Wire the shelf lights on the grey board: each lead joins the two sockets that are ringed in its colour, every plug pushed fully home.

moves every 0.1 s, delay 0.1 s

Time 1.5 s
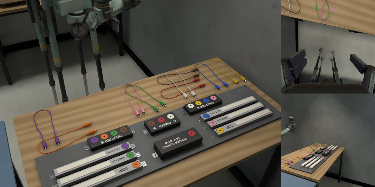C540 R454679585500600500420500439120e485661658

hold
B504502498
B513506493
B526511486
B539516479
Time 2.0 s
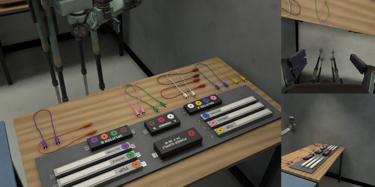C540 R457679580500600500419500441120e489661653

B549519474
B555522470
B556523469
B553522471
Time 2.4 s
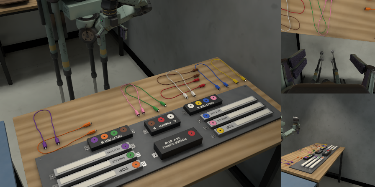C540 R466679563500600500415500447120e501661636

B549520473
B541516478
B531512483
B517507490
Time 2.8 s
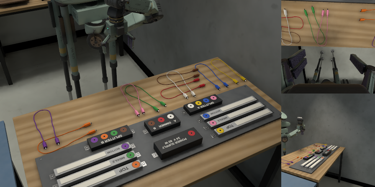C540 R474679543500600500411500454120e517661610

hold
hold
hold
hold
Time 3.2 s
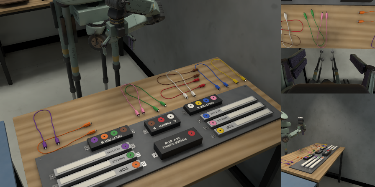C540 R474679543500600500411500455120e518661609

hold
hold
hold
R500496500e500496500
R500489500e500489500
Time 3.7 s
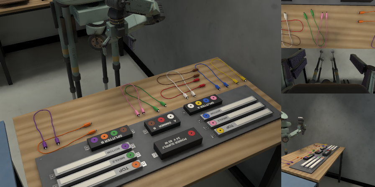C540 R474679543500600500411500455120e518661609

R500481500e500482500
R500475500e499477499
R500474500e499476499
R500477500e499478500
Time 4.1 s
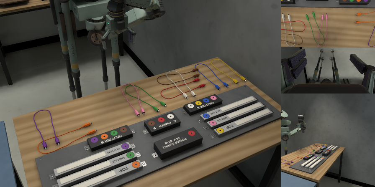C540 R474670543500600500411500455120e517654609

R500481500e500480500
R500488500e502484501
hold
hold
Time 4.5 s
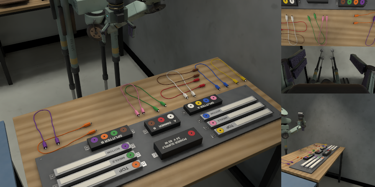C540 R474663543500600500411500455120e518645609

hold
hold
hold
R504502497499496500460
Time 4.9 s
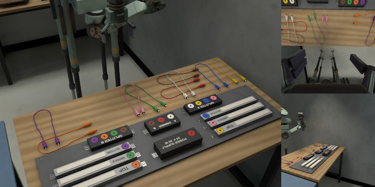C540 R474663543500600500411500455120e518645609

R508505493497491500460
R512509491495485501460
R515513488494479501460
R517517487492473502460
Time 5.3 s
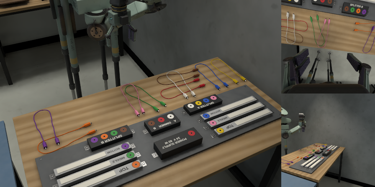C540 R479667539500600494422496437099e519646613

R517518486491469504460
R516518487490468505460e503503523
R515518487490467506460
R514517489490468507460e507513517
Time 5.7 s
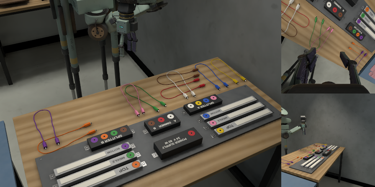C540 R486675533499598480461481410062e521648622

R513517490490468508461e510521512
R512518490490468510500e508519514
R512517490490468511500
R512517490491469512500
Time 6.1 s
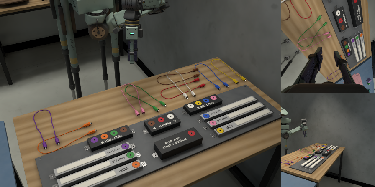C540 R491683528499594465510466407026e524655629

R512517491491470513500
R512517492491470514500
R511516492490471514500
R511518492490471516500
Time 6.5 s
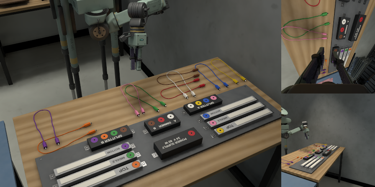C540 R496689525499589454551461423023e525659635

R511519493491472517500
R511519494491473518500
R511519494491473519500
R511520494491474520500
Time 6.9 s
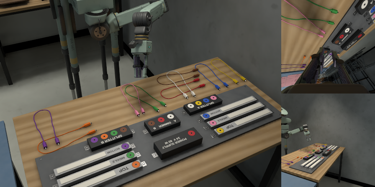C540 R501699522499580440589474463023e526667644

R510522494491475521500
R510524495490475522500
R510524496491476522500
R508527496491478523500
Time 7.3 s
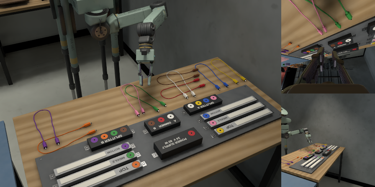C540 R506709519499570429600503501023e526678650

R506528496492481521500
R503526497493484518500
R501522498495487515500
R499516499497492509500
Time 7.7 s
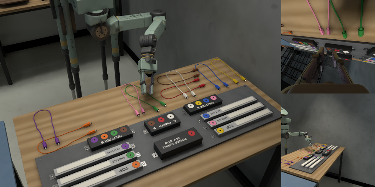C540 R508719518499563422593529522023e525690654

R498512499499496505500
R498507500
R499504500
R500501500500500500500
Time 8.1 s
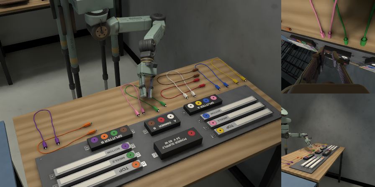C540 R507723518499561421590536526023e525697654

hold
R500500500
hold
R500501500
R499504499
R498509498
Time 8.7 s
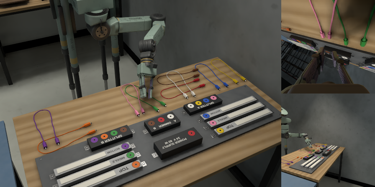C540 R507724517499561421590536526023e525697654

R497515497499501500500
R496519497
R495522497
R494523496
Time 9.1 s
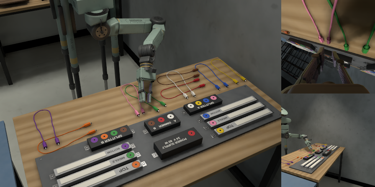C540 R505732516498560420590536525023e524704653

R495519497499500500500
R495515499
R496510500
R498507499
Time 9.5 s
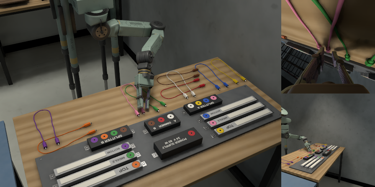C540 R503739515498559420590536525023e523710653

hold
hold
R500501500501500500477
hold
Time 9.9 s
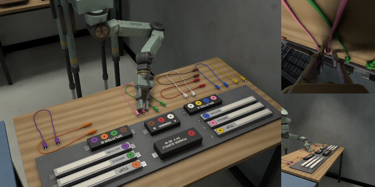C540 R503740515498560420590536525022e524710652

hold
hold
hold
hold
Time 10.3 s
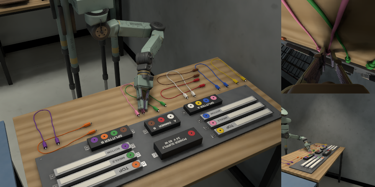C540 R503740515498560420590536525013e524710652

hold
hold
R500499500
R501495501
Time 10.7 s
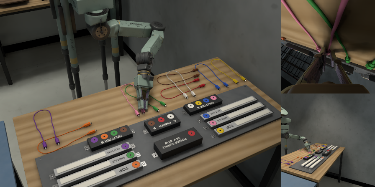C540 R503740515498560420590536525013e524710652

R503489501500501499500
R510481502502501496500e505474499
R518473502505502493500
R530472503512505486500
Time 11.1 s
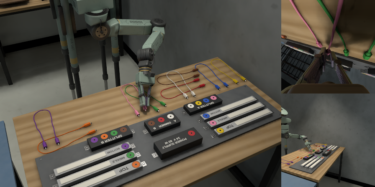C540 R507732516500563422592530525013e526699652

R541473504518507479500
R543478504521509477500
R542484503522510478500
R540488502523511479500
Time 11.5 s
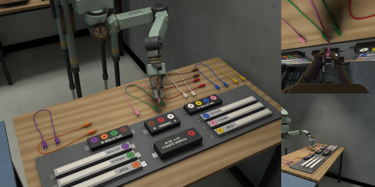C540 R525722518515581443599493515013e527672642

R539491503524512480500
R538494503526513482500
R538494502527513484500e498484459
R537496502527514486500e499495459
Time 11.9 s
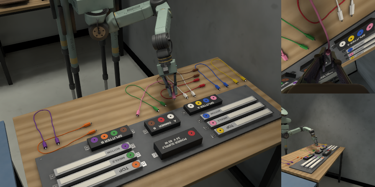C540 R542719519529592472593466488013e526660626

R539498503528514487500e498498457
R540499504529514489500e498504456
R541501504530514491500e496507455
R543503505531514494500
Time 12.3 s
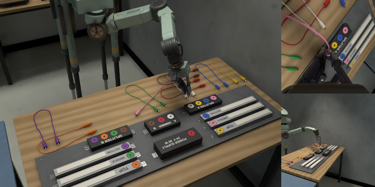C540 R559718520540591505581467453013e525661607

R545502505530513496500
R546503506528512497500
R546506506526511498500
R539509506521508499500
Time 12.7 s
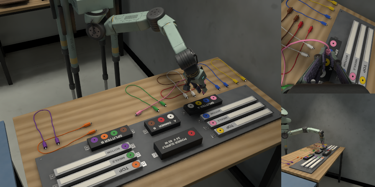C540 R578718523546582534570490429013e520665587

R529512504514505499500
R518513503508503499500
R508512502
R503509501
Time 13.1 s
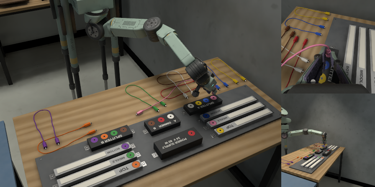C540 R586723524548577543567500426013e517670579

R501506500
hold
hold
hold
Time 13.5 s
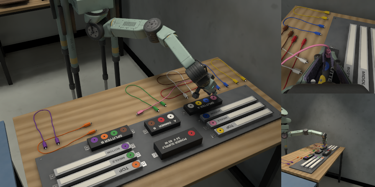C540 R587724524548577543567500426013e517671579

hold
R501502501499501499500
R502505501497501498500
R501505501
R500504500
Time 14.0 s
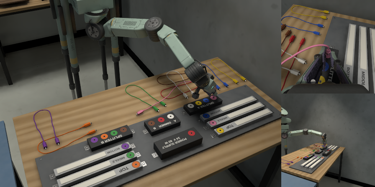C540 R587725524550577540566497425013e518671581

R500504499
R500505500
R500506500
R500508501
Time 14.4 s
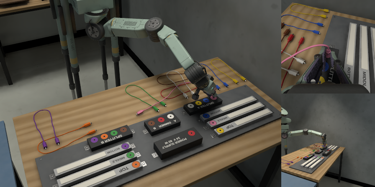C540 R587727524550577540566496425013e519672581

R501511501500499500500
R501514502
R501516502500500501500
R501515502
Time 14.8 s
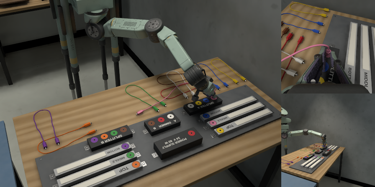C540 R587729524551576540566495425013e519673581

hold
R501513502
R501508501
R500502500
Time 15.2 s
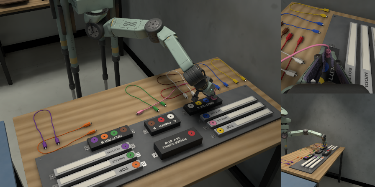C540 R587729524551576540566495425013e519673581

R500500500
R500499500
hold
hold
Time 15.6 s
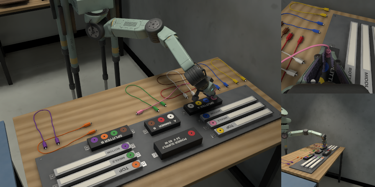C540 R587729524550577540566496425013e519672581

R500499500500500500510
hold
R499498499
R496495497
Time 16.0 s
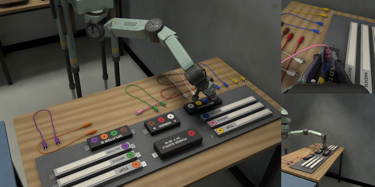C540 R587729524550577540566496425020e519672581

R491487493
R486478489
R479467484499500502500
R472461481498499504500
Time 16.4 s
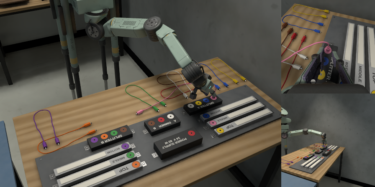C540 R581719519549577540566496425023e516668578

R461463480495498511500
R452472482491497519500
R446483486488496525500
R444493489486495528500
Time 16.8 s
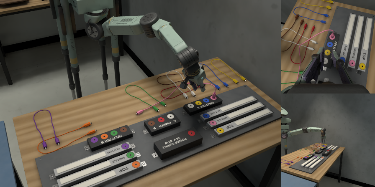C540 R561707511527591530569504428023e513661577

R444501490485495530500
R444506491485495532500
R446510492484495532500
R447514493484495533500e522530530
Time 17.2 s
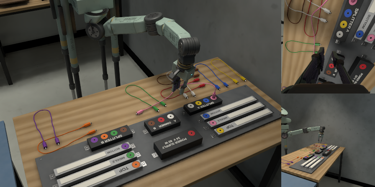C540 R537708507483598508569518430023e520667586

R448518494484495532500e522539532
R448522495484495531500e520548535
R450527496485495528500
R457528498488496524500
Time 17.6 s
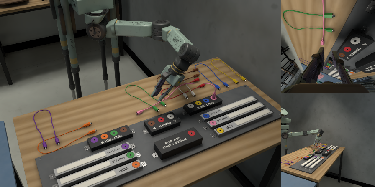C540 R515718505443581485563531428023e528685600

R467528500491497519500
R478527503494498513500
R488521504496499507500
R495515504498499504500
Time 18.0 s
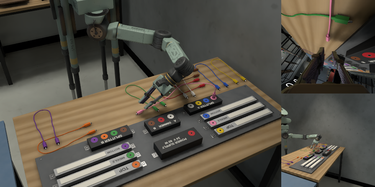C540 R504728505429566476558535427023e529702608

R498508502
R499504501
hold
hold
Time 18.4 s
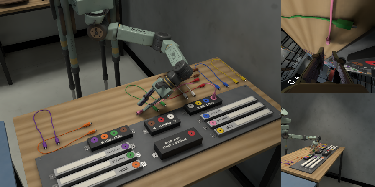C540 R504730506428565475558536427023e529704609

R499510504497501503500
R498519507496501505500
R498520507497500504500
R498516505
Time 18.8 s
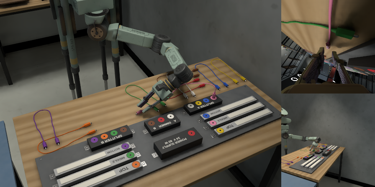C540 R503736508425561473556536425023e528709611

R497511503
R498507502
R500503501
hold
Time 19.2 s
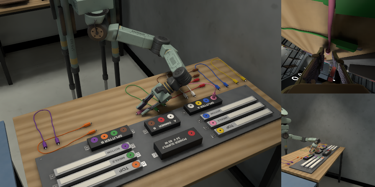C540 R502740509425560472556535425023e528712614

hold
R500501500501500500477
hold
hold
hold
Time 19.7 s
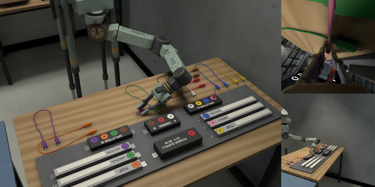C540 R502740509425560473556536425015e528712613

hold
hold
hold
hold
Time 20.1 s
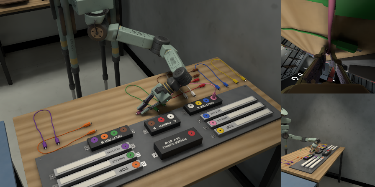C540 R502740509425560473556536425013e528712613

hold
hold
R501497500
R501492499
R503484497499501498500
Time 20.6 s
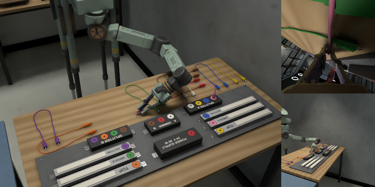C540 R503738509425560473556536425013e528711613

R506474495498501495500
R515465492497502488500
R526459488496505479500
R536462486495507472500
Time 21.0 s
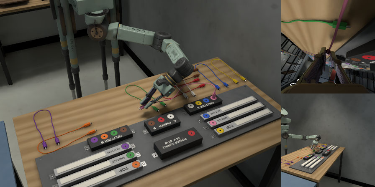C540 R507727506433569473558526423013e529704611

R542470485495509468500
R544480485496510468500
R544487485498511468500
R545492486500512466500
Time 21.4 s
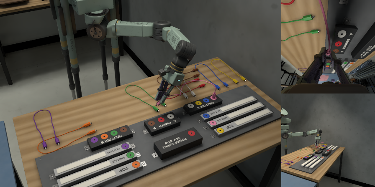C540 R525715500466590475551495414013e528683602

R544495486502512466500
R543499487504512467500
R545501487506513468500
R548503486508513468500
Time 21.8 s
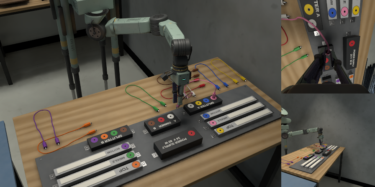C540 R547713493513598483524480405013e522669591

R551505485510512468500
R551508486511511470500
R550512486511510473500
R543518488510508478500
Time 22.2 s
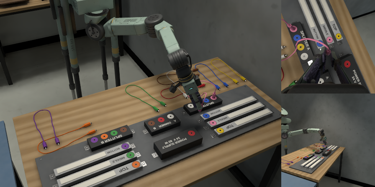C540 R569715487551585493500491400013e517668580

R530524492508505484500
R518525496505504490500
R507520498502502495500
R502513500
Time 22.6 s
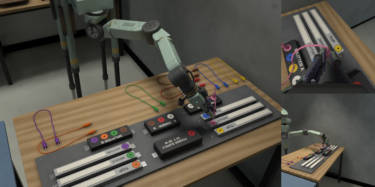C540 R577724485564576496494500400013e515673575

R500507500
hold
hold
hold
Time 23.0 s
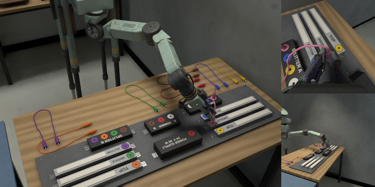C540 R577725485564576496494500400013e515673575

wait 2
R501505501500500503500
R503509501500500505500
R502508500
R500506499
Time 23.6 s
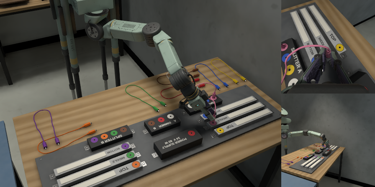C540 R578728485561579496494500400013e515675574

R500506501500500501500
R501509501
R501512501
R501516501
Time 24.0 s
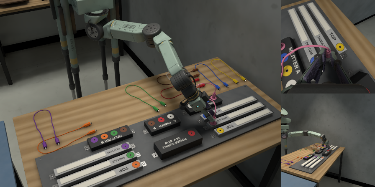C540 R578729485561579495494499400013e515676575

R501518501
R501517501
R501516501
R501515501
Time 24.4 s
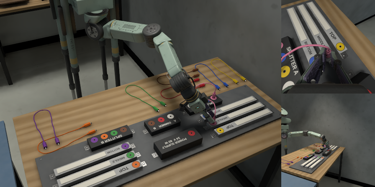C540 R578731485562578495494498400013e516677575

R500508501
R500502501
R500500501
R500499501
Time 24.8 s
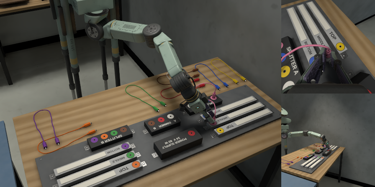C540 R578731485561579495494499400013e516676574

R500498501
hold
hold
R500499501500500500510
R499499501
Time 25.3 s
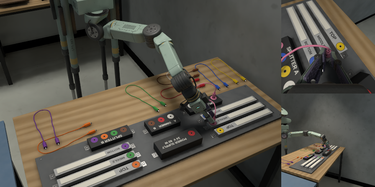C540 R578731485560580495494499400013e516676574

R498498500
R496495500
R489487501
R483477502500499500500
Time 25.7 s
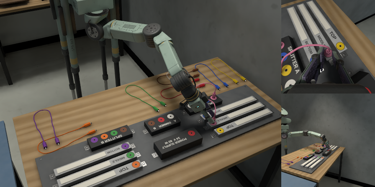C540 R577730485560580495494499400023e516675575

R475464501499497500500
R469457501496494500500
R462458500490485499500
R455464498485477499500
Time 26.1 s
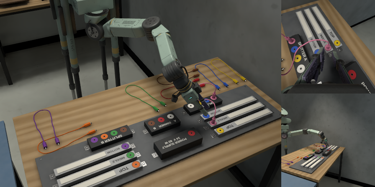C540 R567715485561579495498496400023e515666578

R452474496482473499500
R453483496481472499500
R455490497481472499500
R455493496480472498500
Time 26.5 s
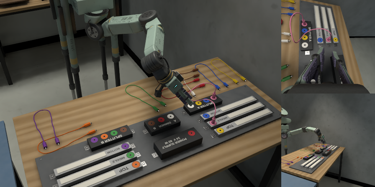C540 R547703484564577498533471410023e511659576

R457495496480472498500
R460497497480473498500
R461498497479473497500
R462499497479473497500e490505483
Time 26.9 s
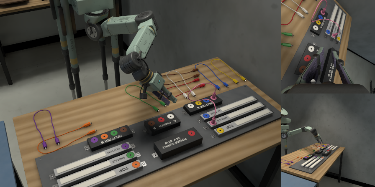C540 R529701483566575502563446444023e506657570

R463501498479473497500
R464502498479473496500
R464502498479473496500e483500484
R464502499478474496500e481495485
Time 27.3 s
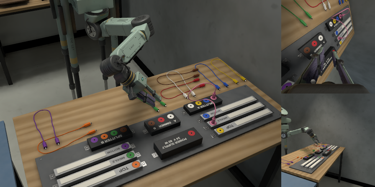C540 R510701482569572506572431498023e499659561

R464502500477474495500e482498485
R464503499477474495500e480498484
R463504499477473495500e476493485
R464504500477474494500e473489486
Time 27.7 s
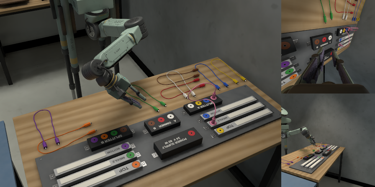C540 R496702481571570509561432542023e493658557

R463505500477475494500e472489487
R462507500476475494500e470491486
R460508500475474493500e468493486
R460509500475475493500e466495486
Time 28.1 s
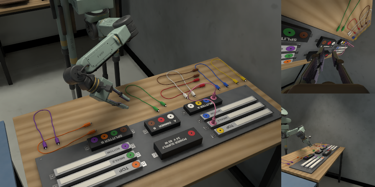C540 R478705481574566513526454585023e477653549

R459511500475476493500e465498486
R456514500475475492500e461501486
R456517500475476492500e459504486
R454521499475476492500e457509486
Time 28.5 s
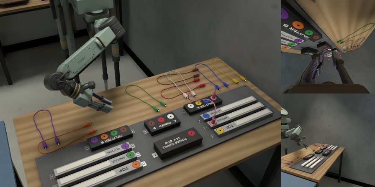C540 R459710481576562517487488599023e460653543

R455526497475478492500e457516486
R459530495477480492500e459522487
R472532495482484494500e469525489
R483530494487488496500
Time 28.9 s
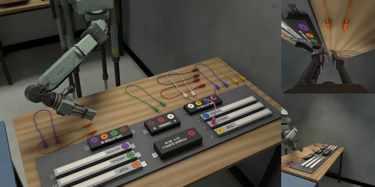C540 R443720480578560520461522589023e446659538

R494522495492494498500
R499514496496497499500
R501507498
R500504499499500500500
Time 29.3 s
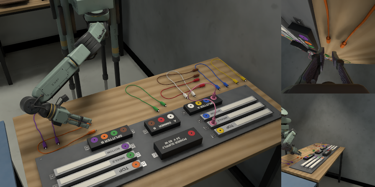C540 R438730477578559522451535580023e440668535

hold
hold
hold
hold
R503510498500501501500
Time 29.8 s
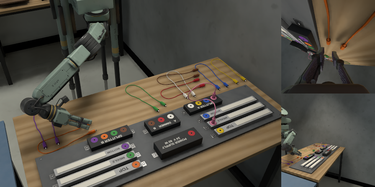C540 R438731477578559521451536580023e440668535

R505518496
R505520495500500501500
R503515495
R502510496
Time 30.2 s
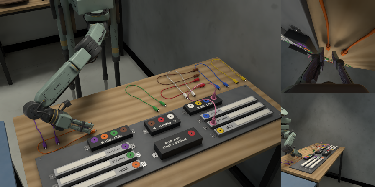C540 R440738476577560521451535580023e440673534

R502507497
R501504499
hold
hold
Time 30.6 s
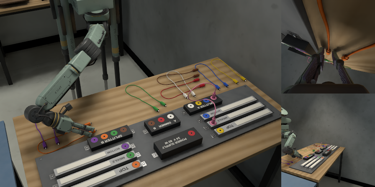C540 R441739475577560521451535580023e440674534

R500502500499501500477
hold
hold
hold
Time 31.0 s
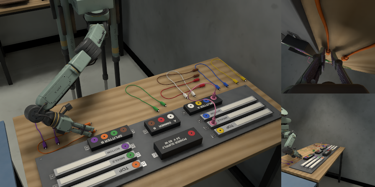C540 R441740475578560520452536580014e440674534

hold
hold
R500501500
hold
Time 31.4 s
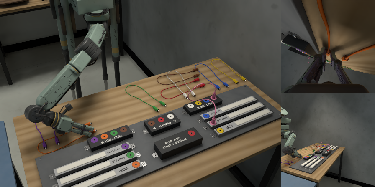C540 R441740475578560519452536580013e440673534

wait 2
R500498500
R499494501
R500485502500500503500
R502477502501501508500
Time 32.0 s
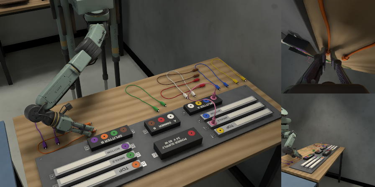C540 R440739475578560520452536580013e440673534

R506474500501503516500
R508474499500505526500
R512476497499506531500
R514479495498507533500
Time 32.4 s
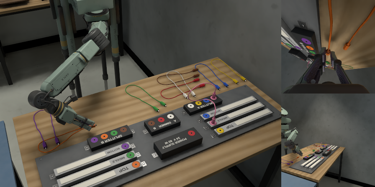C540 R443727475558580516449521583013e459658540

R515484493498508533500
R516487493496509532500
R517490492495509532500
R518492491494510532500
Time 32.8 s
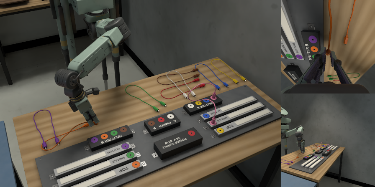C540 R449721473522597508453503588013e477654548

R519495490492510532500
R519496489491509531500
R520498488490508529500
R521501488490508528500
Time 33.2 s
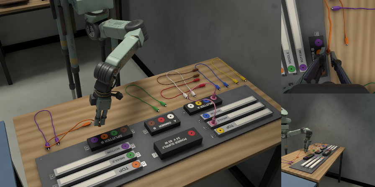C540 R456718469475597497467495594013e497663557

R518506489491507524500
R514511491492505519500
R508513494494503513500
R504512497
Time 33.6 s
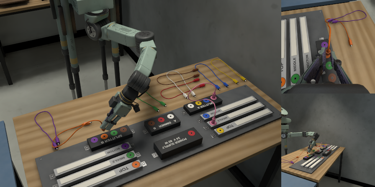C540 R465721464440579488479499598013e506682561

R500509499499500502500
R499505500
hold
hold
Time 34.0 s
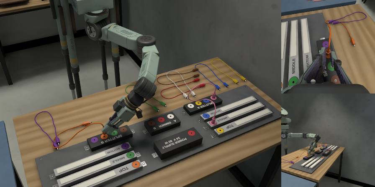C540 R465724463437576487480500598013e507684561

hold
R500503501501500501500
R500506502502500503500
R500507501502500503500
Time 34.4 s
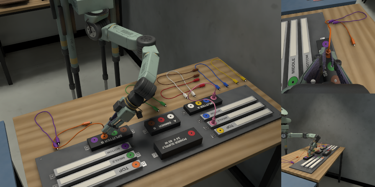C540 R465725463436576488480499598013e506685561

R500504500
R500504500
R500505500
R500506500
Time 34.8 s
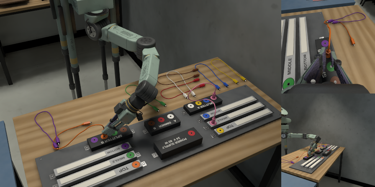C540 R465727464435575489480497598013e506687561

R499508501
R499512501
R498515501
R498516501
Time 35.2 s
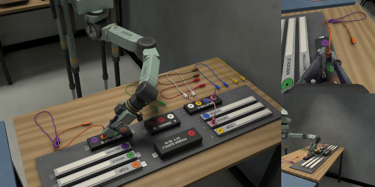C540 R465728464434574487479498598013e507688562

R498517500
R498517500
R498516500
R499507500
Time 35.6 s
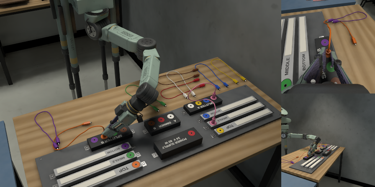C540 R465729464433573487479498598013e507689562

R500502500
R501500500
R501499500
hold
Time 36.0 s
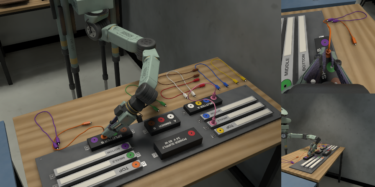C540 R465729463434574488480497598013e506688561

hold
R501499500500500500510
hold
R502498501
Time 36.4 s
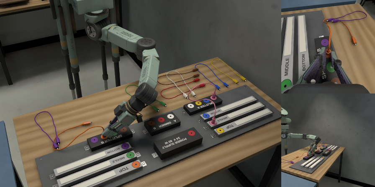C540 R465729463434575489480497598014e506688561

R504496501
R510488502
R517480503500500499500
R524469505501500498500
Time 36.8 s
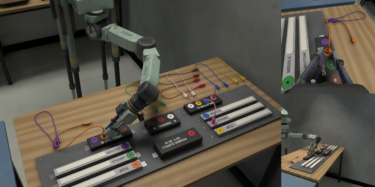C540 R467727464434575488480497598023e507686562

R525462507501500495500
R509461514503499485500
R488467522506498474500
R472480525507497468500
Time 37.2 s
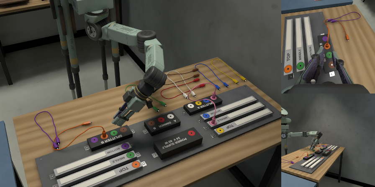C540 R474710469447584490478497598023e507669565

R465495524507496467500e483457501
R464505521506496468500e478476488
R464507519506496468500e471483481
R464509517505496468500e460481475
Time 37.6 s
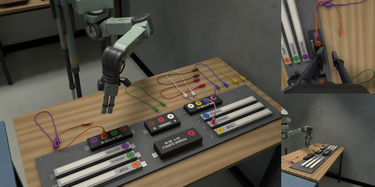C540 R462708478488599497472500596023e501657564

R464512517505496467500
R465515516505497467500
R465519516504497468500
R466524515503497469500
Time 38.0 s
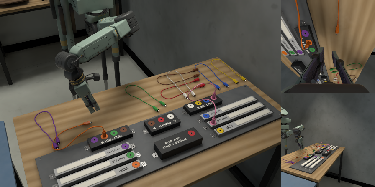C540 R444714486542591506468509594023e474650549

R471527513502497472500e439513473
R479527508502498478500
R486526504501499484500
R494520500501499491500
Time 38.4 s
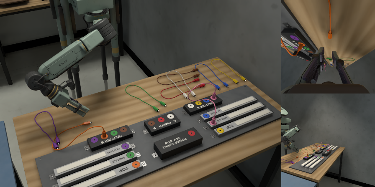C540 R433725491573568510470518594023e453657540

R498514499501499496500
R500507499500500499500
R500503500
R500501500500500500500
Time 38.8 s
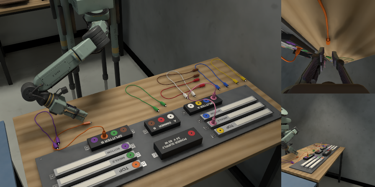C540 R432730490577563511471519594023e450660538

hold
hold
hold
R500504500498500500500
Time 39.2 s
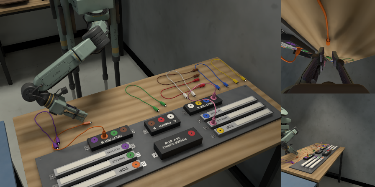C540 R432730490577563511470519594023e450660538

R500508500496500499500
R500510499495501498500e496497501
R500511500496501498500e488489503
R498512501497501498500e468474508
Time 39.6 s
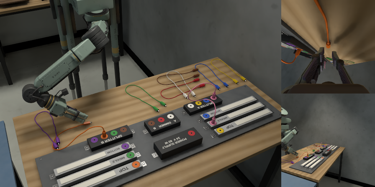C540 R432734490578562507472526592023e448659538

R500509500496500499500e455463515
R502506497496500500500e470477511
R502508496e492498502
R502509497e503507497
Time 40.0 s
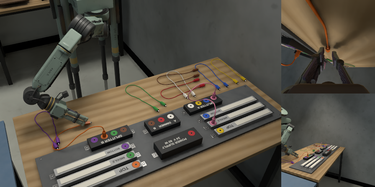C540 R433738490579561504472530591023e435650542

R501506498e504506497
R500502499
hold
hold
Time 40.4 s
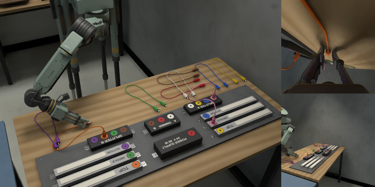C540 R433740489579561504472530591023e436652541

R500501500500500501477
hold
hold
hold
R499502501500500500500
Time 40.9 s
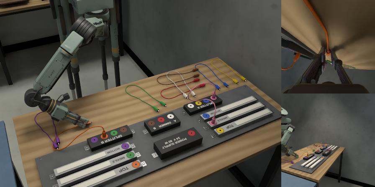C540 R433740489579562504472530591015e437652541

hold
hold
hold
hold
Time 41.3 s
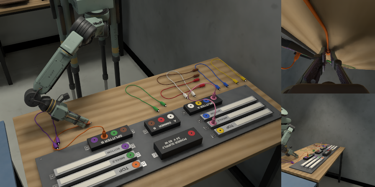C540 R433739489579561504472530591013e436652541

hold
R499499501
R499494502e505498501
R500484502503502500500e512496502
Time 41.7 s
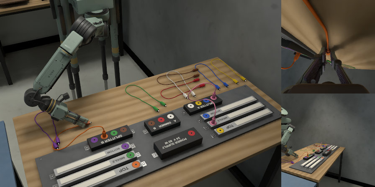C540 R433739489579562504472530591013e436652541

R501472501507506501500e519493503
R503463499513513502500e526490505
R507458496520520502500e532493505
R512461491524524502500e529495505
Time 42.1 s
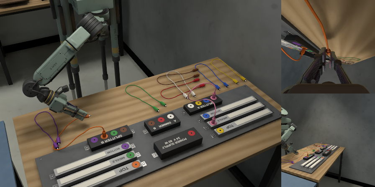C540 R433726489578563501485516598013e444648542

R515467486525525502500e525498504
R517475482524525501500e520501503
R518481480524525500500e515500503
R519486479524526500500
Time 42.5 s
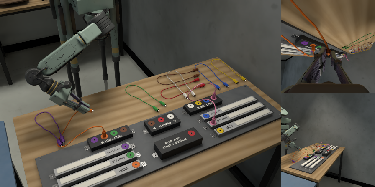C540 R440713483575566497522480595013e456647545

R519489478524527500500
R519492478523527500500
R518493478523527499500
R517495478523527499500e510506500
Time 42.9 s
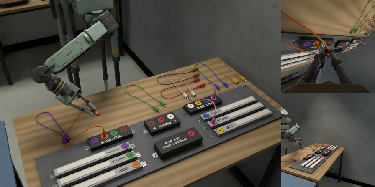C540 R449708472572568491558447562013e461647546

R518497478523528498500e513510498
R518498479522528498500e512508499
R517498480522528498500
R517499480522529497500
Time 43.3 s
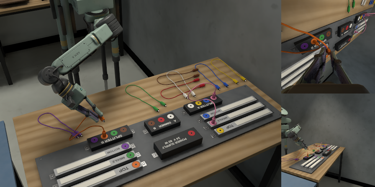C540 R456707464570571486572433520013e465650545

R517500480522529496500e509507500
R517500481522529496500e510511498
R518501481522530495500e509509499
R518501481521530495500
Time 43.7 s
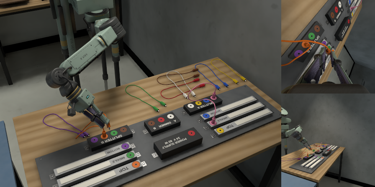C540 R464707455566573481565432466013e468653545

R518502480520530494500
R519503480520530494500
R520504481520530494500
R521504480520530493500
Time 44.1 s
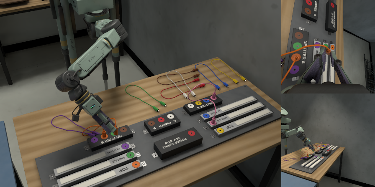C540 R472708447562574475534446423013e470656545

R521505480519530492500
R521507479518530492500
R522508479517529492500
R522513480516528492500
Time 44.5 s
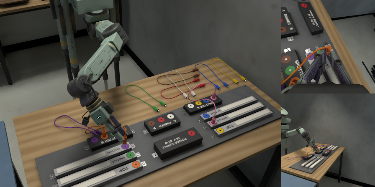C540 R483711437558576469485473405013e471661543

R521518480515527492500
R518523484514524492500
R512525490511519493500
R506523494507514495500
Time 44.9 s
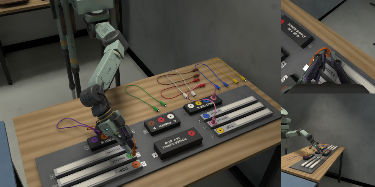C540 R490719430555577466454494412013e471667541

R502517498503507498500
R501510500501503499500
R500505500
R500502500
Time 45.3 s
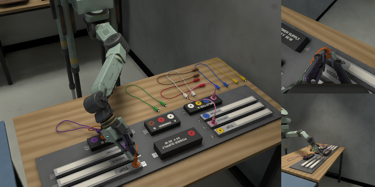C540 R491725429554576464445500417013e473671540

hold
hold
hold
hold
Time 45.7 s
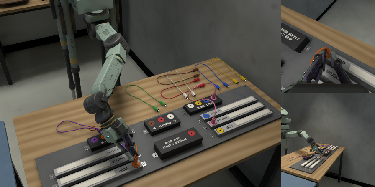C540 R491726429554576464445500417013e473671540

hold
R501504500502500499500
R501508500503500498500
R500509500
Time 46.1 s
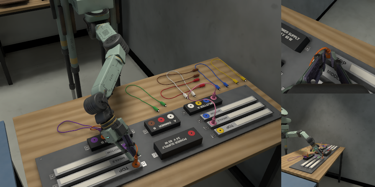C540 R491727430554577466445502417013e472672540

R500506500
R500506500
R500509500
R501513500
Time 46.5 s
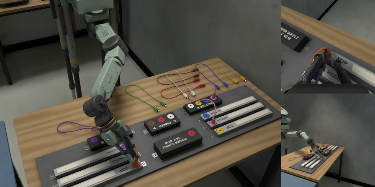C540 R491729429556576466445503417013e471674539

R501517501
R502519500
R502520500
R501520500
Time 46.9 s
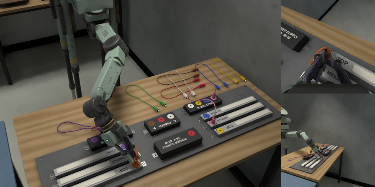C540 R491730430556575465445502417013e472674539

R501515501
R500508500
R500502500
R500499500
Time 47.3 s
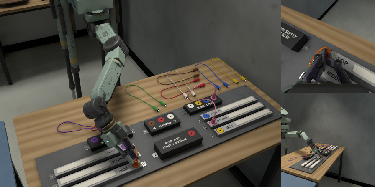C540 R491731429556575465445503417013e471674539

hold
R500498501
hold
hold
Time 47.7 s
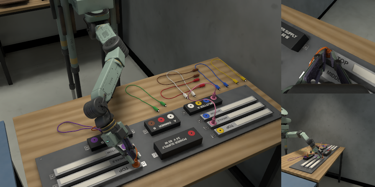C540 R491731429555576466445503417013e471674539

R500499501500500500510
hold
R499498501
R496495502
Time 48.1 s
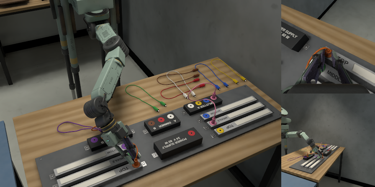C540 R491730430555576466445503417023e472674539

R490486506
R484477510
R477465512500499501500
R471457511501499502500
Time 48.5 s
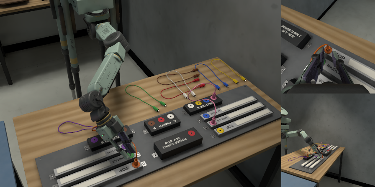C540 R484721433555576466445502417023e473666542

R462456505502497505500
R451462502502495509500
R445478509502494511500
R443490519502493512500
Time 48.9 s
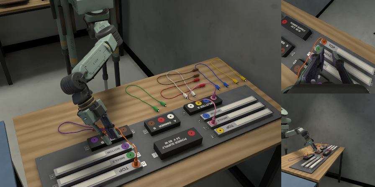C540 R468706435549582470449499414023e465661541

R446500529503492513500
R449506535504491514500
R453509540504491515500
R457512543505490515500
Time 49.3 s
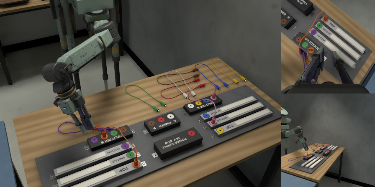C540 R444706448535591478461493408023e463657542

R460515546506490515500
R462518547506490514500e523508505
R465520548506490513500e525513504
R468522548506491512500
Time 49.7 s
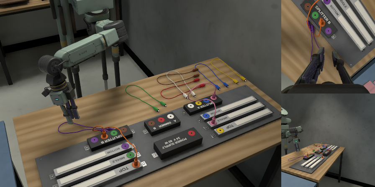C540 R425713470516598490477494403023e474657545

R472525548506492511500
R477527543506493509500
R484528533505494507500
R489527524504496506500
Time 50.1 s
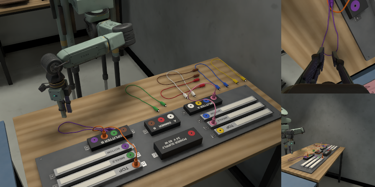C540 R415724488504600498488498401023e482662547

R494521514
R498514506501499502500
R500509502
R501504500
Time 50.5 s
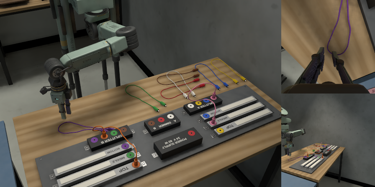C540 R413731492500600500490500400023e485665548

R500502500
hold
R500500500
hold
R500501499500498500500
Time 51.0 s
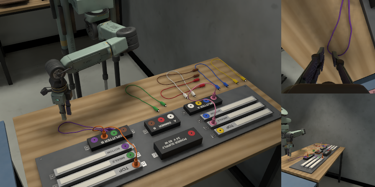C540 R413731492500600500490500400023e485666548

R500507498500492500500
R500515498501486500500
R500519499501486500500
R500519499500490499500
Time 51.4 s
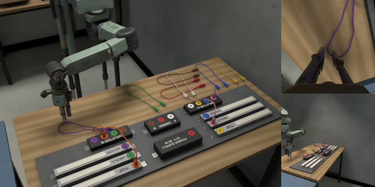C540 R413736491500600501504501400023e484668547

R500514500500495499500
R500509500500498500500
R500505500
hold
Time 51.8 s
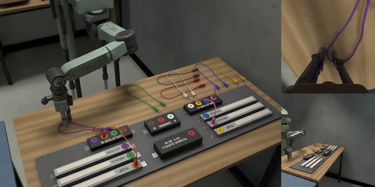C540 R413741491500600501511501401023e484669546

hold
R500500500500500500477
hold
hold
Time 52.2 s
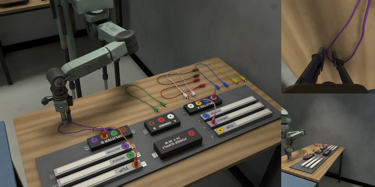C540 R413741491500600500511500401019e484669546

hold
R500500500
hold
R500498500
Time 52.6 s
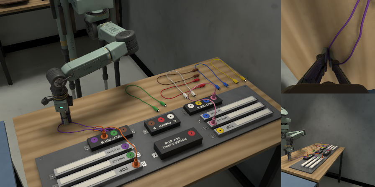C540 R413741491500600500511500401003e484669546

R500493500
R500491500500499500500
hold
hold
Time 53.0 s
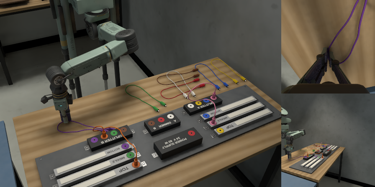C540 R413739491500600500512500401003e484668546

hold
hold
R499488500500498500500
R496477500500495500500
R490469502500492500500
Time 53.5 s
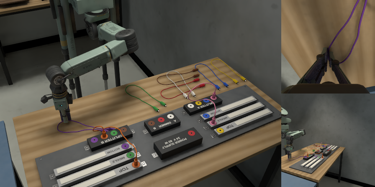C540 R413737491500600501513501401003e484667547

R483469504500490500500
R475474505500489500500
R469480506500487500500
R465487507500487500500e475495491
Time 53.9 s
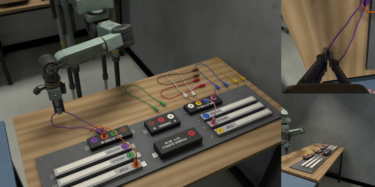C540 R406724493500600500528500404003e479661546

R462492507500486500500e475505488
R462497507500486500500e474507488
R462501507500486500500
R463505508500486500500
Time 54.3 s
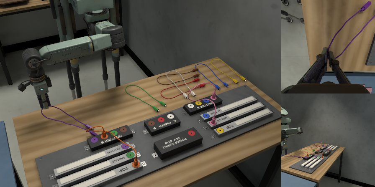C540 R390720496500600500547500412003e468661542

R464508508500486500500
R467514507500487500500
R470520506499488501500
R478526504499490501500
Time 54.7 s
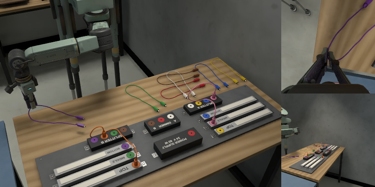C540 R373725499501600501566500425003e453662538

R485530503500491501500
R493528501500493500500
R497522500500495500500
R499515500
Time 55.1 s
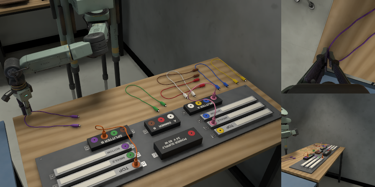C540 R367737500501600501575500434003e449668536

R500510500
hold
hold
hold
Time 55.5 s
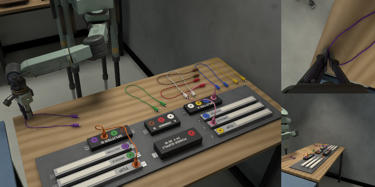C540 R367741500500600500576500435003e449669535

R500500500500499500537
hold
R500500500500500500500
hold
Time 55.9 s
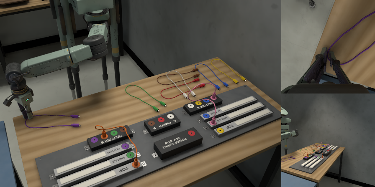C540 R367741500500600500576500435014e449669535

hold
hold
hold
hold
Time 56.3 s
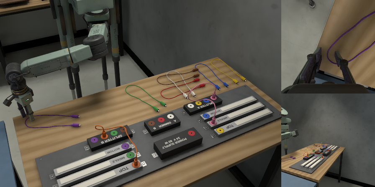C540 R367741500500600500576500435040e449669535

R500499500
R500496500
R500487500
R500476500
R500468500
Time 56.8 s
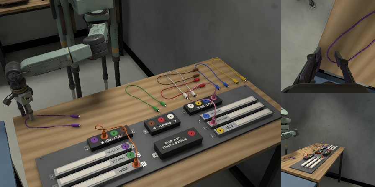C540 R367737500500600500576500435040e450666536

R500464500
R500468500
R500479500
R500489500
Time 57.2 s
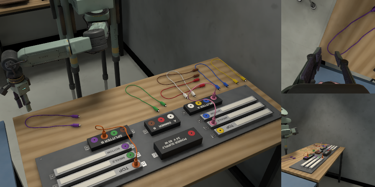C540 R367724500500600500576500435040e449661538

R500495500
R500498500
hold
hold
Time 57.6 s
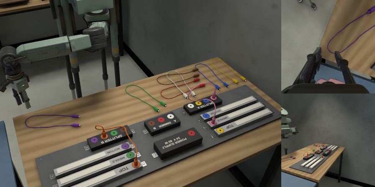C540 R367721500500600500576500435040e449660538

R500494500
R500487500
R500477500
R500470500
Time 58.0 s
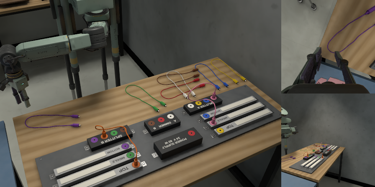C540 R367718500500600500576500435040e449658538

R499467500e496490504
R499470501e496499500
R500476500e496500499
R501483500e497498501
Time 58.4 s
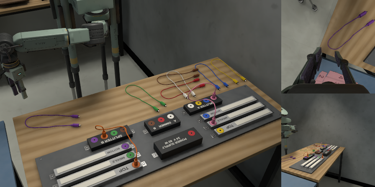C540 R367703500500600500576500435040e447655540

R500491500
hold
R500500499
hold
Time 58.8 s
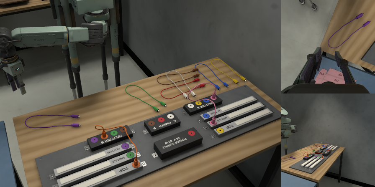C540 R367700500500600500576500435040e446654540

B499500500
B497504500
B493512500
B488521499
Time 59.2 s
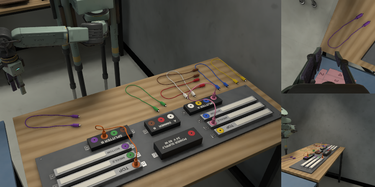C540 R367700501500600501576500435040e448654542

B484528499
B481534499
B480536499
B479536499
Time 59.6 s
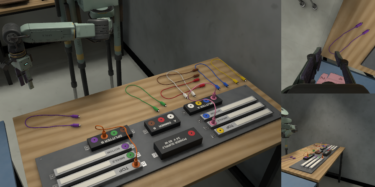C540 R374700512500600501576500435040e454654551

B480536499
B481533499
B485526500
B489520500
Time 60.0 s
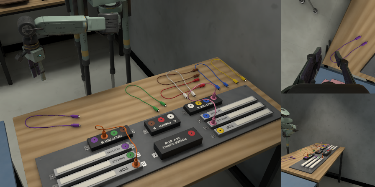C540 R384700528500600500576500435040e465654569

B494511500
hold
hold
hold
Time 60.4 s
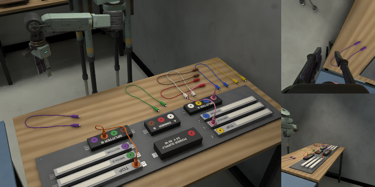C540 R387700532500600500576500435040e467654571

hold
hold
hold
R504501495499496498483
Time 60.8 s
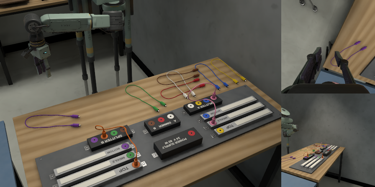C540 R387700532500600500576500435040e467654571

R509501489499491497500
R514502483498484495500
R517504480496478493500
R519506478493473491500
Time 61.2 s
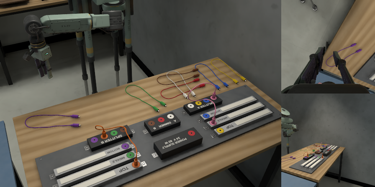C540 R390701528505600499584496445027e466654571

R519507477491470490500
R520508477490467489500
R518508479489467490500
R517508481487468491500
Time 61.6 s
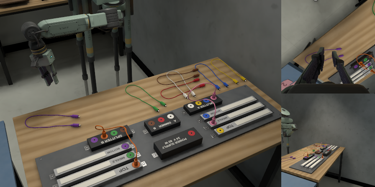C540 R400704517523597493597476495023e459652572

R517508481485468491500
R516509482483469492500
R515510484482470492500
R515510484481470493500
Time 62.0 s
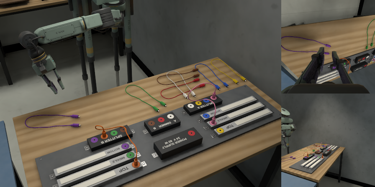C540 R406707510538592487587469540023e455653572

R514511484480471494500
R514513485479473494500
R514515485477473494500
R513516485476474495500
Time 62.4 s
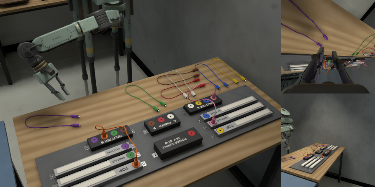C540 R413712503554582482557480580023e449656571

R513518484475475495500
R512521484475477495500
R510523486475479496500
R508523488479483497500
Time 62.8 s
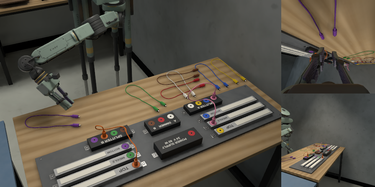C540 R418720496568570477522510597023e443663570

R505521490484488498500
R502517494489493499500
R500512496494497500500
R500507497
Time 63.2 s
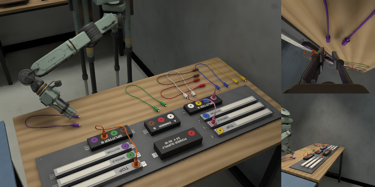C540 R421729492575561475504534594023e438671569

hold
R500501500500500500500
hold
hold
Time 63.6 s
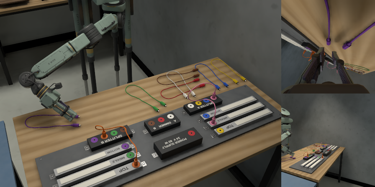C540 R421731491575560474503536593023e437673569

R499509497
R499517494500501499500
R499520494
R500516495
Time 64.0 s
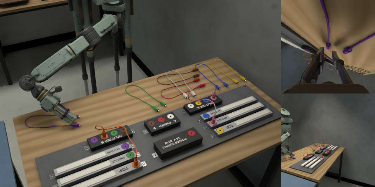C540 R421736489576560474504536593023e436676568

R500510496
R500506497
R500503498
hold
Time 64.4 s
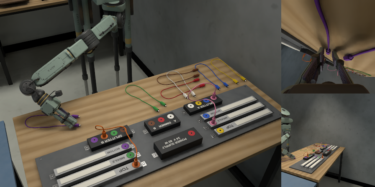C540 R421739488576560474504536593023e433681569

hold
R500503499500500500477
hold
hold
hold
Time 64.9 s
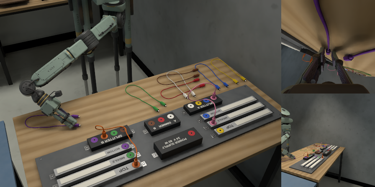C540 R420740488576559474504536593015e433681569

hold
hold
hold
hold
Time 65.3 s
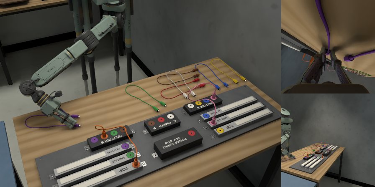C540 R420740488576559473504536593013e433681569

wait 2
R500498501
R501493502
R501484502503503500500
R502476502508508499500
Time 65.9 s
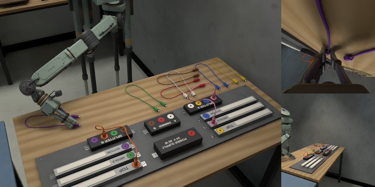C540 R421738488576560473505535593013e435678568

R503472501514514497500
R504471499520521496500
R504473497523526495500
R505475495523527494500
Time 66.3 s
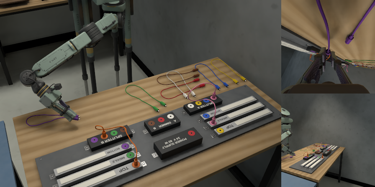C540 R422726488571563469530512595013e443666569

R505479494522527494500
R505481493522528493500e520488500
R506482492521529492500
R506484491520529492500
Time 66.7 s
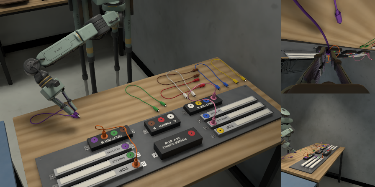C540 R424717485563568463566478572013e451660569

R506485492520529491500e519494500
R506486492519530490500e520496500
R507488491518530490500e519495501
R507488491517530490500e520497501
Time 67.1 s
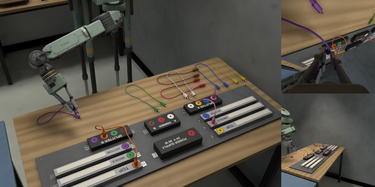C540 R427710482555572457583453528013e459657570

R507488491517531490500e520499500
R508490491516531489500e521503499
R508491491515531488500e518501500
R508492491514532487500e519502501
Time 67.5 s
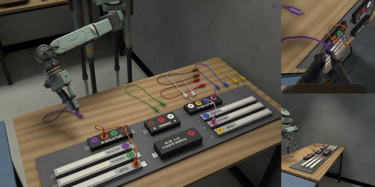C540 R430706478546575452576439477013e468657570

R508492491513532487500e520504501
R509493491512532487500
R510494491511532487500
R510495491510532487500
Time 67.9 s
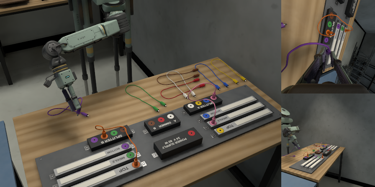C540 R434702474536577447542436435013e476657571

R511496490510532486500e517504502
R511497490509531486500e517509500
R512499489508532485500e518507502
R513501489506532485500
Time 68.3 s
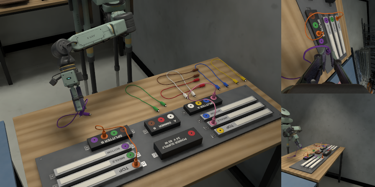C540 R438701470527578444499442419013e482659572

R513505490506533484500
R513508490505533484500
R513512491504533484500
R512515492503533484500
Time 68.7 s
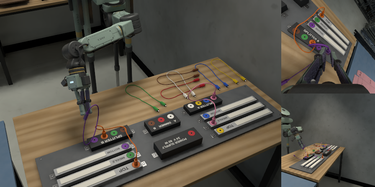C540 R443702466517578440448455427013e489660573

R510518494502533483500
R508520495501532483500
R508523496501531484500
R507523497500530484500
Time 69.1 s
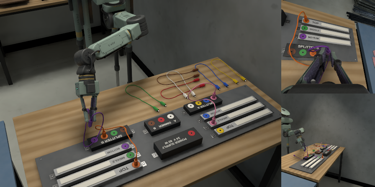C540 R448710463507578437411476461013e497664575

R505522499499526486500
R504520500499521489500
R502517500499514492500
R501514499499508496500
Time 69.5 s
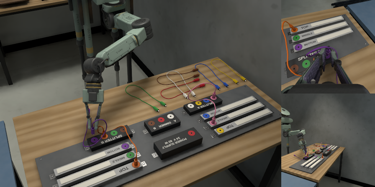C540 R450720462498577436400495498013e502669576

R501510499500503498500
R501506500500501499500
hold
hold
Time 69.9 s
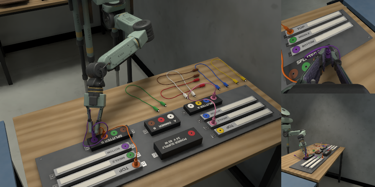C540 R451724462496576436400500506013e503671576

hold
R500504499502500501500
R500507499
R500508499502500501500
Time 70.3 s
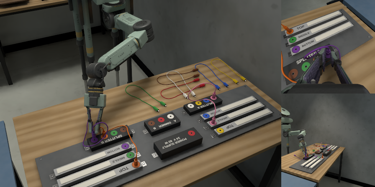C540 R451725462496577437400499506013e503672576

R500506500
R500506500
R500509500
R500513500
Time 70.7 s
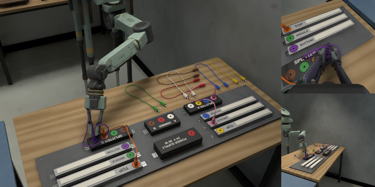C540 R451727462495578437400498506013e503673576

R500516499
R500518499
R500516499
R500517499
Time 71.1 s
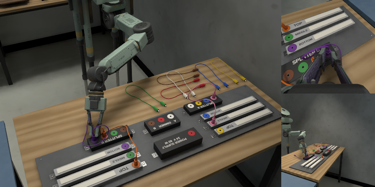C540 R451729462495577436400498506013e503674576

R500516499
R500509500
R500503500
R500501500
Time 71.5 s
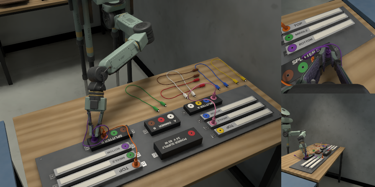C540 R451729462495577436400498506013e503674576

R500500500
R500499500
hold
hold
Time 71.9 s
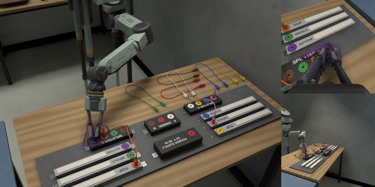C540 R451729462495578438400498506013e503674576

hold
R500500500500500500510
hold
R500499502
R501496505
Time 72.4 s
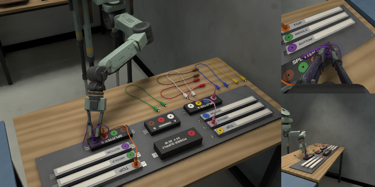C540 R450729462495578438400498506020e503674576

R502487511
R502477517
R501466522500496502500
R499461522501491505500
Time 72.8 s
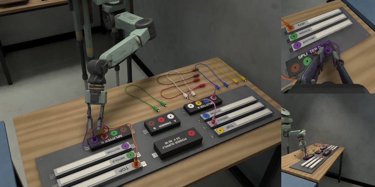C540 R451721467495578437400498505023e506670578

R495465514502482510500
R490471504502473514500
R485477498501469516500
R483480497500468516500
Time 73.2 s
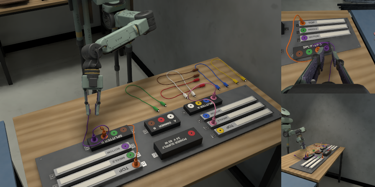C540 R448707472502579438405482474023e505660581

R482484499499468516500e475497489
R481488501498468516500e477507487
R481491503497467517500e479508488
R482493505496467516500
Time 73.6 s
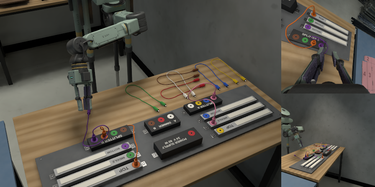C540 R439700472513579440440458431023e493660575

R484495508495468515500
R485496509495468515500
R487497510494468515500
R488498510493468515500
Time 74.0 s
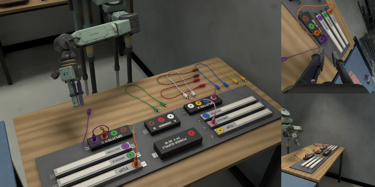C540 R434698475522579443483445418023e486659573

R489499511492468515500
R490499511491468515500
R491499511490468514500
R493500512489468514500
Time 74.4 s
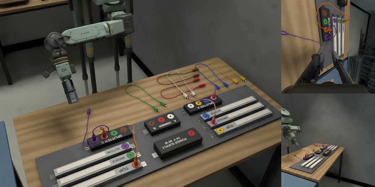C540 R429697480532578446534437430023e480659571

R493501512488469514500
R494501512488469513500
R494501513487468513500
R495501514486468513500
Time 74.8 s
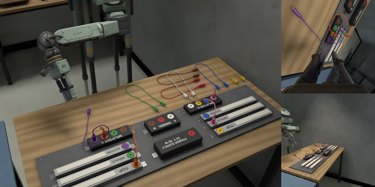C540 R426698486541575449572439467023e474659570

R496502514485470512500
R496502515485470512500
R495503516484470511500
R496502516483470511500
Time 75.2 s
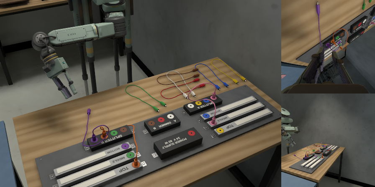C540 R424699493552572454586454524023e469662569

R497503516482471511500e491502498
R496504518482471510500e490493502
R496505519481471510500e489490503
R496505519480472509500e490491503
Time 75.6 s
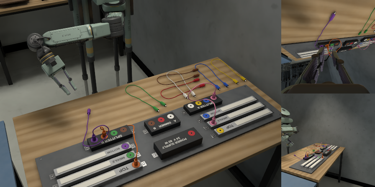C540 R422700501560568458570480568023e465660569

R497507520480472509500e490494502
R497508521479473509500e490493502
R496511520479474508500e489493503
R496513518481477507500e488493503
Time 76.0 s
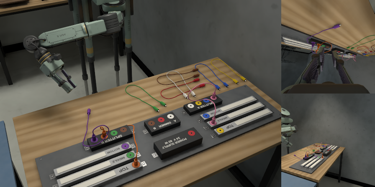C540 R421704510568564463538513592023e461657570

R497513514484481506500e490497501
R498514509487485504500e491501500
R499513504492490503500e493504498
R499511500495494502500
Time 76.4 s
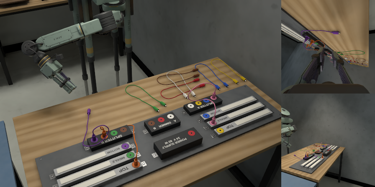C540 R420709514572561466517532593023e458656570

R500507498497496501500
R500505499
hold
R500500500
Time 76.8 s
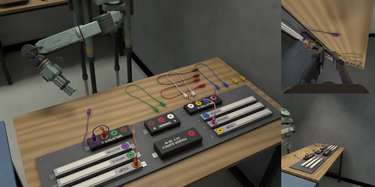C540 R419712513572561467512536593023e456658570

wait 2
R500494500
R500488500
R500480500e499486506
R500476500e498482508
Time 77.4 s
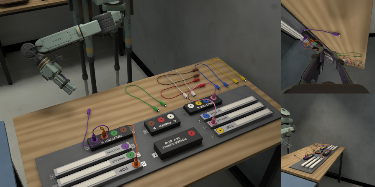C540 R419708513572561467512536593023e456655571

R500479500e498485507
R500485500e499490505
hold
R499498500
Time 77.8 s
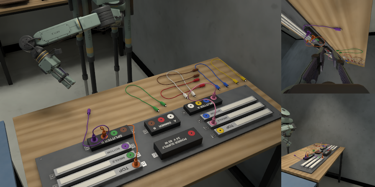C540 R420701513572561467512536593023e456651573

hold
R500500500
B501499500
B506496500
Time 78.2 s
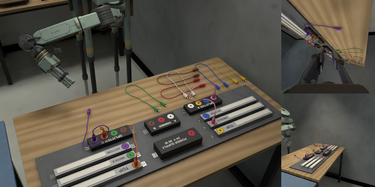C540 R419700513572561467512536593023e455650573

B515491500
B525484500
B535477499
B542472499
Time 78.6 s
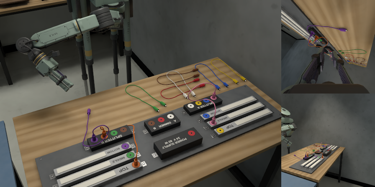C540 R418700504572561467512536593023e455650566

B548469499
B553466499
B554465499
B554465499
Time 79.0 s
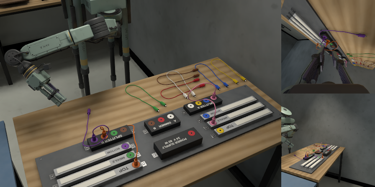C540 R415700479572561467512536593023e452650542

B550467499
B544471499
B538476500
B530481500
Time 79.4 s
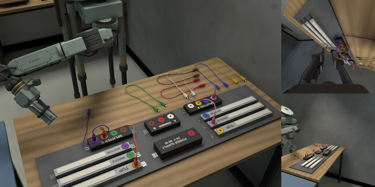C540 R411700454572561467513536593023e448650516

B520487500
R500498501 B509494500
hold
hold
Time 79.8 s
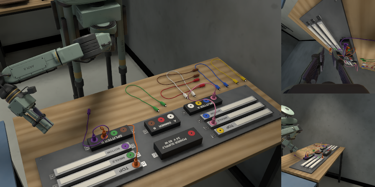C540 R410701445572561467512535593023e447650504

hold
hold
hold
hold
R501500503504502499500
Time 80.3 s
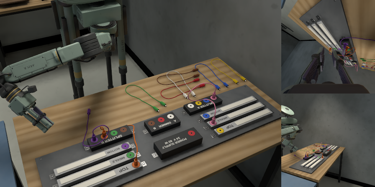C540 R410700446572561467513536593023e447650505

R502500507509504498500e502495502
R504500511515507496500e503492504
R505501514520511495500e504492504
R505502517527514495500e505492504
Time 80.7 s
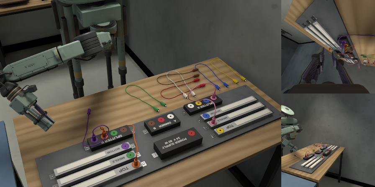C540 R412700449572563471522519596023e448648506

R506502517530515495500e504492504
R506503516531517496500e503494503
R505505515532518497500e503495503
R504505514531518498500e502496502
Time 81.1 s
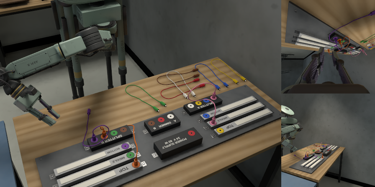C540 R414702456571569483545475586023e450645508

R504505514532519499500e503498501
R504505514532520500500e504499500
R504505513532520501500e503499500
R504506513531520502500e504500500
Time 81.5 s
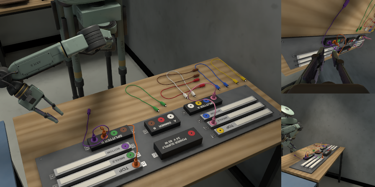C540 R416704462568573497565442549023e451644508

R503506513530520504500e504500500
R503506512530520505500e505500500
R503506513530520506500e505501499
R503507513530521508500e507502499
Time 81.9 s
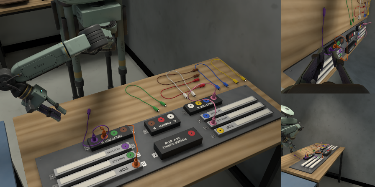C540 R417706468565575510576435498023e453644508

R503506513528521509500e508502499
R503506514528521510500e508503499
R503506514528521511500e508503499
R503506513527521512500e509504498
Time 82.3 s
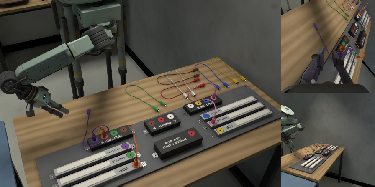C540 R418709473560577522576454454023e456644508

R503506514527521513500e510505498
R504506514526521514500e511506498
R504506514526521515500e512506498
R503506515525521517500e513506498
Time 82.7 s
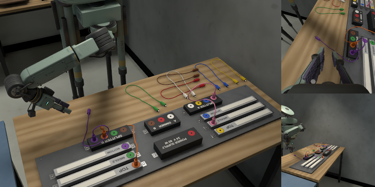C540 R420712480553577536558499418023e462647507

R503506515525521518500e514508498
R504505514524520519500e515509498
R505505514523520520500e516509498
R505506515522520521500e517511497
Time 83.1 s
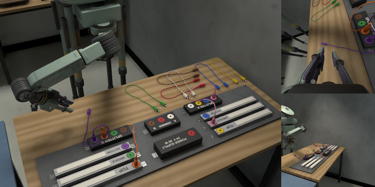C540 R421714487545575549524542413023e468651506

R505506515521520522500e517513497
R505507514521519522500e518515498
R506507514520519523500e519517498
R506508515520519525500e522519499
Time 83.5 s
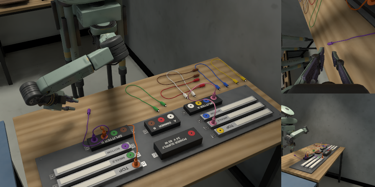C540 R423717492538572558486567427023e474655505

R507508515519518526500e521520499
R508510514518518527500e523523500
R508511513516517527500e522523501
R508513513515517527500e517513503
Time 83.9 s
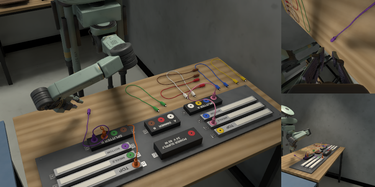C540 R426720499529567568442569457023e484664505

R509514511514515525500e512503504
R508514508511512521500e509503503
R507513505508509517500e507501503
R505512503505506512500e506504502
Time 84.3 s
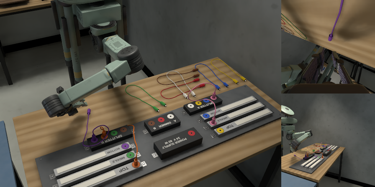C540 R430727504520561577411545487023e491668507

R504509501503503507500e506507501
R503507500502502504500
R502504500
hold
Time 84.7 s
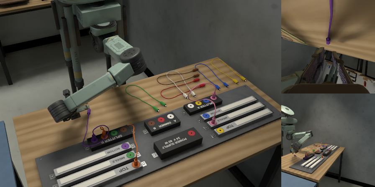C540 R432731504518560578407536493023e492670507

hold
hold
R503509501499501501500e500496501
R507517502e499494501
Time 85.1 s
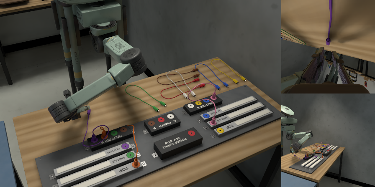C540 R432731504518560578407536494023e492670507

R508518502e501498501
R506515500e501502500
R504511500e502504500
R503507500
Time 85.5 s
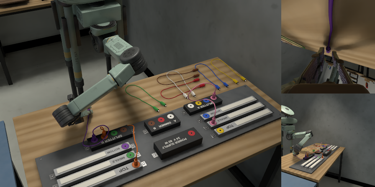C540 R435739505518560578407535494023e492670507

R501503500
hold
hold
R501502500500500499477
hold
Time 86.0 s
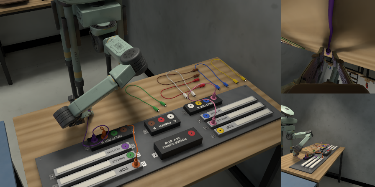C540 R435740505518560578407535494023e493671507

hold
hold
hold
hold
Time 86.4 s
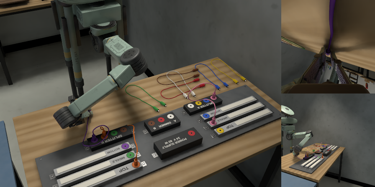C540 R436740505518560578407536494013e493671507

hold
hold
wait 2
R499498500
R498493500
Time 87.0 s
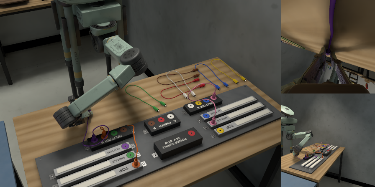C540 R436740505518560578407536494013e493671507

R498483499498501501500
R499472497496501502500
R503462492491501503500e506469513
R510453486485503504500e511458522
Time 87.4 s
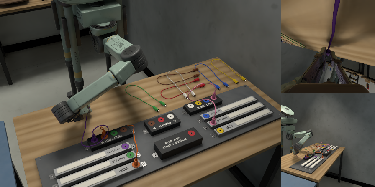C540 R435731504518564575406534494013e494662511

R518451479479504505500e518457530
R525458473476505506500e527475531
R531464467473506507500e533485534
R535471465471507507500e537496535
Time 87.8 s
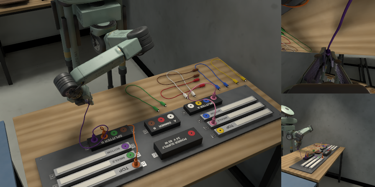C540 R444711494515586548403523490013e505649524

R538477463469507506500e539505535
R538484462468507506500
R540489460467507506500
R541495460468507505500
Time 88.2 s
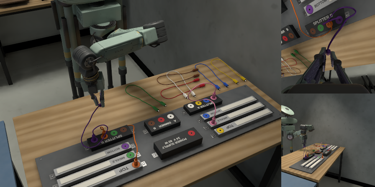C540 R460702478509600502401509493013e522652541

R540504460469507504500
R539515460470507504500
R533527466473506504500
R525539475477504503500e522537533
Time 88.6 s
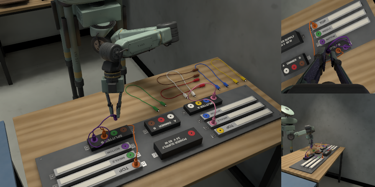C540 R478705461501591458400502501013e535667557

R515543485482503502500
R507539493487503501500
R501531498492502501500
R499521500
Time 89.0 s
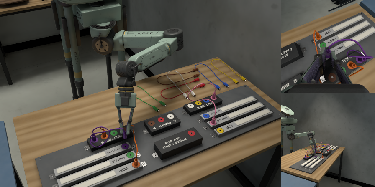C540 R484719455497579438400501505013e540677565

R499512501
R499506500
R500503500
R500502500500500500500
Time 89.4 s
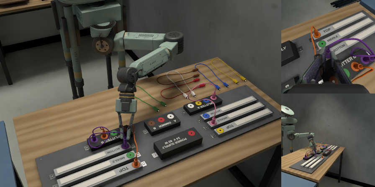C540 R484726455496577436400500506013e541682566

hold
hold
hold
hold
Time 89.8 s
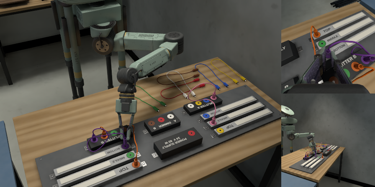C540 R484726455496577436400500506013e541682566

hold
R500503500500500501500
R500506499499500502500
R500507499
R500506500
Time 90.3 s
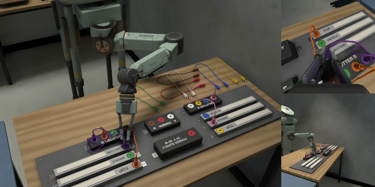C540 R484728454495576435400499506013e541684567

R500506500
R500508500
R500510499
R500512499
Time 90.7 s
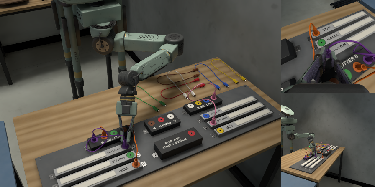C540 R484729454495576435400499506013e541685567

R500513499
R500511499
hold
R500510499
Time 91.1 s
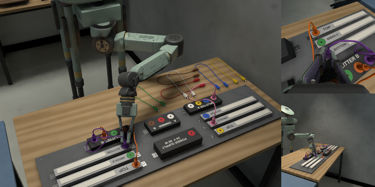C540 R484731454495575434400499506013e541686567

R500506500
R500501500
R500499500
R500498500502500500500
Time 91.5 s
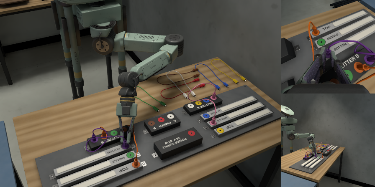C540 R484731454495576435400499506013e541685567

hold
hold
R500499500500500500511
R500499501
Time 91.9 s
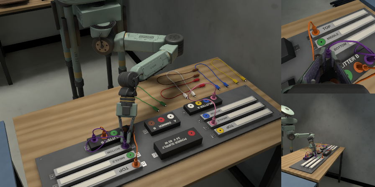C540 R484730454495576436400498506014e541685566

R500498502
R501496505
R501488511
R502479518e503493517
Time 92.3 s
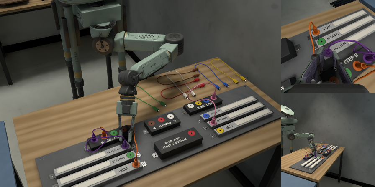C540 R484728457495576436400498506024e541683569

R502468525
R502461529
R502459526
R502462519
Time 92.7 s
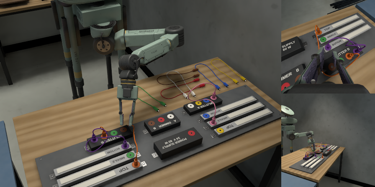C540 R485712468495576435400499506024e542676580

R501472510
R500481505
R500489502
hold
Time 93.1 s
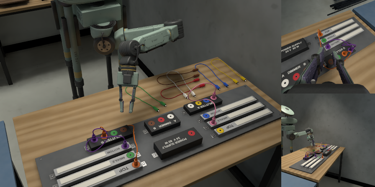C540 R485703471495576436400498506024e541672582

hold
hold
B496502500
B487506500
B474512501
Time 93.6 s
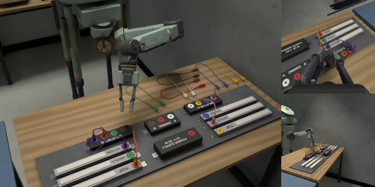C540 R485703472495577436400498506024e541671585

B461517501
B452521501
B449523501
B447524501
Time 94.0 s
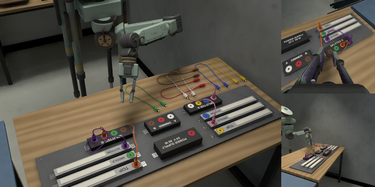C540 R485702492495576436400498506024e541671606

B450523501
B458520501
B470514501
B482508501
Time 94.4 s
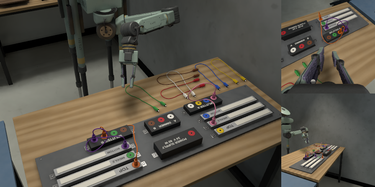C540 R485702515495576435400498506024e540671627

hold
hold
hold
hold
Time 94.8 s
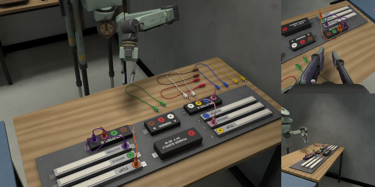C540 R485702517495576436400498505024e540671629

hold
hold
hold
R500494500500496503500
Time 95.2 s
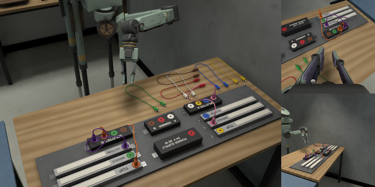C540 R485703517495576436400498505024e540671629

R500488500500492506500
R500483500500487509500
R502478501500481513500
R506475502499476517500
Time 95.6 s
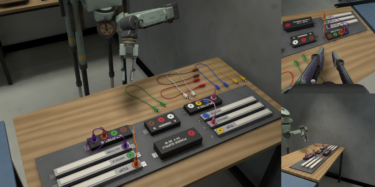C540 R485695518497576435402484486024e539668629

R510476502499473519500
R514481503499471521500
R518487504498471521500
R520492504497471521500
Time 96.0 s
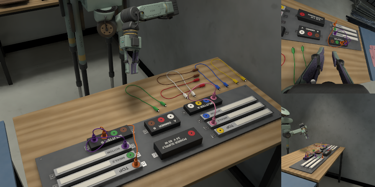C540 R491687519503574433426457449024e539664632

R520498504497472521500
R519502503497472522500
R519505502496472522500
R518508502495473521500
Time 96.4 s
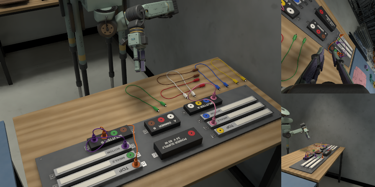C540 R498687520507573432464438430024e539666637

R518509502495472522500
R517510502495472522500
R516512502495472522500
R515513502494472523500
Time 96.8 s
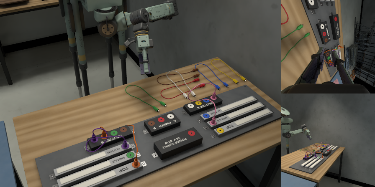C540 R506691521512571430516429431024e539670641

R514514501493473522500
R513515501493473522500
R513516501493473523500
R512517501492473523500e503526502
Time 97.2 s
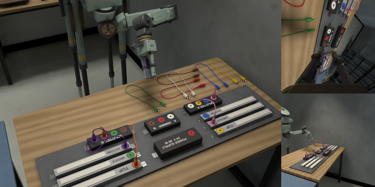C540 R512697522518568429564437455024e540676643

R511518500491474523500
R510519500491474523500
R510520501491474523500
R509521500491474523500
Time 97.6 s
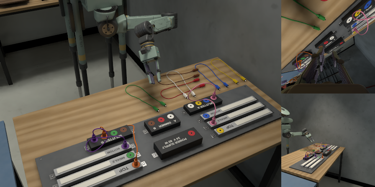C540 R518706522523565428594466499024e541692644

R507522500490475523500
R506525500489475523500
R505526499489475523500
R503527499490476522500
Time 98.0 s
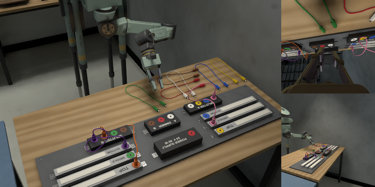C540 R520715522527563427594497533024e540705644

R501527498490478521500
R499524498491482517500
R498521498493486513500
R497517498496491508500
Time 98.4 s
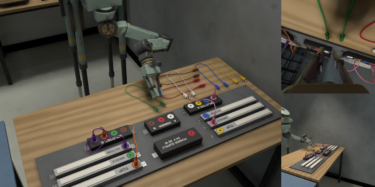C540 R520727521532561427575531559024e534726642

R497512497497495504500
R498506498
R499504499500500501500
R500502500500500501500
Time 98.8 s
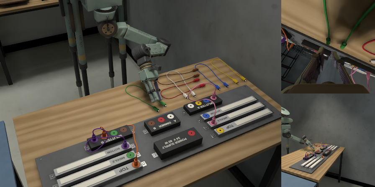C540 R519731520533560427571535561024e532730641

hold
hold
R497508498
R495517496500501499500
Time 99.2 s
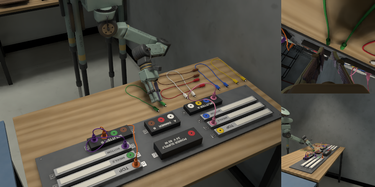C540 R519732520533560427570536561024e531731641

R495519496
R496516497
R497511497
R498507498
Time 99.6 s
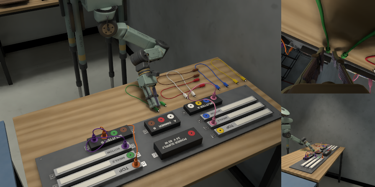C540 R517739518532560427571535560024e529735642

hold
hold
R499502500500500501476
hold
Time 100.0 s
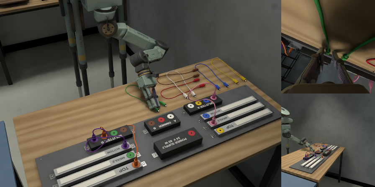C540 R517740518533559427571535560024e529736641

hold
hold
hold
hold
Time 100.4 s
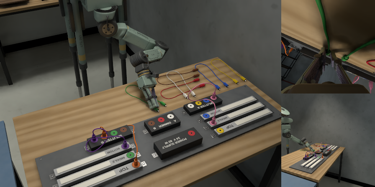C540 R517740518532560426571536560013e528736641

R501501500
hold
R501501500501500500500
hold
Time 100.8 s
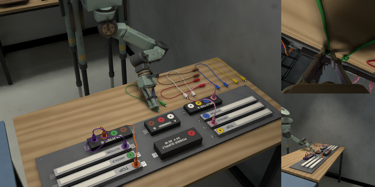C540 R517740518532560426571536560013e528736641

R501498500
R502493501
R501483501500500501500e507489496
R500472500500500505500e510484491
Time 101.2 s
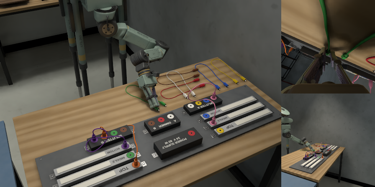C540 R517738518532560427571536561013e529735641

R498461494500498512500e513479479
R492453487501496520500
R484451479503494527500
R477458472504493530500
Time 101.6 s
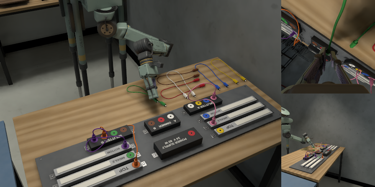C540 R514717513517569430554553565013e535723626

R473466467505491531500
R470472465507490532500
R469479466509490531500
R469484466511490530500
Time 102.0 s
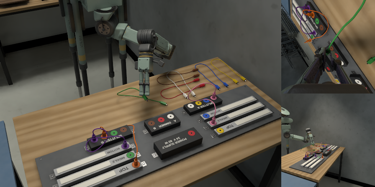C540 R501705499491579439516562577013e533714601

R469489465513489529500
R466493463515488528500
R465501461516488527500
R464510460517488526500
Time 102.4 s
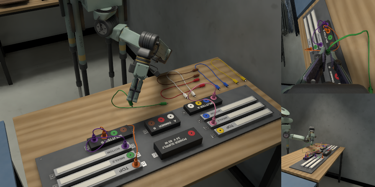C540 R487702483465582454479541589013e524707581

R468523465518489523500
R475536473517491520500
R485542482514492515500
R493539491510494510500
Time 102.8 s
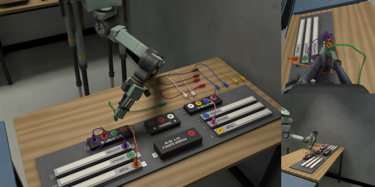C540 R476713471447578467460511591013e516708570

R498530497507497506500
R500519499503499503500
R500511500
R501506500
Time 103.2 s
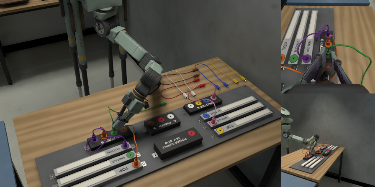C540 R475724469442576472455499590013e512714570

hold
hold
hold
R499503501502500501500
R499505501503500501500
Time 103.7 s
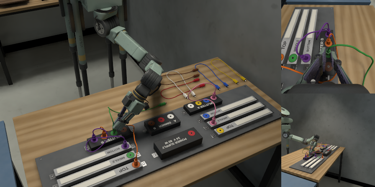C540 R475725469442576472455500590013e512714570

R499506500502500501500
R500506500
R500507500
R499509500
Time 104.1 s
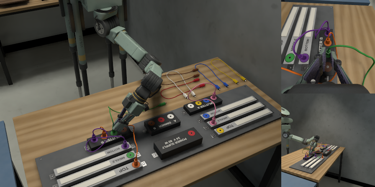C540 R475727470441576473456497589013e512715570

R499512500
R498514500
R498515500502500499500
R498515500
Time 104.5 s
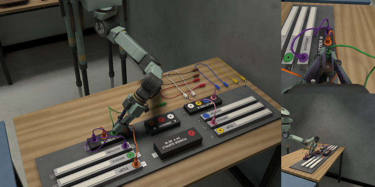C540 R474729470440575472455498589013e512717570

hold
R499514500
R500509500
R501503499
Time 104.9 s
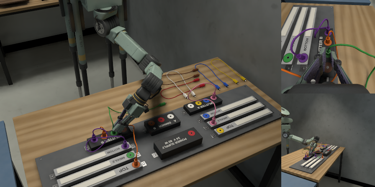C540 R474729470440575472455498589013e512717570

R501501499
R501500500
hold
hold
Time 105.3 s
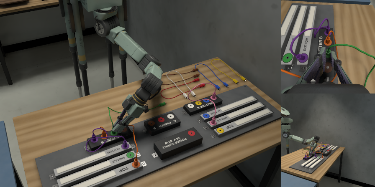C540 R474729469441576474456496590013e512716569

R501501500500500500511
hold
R503499501
R504495502
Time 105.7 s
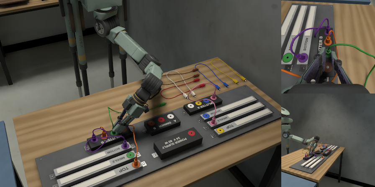C540 R475729469441576474456496589017e512716570

R509487504
R515479507e505491501
R523469510e507486502
R527462512
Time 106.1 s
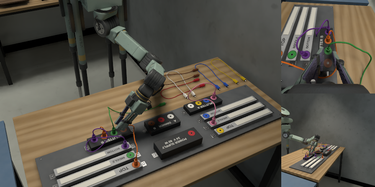C540 R478724471441576474456496589024e513713570

R525461511
R517466508
R510474504
R506482502
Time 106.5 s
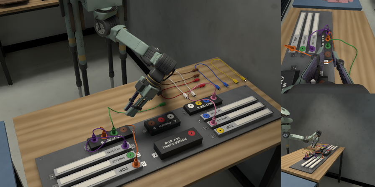C540 R489707476441576474455496589024e517702571

R503491501
R500497500
hold
hold
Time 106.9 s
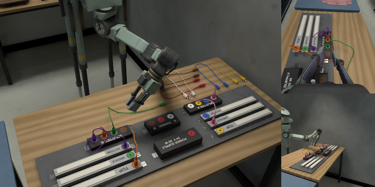C540 R490703476441576474456496589024e517700571

hold
hold
R500501500
R500501499
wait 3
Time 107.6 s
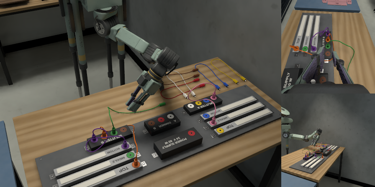C540 R490703476441576474456496589024e517701571

B500497500
B500490500
B499481500
B498473500
B498468500
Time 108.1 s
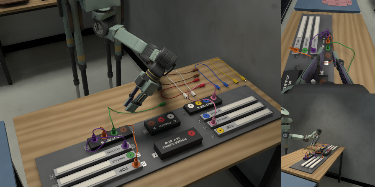C540 R485703474441576474456496589024e511701568

B499469499
B499475499
B499484500
hold
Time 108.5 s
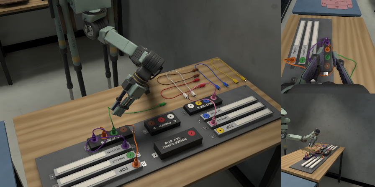C540 R473703469441576474456496590024e500701563

hold
hold
hold
hold
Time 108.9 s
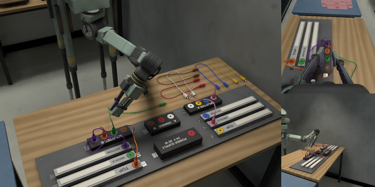C540 R473703469441576474456496589024e501700563

hold
R501500501
R505500506501500497500
R511500513502499494500
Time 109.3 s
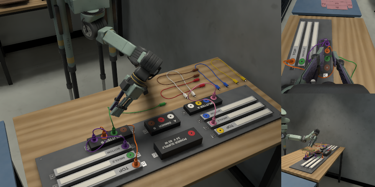C540 R473703469441577474456496590024e501701563

R519500523503498489500e519488520
R526501532504497483500e529474533
R533502540506496476500
R536505544509496470500e525449542
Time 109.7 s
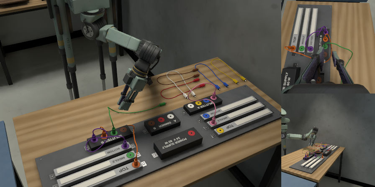C540 R483704480460588476452502588024e508695572

R535509544510495466500e519434542
R534509543510494466500e508436537
R532512541510494466500e501451527
R532514541510494465500
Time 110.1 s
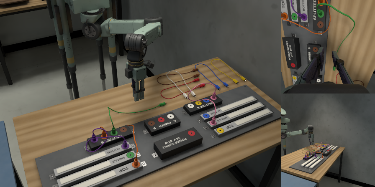C540 R499708502516598491449517584024e516666592

R531517540509495466500
R531521538509495467500
R531526537509495468500
R529529533507495472500
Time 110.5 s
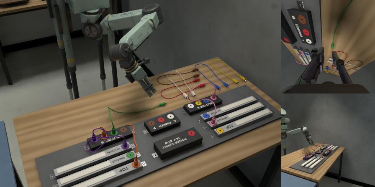C540 R511716517557582504453529583024e515659596

R522529522505497479500
R515528511504498486500
R508522503502499492500
R503514499501499496500
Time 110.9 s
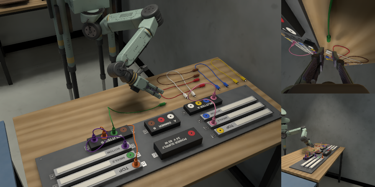C540 R521729526578561512459536584024e514661592

R500508498
R500504498
hold
hold
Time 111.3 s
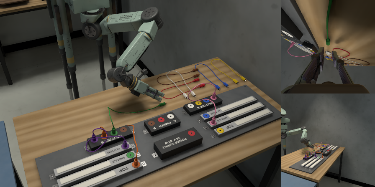C540 R521731525579560513459536584024e514662591

hold
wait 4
R502508497
R504516495500501500500
R504519494
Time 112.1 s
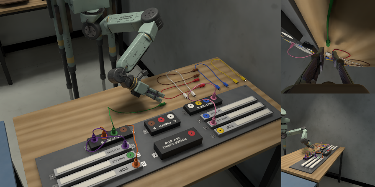C540 R522735524579560513459536584024e514664590

R503515495
R501511496
R501506497
hold
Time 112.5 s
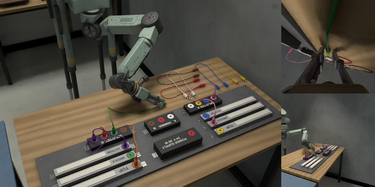C540 R522739522579560513459536584024e514667587

R500502500
hold
hold
R500502500500500500476
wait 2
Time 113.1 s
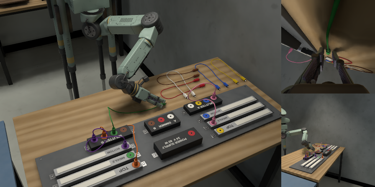C540 R522740522579560513459536584019e514667587

hold
hold
R500501500
hold
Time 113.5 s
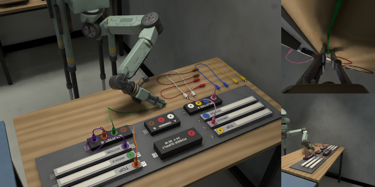C540 R523740522579560513459536584013e514667587

hold
hold
hold
R500498500
R500493501
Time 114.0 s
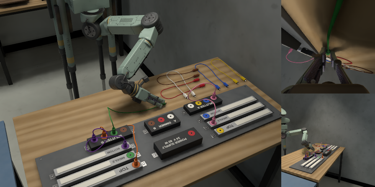C540 R523740522579560513460536584013e514667587

R498483501499501501500
R497472500498501502500
R494462493495500506500
R489454482490500510500
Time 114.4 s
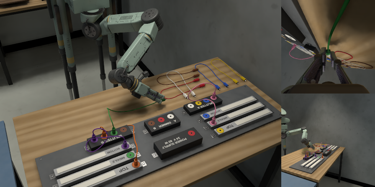C540 R521729521576564509459537583013e514661592

R486454471487501514500
R484460462485501517500
R483467455484501519500
R483473452483500520500
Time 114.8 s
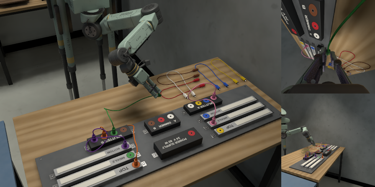C540 R514711506558581493449543575013e514658593

R482479451483500522500
R481483449483500524500
R482487447484499524500
R482491446485499525500
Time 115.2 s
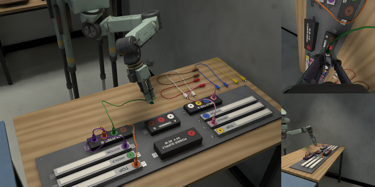C540 R507703487532591475436540565013e513663588

R481496446486499525500
R481501446488499525500
R480508444489499525500
R480517445490499524500
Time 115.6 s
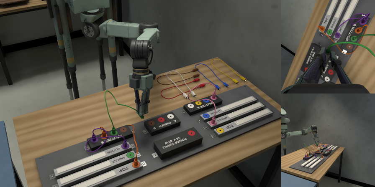C540 R498702460493590457421522557013e508675573

R483528452491499521500
R486539462493499519500
R491541476495500514500
R495539487497500511500
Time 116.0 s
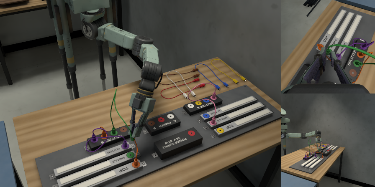C540 R492716444469580448417504556013e501689563

R498530495498500507500
R499521499
R500511500
R500506500
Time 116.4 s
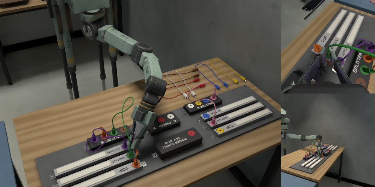C540 R492725442464576446417500555013e501695563

R500503500
hold
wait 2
R499503500501500501500
R498505499502500502500
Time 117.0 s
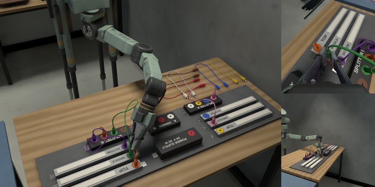C540 R492726442464577447417500556013e501696563

R498505499
R500504500
R501504500
R501505500
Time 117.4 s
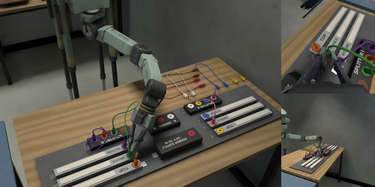C540 R491728442463577448417498556013e500696562

R500507500
R499509500
R499512500
R498515500
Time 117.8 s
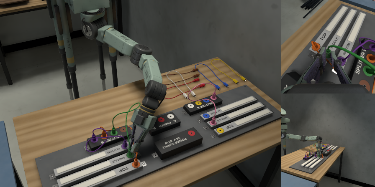C540 R491729442463576447417498555013e500697563

R498517499
R498516499
hold
R498515500503500500500
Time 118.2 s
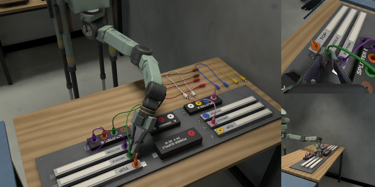C540 R491731442463575446417498555013e501699563

R499509500
R499502500
R499500500
R499499500
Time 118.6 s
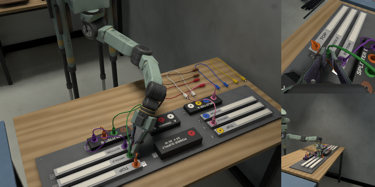C540 R491731442463576447417498555013e500698563

hold
hold
R500500500500500500510
R500500501
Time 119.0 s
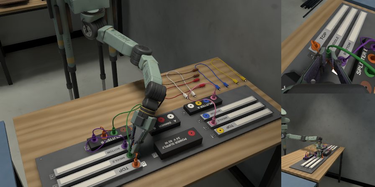C540 R491731442463577448417497555013e500698562

R501499502
R503496503
R506487508
R511478515
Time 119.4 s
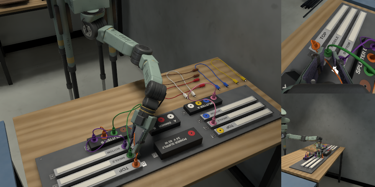C540 R492730443463577448417497555023e501697563

R517467521
R522461524501501498500
R531463527502501495500
R539469529503500492500
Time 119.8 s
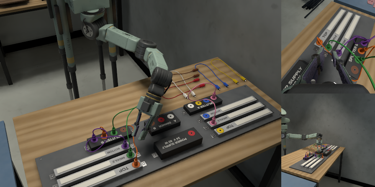C540 R499717451464577448417498555023e507692570

R544477535503500489500e515482522
R544484540504500488500e516487527
R543490544505500487500
R540493545505500486500
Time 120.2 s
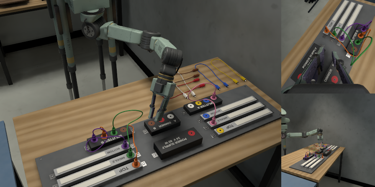C540 R519705468478585452417510555023e515683583

R537496548506501485500
R535498549507501485500
R534500550507500484500
R532501551507500484500
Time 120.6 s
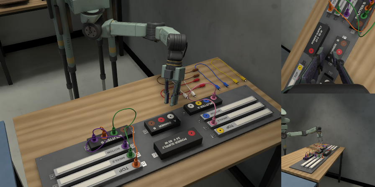C540 R535704489498592460421523557023e521678600

R530502553508501484500
R529502553509501484500e506493538
R526504552510501484500e503492539
R525505554510501484500e501490541
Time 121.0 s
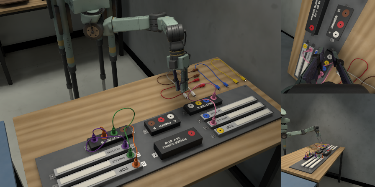C540 R548704512521593471429535561023e524674618

R524505555510500484500e499491541
R522506554511500485500
R521508555511500485500
R520509555511500486500
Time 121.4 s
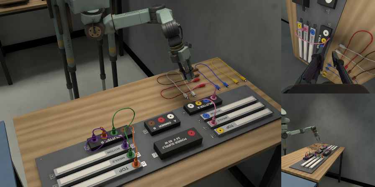C540 R557707534540590483438541567023e523671632

R519510557511500486500
R517510555511500487500
R516511555511500488500
R515513556510499488500
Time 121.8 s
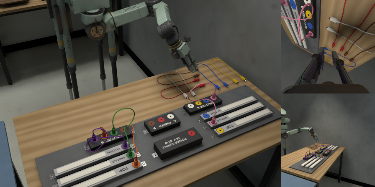C540 R565711561560580498448542574023e518668654

R513516558510499489500
R511518557510499490500
R509519552508499491500
R507522548507499492500
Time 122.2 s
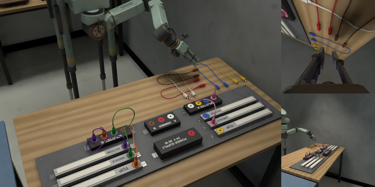C540 R570717583571570508453539579023e512668667

R505523537506499494500
R503522523504499496500
R502519511
R501513502501500499500
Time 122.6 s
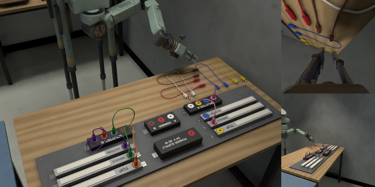C540 R573727599578561514456537582023e506672677

R501507499501500500500
R500504499
hold
hold
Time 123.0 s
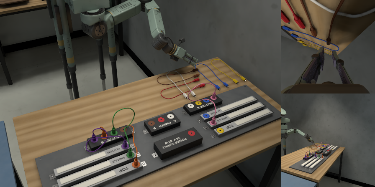C540 R573731600578561515456536582023e507674677

hold
R502509498500501499500e502501497
R503517496501502499500
R503519494
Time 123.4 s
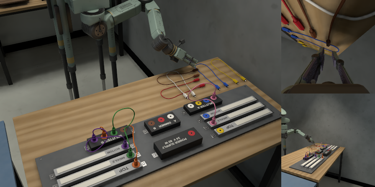C540 R574734599579560515457536583023e507674676

R502515495
R501511497
R501506498
R501503499
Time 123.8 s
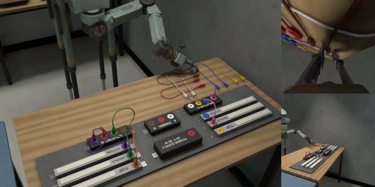C540 R574739597579560514458535583023e509678674

hold
hold
R500502500500500500477
hold
hold
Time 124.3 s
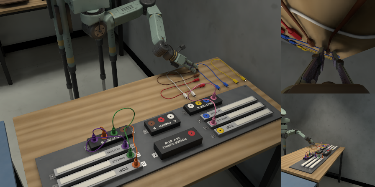C540 R574740597579560515458535583020e510678674

hold
R500500500
hold
hold
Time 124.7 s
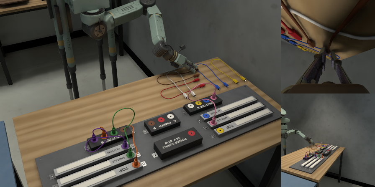C540 R574740597579560514458536583013e510678674

hold
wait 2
R500497501
R499492501
R496483501499500501500
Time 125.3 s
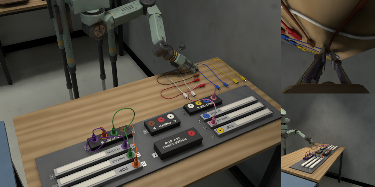C540 R574739597579560514458535583013e509677674

R492473501498500502500
R483465494496501504500e491480507
R471461482493501507500e494480502
R462465471491501509500e500486494
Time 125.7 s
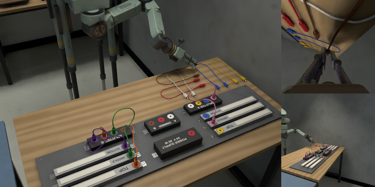C540 R569727596576564511457538582013e506670677

R458474463490501511500e507494487
R457482458489501513500e512498481
R458487456488500515500
R458490454487500516500
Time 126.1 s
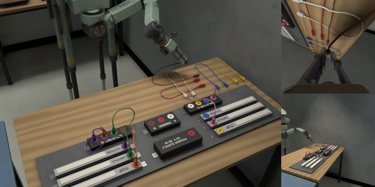C540 R553717582566575501452542577013e509668672

R459492452487500516500
R460494453488500517500
R460495452488500518500
R462496452488500518500
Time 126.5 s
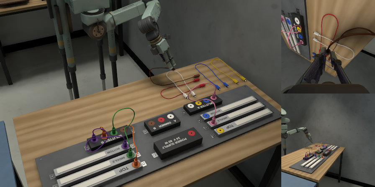C540 R533712559544588484440542568013e518673656

R462497451488500519500
R463499451488500519500
R463500449489499520500
R465500450490499519500
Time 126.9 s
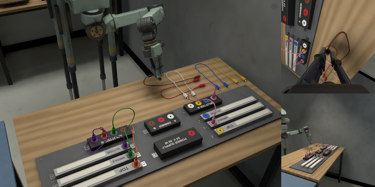C540 R517711538519593468429535561013e523679641

R465500448490500519500
R467502446491500519500
R471504445492499518500
R477506442493499517500
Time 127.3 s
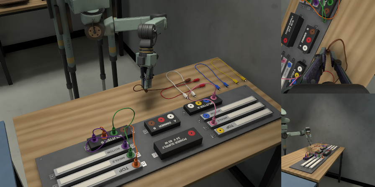C540 R502712515492590456420521557013e525687623

R485508440493500516500
R502512445494500514500
R523517457495500512500
R536517472496500510500
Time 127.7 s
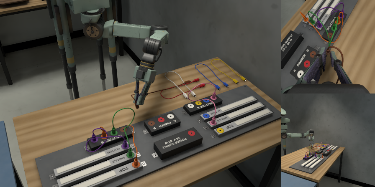C540 R498715493474583450417508556013e524694609

R536516486497499507500
R529513495498499504500
R519511499
R510507500
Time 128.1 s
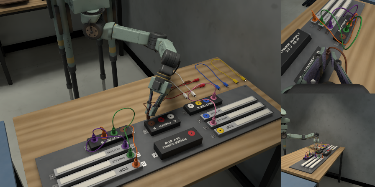C540 R511721485464577447417500556013e522701604

R505504500
hold
hold
hold
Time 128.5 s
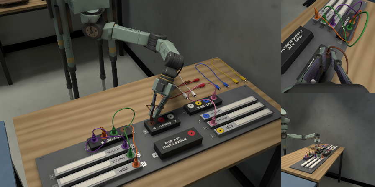C540 R514723485465577446417500555013e522702604

hold
R500504500501500503500
R500507500503500505500
R500508500
R500506499
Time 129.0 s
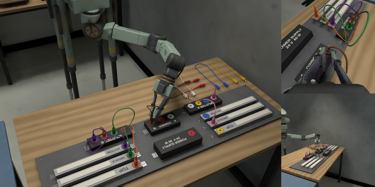C540 R514725485462576448417496555013e522702603

R499506500
R499508499
R498511499
R498514499e498510499
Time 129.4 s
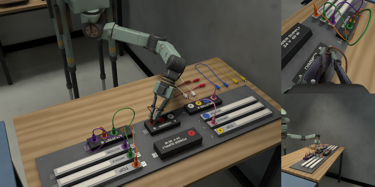C540 R514727485461576448417496555013e522703603

R498515499
R498514499
R498514499
R499513499
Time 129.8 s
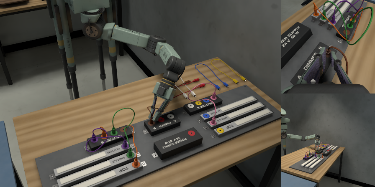C540 R514728485461575446417496555013e521706604

R500508499
R500502500
R500500500
R500499500
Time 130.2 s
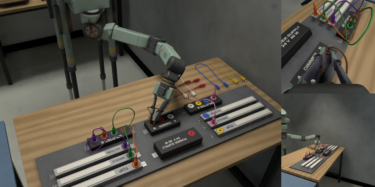C540 R514728485461576448417495555013e521705603

hold
hold
R500500500500500500510
R501500501
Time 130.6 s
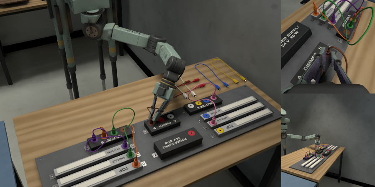C540 R514728485461576448417495555013e521705603

R502498502
R502495503
R506488508
R511479514
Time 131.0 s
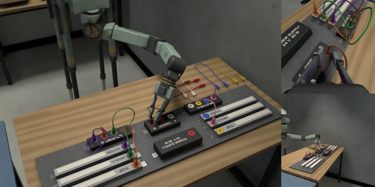C540 R515726486461576448417495555023e522703604

R516469521500502498500
R520462526499505495500
R523465528498513489500
R526472530498522482500
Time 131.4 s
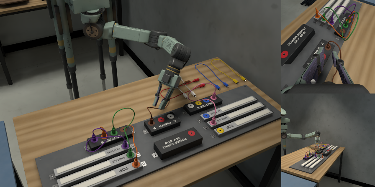C540 R523712496463578450420501560023e524695610

R525483529498526480500
R525491529498527480500
R523498526499528481500
R522501525500529481500
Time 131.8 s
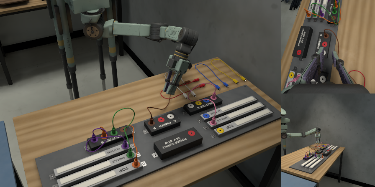C540 R534706509470586460452523585023e524687612

R520504523500529482500
R520505523500530483500
R519506522501531484500
R518508521502531484500
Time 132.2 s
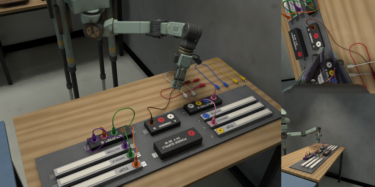C540 R542707519478593472500529596023e525684615

R517510521503531485500e500488508
R517512521504531487500e500488507
R517514521505531488500e500492506
R517518521505531489500e500491509
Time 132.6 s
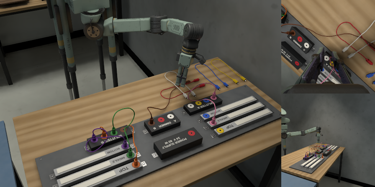C540 R549711527487598483543521587023e525680617

R516521522506531491500e499492512
R515524521506529492500
R511526515505524494500
R507526510504518496500
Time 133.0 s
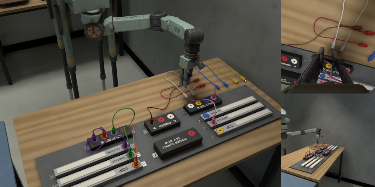C540 R556720536496600495580506560023e525679621

R503520504503511497500
R501513501501506498500
R500507500
R500504501
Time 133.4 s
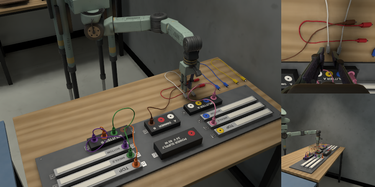C540 R558729539500600500590500544023e525682622

hold
hold
hold
R500509499501501500500
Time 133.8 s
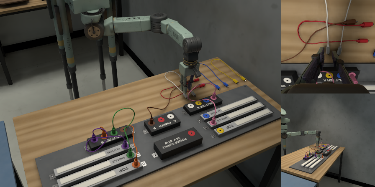C540 R558730539500600500590500544023e525682623

R499518499
R499522499
R500521500500501501500
R500516500
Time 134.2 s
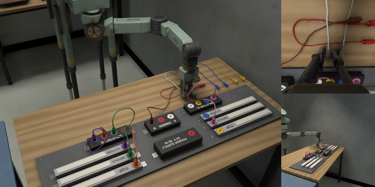C540 R558738539500600501591500542023e525686623

R500510500500500500500
R500505500
hold
hold
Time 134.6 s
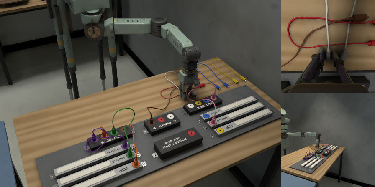C540 R558741539500600501591500542023e525688623

R500500500500500500477
hold
hold
hold
hold
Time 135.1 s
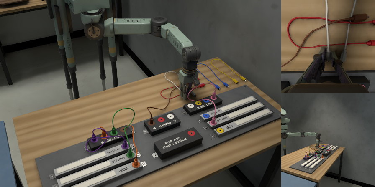C540 R558741539500600501591500542015e525688623

hold
hold
hold
R500499500
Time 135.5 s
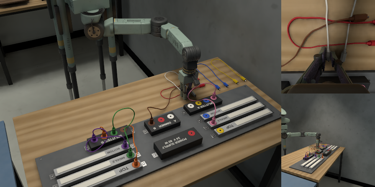C540 R558741539500600501591500542014e525688623

R500495500
R499489500500501500500
R496482500500503500500
R492476500500505500500
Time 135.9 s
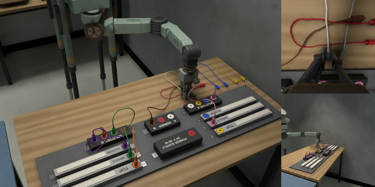C540 R557737539500600501591500540014e525685623

R483473501500507500500
R473475502500509500500
R465481502500511501500
R462488502500511501500e499490509
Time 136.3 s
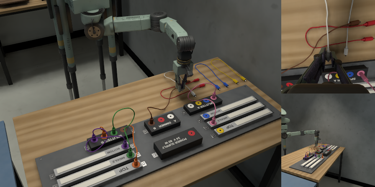C540 R546726540500600500596500528014e525680626

R461494501500512501500e498486509
R459496502500513501500
R460499502501512501500
R460501502501512501500
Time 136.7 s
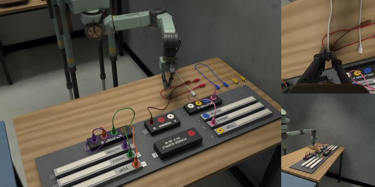C540 R529724540500600500599500510014e524676630

R459503501500513501500
R460504502500512501500
R460508502500512501500
R462513502500511500500
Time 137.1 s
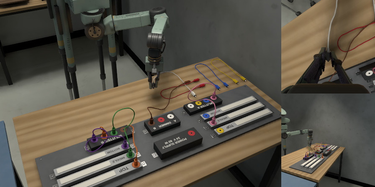C540 R511726541500600501600500491014e524677630

R469520502500510500500
R476524501500508501500
R485524501500506501500
R492522500500505501500
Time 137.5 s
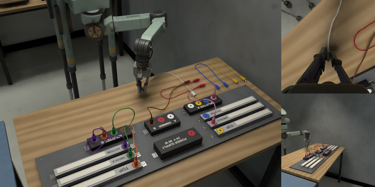C540 R501735542500600501598500480014e525680628

R498516500
R500510500500501500500
R500505500
hold
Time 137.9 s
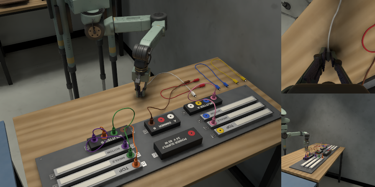C540 R500741542499600501597501476014e525684628

hold
hold
R500499500500500500514
hold
hold
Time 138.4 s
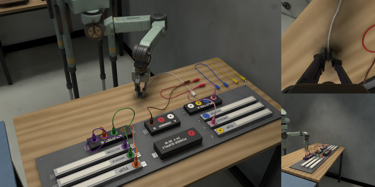C540 R500741542499600501597501476019e525684628

hold
hold
hold
R500499500
R500496500
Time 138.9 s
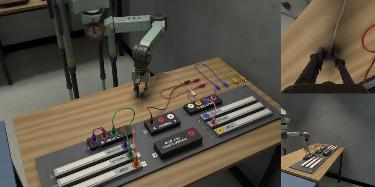C540 R500741542499600501597501476029e525684628

R500488500
R500477500
R500469500
R500468500
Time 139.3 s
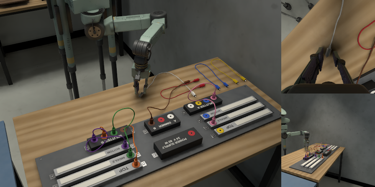C540 R500734542499600501597501476029e525681628

R500475500
R500483500
R500491500
R500496500
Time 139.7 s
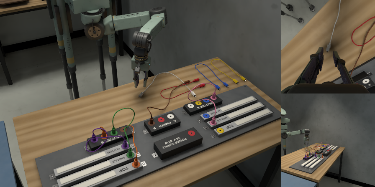C540 R500724542499600501597501476029e524675628

R500499500
hold
hold
R506499503500496498494
R512498506500491497500
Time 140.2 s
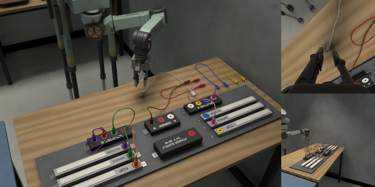C540 R500723542500600501597500477029e524675628

R518497509501485495500e499495509
R523497511501479493500
R527498513500473491500
R528498514499470489500
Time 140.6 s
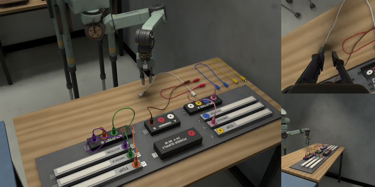C540 R510722547510599503599490509023e523671633

R527498513498469488500
R526498513497469488500
R525498513496469488500
R523498512494469487500
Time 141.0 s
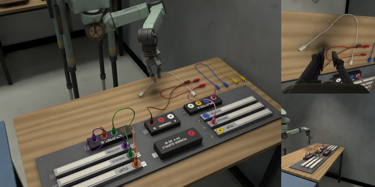C540 R522721553525597507581475553023e521664638

R523499512493469486500
R522499512492470487500
R522500513491470487500e497496508
R521500513490472486500e498499507
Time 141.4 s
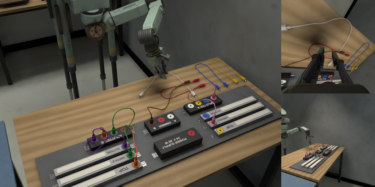C540 R532721558540591511542471586023e519661641

R520500513489472486500
R521500513487472485500
R521501513486473485500
R522502513485474485500
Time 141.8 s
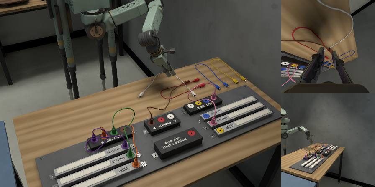C540 R541721564554583514498484599023e518660644

R523503514484474485500
R523505513483475485500
R524507513483477485500
R524510512484479486500
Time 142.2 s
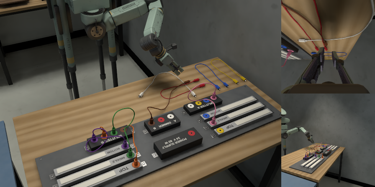C540 R551723570566573517461513591023e518664648

R519513507486483488500
R514515503489487490500
R508514500493492494500
R503511498496497497500
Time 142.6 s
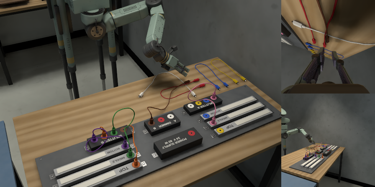C540 R557728572572566520448533579023e520669648

R501507498498499499500
R500503498
R500501499500500500500
R500501500
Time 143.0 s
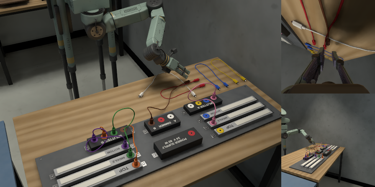C540 R558731571573566519447536577023e520671647

hold
hold
R504493502
R509486506500501500500
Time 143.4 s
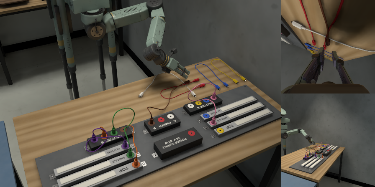C540 R559730571573566519447536577023e520671648

R519481512501502499500
R527483515501502498500
R526498510501502498500
R520514503500502499500
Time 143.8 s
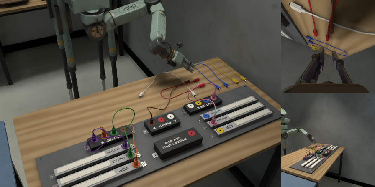C540 R567724576574564518450536578023e518668653

R512518498
R504513497500501500500
R500507497
R500504499
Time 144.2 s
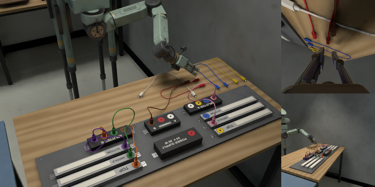C540 R571731575575564517451536580023e519672653

hold
hold
hold
R501508496502500497500
R502517493503501495500
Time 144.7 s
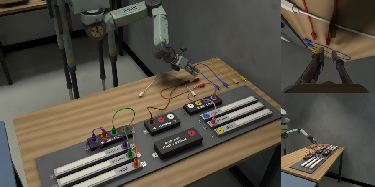C540 R571731575575564517451536580023e519672653

R502520493502501496500
R502515495
R501511496
R501507498
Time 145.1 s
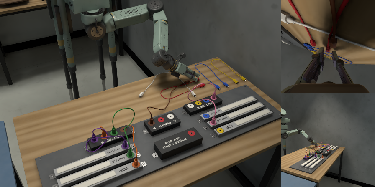C540 R572738573578559518454536581023e521676648

R501503499
hold
hold
R500502500500500501477
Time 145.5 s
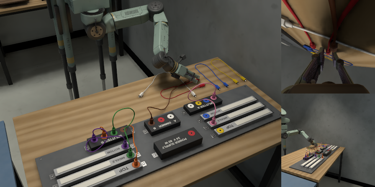C540 R573740572578559518454536581023e521677648

hold
R500501499500500500500
R500500500
hold
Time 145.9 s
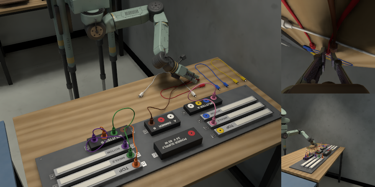C540 R573740572578560518454536581014e521677647

hold
hold
hold
R500499500
R500495500
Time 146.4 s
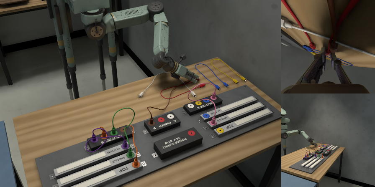C540 R573740572578560518454536581013e521677647

R499488501
R496477500499501502500
R493465497497501505500
R488456486494501510500e494477505
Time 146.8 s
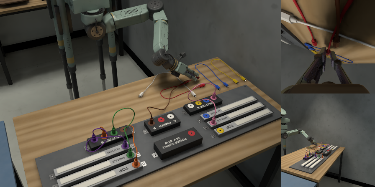C540 R571733572577561517454536581013e520672650

R482452474492502514500e496479497
R478456464490503518500
R475462458489503520500
R474470454489503522500
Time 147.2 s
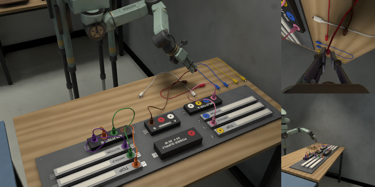C540 R564715562564576507449535578013e519667648

R474475451488503523500
R473479448487503525500
R473483448487503526500
R472488447487503526500
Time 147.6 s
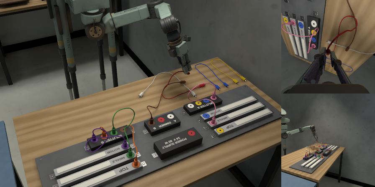C540 R552702538529595488440528574013e523669630

R472491446488503526500
R472496446489503525500
R472501446489502524500
R472510446490502523500
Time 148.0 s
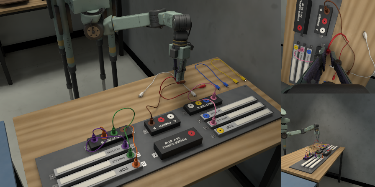C540 R541699518495596473434518573013e523674616

R473518449491502522500
R477530456492502519500
R483538467493502515500
R491539481495501512500
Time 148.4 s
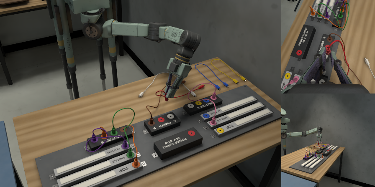C540 R529707496463585461433505574013e522685599

R496535491497500508500
R499525497498500504500
R500515500
R501507501
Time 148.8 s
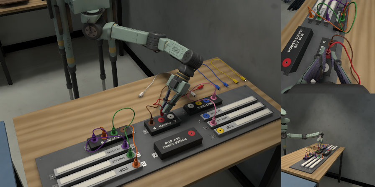C540 R526722490452576457434500575013e521697597

R500503500
R500501500
hold
hold
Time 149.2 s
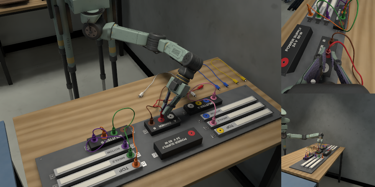C540 R527723490452577457434500575013e521698597

R499503500501500502500
R499505500502500503500
R499506500
R500504500
R500504500
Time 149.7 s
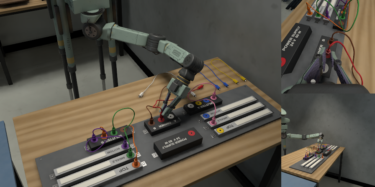C540 R526725490450576459434497575013e520698596

R500505501
R500507500
R500508500
R499511500501500500500
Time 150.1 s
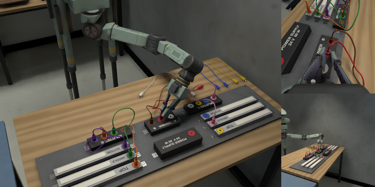C540 R526727490450576458434498575013e520700596

R498514500e499509498
R498515500
R498513500
hold
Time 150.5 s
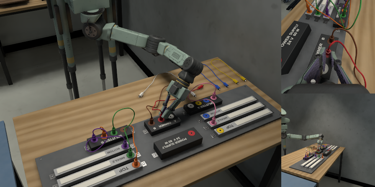C540 R526728490450575457434498575013e520702596

R499512500
R500507500
R501502500
R500500500
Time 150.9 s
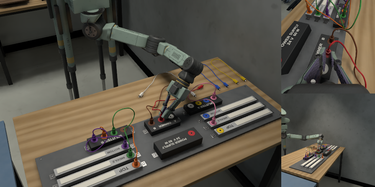C540 R526728490449575458434498575013e520701596

R500499500
hold
hold
R501499501500500500510
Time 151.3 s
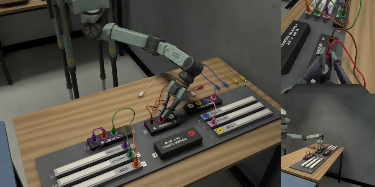C540 R526728490450576459434497575013e520701596

hold
R502498501
R503496503
R508487507
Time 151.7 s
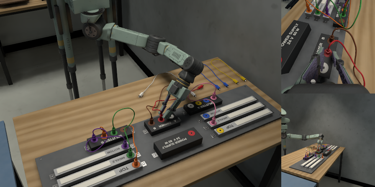C540 R527728490450576459434497575023e520700596

R515478512
R521467518501500498500
R524461524502500495500
R524462535505499488500
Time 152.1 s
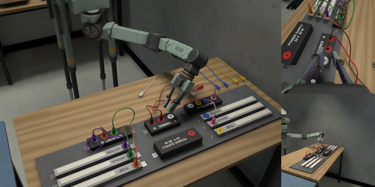C540 R533719495451577459434497575023e521695597

R522469547508497481500
R519480555510497476500
R517490558512497473500
R516497559514496470500e501476549
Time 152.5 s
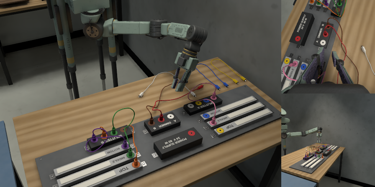C540 R543705518479592468432509572023e525679618

R514501559515496468500e497477547
R513504559516496468500
R512507558516496469500
R512511556516496470500
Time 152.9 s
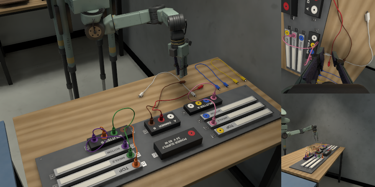C540 R549705543526596490435525572023e522669638

R513516557516496471500
R512519552514497475500
R511523547513497478500
R509525532509497484500
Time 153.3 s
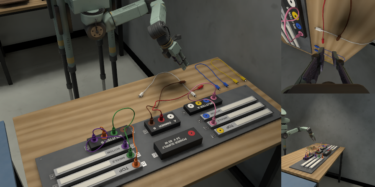C540 R554712567563577511444535575023e517663651

R507526520506498489500
R505521508504499494500
R503513501
R501508498
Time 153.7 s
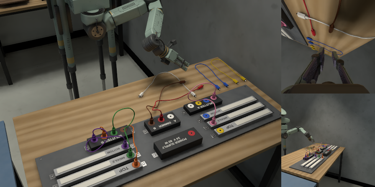C540 R557722574573566519447536577023e518665651

R500504498500500500500
hold
hold
hold
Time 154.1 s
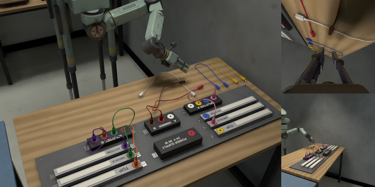C540 R557724574573566519447536577023e518666651

R498504498500502501500
R497509496500504501500
R495514494499506502500
R494518493499508503500
R493520492499509503500
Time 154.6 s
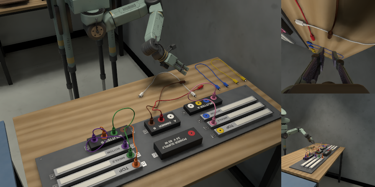C540 R556727572573567515451536579023e518667651

R493520491498508504500
R496519492498506503500
R499515494
R499511496
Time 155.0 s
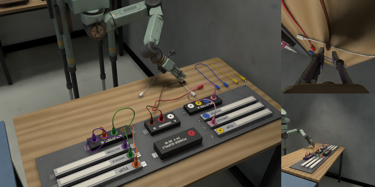C540 R553736568570571505459535584023e519673653

R500506497
hold
R500501499
hold
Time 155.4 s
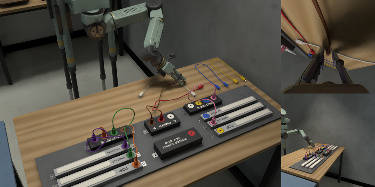C540 R553739567570571505459535584023e520674652

hold
R500500500500500500477
hold
hold
hold
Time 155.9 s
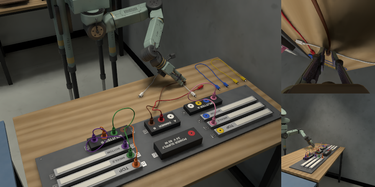C540 R553739567570571505459535584017e520674652

hold
hold
hold
hold
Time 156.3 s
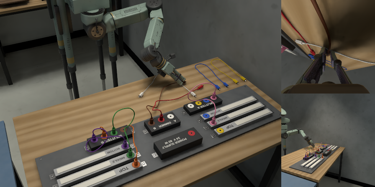C540 R553739567570571505459535584013e520674652

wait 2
R500499501
R500494501
R499487501
R496476500499500502500
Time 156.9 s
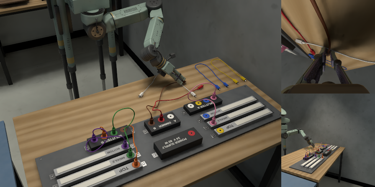C540 R553738567570571505459535584013e519674652

R493466496498500504500
R485458485496501508500
R476456473494501511500
R470461463493501514500
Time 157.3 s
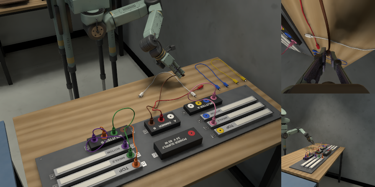C540 R548722563564577500457536583013e518667652

R467466456492501516500
R466474454491502517500
R465478452490502519500
R464482451490501520500
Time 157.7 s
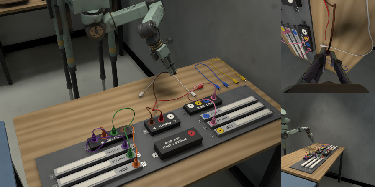C540 R536709547547588491451535580013e520666641

R463484449490501521500
R464488449491501521500
R465491450491501521500
R464494450491501522500
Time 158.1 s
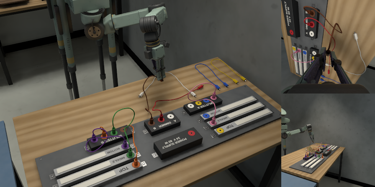C540 R518701522514596476441527576013e523670620

R462496448491501522500
R462501447492501521500
R462505448493501520500
R463511448494501520500
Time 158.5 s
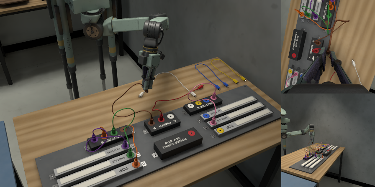C540 R502700500483592465435516574013e522678603

R464518450494501518500
R469530457495501516500
R476538467496501513500
R486539479496500510500
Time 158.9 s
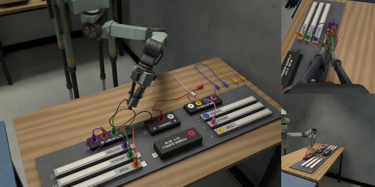C540 R488708482461583460434505575013e519688591

R494535489497500506500
R498526497498500503500
R499517499e499514502
R501509500500500500500e499508500
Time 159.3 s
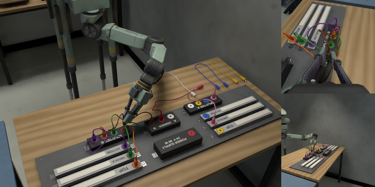C540 R484722475452577457434501575013e517700589

hold
hold
hold
hold
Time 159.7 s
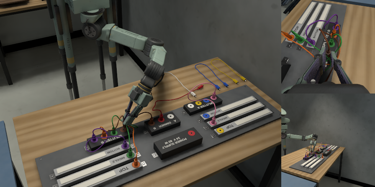C540 R484724475452577457434500575013e517702589

hold
R499502500501500501500
R498504501502500501500
R499505500
R500504500501500500500
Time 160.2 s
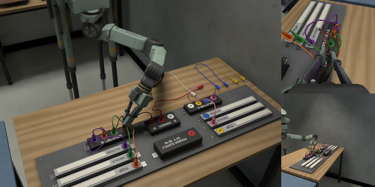C540 R484725476451577459434499575013e517702588

R500504500
R500505500
R500506500
R500508500
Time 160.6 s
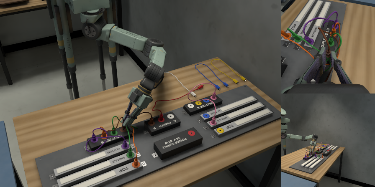C540 R484727476451577459434498575013e517702588

R499512500
R498516499
R498519499
R499521499
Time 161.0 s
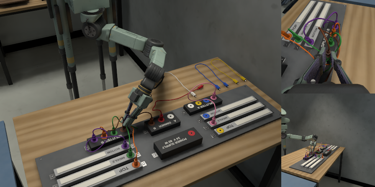C540 R484727476450575457434499575013e517704589

R499520500
R499517500
R500512500
R501507500
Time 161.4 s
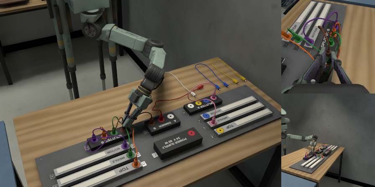C540 R483728475450575457434499575013e517704589

R501505500
R501504501
hold
hold
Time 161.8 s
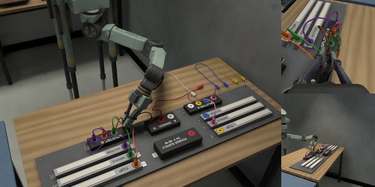C540 R483728475451576458434498575013e517703589

hold
R501498500
R501493500
R500490500
R500492500
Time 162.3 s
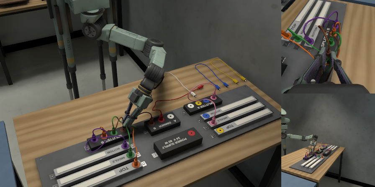C540 R484726475451577459434498575013e517701588

hold
R500499500
hold
hold
hold
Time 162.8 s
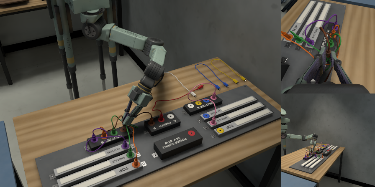C540 R484724476451577459434498575013e517701588

R499505499496500504500
R498509498494500508500
R499509498495500506500
R499505499
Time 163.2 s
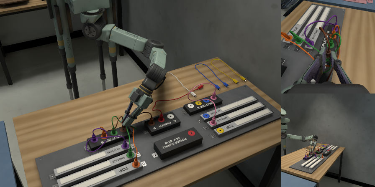C540 R483727475446571455434498575013e517705590

R499504500
R500505500
R500507500
R499508500
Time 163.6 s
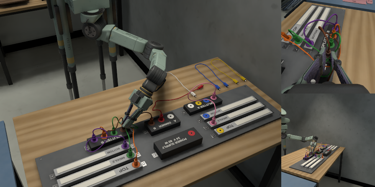C540 R483729475446570454434498575013e517708591

R499511500
R498513499501500500500
R498515499
R498516499
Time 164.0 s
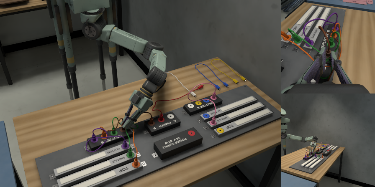C540 R483730475445569453434499575013e517709591

hold
hold
R499509499
R500504499
R500502499
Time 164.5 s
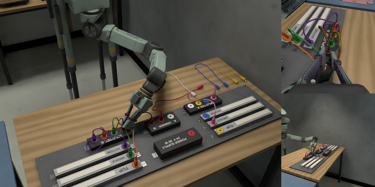C540 R483730475446570453434499575013e517709591

R500501500
hold
R500501500
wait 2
R500500500500500500510
R500499500501500499508
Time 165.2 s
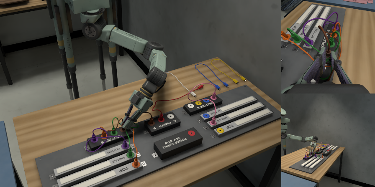C540 R483730475446570454434498575013e517708591

R501497500503501496500
R502495500504502492500
hold
hold
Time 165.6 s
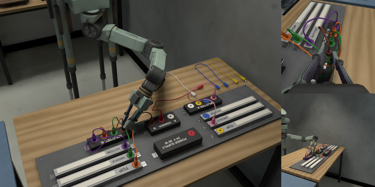C540 R484728475450576458435500576021e517703588

hold
hold
hold
R500500500500500499479
hold
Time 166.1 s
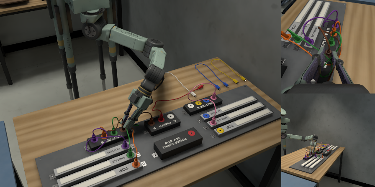C540 R484728475451576458435500576021e517703588

R500500500500500500500
hold
hold
hold
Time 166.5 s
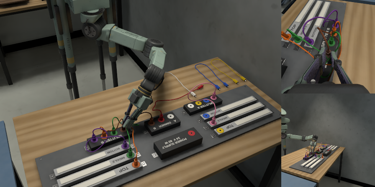C540 R484728475451576458435500576013e517703588

hold
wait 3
R500501500
R499503500
R499506500
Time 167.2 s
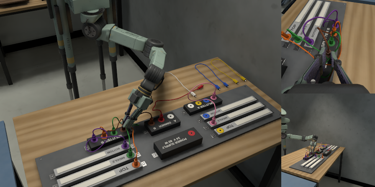C540 R484728475451576458435500576013e517703589

R498510500
R498513500
R498514499
R499513499
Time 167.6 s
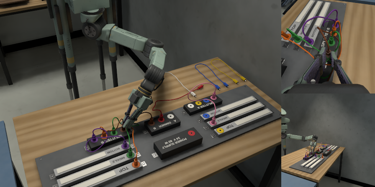C540 R484729475450575457435501576013e517704589

R499512499
R500507499
R500502499e498500495
R500500499
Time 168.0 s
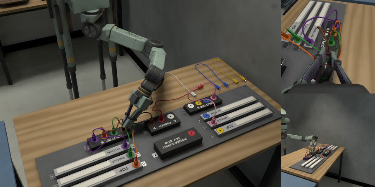C540 R484729475450575457435501576013e517705589

R500499499
hold
R501499500
hold
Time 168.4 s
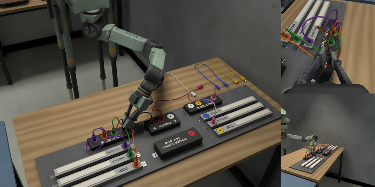C540 R484729475451576458436500576013e516704588

hold
R501499500500500500510
hold
R502498501
R503496503
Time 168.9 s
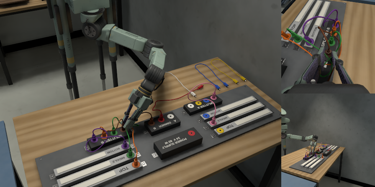C540 R484728475451576458435500576023e516704588

R508487507
R514478512
R520466517499501499500
R525458521497502496500
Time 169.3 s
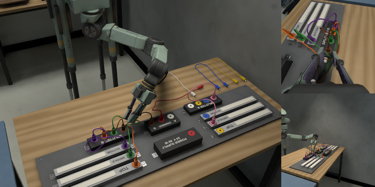C540 R490719480451576458436501577023e519700592

R532456526492505492500
R537463530488509487500
R543473534486512483500
R548482538485513480500
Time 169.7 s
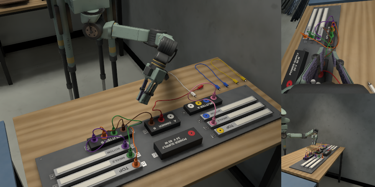C540 R506703493460577451448525582023e523693605

R551490540485515477500e506508543
R549496539485515475500
R548501538486516473500
R549504539487516472500
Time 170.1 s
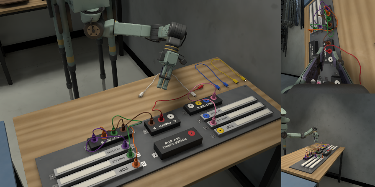C540 R528700511477577440482557580023e525697625

R549506539488516470500
R547510537490516470500
R546513538492515469500
R547517539493514469500
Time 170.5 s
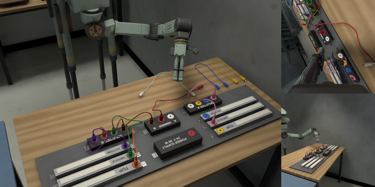C540 R546703526493573432524567570023e523703638

R544521537494513470500
R541526535496512472500
R536532531498510475500
R530535526499508478500
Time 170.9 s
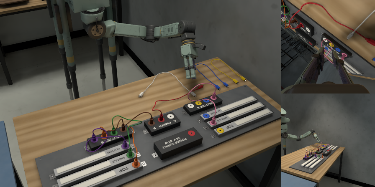C540 R567715543512566426566551556023e515717655

R518536518500506483500
R506532508500504488500e487527508
R500524502500502493500
R498514500500501497500
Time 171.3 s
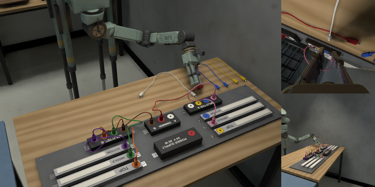C540 R571729548520562424578537551023e509729660

R498507499
R499504499
hold
hold
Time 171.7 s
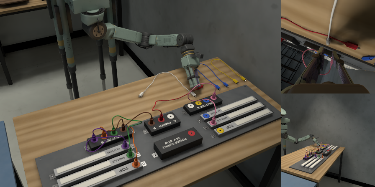C540 R571731548520562424578536551023e508730660

hold
R497509500499501499500
R494518499498502498500
R493520498
R494516497499500499500
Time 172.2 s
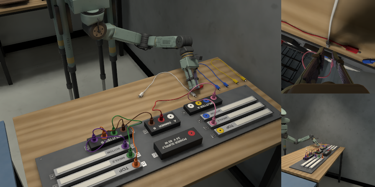C540 R569736548520561423580536549023e505735660

R496510497
R498507499
hold
hold
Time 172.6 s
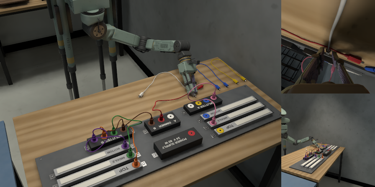C540 R568740547521560423580535549023e503737660

R500501500500500501477
hold
hold
hold
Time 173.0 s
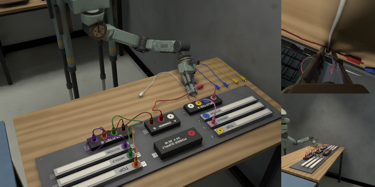C540 R568740547520560422580536548015e503737660

R500500500
hold
hold
hold
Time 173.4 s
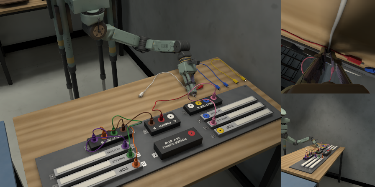C540 R568740547520560422580536548013e503737660

R500500500
R501495500
R502488501
R504475502500499504500
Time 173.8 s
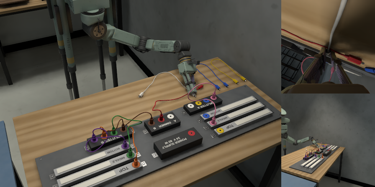C540 R568739547520560422580536549013e503737660

R506464502500497509500
R507451500501494518500
R505441496502491526500
R498442486504489530500
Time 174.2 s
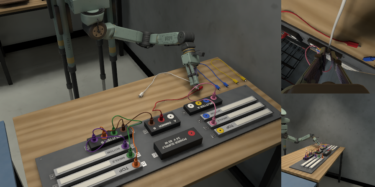C540 R570724547515563424571547553013e511725658

R491448476505487532500
R483461467507485533500
R478475463508484532500
R474485458510484532500
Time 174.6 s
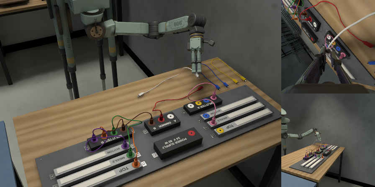C540 R567702538496571430532567567013e522703645

R472493457511484531500
R471500457513483530500
R471505458514483529500
R469511456516483528500
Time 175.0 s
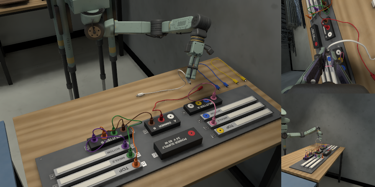C540 R555698520477576440482558580013e525692625

R468519455517483527500
R472530461517484523500
R478539470516486519500
R487539482512489515500
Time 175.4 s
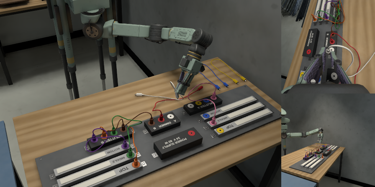C540 R541707501460577451445522581013e523689604

R494534491509493510500
R498525497505496505500
R499516499502499502500
R500508501
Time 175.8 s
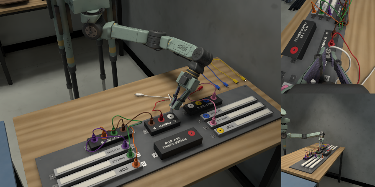C540 R538721495452577457434501575013e521694597

hold
R500501500
hold
hold
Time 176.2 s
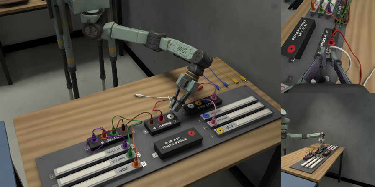C540 R538723496452577457434500575013e521695597

hold
R500504500503500501500
R499507499505500502500
R499507499
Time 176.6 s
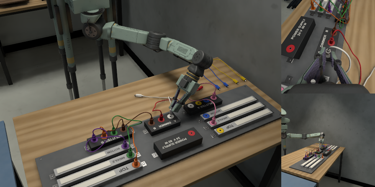C540 R538725495451577460434497575013e521695596

R500506500
R500506500500499500500
R500509500
R499512500
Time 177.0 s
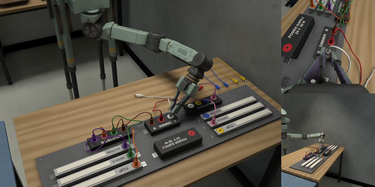C540 R537726495450577460434496575013e520696595

R499515500
R498516500
R498517499
R498514499
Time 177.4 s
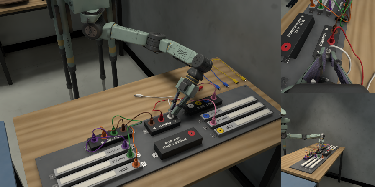C540 R537728495450576459433497575013e520697596

R499513499
R500508499
R500502499
R500500499
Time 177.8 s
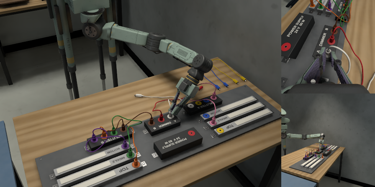C540 R537728495450577460434496575013e520697595

R500499500
hold
hold
R500500500500500500510
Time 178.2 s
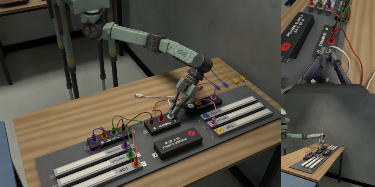C540 R537728495450577460434496575013e520696595

hold
R502498501
R504495502
R508487506
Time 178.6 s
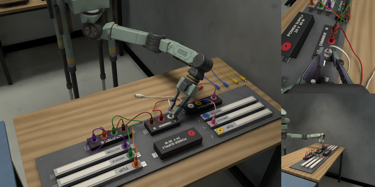C540 R538727496450577460434496575023e520696595

R514478511500501500500
R518466516500503499500
R518459517498506498500
R507464513494516494500
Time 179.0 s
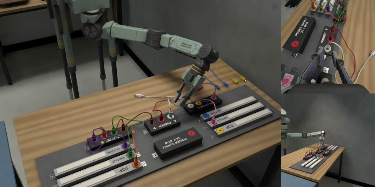C540 R544716501450577462436497577023e520690594

R495477507490526490500
R487487503488531489500
R485493504488532490500
R485496504488532491500
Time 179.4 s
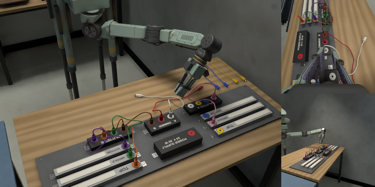C540 R542706504447579469470516594023e518682590

R485499504487532493500
R484501504487532494500
R484502505487532495500
R483502505487533495500e499493498
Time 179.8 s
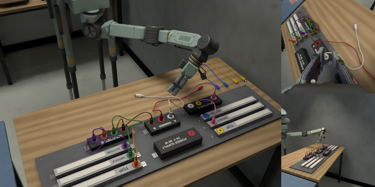C540 R535706506444580480518535592023e517681588

R483504506487533496500e500488501
R484505507487532498500e499492502
R483506508486532500500e501494501
R483506508486532501500e500495502
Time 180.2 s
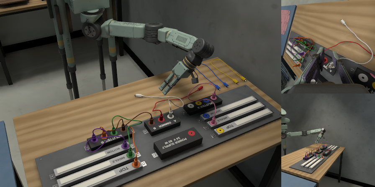C540 R528708509441580493560549563023e517678588

R484506509486532502500e499496503
R484507510486531503500e501498501
R484508511485532505500e500495504
R484508512484531506500e502496504
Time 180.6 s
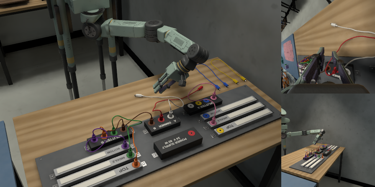C540 R520711513438578505578561517023e517677589

R484508512484530507500e502498504
R485509513484530509500e501498504
R485510514483530510500e502500505
R485510515483528511500e503503507
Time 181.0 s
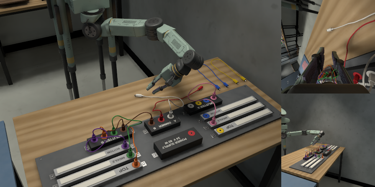C540 R513715519433573517563567460023e518675592

R486511515482527513500e504508507
R487513517481527514500e505509508
R487514517480525514500e506510510
R487516517480522514500e506509512
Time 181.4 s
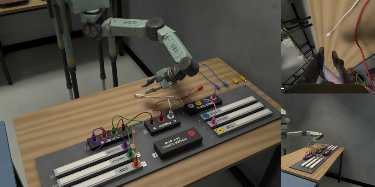C540 R507720525429566525531561427023e519678595

R489517517482520514500e505513513
R491517516484516513500e505517514
R493515513487512510500e504513512
R496513509491507506500e503505507
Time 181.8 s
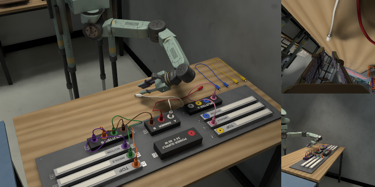C540 R502728533424558528496540409023e522685602

R498510506495504503500e502501503
R499507503e501502501
R499504501e500501502
R500502501500500500500e500500501
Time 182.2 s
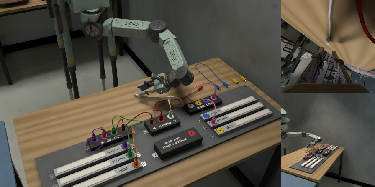C540 R501731535423557529492536407023e523685603

hold
hold
hold
R499508502500504498500
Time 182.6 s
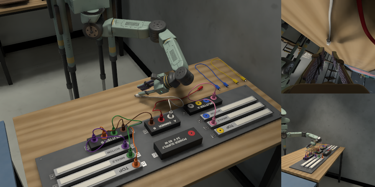C540 R502731535423557529492536407023e523685603

R498516505500507496500
R499518505
R500515505
R501511504
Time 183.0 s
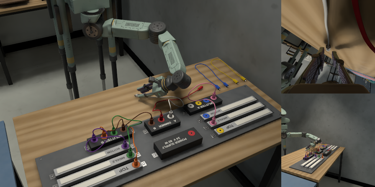C540 R501738537427559533487536408023e522687602

R501506503
R500503502
R500502501
hold
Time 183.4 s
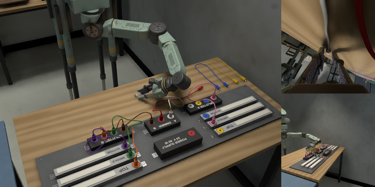C540 R501740538427559533487536407023e523688603

hold
R500502501500500500477
hold
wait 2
R500500500
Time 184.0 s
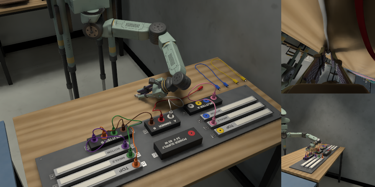C540 R501740538427559533487536407014e523688604

hold
hold
hold
hold
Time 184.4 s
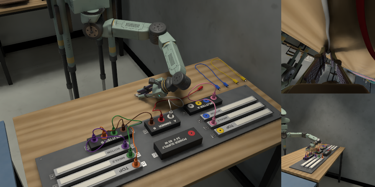C540 R501740538427559533487536408013e523688604

hold
R500498499
R500493498
R499483498499501498500
R497472499499501495500
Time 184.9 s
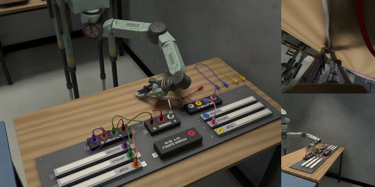C540 R501737537428560533487535407013e523686604

R500460501497502489500e498461509
R507451503495503481500
R519453500493504474500
R534466494492505470500
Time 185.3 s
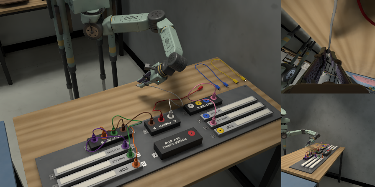C540 R503720538444576531492532406013e522672607

R542481488492505469500
R544490483491505468500
R544495481490506466500
R543499480490506466500e496489503
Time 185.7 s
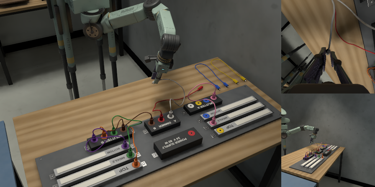C540 R521712532487596523498523403013e517655608

R544503477489505467500e503505502
R546508474489505467500e506514500
R546511472490505468500e506516497
R544514472491505471500e505515493
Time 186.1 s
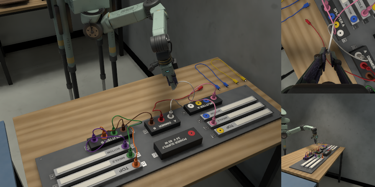C540 R540713522536593508498509400013e517655609

R536518475492504478500e507523493
R526522481494503484500e507525494
R516522488496502489500
R507517494
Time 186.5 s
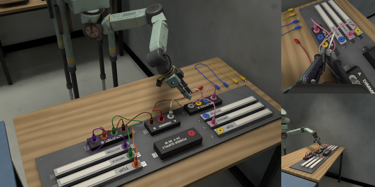C540 R555720513562578497494501400013e519663605

R502512498
R501507500
R500504501500500500500
hold
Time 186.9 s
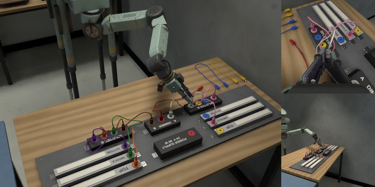C540 R556724512564577496494500400013e520666604

hold
hold
R500495500498500501500
R500489501496500501500
R500488501
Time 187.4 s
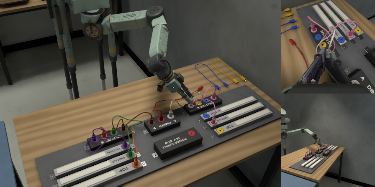C540 R556724512564577495494499400013e520666605

R500491500
hold
hold
hold
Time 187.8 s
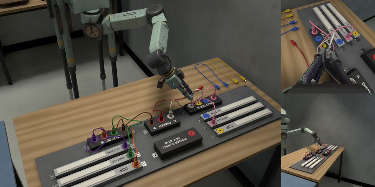C540 R556720512564577493494496400013e520664607

R495500498
R489503497
R491512498
R499519500
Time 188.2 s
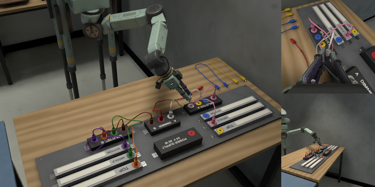C540 R553722512564577493494497400013e520665606

R511514501
R519505503
R523501504
R523500504
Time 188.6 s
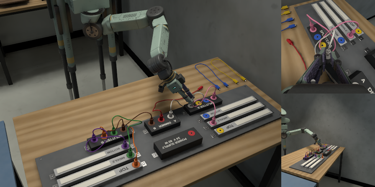C540 R558726513564577493494497400013e520667606

R514499502
R505497501
R497487499
R492480499
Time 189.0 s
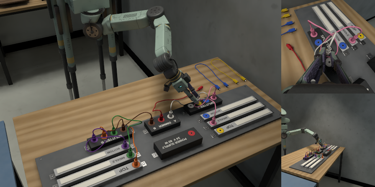C540 R563724513564577493494496400013e521666607

R484484498
R479494497e499498497
R485499497
hold
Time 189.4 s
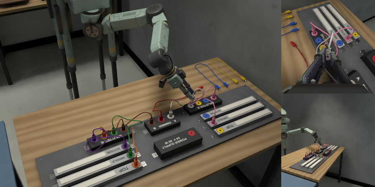C540 R556719512564577493493496400013e520664606

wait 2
R500500500
hold
R499500500
R493502501
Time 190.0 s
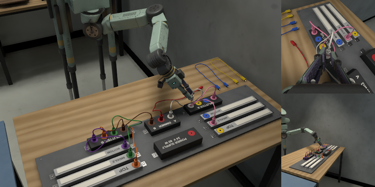C540 R556719512564577493494496400013e520664606

R488505502
R491513502
R499520501
R513516498
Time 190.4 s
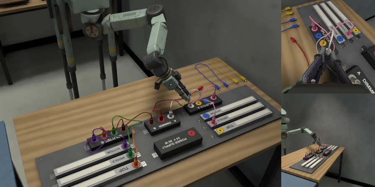C540 R553724513564577493494497400013e520666606

R526506496
R534500495
R533499495
R520499497
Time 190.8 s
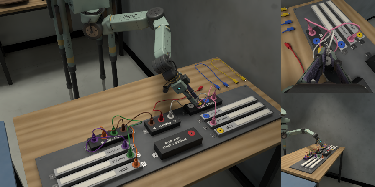C540 R564726511563577494494497400013e521668605

R507497499
R496487501
R489480502
R476484503
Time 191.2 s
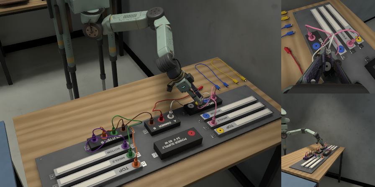C540 R566722511564577493494496400013e520668605

R467494504
R477499503
R491500501
hold
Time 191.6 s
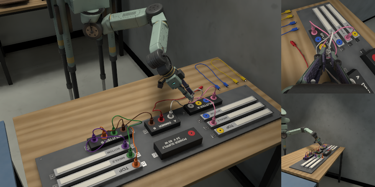C540 R556719512564577493494496400013e520663606

hold
hold
R501487500
R503475497
R510478488
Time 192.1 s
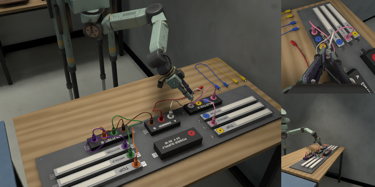C540 R556718512564577493494496400013e519662606

R517489477
R518504474
R516513476e497516476
R510523484e500519485
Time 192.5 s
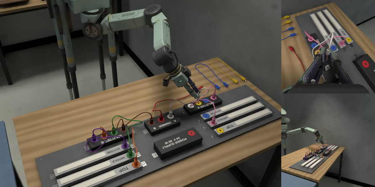C540 R562713504563577494494497400013e517662598

R505530492
R500527499
R496519504
R491509511
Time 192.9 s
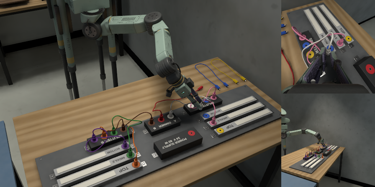C540 R564724500564577493494497400013e518670595

R488503517
R486500522
R485500522
R488500518
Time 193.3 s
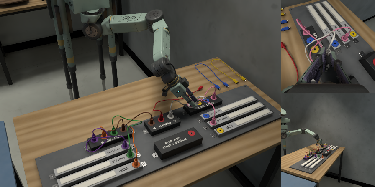C540 R560726506564576493493496400013e519668601

R492500512
R496500506
hold
hold
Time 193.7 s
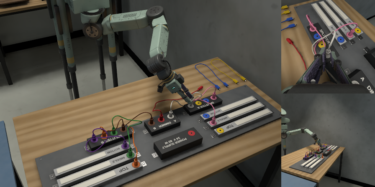C540 R556726512564577493494496400013e520666606

hold
R499501501
hold
R500503501
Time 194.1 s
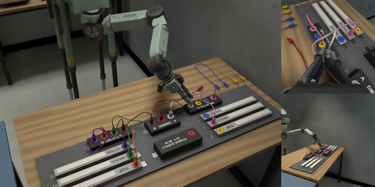C540 R556726512564577493494496400013e520666606

R500505500
R500507500
R501508500
R501511501
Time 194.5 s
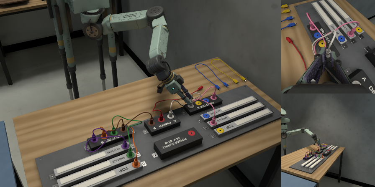C540 R556727512564576493494496400013e521667606

R501514501
R502516501
R502517500
hold
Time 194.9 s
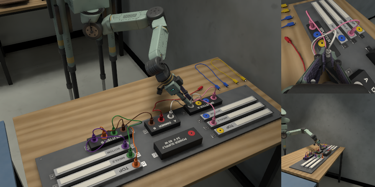C540 R556729512565575492493496400013e521668606

R501512501
R501507501
R500502500
R500500500
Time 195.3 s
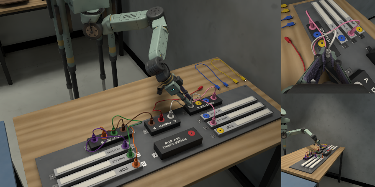C540 R556729512565576493493496400013e521668606

R500499500
hold
hold
R500499500500500500510
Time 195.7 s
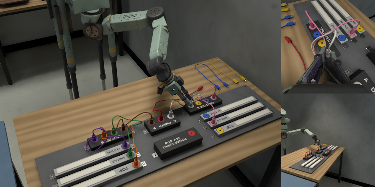C540 R556729512564577493494496400013e521668606

R499499501
R498498501
R496495501
R489487501e499495502
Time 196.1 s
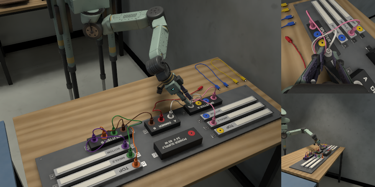C540 R555728513564577493494496400023e521667606

R482478502499499500500e498491502
R477466502498496500500
R477458503495491501500
R481456503489483501500
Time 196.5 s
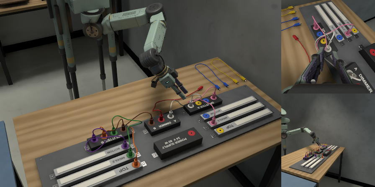C540 R547716513564577494498494400023e519663607

R490462504483474500500
R496467506481470500500
R499471510480470500500
R503475513480471499500
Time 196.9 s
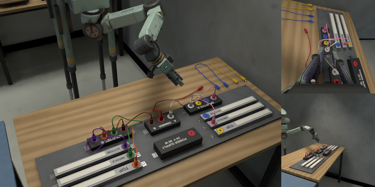C540 R543699516565576499539466414023e516655606

R507480516480471498500e501499506
R510486518480471497500
R512491520480471497500
R512494520480471496500
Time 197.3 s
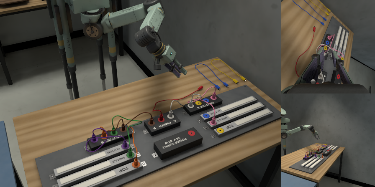C540 R547692524567574505567443452023e517655610

R513497520479471496500
R513501519479471495500
R514503520480472495500
R513504519479472494500
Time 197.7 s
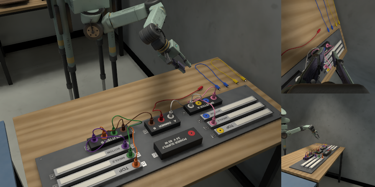C540 R552692533568572512572431504023e519658615

R513505519479472494500e501500512
R513508519479472493500e501500511
R513509518479472493500
R512512517478472492500e503507510
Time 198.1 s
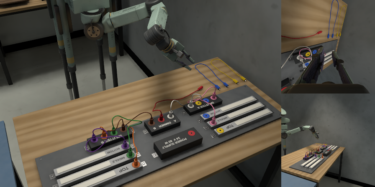C540 R557694540569570517556432548023e519658619

R512513517478473492500e500500510
R511513517478473491500
R511514516479473491500e502505508
R511518515479474490500e501503506
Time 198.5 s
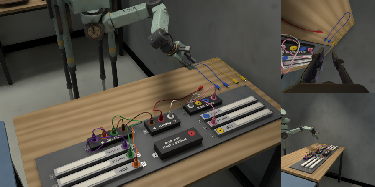C540 R562700548570568523521450584023e520661623

R510519514478474489500e502506506
R509520513478474489500e501503504
R510522511478474489500e502506502
R509525510478474488500e503509500
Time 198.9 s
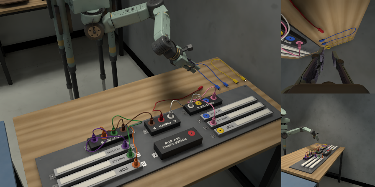C540 R567709554570564530474484595023e521663626

R509528508478475488500e503511498
R508529505479477488500e502508494
R507530503481478488500e502508491
R506527500484482489500
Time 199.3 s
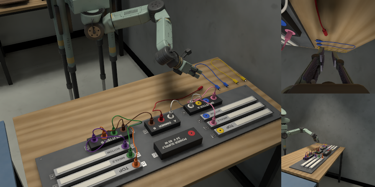C540 R571722557570561536442520579023e522667624

R505522498487486492500
R504517498492491495500
R503513497496495497500
R501507498498498499500
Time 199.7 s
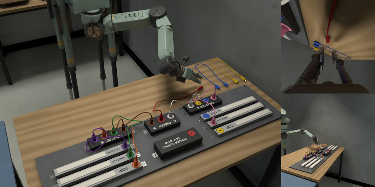C540 R573730556570560538434534567023e524673621

R501503499
R501501500499500500500
hold
hold
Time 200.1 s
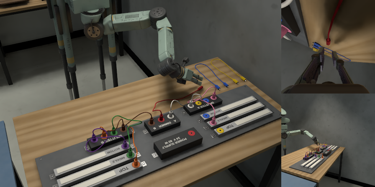C540 R573731556570560538433536565023e524674620

hold
R502508498500501500500
R505517496501502499500
R505519495
R504515495
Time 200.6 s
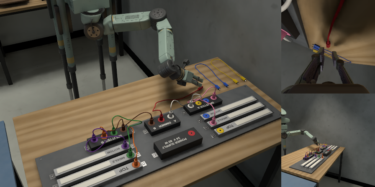C540 R574735555571560538434536566023e524676619

R503511497
R502507499
R500503499
R500502499
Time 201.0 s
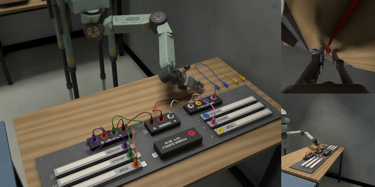C540 R576739554571559538435536567023e524679617

hold
hold
R500502499499500501477
hold
hold
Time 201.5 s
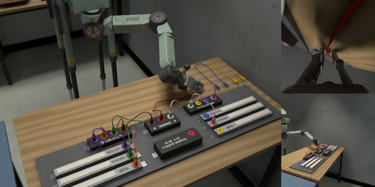C540 R575740553571560538434536567017e524680617

hold
hold
hold
hold
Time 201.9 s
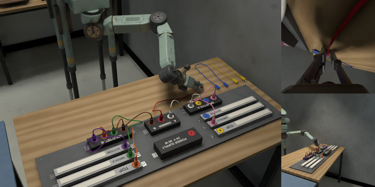C540 R576740553571560537435536566013e524680617

hold
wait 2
R499498501
R499493501
R498483502499500500500
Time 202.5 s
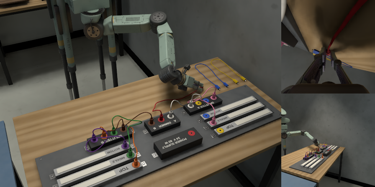C540 R575740553571560537434536566013e524679618

R497472503497500501500
R495461503493500502500
R493450500488500504500
R491444493484500506500
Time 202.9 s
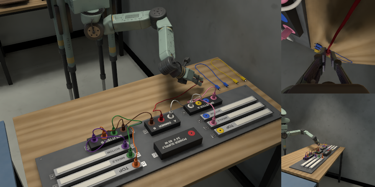C540 R573726554570564532434540564013e523671625

R489446483482500507500
R488453471481499508500
R488462461479499509500
R488472452477498511500
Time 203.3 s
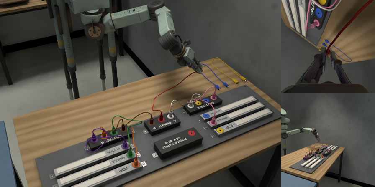C540 R569706547563576516429547553013e522666628

R489482449477498512500
R489488446477498513500
R489492445478498514500
R489496444478497515500
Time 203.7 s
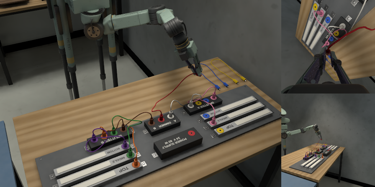C540 R564696523545588486418547532013e523671614

R490500443479497516500
R490504442480497517500
R490508443481497517500
R491513443482497517500
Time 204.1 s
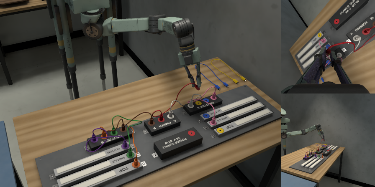C540 R559696498524589461406532515013e521678600

R491518444484498516500
R491526449486498515500
R493534457489498513500
R496537471491499511500
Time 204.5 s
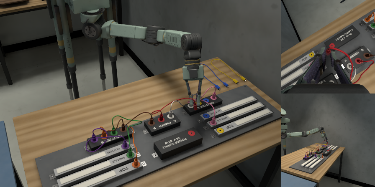C540 R555705475504582442401510507013e517687586

R498536483493499508500
R500528493496499504500
R500519498499500502500
R500511500
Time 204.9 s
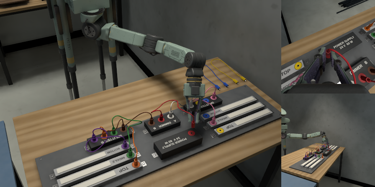C540 R555718468497576436400500506013e516695585

R500505500
R500503500
hold
hold
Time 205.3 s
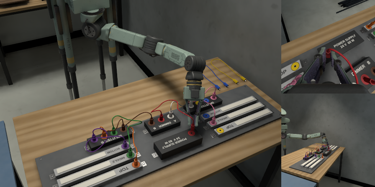C540 R554720468496577436400500506013e516696585

hold
R500502500499500503500
R500504500498500505500
R500505500498500504500
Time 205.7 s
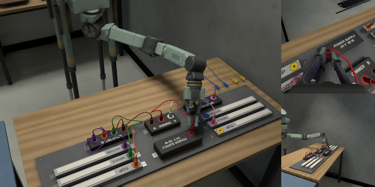C540 R555721468494576435400497506013e516696585

R499504499
R500504500
R500505500
R500506500
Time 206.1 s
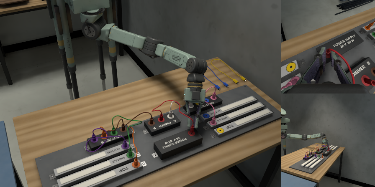C540 R554723468492575434400495506013e516698585

R500509499
R499513499
R499516499
R499518499
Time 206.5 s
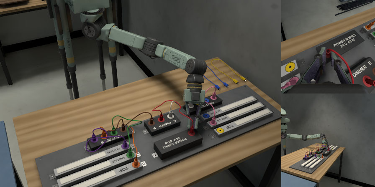C540 R554724468493574433400496506013e516700586

R500520498
R500520498
R499515499
R500508500
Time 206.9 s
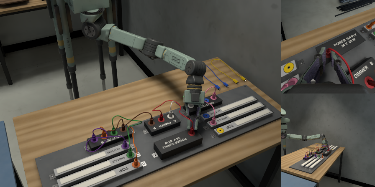C540 R554725468493573432400496506013e516701586

R500501500
R500499500
R500498501
R500498501
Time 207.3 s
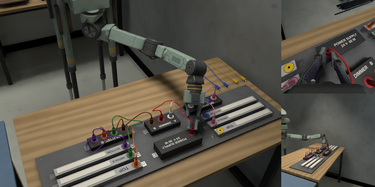C540 R554725468492575434400495506013e516699585

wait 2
R500499501501500500510
hold
R500498502
R500495505
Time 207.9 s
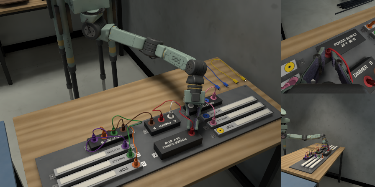C540 R554725468493575435400495506021e516699585

R501487511
R503478519
R504467525499502499500
R507459531499505496500
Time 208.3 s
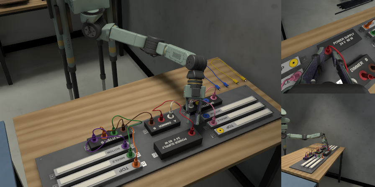C540 R555720473493575435400495506023e518698590

R513458537498511489500
R520462542496517483500
R526473546496522478500
R529483546496524476500
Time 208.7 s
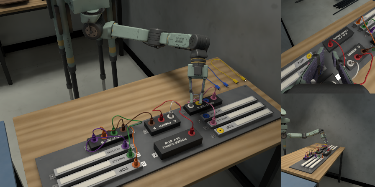C540 R560702489494574433403511521023e522692602

R530492545496524475500
R529497542496523475500
R528500539497523474500
R527502537497522474500
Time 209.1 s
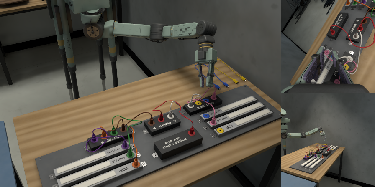C540 R574697510498571430431550552023e525693619

R526505537497522474500e501511520
R525506535498522475500
R524507534498521474500
R524509534498521474500
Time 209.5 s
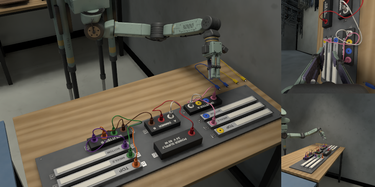C540 R586699526501568427475571566023e525698627

R523510534498521474500
R522512533499520474500
R522515533499519474500
R522517534499519474500
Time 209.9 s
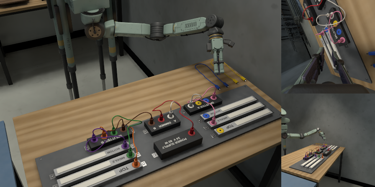C540 R595704541505565425524572564023e524701635

R521521534500518474500
R520524534500518474500
R518531532500517476500
R514535528500515479500
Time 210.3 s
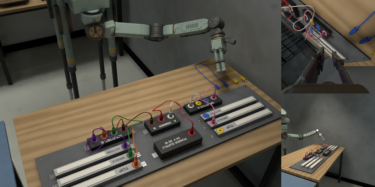C540 R603712554508563423561558554023e523706639

R507535518501512482500
R501530509501508487500
R497522503500505493500
R497514501500502496500
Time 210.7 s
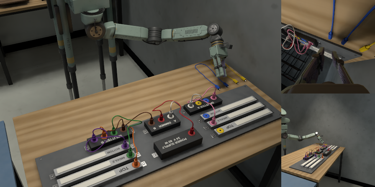C540 R607727563510561421583539540023e520714643

R498508500
R499504499
hold
R499500499500501500500
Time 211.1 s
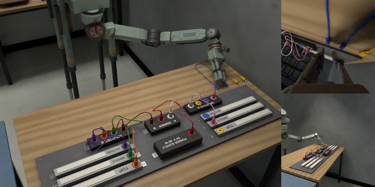C540 R606731563511560421585536539023e518718645

R500500500
hold
R500500500
R499501500
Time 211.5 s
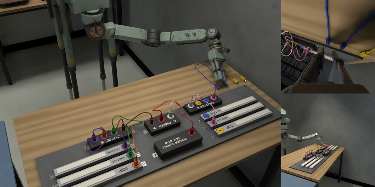C540 R606731563510560421585536538023e519717644

R497508499
R495516498500501500500
R494519497
R495515498500501500500
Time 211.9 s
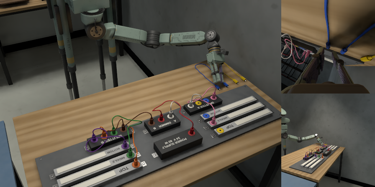C540 R604736562509560421586536537023e518720645

R496511499
R497506499
R499503500
R500501500
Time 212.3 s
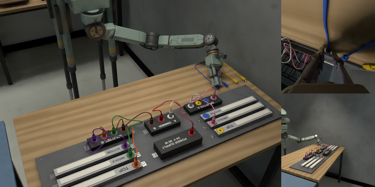C540 R603740561509560421586536537023e516723645

hold
hold
R500501500500500500477
hold
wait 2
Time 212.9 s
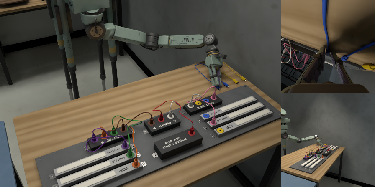C540 R603740561509560421586536537015e516723645

hold
hold
hold
hold
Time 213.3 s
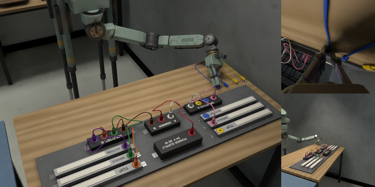C540 R603740561509560421586536537013e516723645

hold
hold
R500497500
R501492500
R502483500500498503500
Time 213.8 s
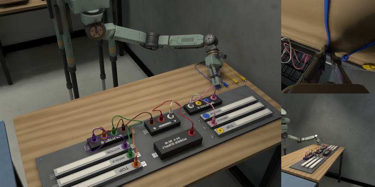C540 R603738561509560421586536537013e517722645

R503473500500495507500
R503465498500490514500
R501460494500485522500
R498463490501481526500
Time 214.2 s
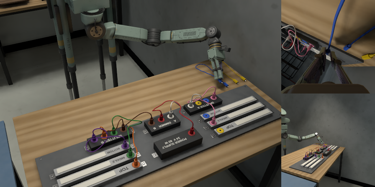C540 R604726561508562422574549546013e519716644

R495467488501480527500
R493471485501479527500e506482488
R491475484501479528500
R490479482501478528500
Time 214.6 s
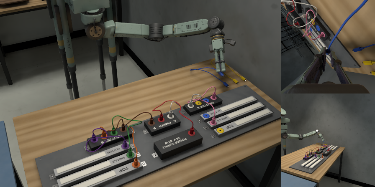C540 R601712555506566425532570563013e522706640

R489481482501478527500
R487483480501478526500
R486486480502478526500
R485489480502478526500
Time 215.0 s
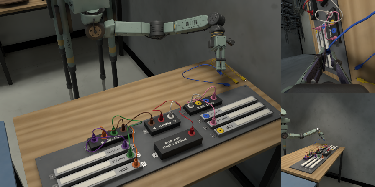C540 R596704546503569428475570566013e524698635

R483491478502477526500
R482496476503477526500
R482500475503477526500
R482508476503477525500
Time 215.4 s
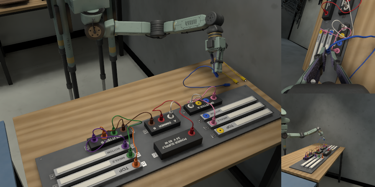C540 R589702537500572431435553555013e525696631

R483517478503476525500
R486525482503476524500
R490531487503477522500
R493533493503480520500
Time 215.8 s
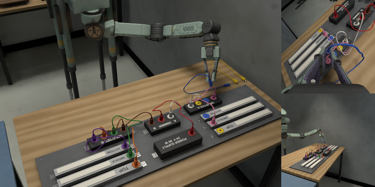C540 R582712528498575434404518523013e525700628

R496532497503484516500
R498525499502489511500
R499519499501494505500
R500511500
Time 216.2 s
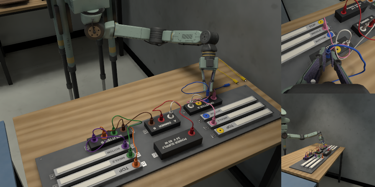C540 R581722527496576435400501507013e524705628

R500506500
hold
hold
R500500500500500501500
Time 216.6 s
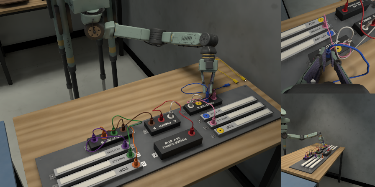C540 R581724527496576436400501506013e524707628

hold
hold
R500502499501500502500
R499505498502500504500
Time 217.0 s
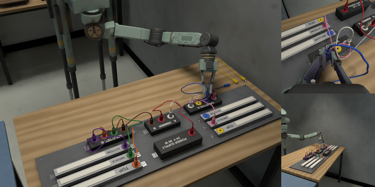C540 R581724527496576436400499506013e524706628

R499505498
R500504500
R501504500
R500505500
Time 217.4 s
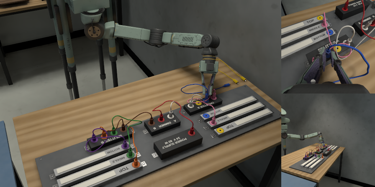C540 R581726526493577437400496506013e524706626

R500507499
R500509499
R499512499
R499516499
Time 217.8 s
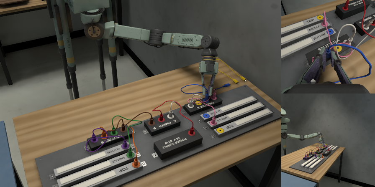C540 R581727526493577436400497506013e524707626

R499518498
R499519498
hold
hold
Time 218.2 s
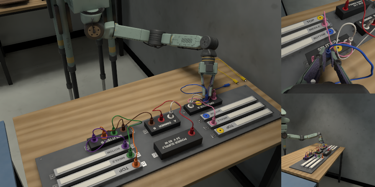C540 R580729526494576435400497506013e523709627

R500508498
R500502499
R500500499
R500499500
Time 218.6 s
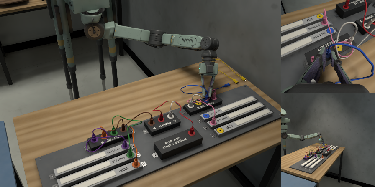C540 R581729526493577436400496506013e523708627

hold
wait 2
R500499500500500500510
hold
R500498502
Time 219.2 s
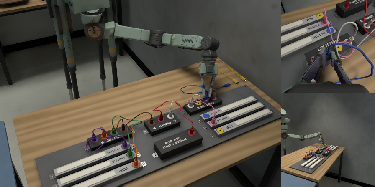C540 R581729526493577437400496506017e523707626

R500496505
R502488511
R503478518
R504466526501500497500e502488513
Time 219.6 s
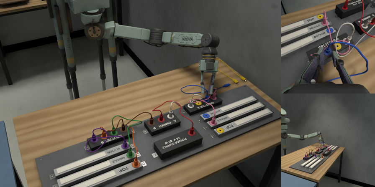C540 R581725529493577437400496506023e524707628

R506460532503502493500e501483517
R511465533507505483500e501476521
R516472532510507474500e500476524
R520484530514509470500e498482522
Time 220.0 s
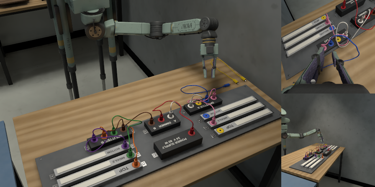C540 R585710543505582442402514511023e524699636

R523495527516509470500e497486520
R522503522518509472500e497489516
R522507522520510472500
R521510519521509474500
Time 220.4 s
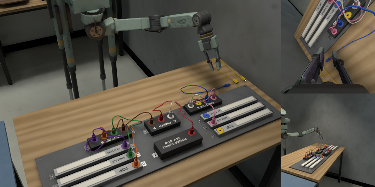C540 R595708555539584463422551536023e523692646

R521513518523509475500
R519516516525508477500
R519520515527507478500
R518524513526506481500
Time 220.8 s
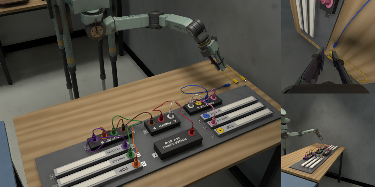C540 R604715563565575488448555565023e522688648

R516527510525505484500
R513528504522504488500
R509526499517502491500
R505520498511501494500
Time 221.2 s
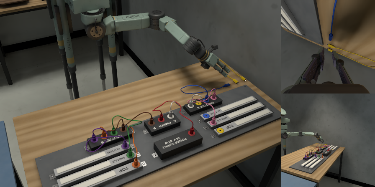C540 R610727565578563506462539584023e523688643

R502513497505500497500
R501507498
R500504498500500500500
R500502499
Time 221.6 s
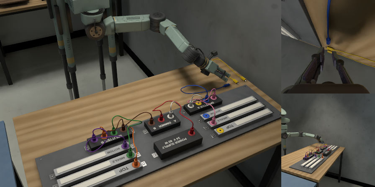C540 R611731564580560509463536586023e524690641

hold
hold
R501509497501501500500
R502517495
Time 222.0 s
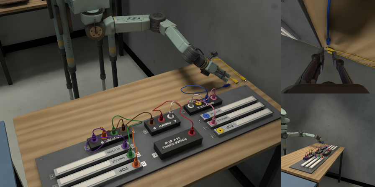C540 R611731564580560508464536586023e524690641

R503519494500501500500
R503515495
R502511496
R500507497
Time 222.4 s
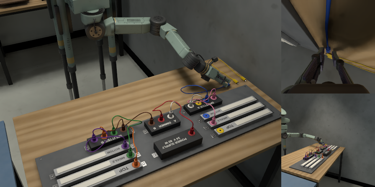C540 R612739561580560508465536586023e524694638

R500503499
hold
hold
R500502500500500501477
hold
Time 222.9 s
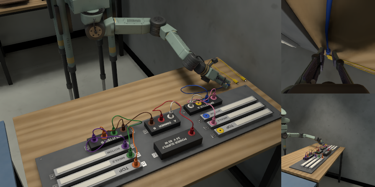C540 R612740561580560508465536586023e524695638

hold
hold
hold
hold
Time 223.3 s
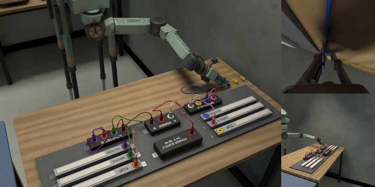C540 R612740561580560508465536586014e524695638

hold
hold
hold
hold
R500498500
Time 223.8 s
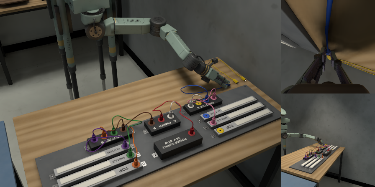C540 R612740561580560508465536586013e524695638

R499493501
R498483501503502500500
R497472500507506501500
R495465495513512502500e500468499
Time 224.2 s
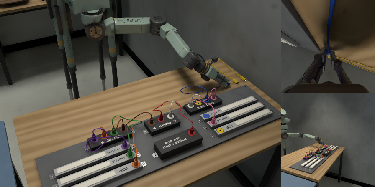C540 R611735562579560508466533588013e524690639

R491461488521518503500e499461494
R489463482526521504500
R488468479527522505500
R487475477527523504500
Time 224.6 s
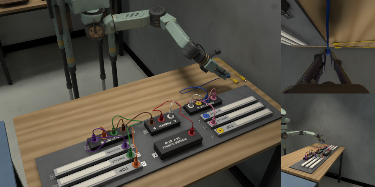C540 R608721557578562506487506599013e524678636

R486479475527524504500
R486482475526524504500
R487484475526523504500
R487487475526524503500
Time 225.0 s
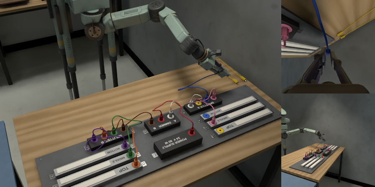C540 R602711547576565505522467592013e522667628

R486488474526525503500
R486490476525524503500
R486491476525525503500
R486493476526525503500e497497481
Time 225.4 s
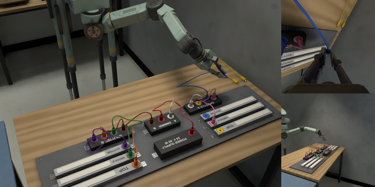C540 R596705534574567503556437554013e520659617

R485494476526525503500e499503481
R485496476524525502500e498500481
R485496475525526502500e495496480
R485496476525526502500
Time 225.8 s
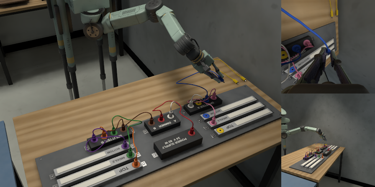C540 R590703525572569501569428510013e519659611

R485497476524526502500
R485499476524527502500
R484502476523526502500
R484504475524527502500
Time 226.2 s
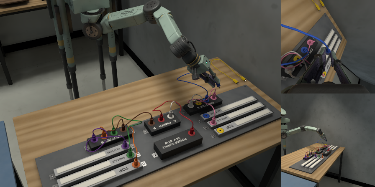C540 R583702513569572499563439452013e516657600

R484507475524527501500
R485511476523527501500
R485517477522527501500
R487524480522527501500
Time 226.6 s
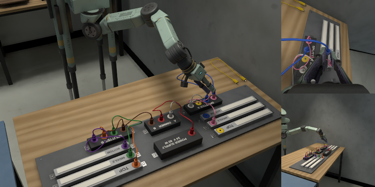C540 R577705504567574498540461417013e514658593

R490530485521525501500
R493531491518522501500
R496529495514518500500
R498525498510513500500
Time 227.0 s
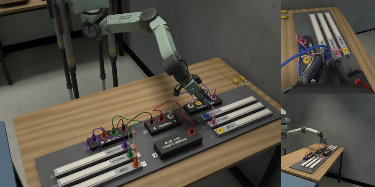C540 R572719497565576496503493400013e513664587

R499518499505506500500
R500511500502502500500
R500505500
hold
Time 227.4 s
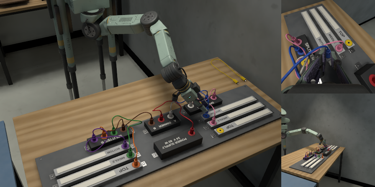C540 R572726496565576496494500400013e513666586

hold
hold
hold
hold
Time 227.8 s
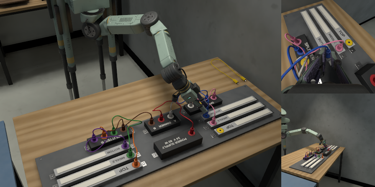C540 R572726496565576496494500400013e513666586

R501504501499500501500
R501507501498500501500
R500508500
R499506499
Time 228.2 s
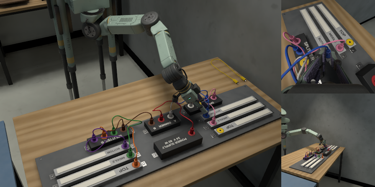C540 R572728497564577495494498400013e514666587

R500506500
R500509500
R501513501
R501516501
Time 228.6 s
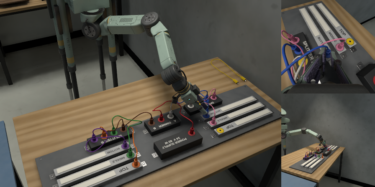C540 R572729497565576494494498400013e514667587

R501518501
R501519501
R502519501
R501514501
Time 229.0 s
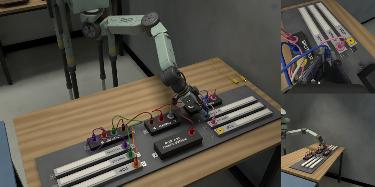C540 R572731497566575493493497400013e515668587

R501508501
R500502500
R500499500
hold
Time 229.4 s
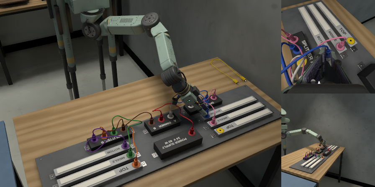C540 R572731496565576494494498400013e514668587

R500498501500500500500
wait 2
R500499500500500500511
hold
R498498500
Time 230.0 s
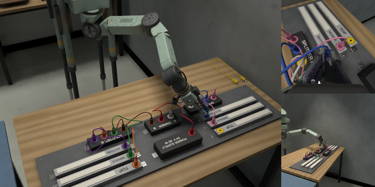C540 R572731496564577494494498400013e514668587

R495494501
R488486502
R480474502
R472463502
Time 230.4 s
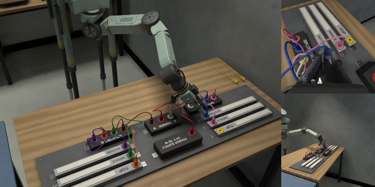C540 R567725497564576494493497400021e514664589

R471461503e497482507
R474460502e500493506
R481463502e502501503
R489471501e500499501
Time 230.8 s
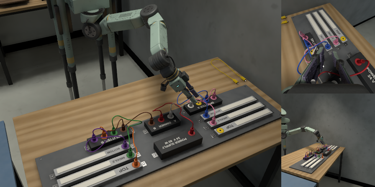C540 R556708498564576494493498400024e513659592

R495480501
R498489500
hold
hold
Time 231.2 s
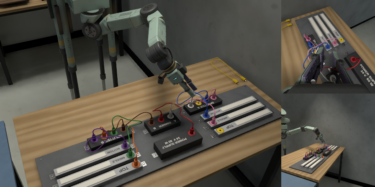C540 R555702498564576494494498400024e513657592

hold
B500501500
B500506500
B501515500
B501524499
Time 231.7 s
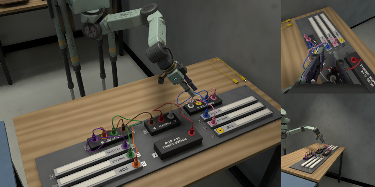C540 R556702499564576494494498400024e515657593

B501530499
B501531499
B501528499
B500521500
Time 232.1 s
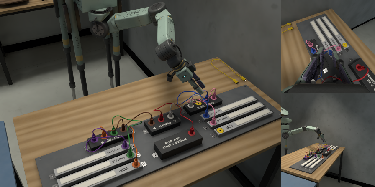C540 R568702504564577494493498400024e527657598

B500511500
hold
hold
hold
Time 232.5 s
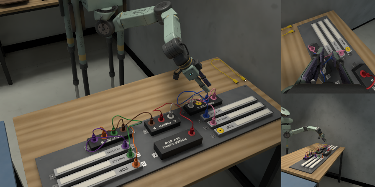C540 R571702505564577494493498400024e529657599

hold
hold
hold
R506500506497498500500
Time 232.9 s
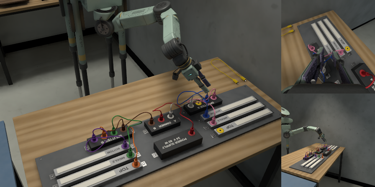C540 R571702505564577494493498400024e529657599

R513500513493495501500
R521501523488491503500
R527503530482488504500
R534504535477484505500
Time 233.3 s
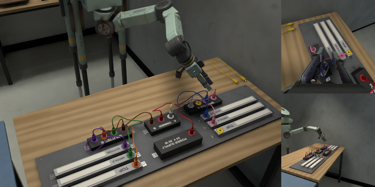C540 R578703512563577490503484401024e534659612

R537504538473480507500
R535505537471479509500
R533505534472479510500
R532505533473479511500e506527543
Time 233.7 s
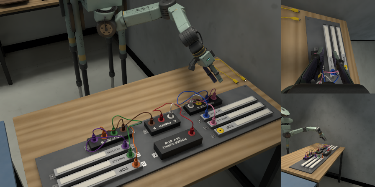C540 R591704527560577478530453417024e538664629

R531506532473479512500e504530539
R531507532473479513500
R530506531474480514500
R530507531474480516500
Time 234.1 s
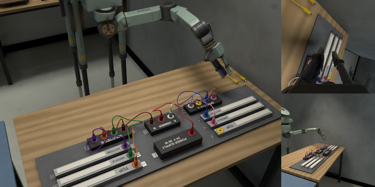C540 R607707543555575463565434462024e540679649

R531508533474480517500
R531510533475481518500
R532511533476481518500
R534513535477481520500
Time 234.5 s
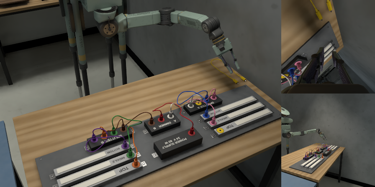C540 R618710555549572451584446503024e538689657

R534516537477482521500
R535521538479482521500
R532524534482485519500
R525526527485488516500
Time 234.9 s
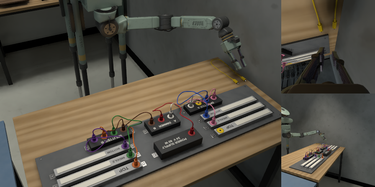C540 R633717571542568440589481541024e537700660

R517525519490491512500
R509519510495495506500
R503514503498497503500
R500508500499499501500
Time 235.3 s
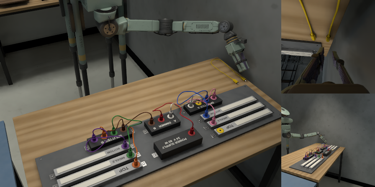C540 R641728580538565434584506554024e537705657

R500504500
hold
R500500500
hold
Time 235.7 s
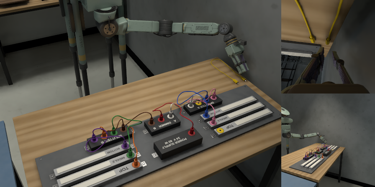C540 R641730580538564434584507554024e537707657

hold
R498494500499500502500
R495488498497500505500
R488484495493500509500
R482487493491500513500
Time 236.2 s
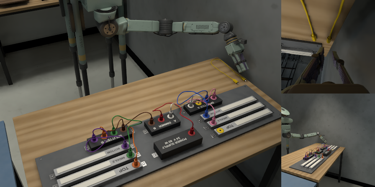C540 R640727580536564432583511554024e537705657

R483502493492500514500
R488516494493500512500
R493518496495500508500
R496512498
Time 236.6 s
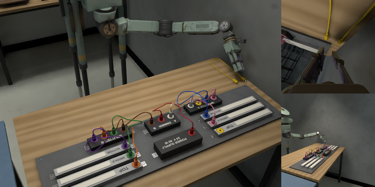C540 R633729577523561424578534552024e536709657

R497506499
R499503499
R500501500
hold
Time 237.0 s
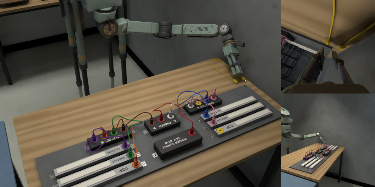C540 R632731576523561424578536551024e536710657

R500500500
hold
R500501499
R497508498
R495516497499501500500
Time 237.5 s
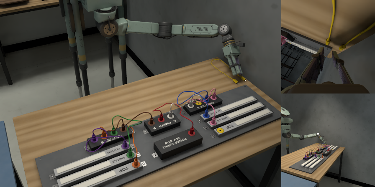C540 R632732576523561424578536551024e536711657

R495518497
R495516497
R496511498
R498507499
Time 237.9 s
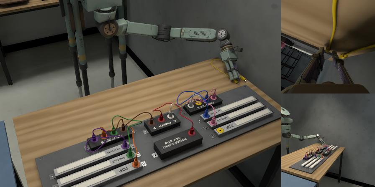C540 R630739574522560423578536550024e534716658

hold
hold
R500502500500500500476
hold
hold
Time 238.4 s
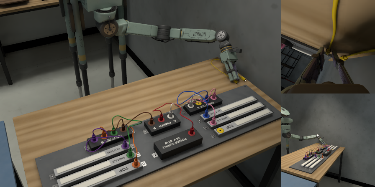C540 R630740574522560423579536550024e534716658

hold
hold
R500500500
hold
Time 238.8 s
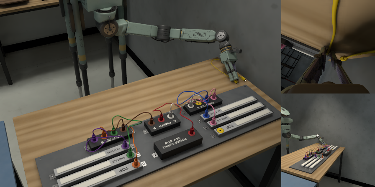C540 R629740574522560423579536550013e534716658

hold
hold
hold
R500499500
R501495500
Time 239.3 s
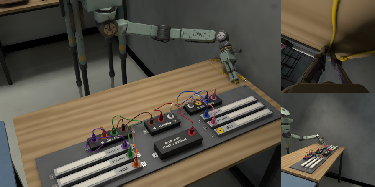C540 R630740575522560423578536550013e534716658

R501488500501501500500
R500476499502503496500
R497465497504505491500
R490458492508510483500
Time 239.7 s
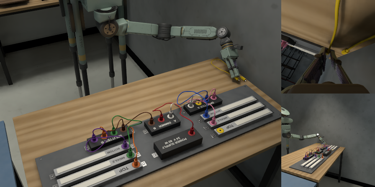C540 R629730574523561424583529548013e535711659

R483455485511516476500
R478460479513518473500
R476466477514519473500
R474472477514519474500
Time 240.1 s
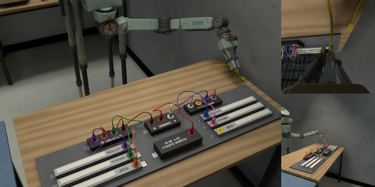C540 R622715567528565429595492530013e536704662

R473477477514519475500
R473481477515520475500e502486498
R472483476516521475500
R472485476516520476500
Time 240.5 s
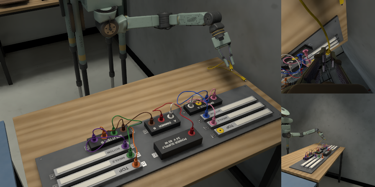C540 R610705557534568435588452496013e536697663

R473487477516520477500
R473489477517521478500
R474491478518521478500
R473493477519521478500
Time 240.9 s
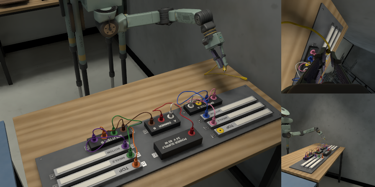C540 R599699547539571442560432458013e538688660

R472493477519521479500
R472495477519522480500
R472497477519522481500
R471500475520522481500
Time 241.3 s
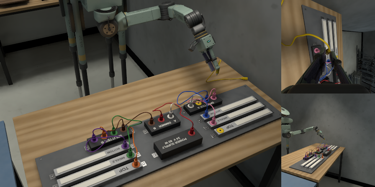C540 R587697537544574449519437425013e538678654

R471503475520521482500
R470508474521522482500
R472515476521522483500
R475525479521521485500
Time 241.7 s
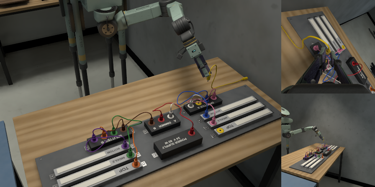C540 R574699526550576457477464410013e538667643

R480533484519519487500
R488535490515516489500
R494532495511512492500
R498524499507507496500
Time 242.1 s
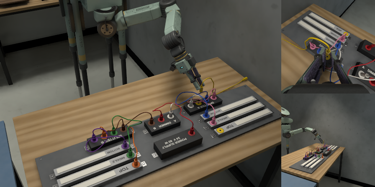C540 R567715519554576464447497415013e538665632

R499515500503503499500
R499508500e502507499
hold
R500501500
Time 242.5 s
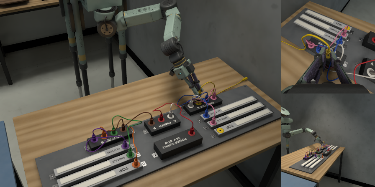C540 R566719519554577464445500417013e539667632

hold
hold
hold
R500505500497500505500
R501511501494500509500
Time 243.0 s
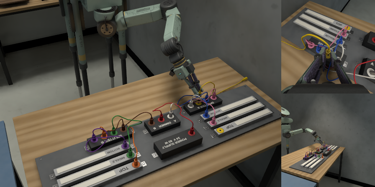C540 R566719519553577464445499417013e539668632

R502514501495500507500
R501512500498500503500
R500508499
hold
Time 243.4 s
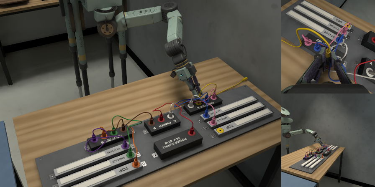C540 R567725520546579460445490417013e540673635

hold
hold
R500502499
R501504499
R501506499
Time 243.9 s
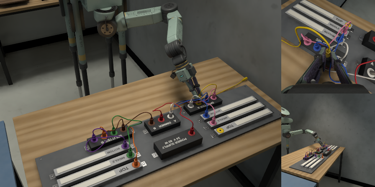C540 R567725519546579460445490417013e540673634

R500506500
R500507500
R500509500
R500512500501500500500
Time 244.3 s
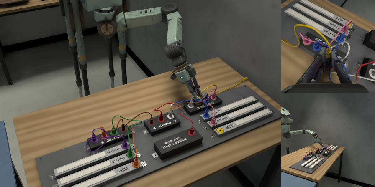C540 R567727519547578459445490417013e541674634

R500516499
R500517499
R501518499
hold
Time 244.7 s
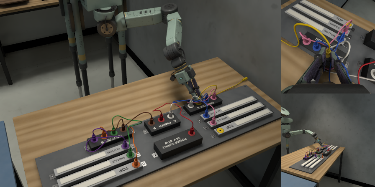C540 R567728519549577459445491417013e541675634

R501513500
R501508500
R500502500
R500500500
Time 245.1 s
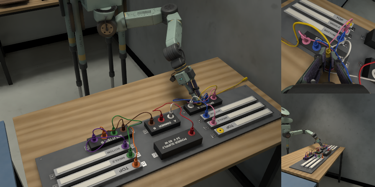C540 R567729519548577459445490417013e541675634

R500499500
hold
hold
hold
hold
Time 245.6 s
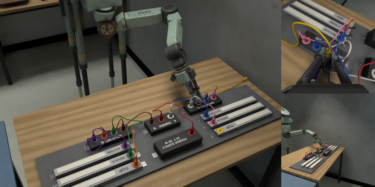C540 R567729519547579460445491417013e541674634

hold
R499499500
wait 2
R499499500500500500511
hold
R498498501
R497497503
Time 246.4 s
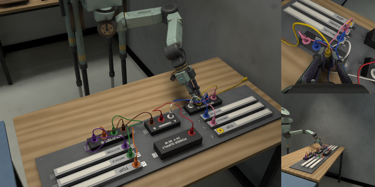C540 R567728519547579460445491417022e541674634

R493489506
R488479511
R483469515
R480462518
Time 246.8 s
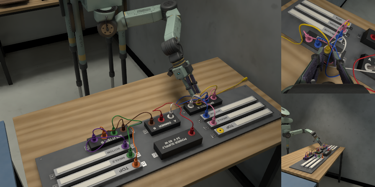C540 R561720524547579460445491417024e539669639

R481461516e494482515
R486466513e494485511
R492474508
R495481504
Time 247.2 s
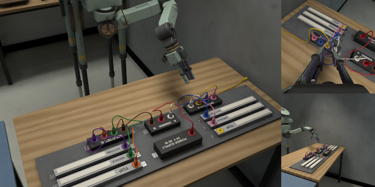C540 R555706529547579460445491417024e537663643

R498490501
R500497500
hold
hold
hold
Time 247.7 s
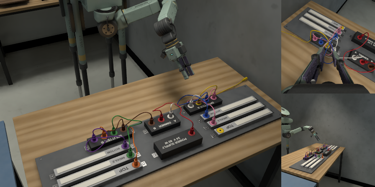C540 R554702530547579460445491417024e536660644

hold
R501501500
hold
R500501500
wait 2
B501500500
B508504500
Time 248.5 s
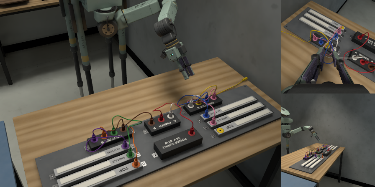C540 R555702530547579460445491417024e536660644

B520512500
B533521500
B541526500
B545528500
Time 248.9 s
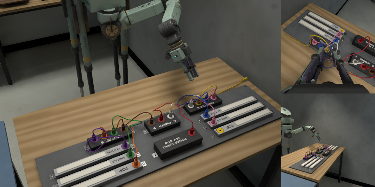C540 R564702524547579460445491417024e549660636

B543527501
B537522501
B527516500
B512507500
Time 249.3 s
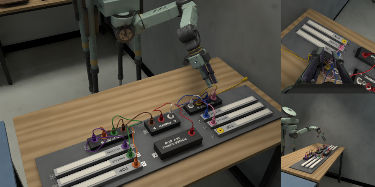C540 R583703512547579460446491417024e565660626

hold
hold
hold
hold
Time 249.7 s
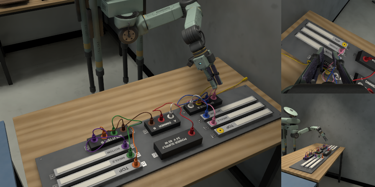C540 R584702512547579460445491417024e565660626

hold
hold
R498495504498496501500
R495491509496491503500
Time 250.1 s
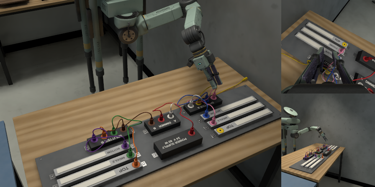C540 R584702512547579460446490416024e565660626

R492489517494485505500
R492490524492479507500
R495494530489473508500
R498496533487469509500
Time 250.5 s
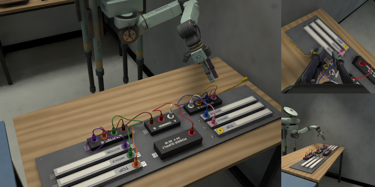C540 R580698522551579466476474406024e563657632

R502498533486468509500
R505501530486468509500
R508502528485467508500
R510502526485468506500
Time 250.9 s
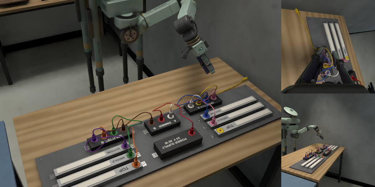C540 R582697534555579473520456412024e561657639

R512503525484467506500
R513504523483467505500e500509510
R514504522483468504500
R515504522482467503500
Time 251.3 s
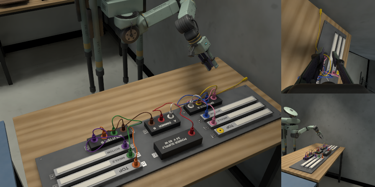C540 R587699545560578482560441446024e560660645

R516504520483468502500
R517506520482468502500
R518507519481468501500
R520506519481468499500
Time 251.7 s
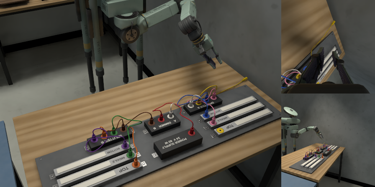C540 R594701554564576491576435497024e560664649

R520506519481469499500
R520507519480469498500
R520508517480470497500
R521509517480469496500e499504504
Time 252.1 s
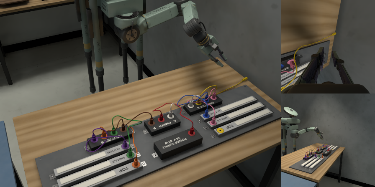C540 R603704562568573500563441550024e560669652

R521509516480470496500e499503504
R522509517479470495500e501512503
R523511516478470494500
R524512515479471493500e502513501
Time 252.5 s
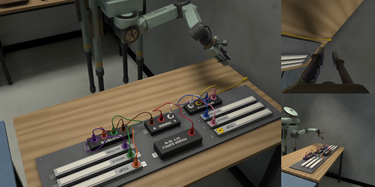C540 R612708569571570510528459587024e560674653

R524513514479471492500e501506501
R525515513478471491500e503512497
R525517511478472491500e503512498
R527520510478473490500e504512494
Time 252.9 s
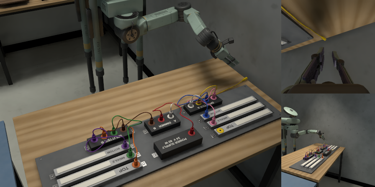C540 R623714575573566519484490598024e562679653

R527521507479475489500e505515492
R525523503480477490500e506511488
R521524500483480491500e506510487
R515521498488486493500e505507488
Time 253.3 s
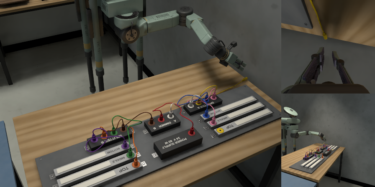C540 R635724578574562527450523583024e564684649

R509517497492491495500e504504490
R505512497495495497500e502500495
R502507498e501498497
R501504499
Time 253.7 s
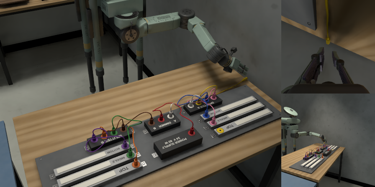C540 R638731577574560530442535573024e566686645

R500501499500500500500
hold
hold
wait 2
R503508497500501500500
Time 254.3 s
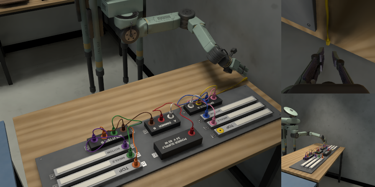C540 R638731577574560530442535573024e566686645

R505517495499503500500
R505519494
R503515495
R502511496
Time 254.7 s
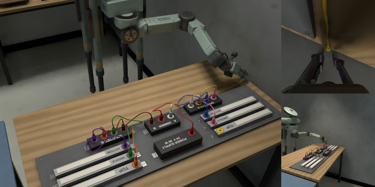C540 R640737575575560527444536575024e566689644

R502507499
R501503500
hold
R500503500500500500500
hold
R500502500500500500476
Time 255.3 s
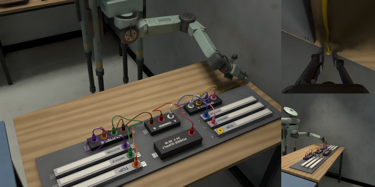C540 R641739574575560527444536575024e566691643

hold
hold
R501502500
hold
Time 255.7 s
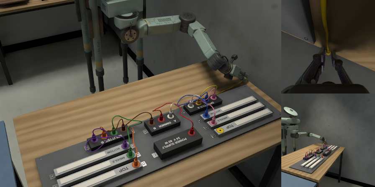C540 R641740574575560528444536575015e566691643

R500501500
hold
hold
hold
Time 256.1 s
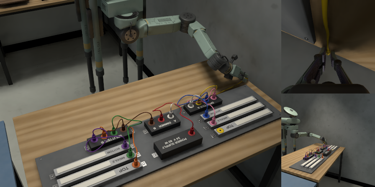C540 R641740574575560527444536575013e566691643

hold
R500500500
R499495501
R498488501
R496476499499500502500
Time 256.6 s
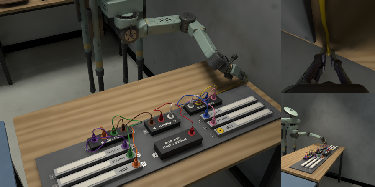C540 R640738574575560527444536575013e566690643

R493466495496500504500
R487459483493501507500
R481455471490502510500
R477459461488502512500
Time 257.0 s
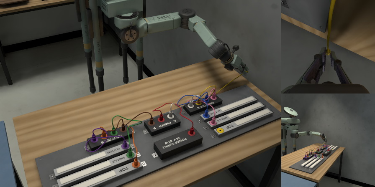C540 R636723569571567522442537573013e566685643

R475466455486502515500
R475473451486502516500
R475477449485502517500
R475482449484501518500
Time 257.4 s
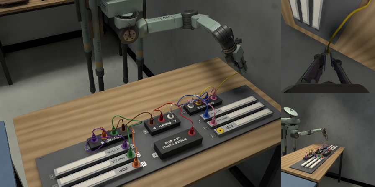C540 R625709549554584504436538567013e569681633

R474484447484501520500
R474488447485502520500
R474491446484501521500
R474494446484501521500
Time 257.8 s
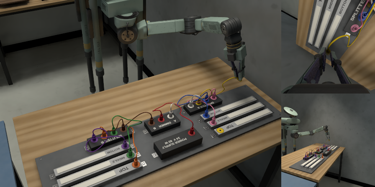C540 R614703526526595482426532559013e571682617

R474496445485501521500
R474500445487501520500
R473505444488501520500
R473512445489501519500
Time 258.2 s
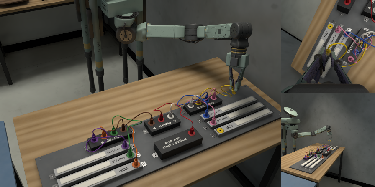C540 R601702499492591460418517555013e569686596

R475519448490501518500
R479529456491501516500
R484538465492501513500
R491539479494500510500
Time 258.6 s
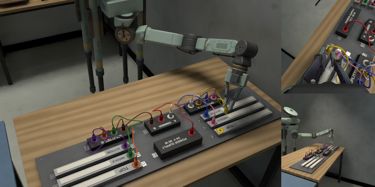C540 R592714480470581449417503555013e566695583

R496534490496500507500
R499524497
R500516499
R500508501500500500500
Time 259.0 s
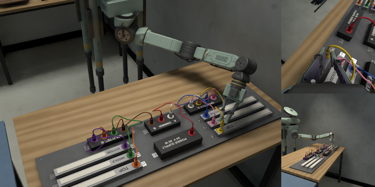C540 R590725477464577446417500555013e565702582

R500503501
hold
hold
hold
R500503499502500501500
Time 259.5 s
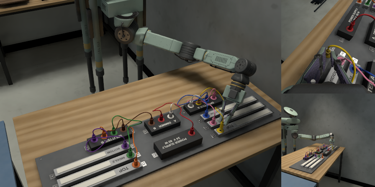C540 R590726477464576446417500555013e564703583

R499506499503500502500
R499507499
R500506500
R500507500
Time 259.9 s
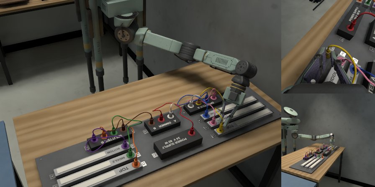C540 R590728476463577448417497555013e564703581

R500508500
R499511499
R499514499
R498515499
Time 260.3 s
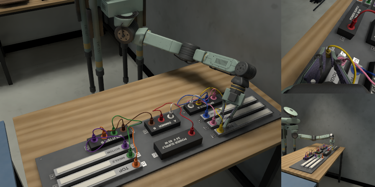C540 R590730476463577447417498555013e564705582

R499514499
R499514499
R499513499
R500507499
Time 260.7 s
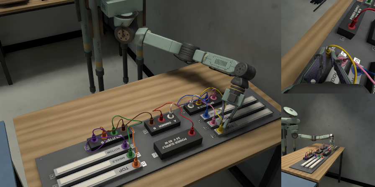C540 R590731476463576447417498555013e564706582

R500502500
R500499500502500500500
R500498500
hold
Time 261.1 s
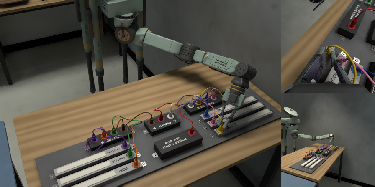C540 R590730476463577448417497555013e564704581

hold
R501499500500500500522
hold
R501498502
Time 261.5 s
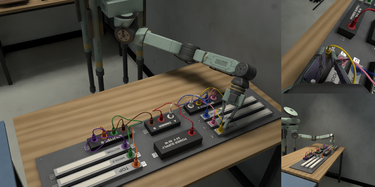C540 R590730476463577448417497555020e564704581

R502496504
R507487510
R511477516
R514466523
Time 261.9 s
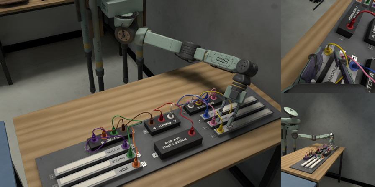C540 R593724480463577448417497555035e565701583

R513460531
R500460541
R485467548e510509543
R473473552
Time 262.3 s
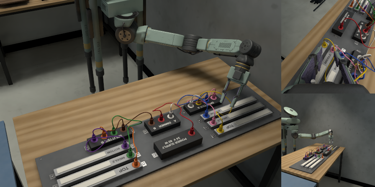C540 R593708497463577448416497555035e569699597

R467479553
R463484552e501514551
R461487552e499507553
R460489552e496503554
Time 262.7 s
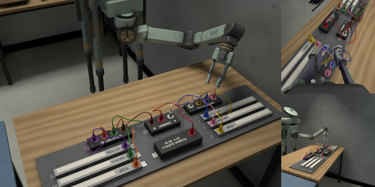C540 R580701517464577448416498554035e570704614

R461491551e492500555
R461493550e489497554
R463494547e487493550
R469495539e487497540
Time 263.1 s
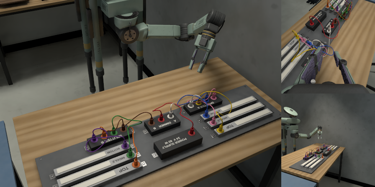C540 R563697539464577448416498554035e567704638

R475497530
R483500520
R490502512
R495501506
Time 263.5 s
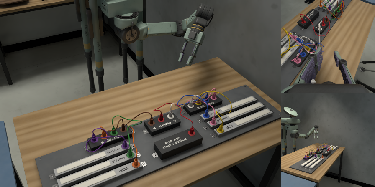C540 R553696551464577448416497555035e561705653

hold
hold
hold
R502498496499503497490
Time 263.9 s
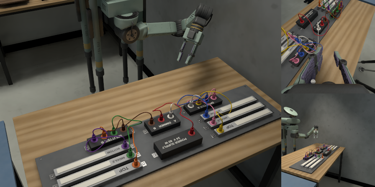C540 R553696552463577448417497555035e561705653

R505495493497507493500
R508493488496511488500
R510494483495516483500
R511495479494520479500
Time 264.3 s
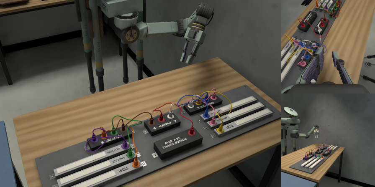C540 R556694547468580450428514568025e564701647

R512495477494524476500
R512495478495525475500
R510496478495526475500e507483480
R509497479496526476500e505476487
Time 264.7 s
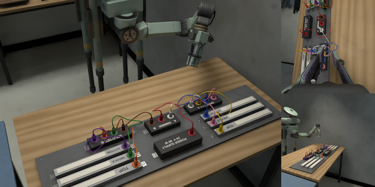C540 R561692537480586453468539586025e568695637

R508498480497527476500
R507498480498528476500
R506498481500527476500
R505499481501528477500
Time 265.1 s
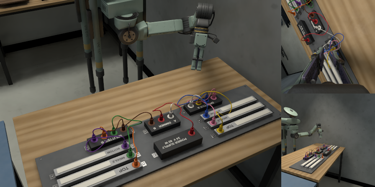C540 R564691529491590457513544589025e569689631

R504499481502529477500
R504500481503529477500e500478486
R504501481504529478500e498471489
R503501482506529479500e499479485
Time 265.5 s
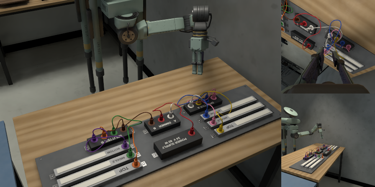C540 R566691520506592462567524570025e570678622

R502502482507529479500e499485481
R501503482508529479500
R501504483509529480500
R501504483510529481500
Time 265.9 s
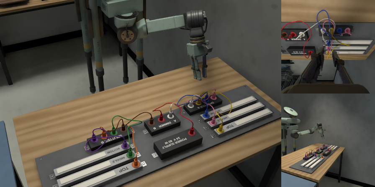C540 R567692513518593468592496539025e570673615

R500506483511529482500
R500507483513529482500
R500507484514529482500
R499509484514529483500
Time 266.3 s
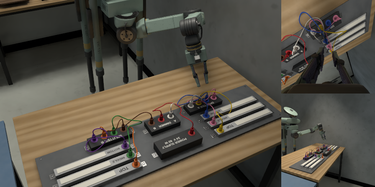C540 R567694506531592475594467493025e568668606

R498510484515528484500
R497512485517528484500
R497514486518527485500
R496517488519527486500
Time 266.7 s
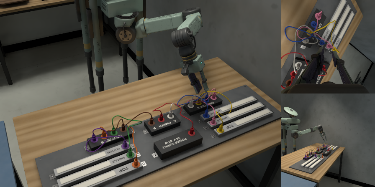C540 R566700498544588482567454442025e564662595

R495519490520528487500
R494521494521527487500e494499482
R494523497522526487500
R494524500522524489500
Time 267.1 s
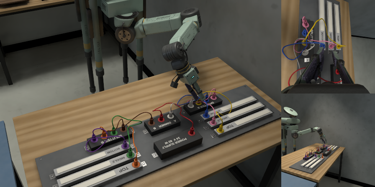C540 R564708495554583488533466412025e562660588

R496523503521522491500e497504488
R500520504517518493500e500508492
R503518504514514494500
R505514503510509496500
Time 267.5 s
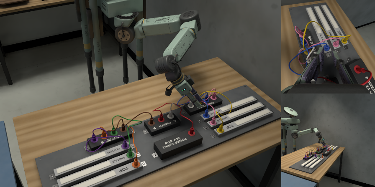C540 R564719496563577495499494400025e561662582

R505510501506505498500
R504506500
R502503500501501500500
hold
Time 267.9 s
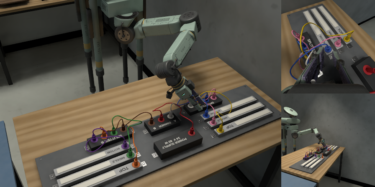C540 R565722497564577496494500400025e561662582

hold
R507509500
R515518500499500500500
R516520500
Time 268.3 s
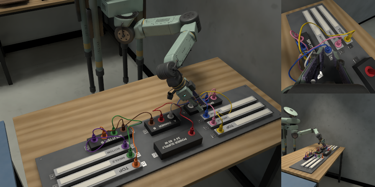C540 R568725497564577496494500400025e562664583

R513515499
R508509499
R505505500
R502502500
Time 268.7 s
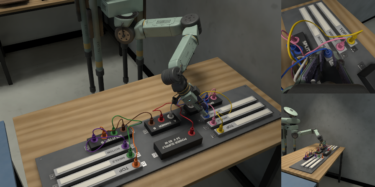C540 R572730497564577496494500400025e563667583

hold
hold
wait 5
R499500500500500500475
hold
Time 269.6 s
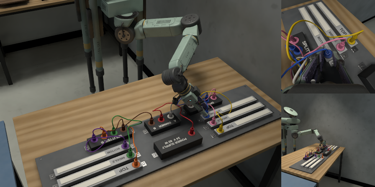C540 R572730497564577496494500400025e563667583

hold
hold
hold
hold
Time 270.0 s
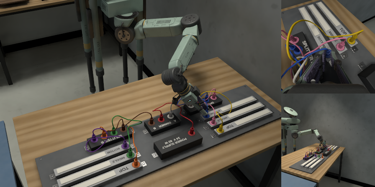C540 R572730497564577496494500400013e563667583

hold
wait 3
R501502500
R501505501
R501509501
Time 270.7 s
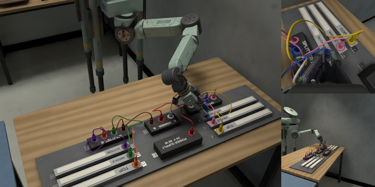C540 R572730497564576496494499400013e563667583

R501511501
R502512501
hold
R501509501
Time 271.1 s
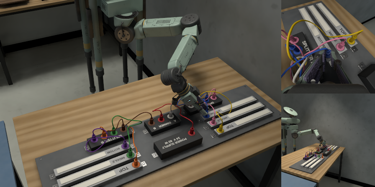C540 R572730497566575495493499400013e563667583

R501504500
R500501500
R500499500
hold
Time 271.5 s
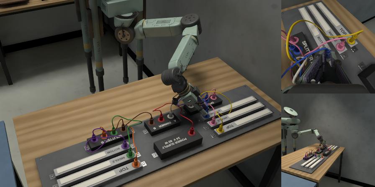C540 R572730496565576495494499400013e563667583

R500499501
hold
hold
R500499500500500500522
hold
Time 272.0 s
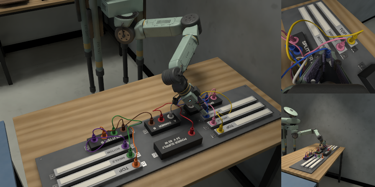C540 R572730496564577495493499400013e563667583

R500500500
hold
hold
hold
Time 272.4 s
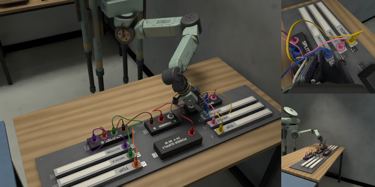C540 R572730496564577495493499400035e563667583

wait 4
R499499501
R497497501
R493491500
R486484500
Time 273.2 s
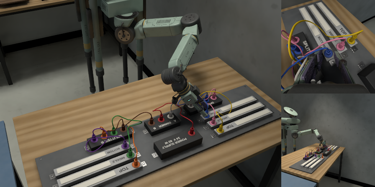C540 R571729497564577495493499400035e562666583

R478474502e495489497
R473464505e493484497
R475459515e495479507
R487460532
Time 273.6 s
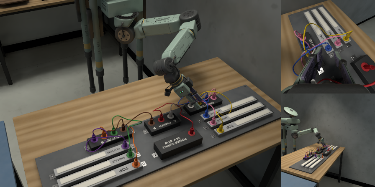C540 R560714500564576495493499400035e560659584

R502468546
R512475553
R517481556
R520485557e503497561
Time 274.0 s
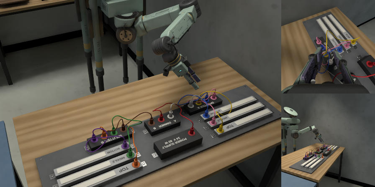C540 R563703518564576494493499400035e562652600

R521488556e501502563
R522490556e496504564
R522491557501499500500e491506564
R521493554e488510560
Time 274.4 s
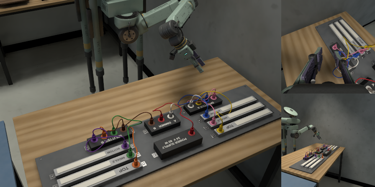C540 R571698542564576495493499400035e562652628

R519495548
R515497538
R512499529
R508501519
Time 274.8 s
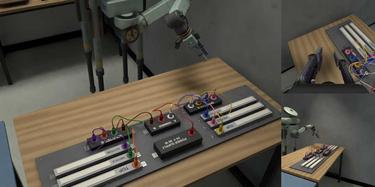C540 R578696562564577495494499400035e556657651

R504501510
hold
hold
hold
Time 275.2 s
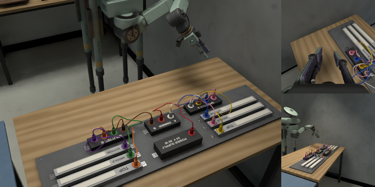C540 R580696565564577495494499400035e554659657

hold
hold
hold
hold
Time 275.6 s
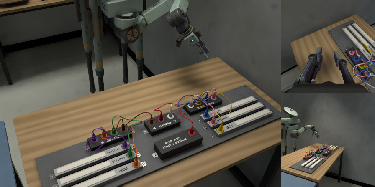C540 R580696565564577496494500400035e554659657

hold
hold
hold
hold
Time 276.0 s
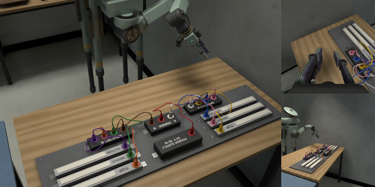C540 R580696565564577496494500400035e554659657

done
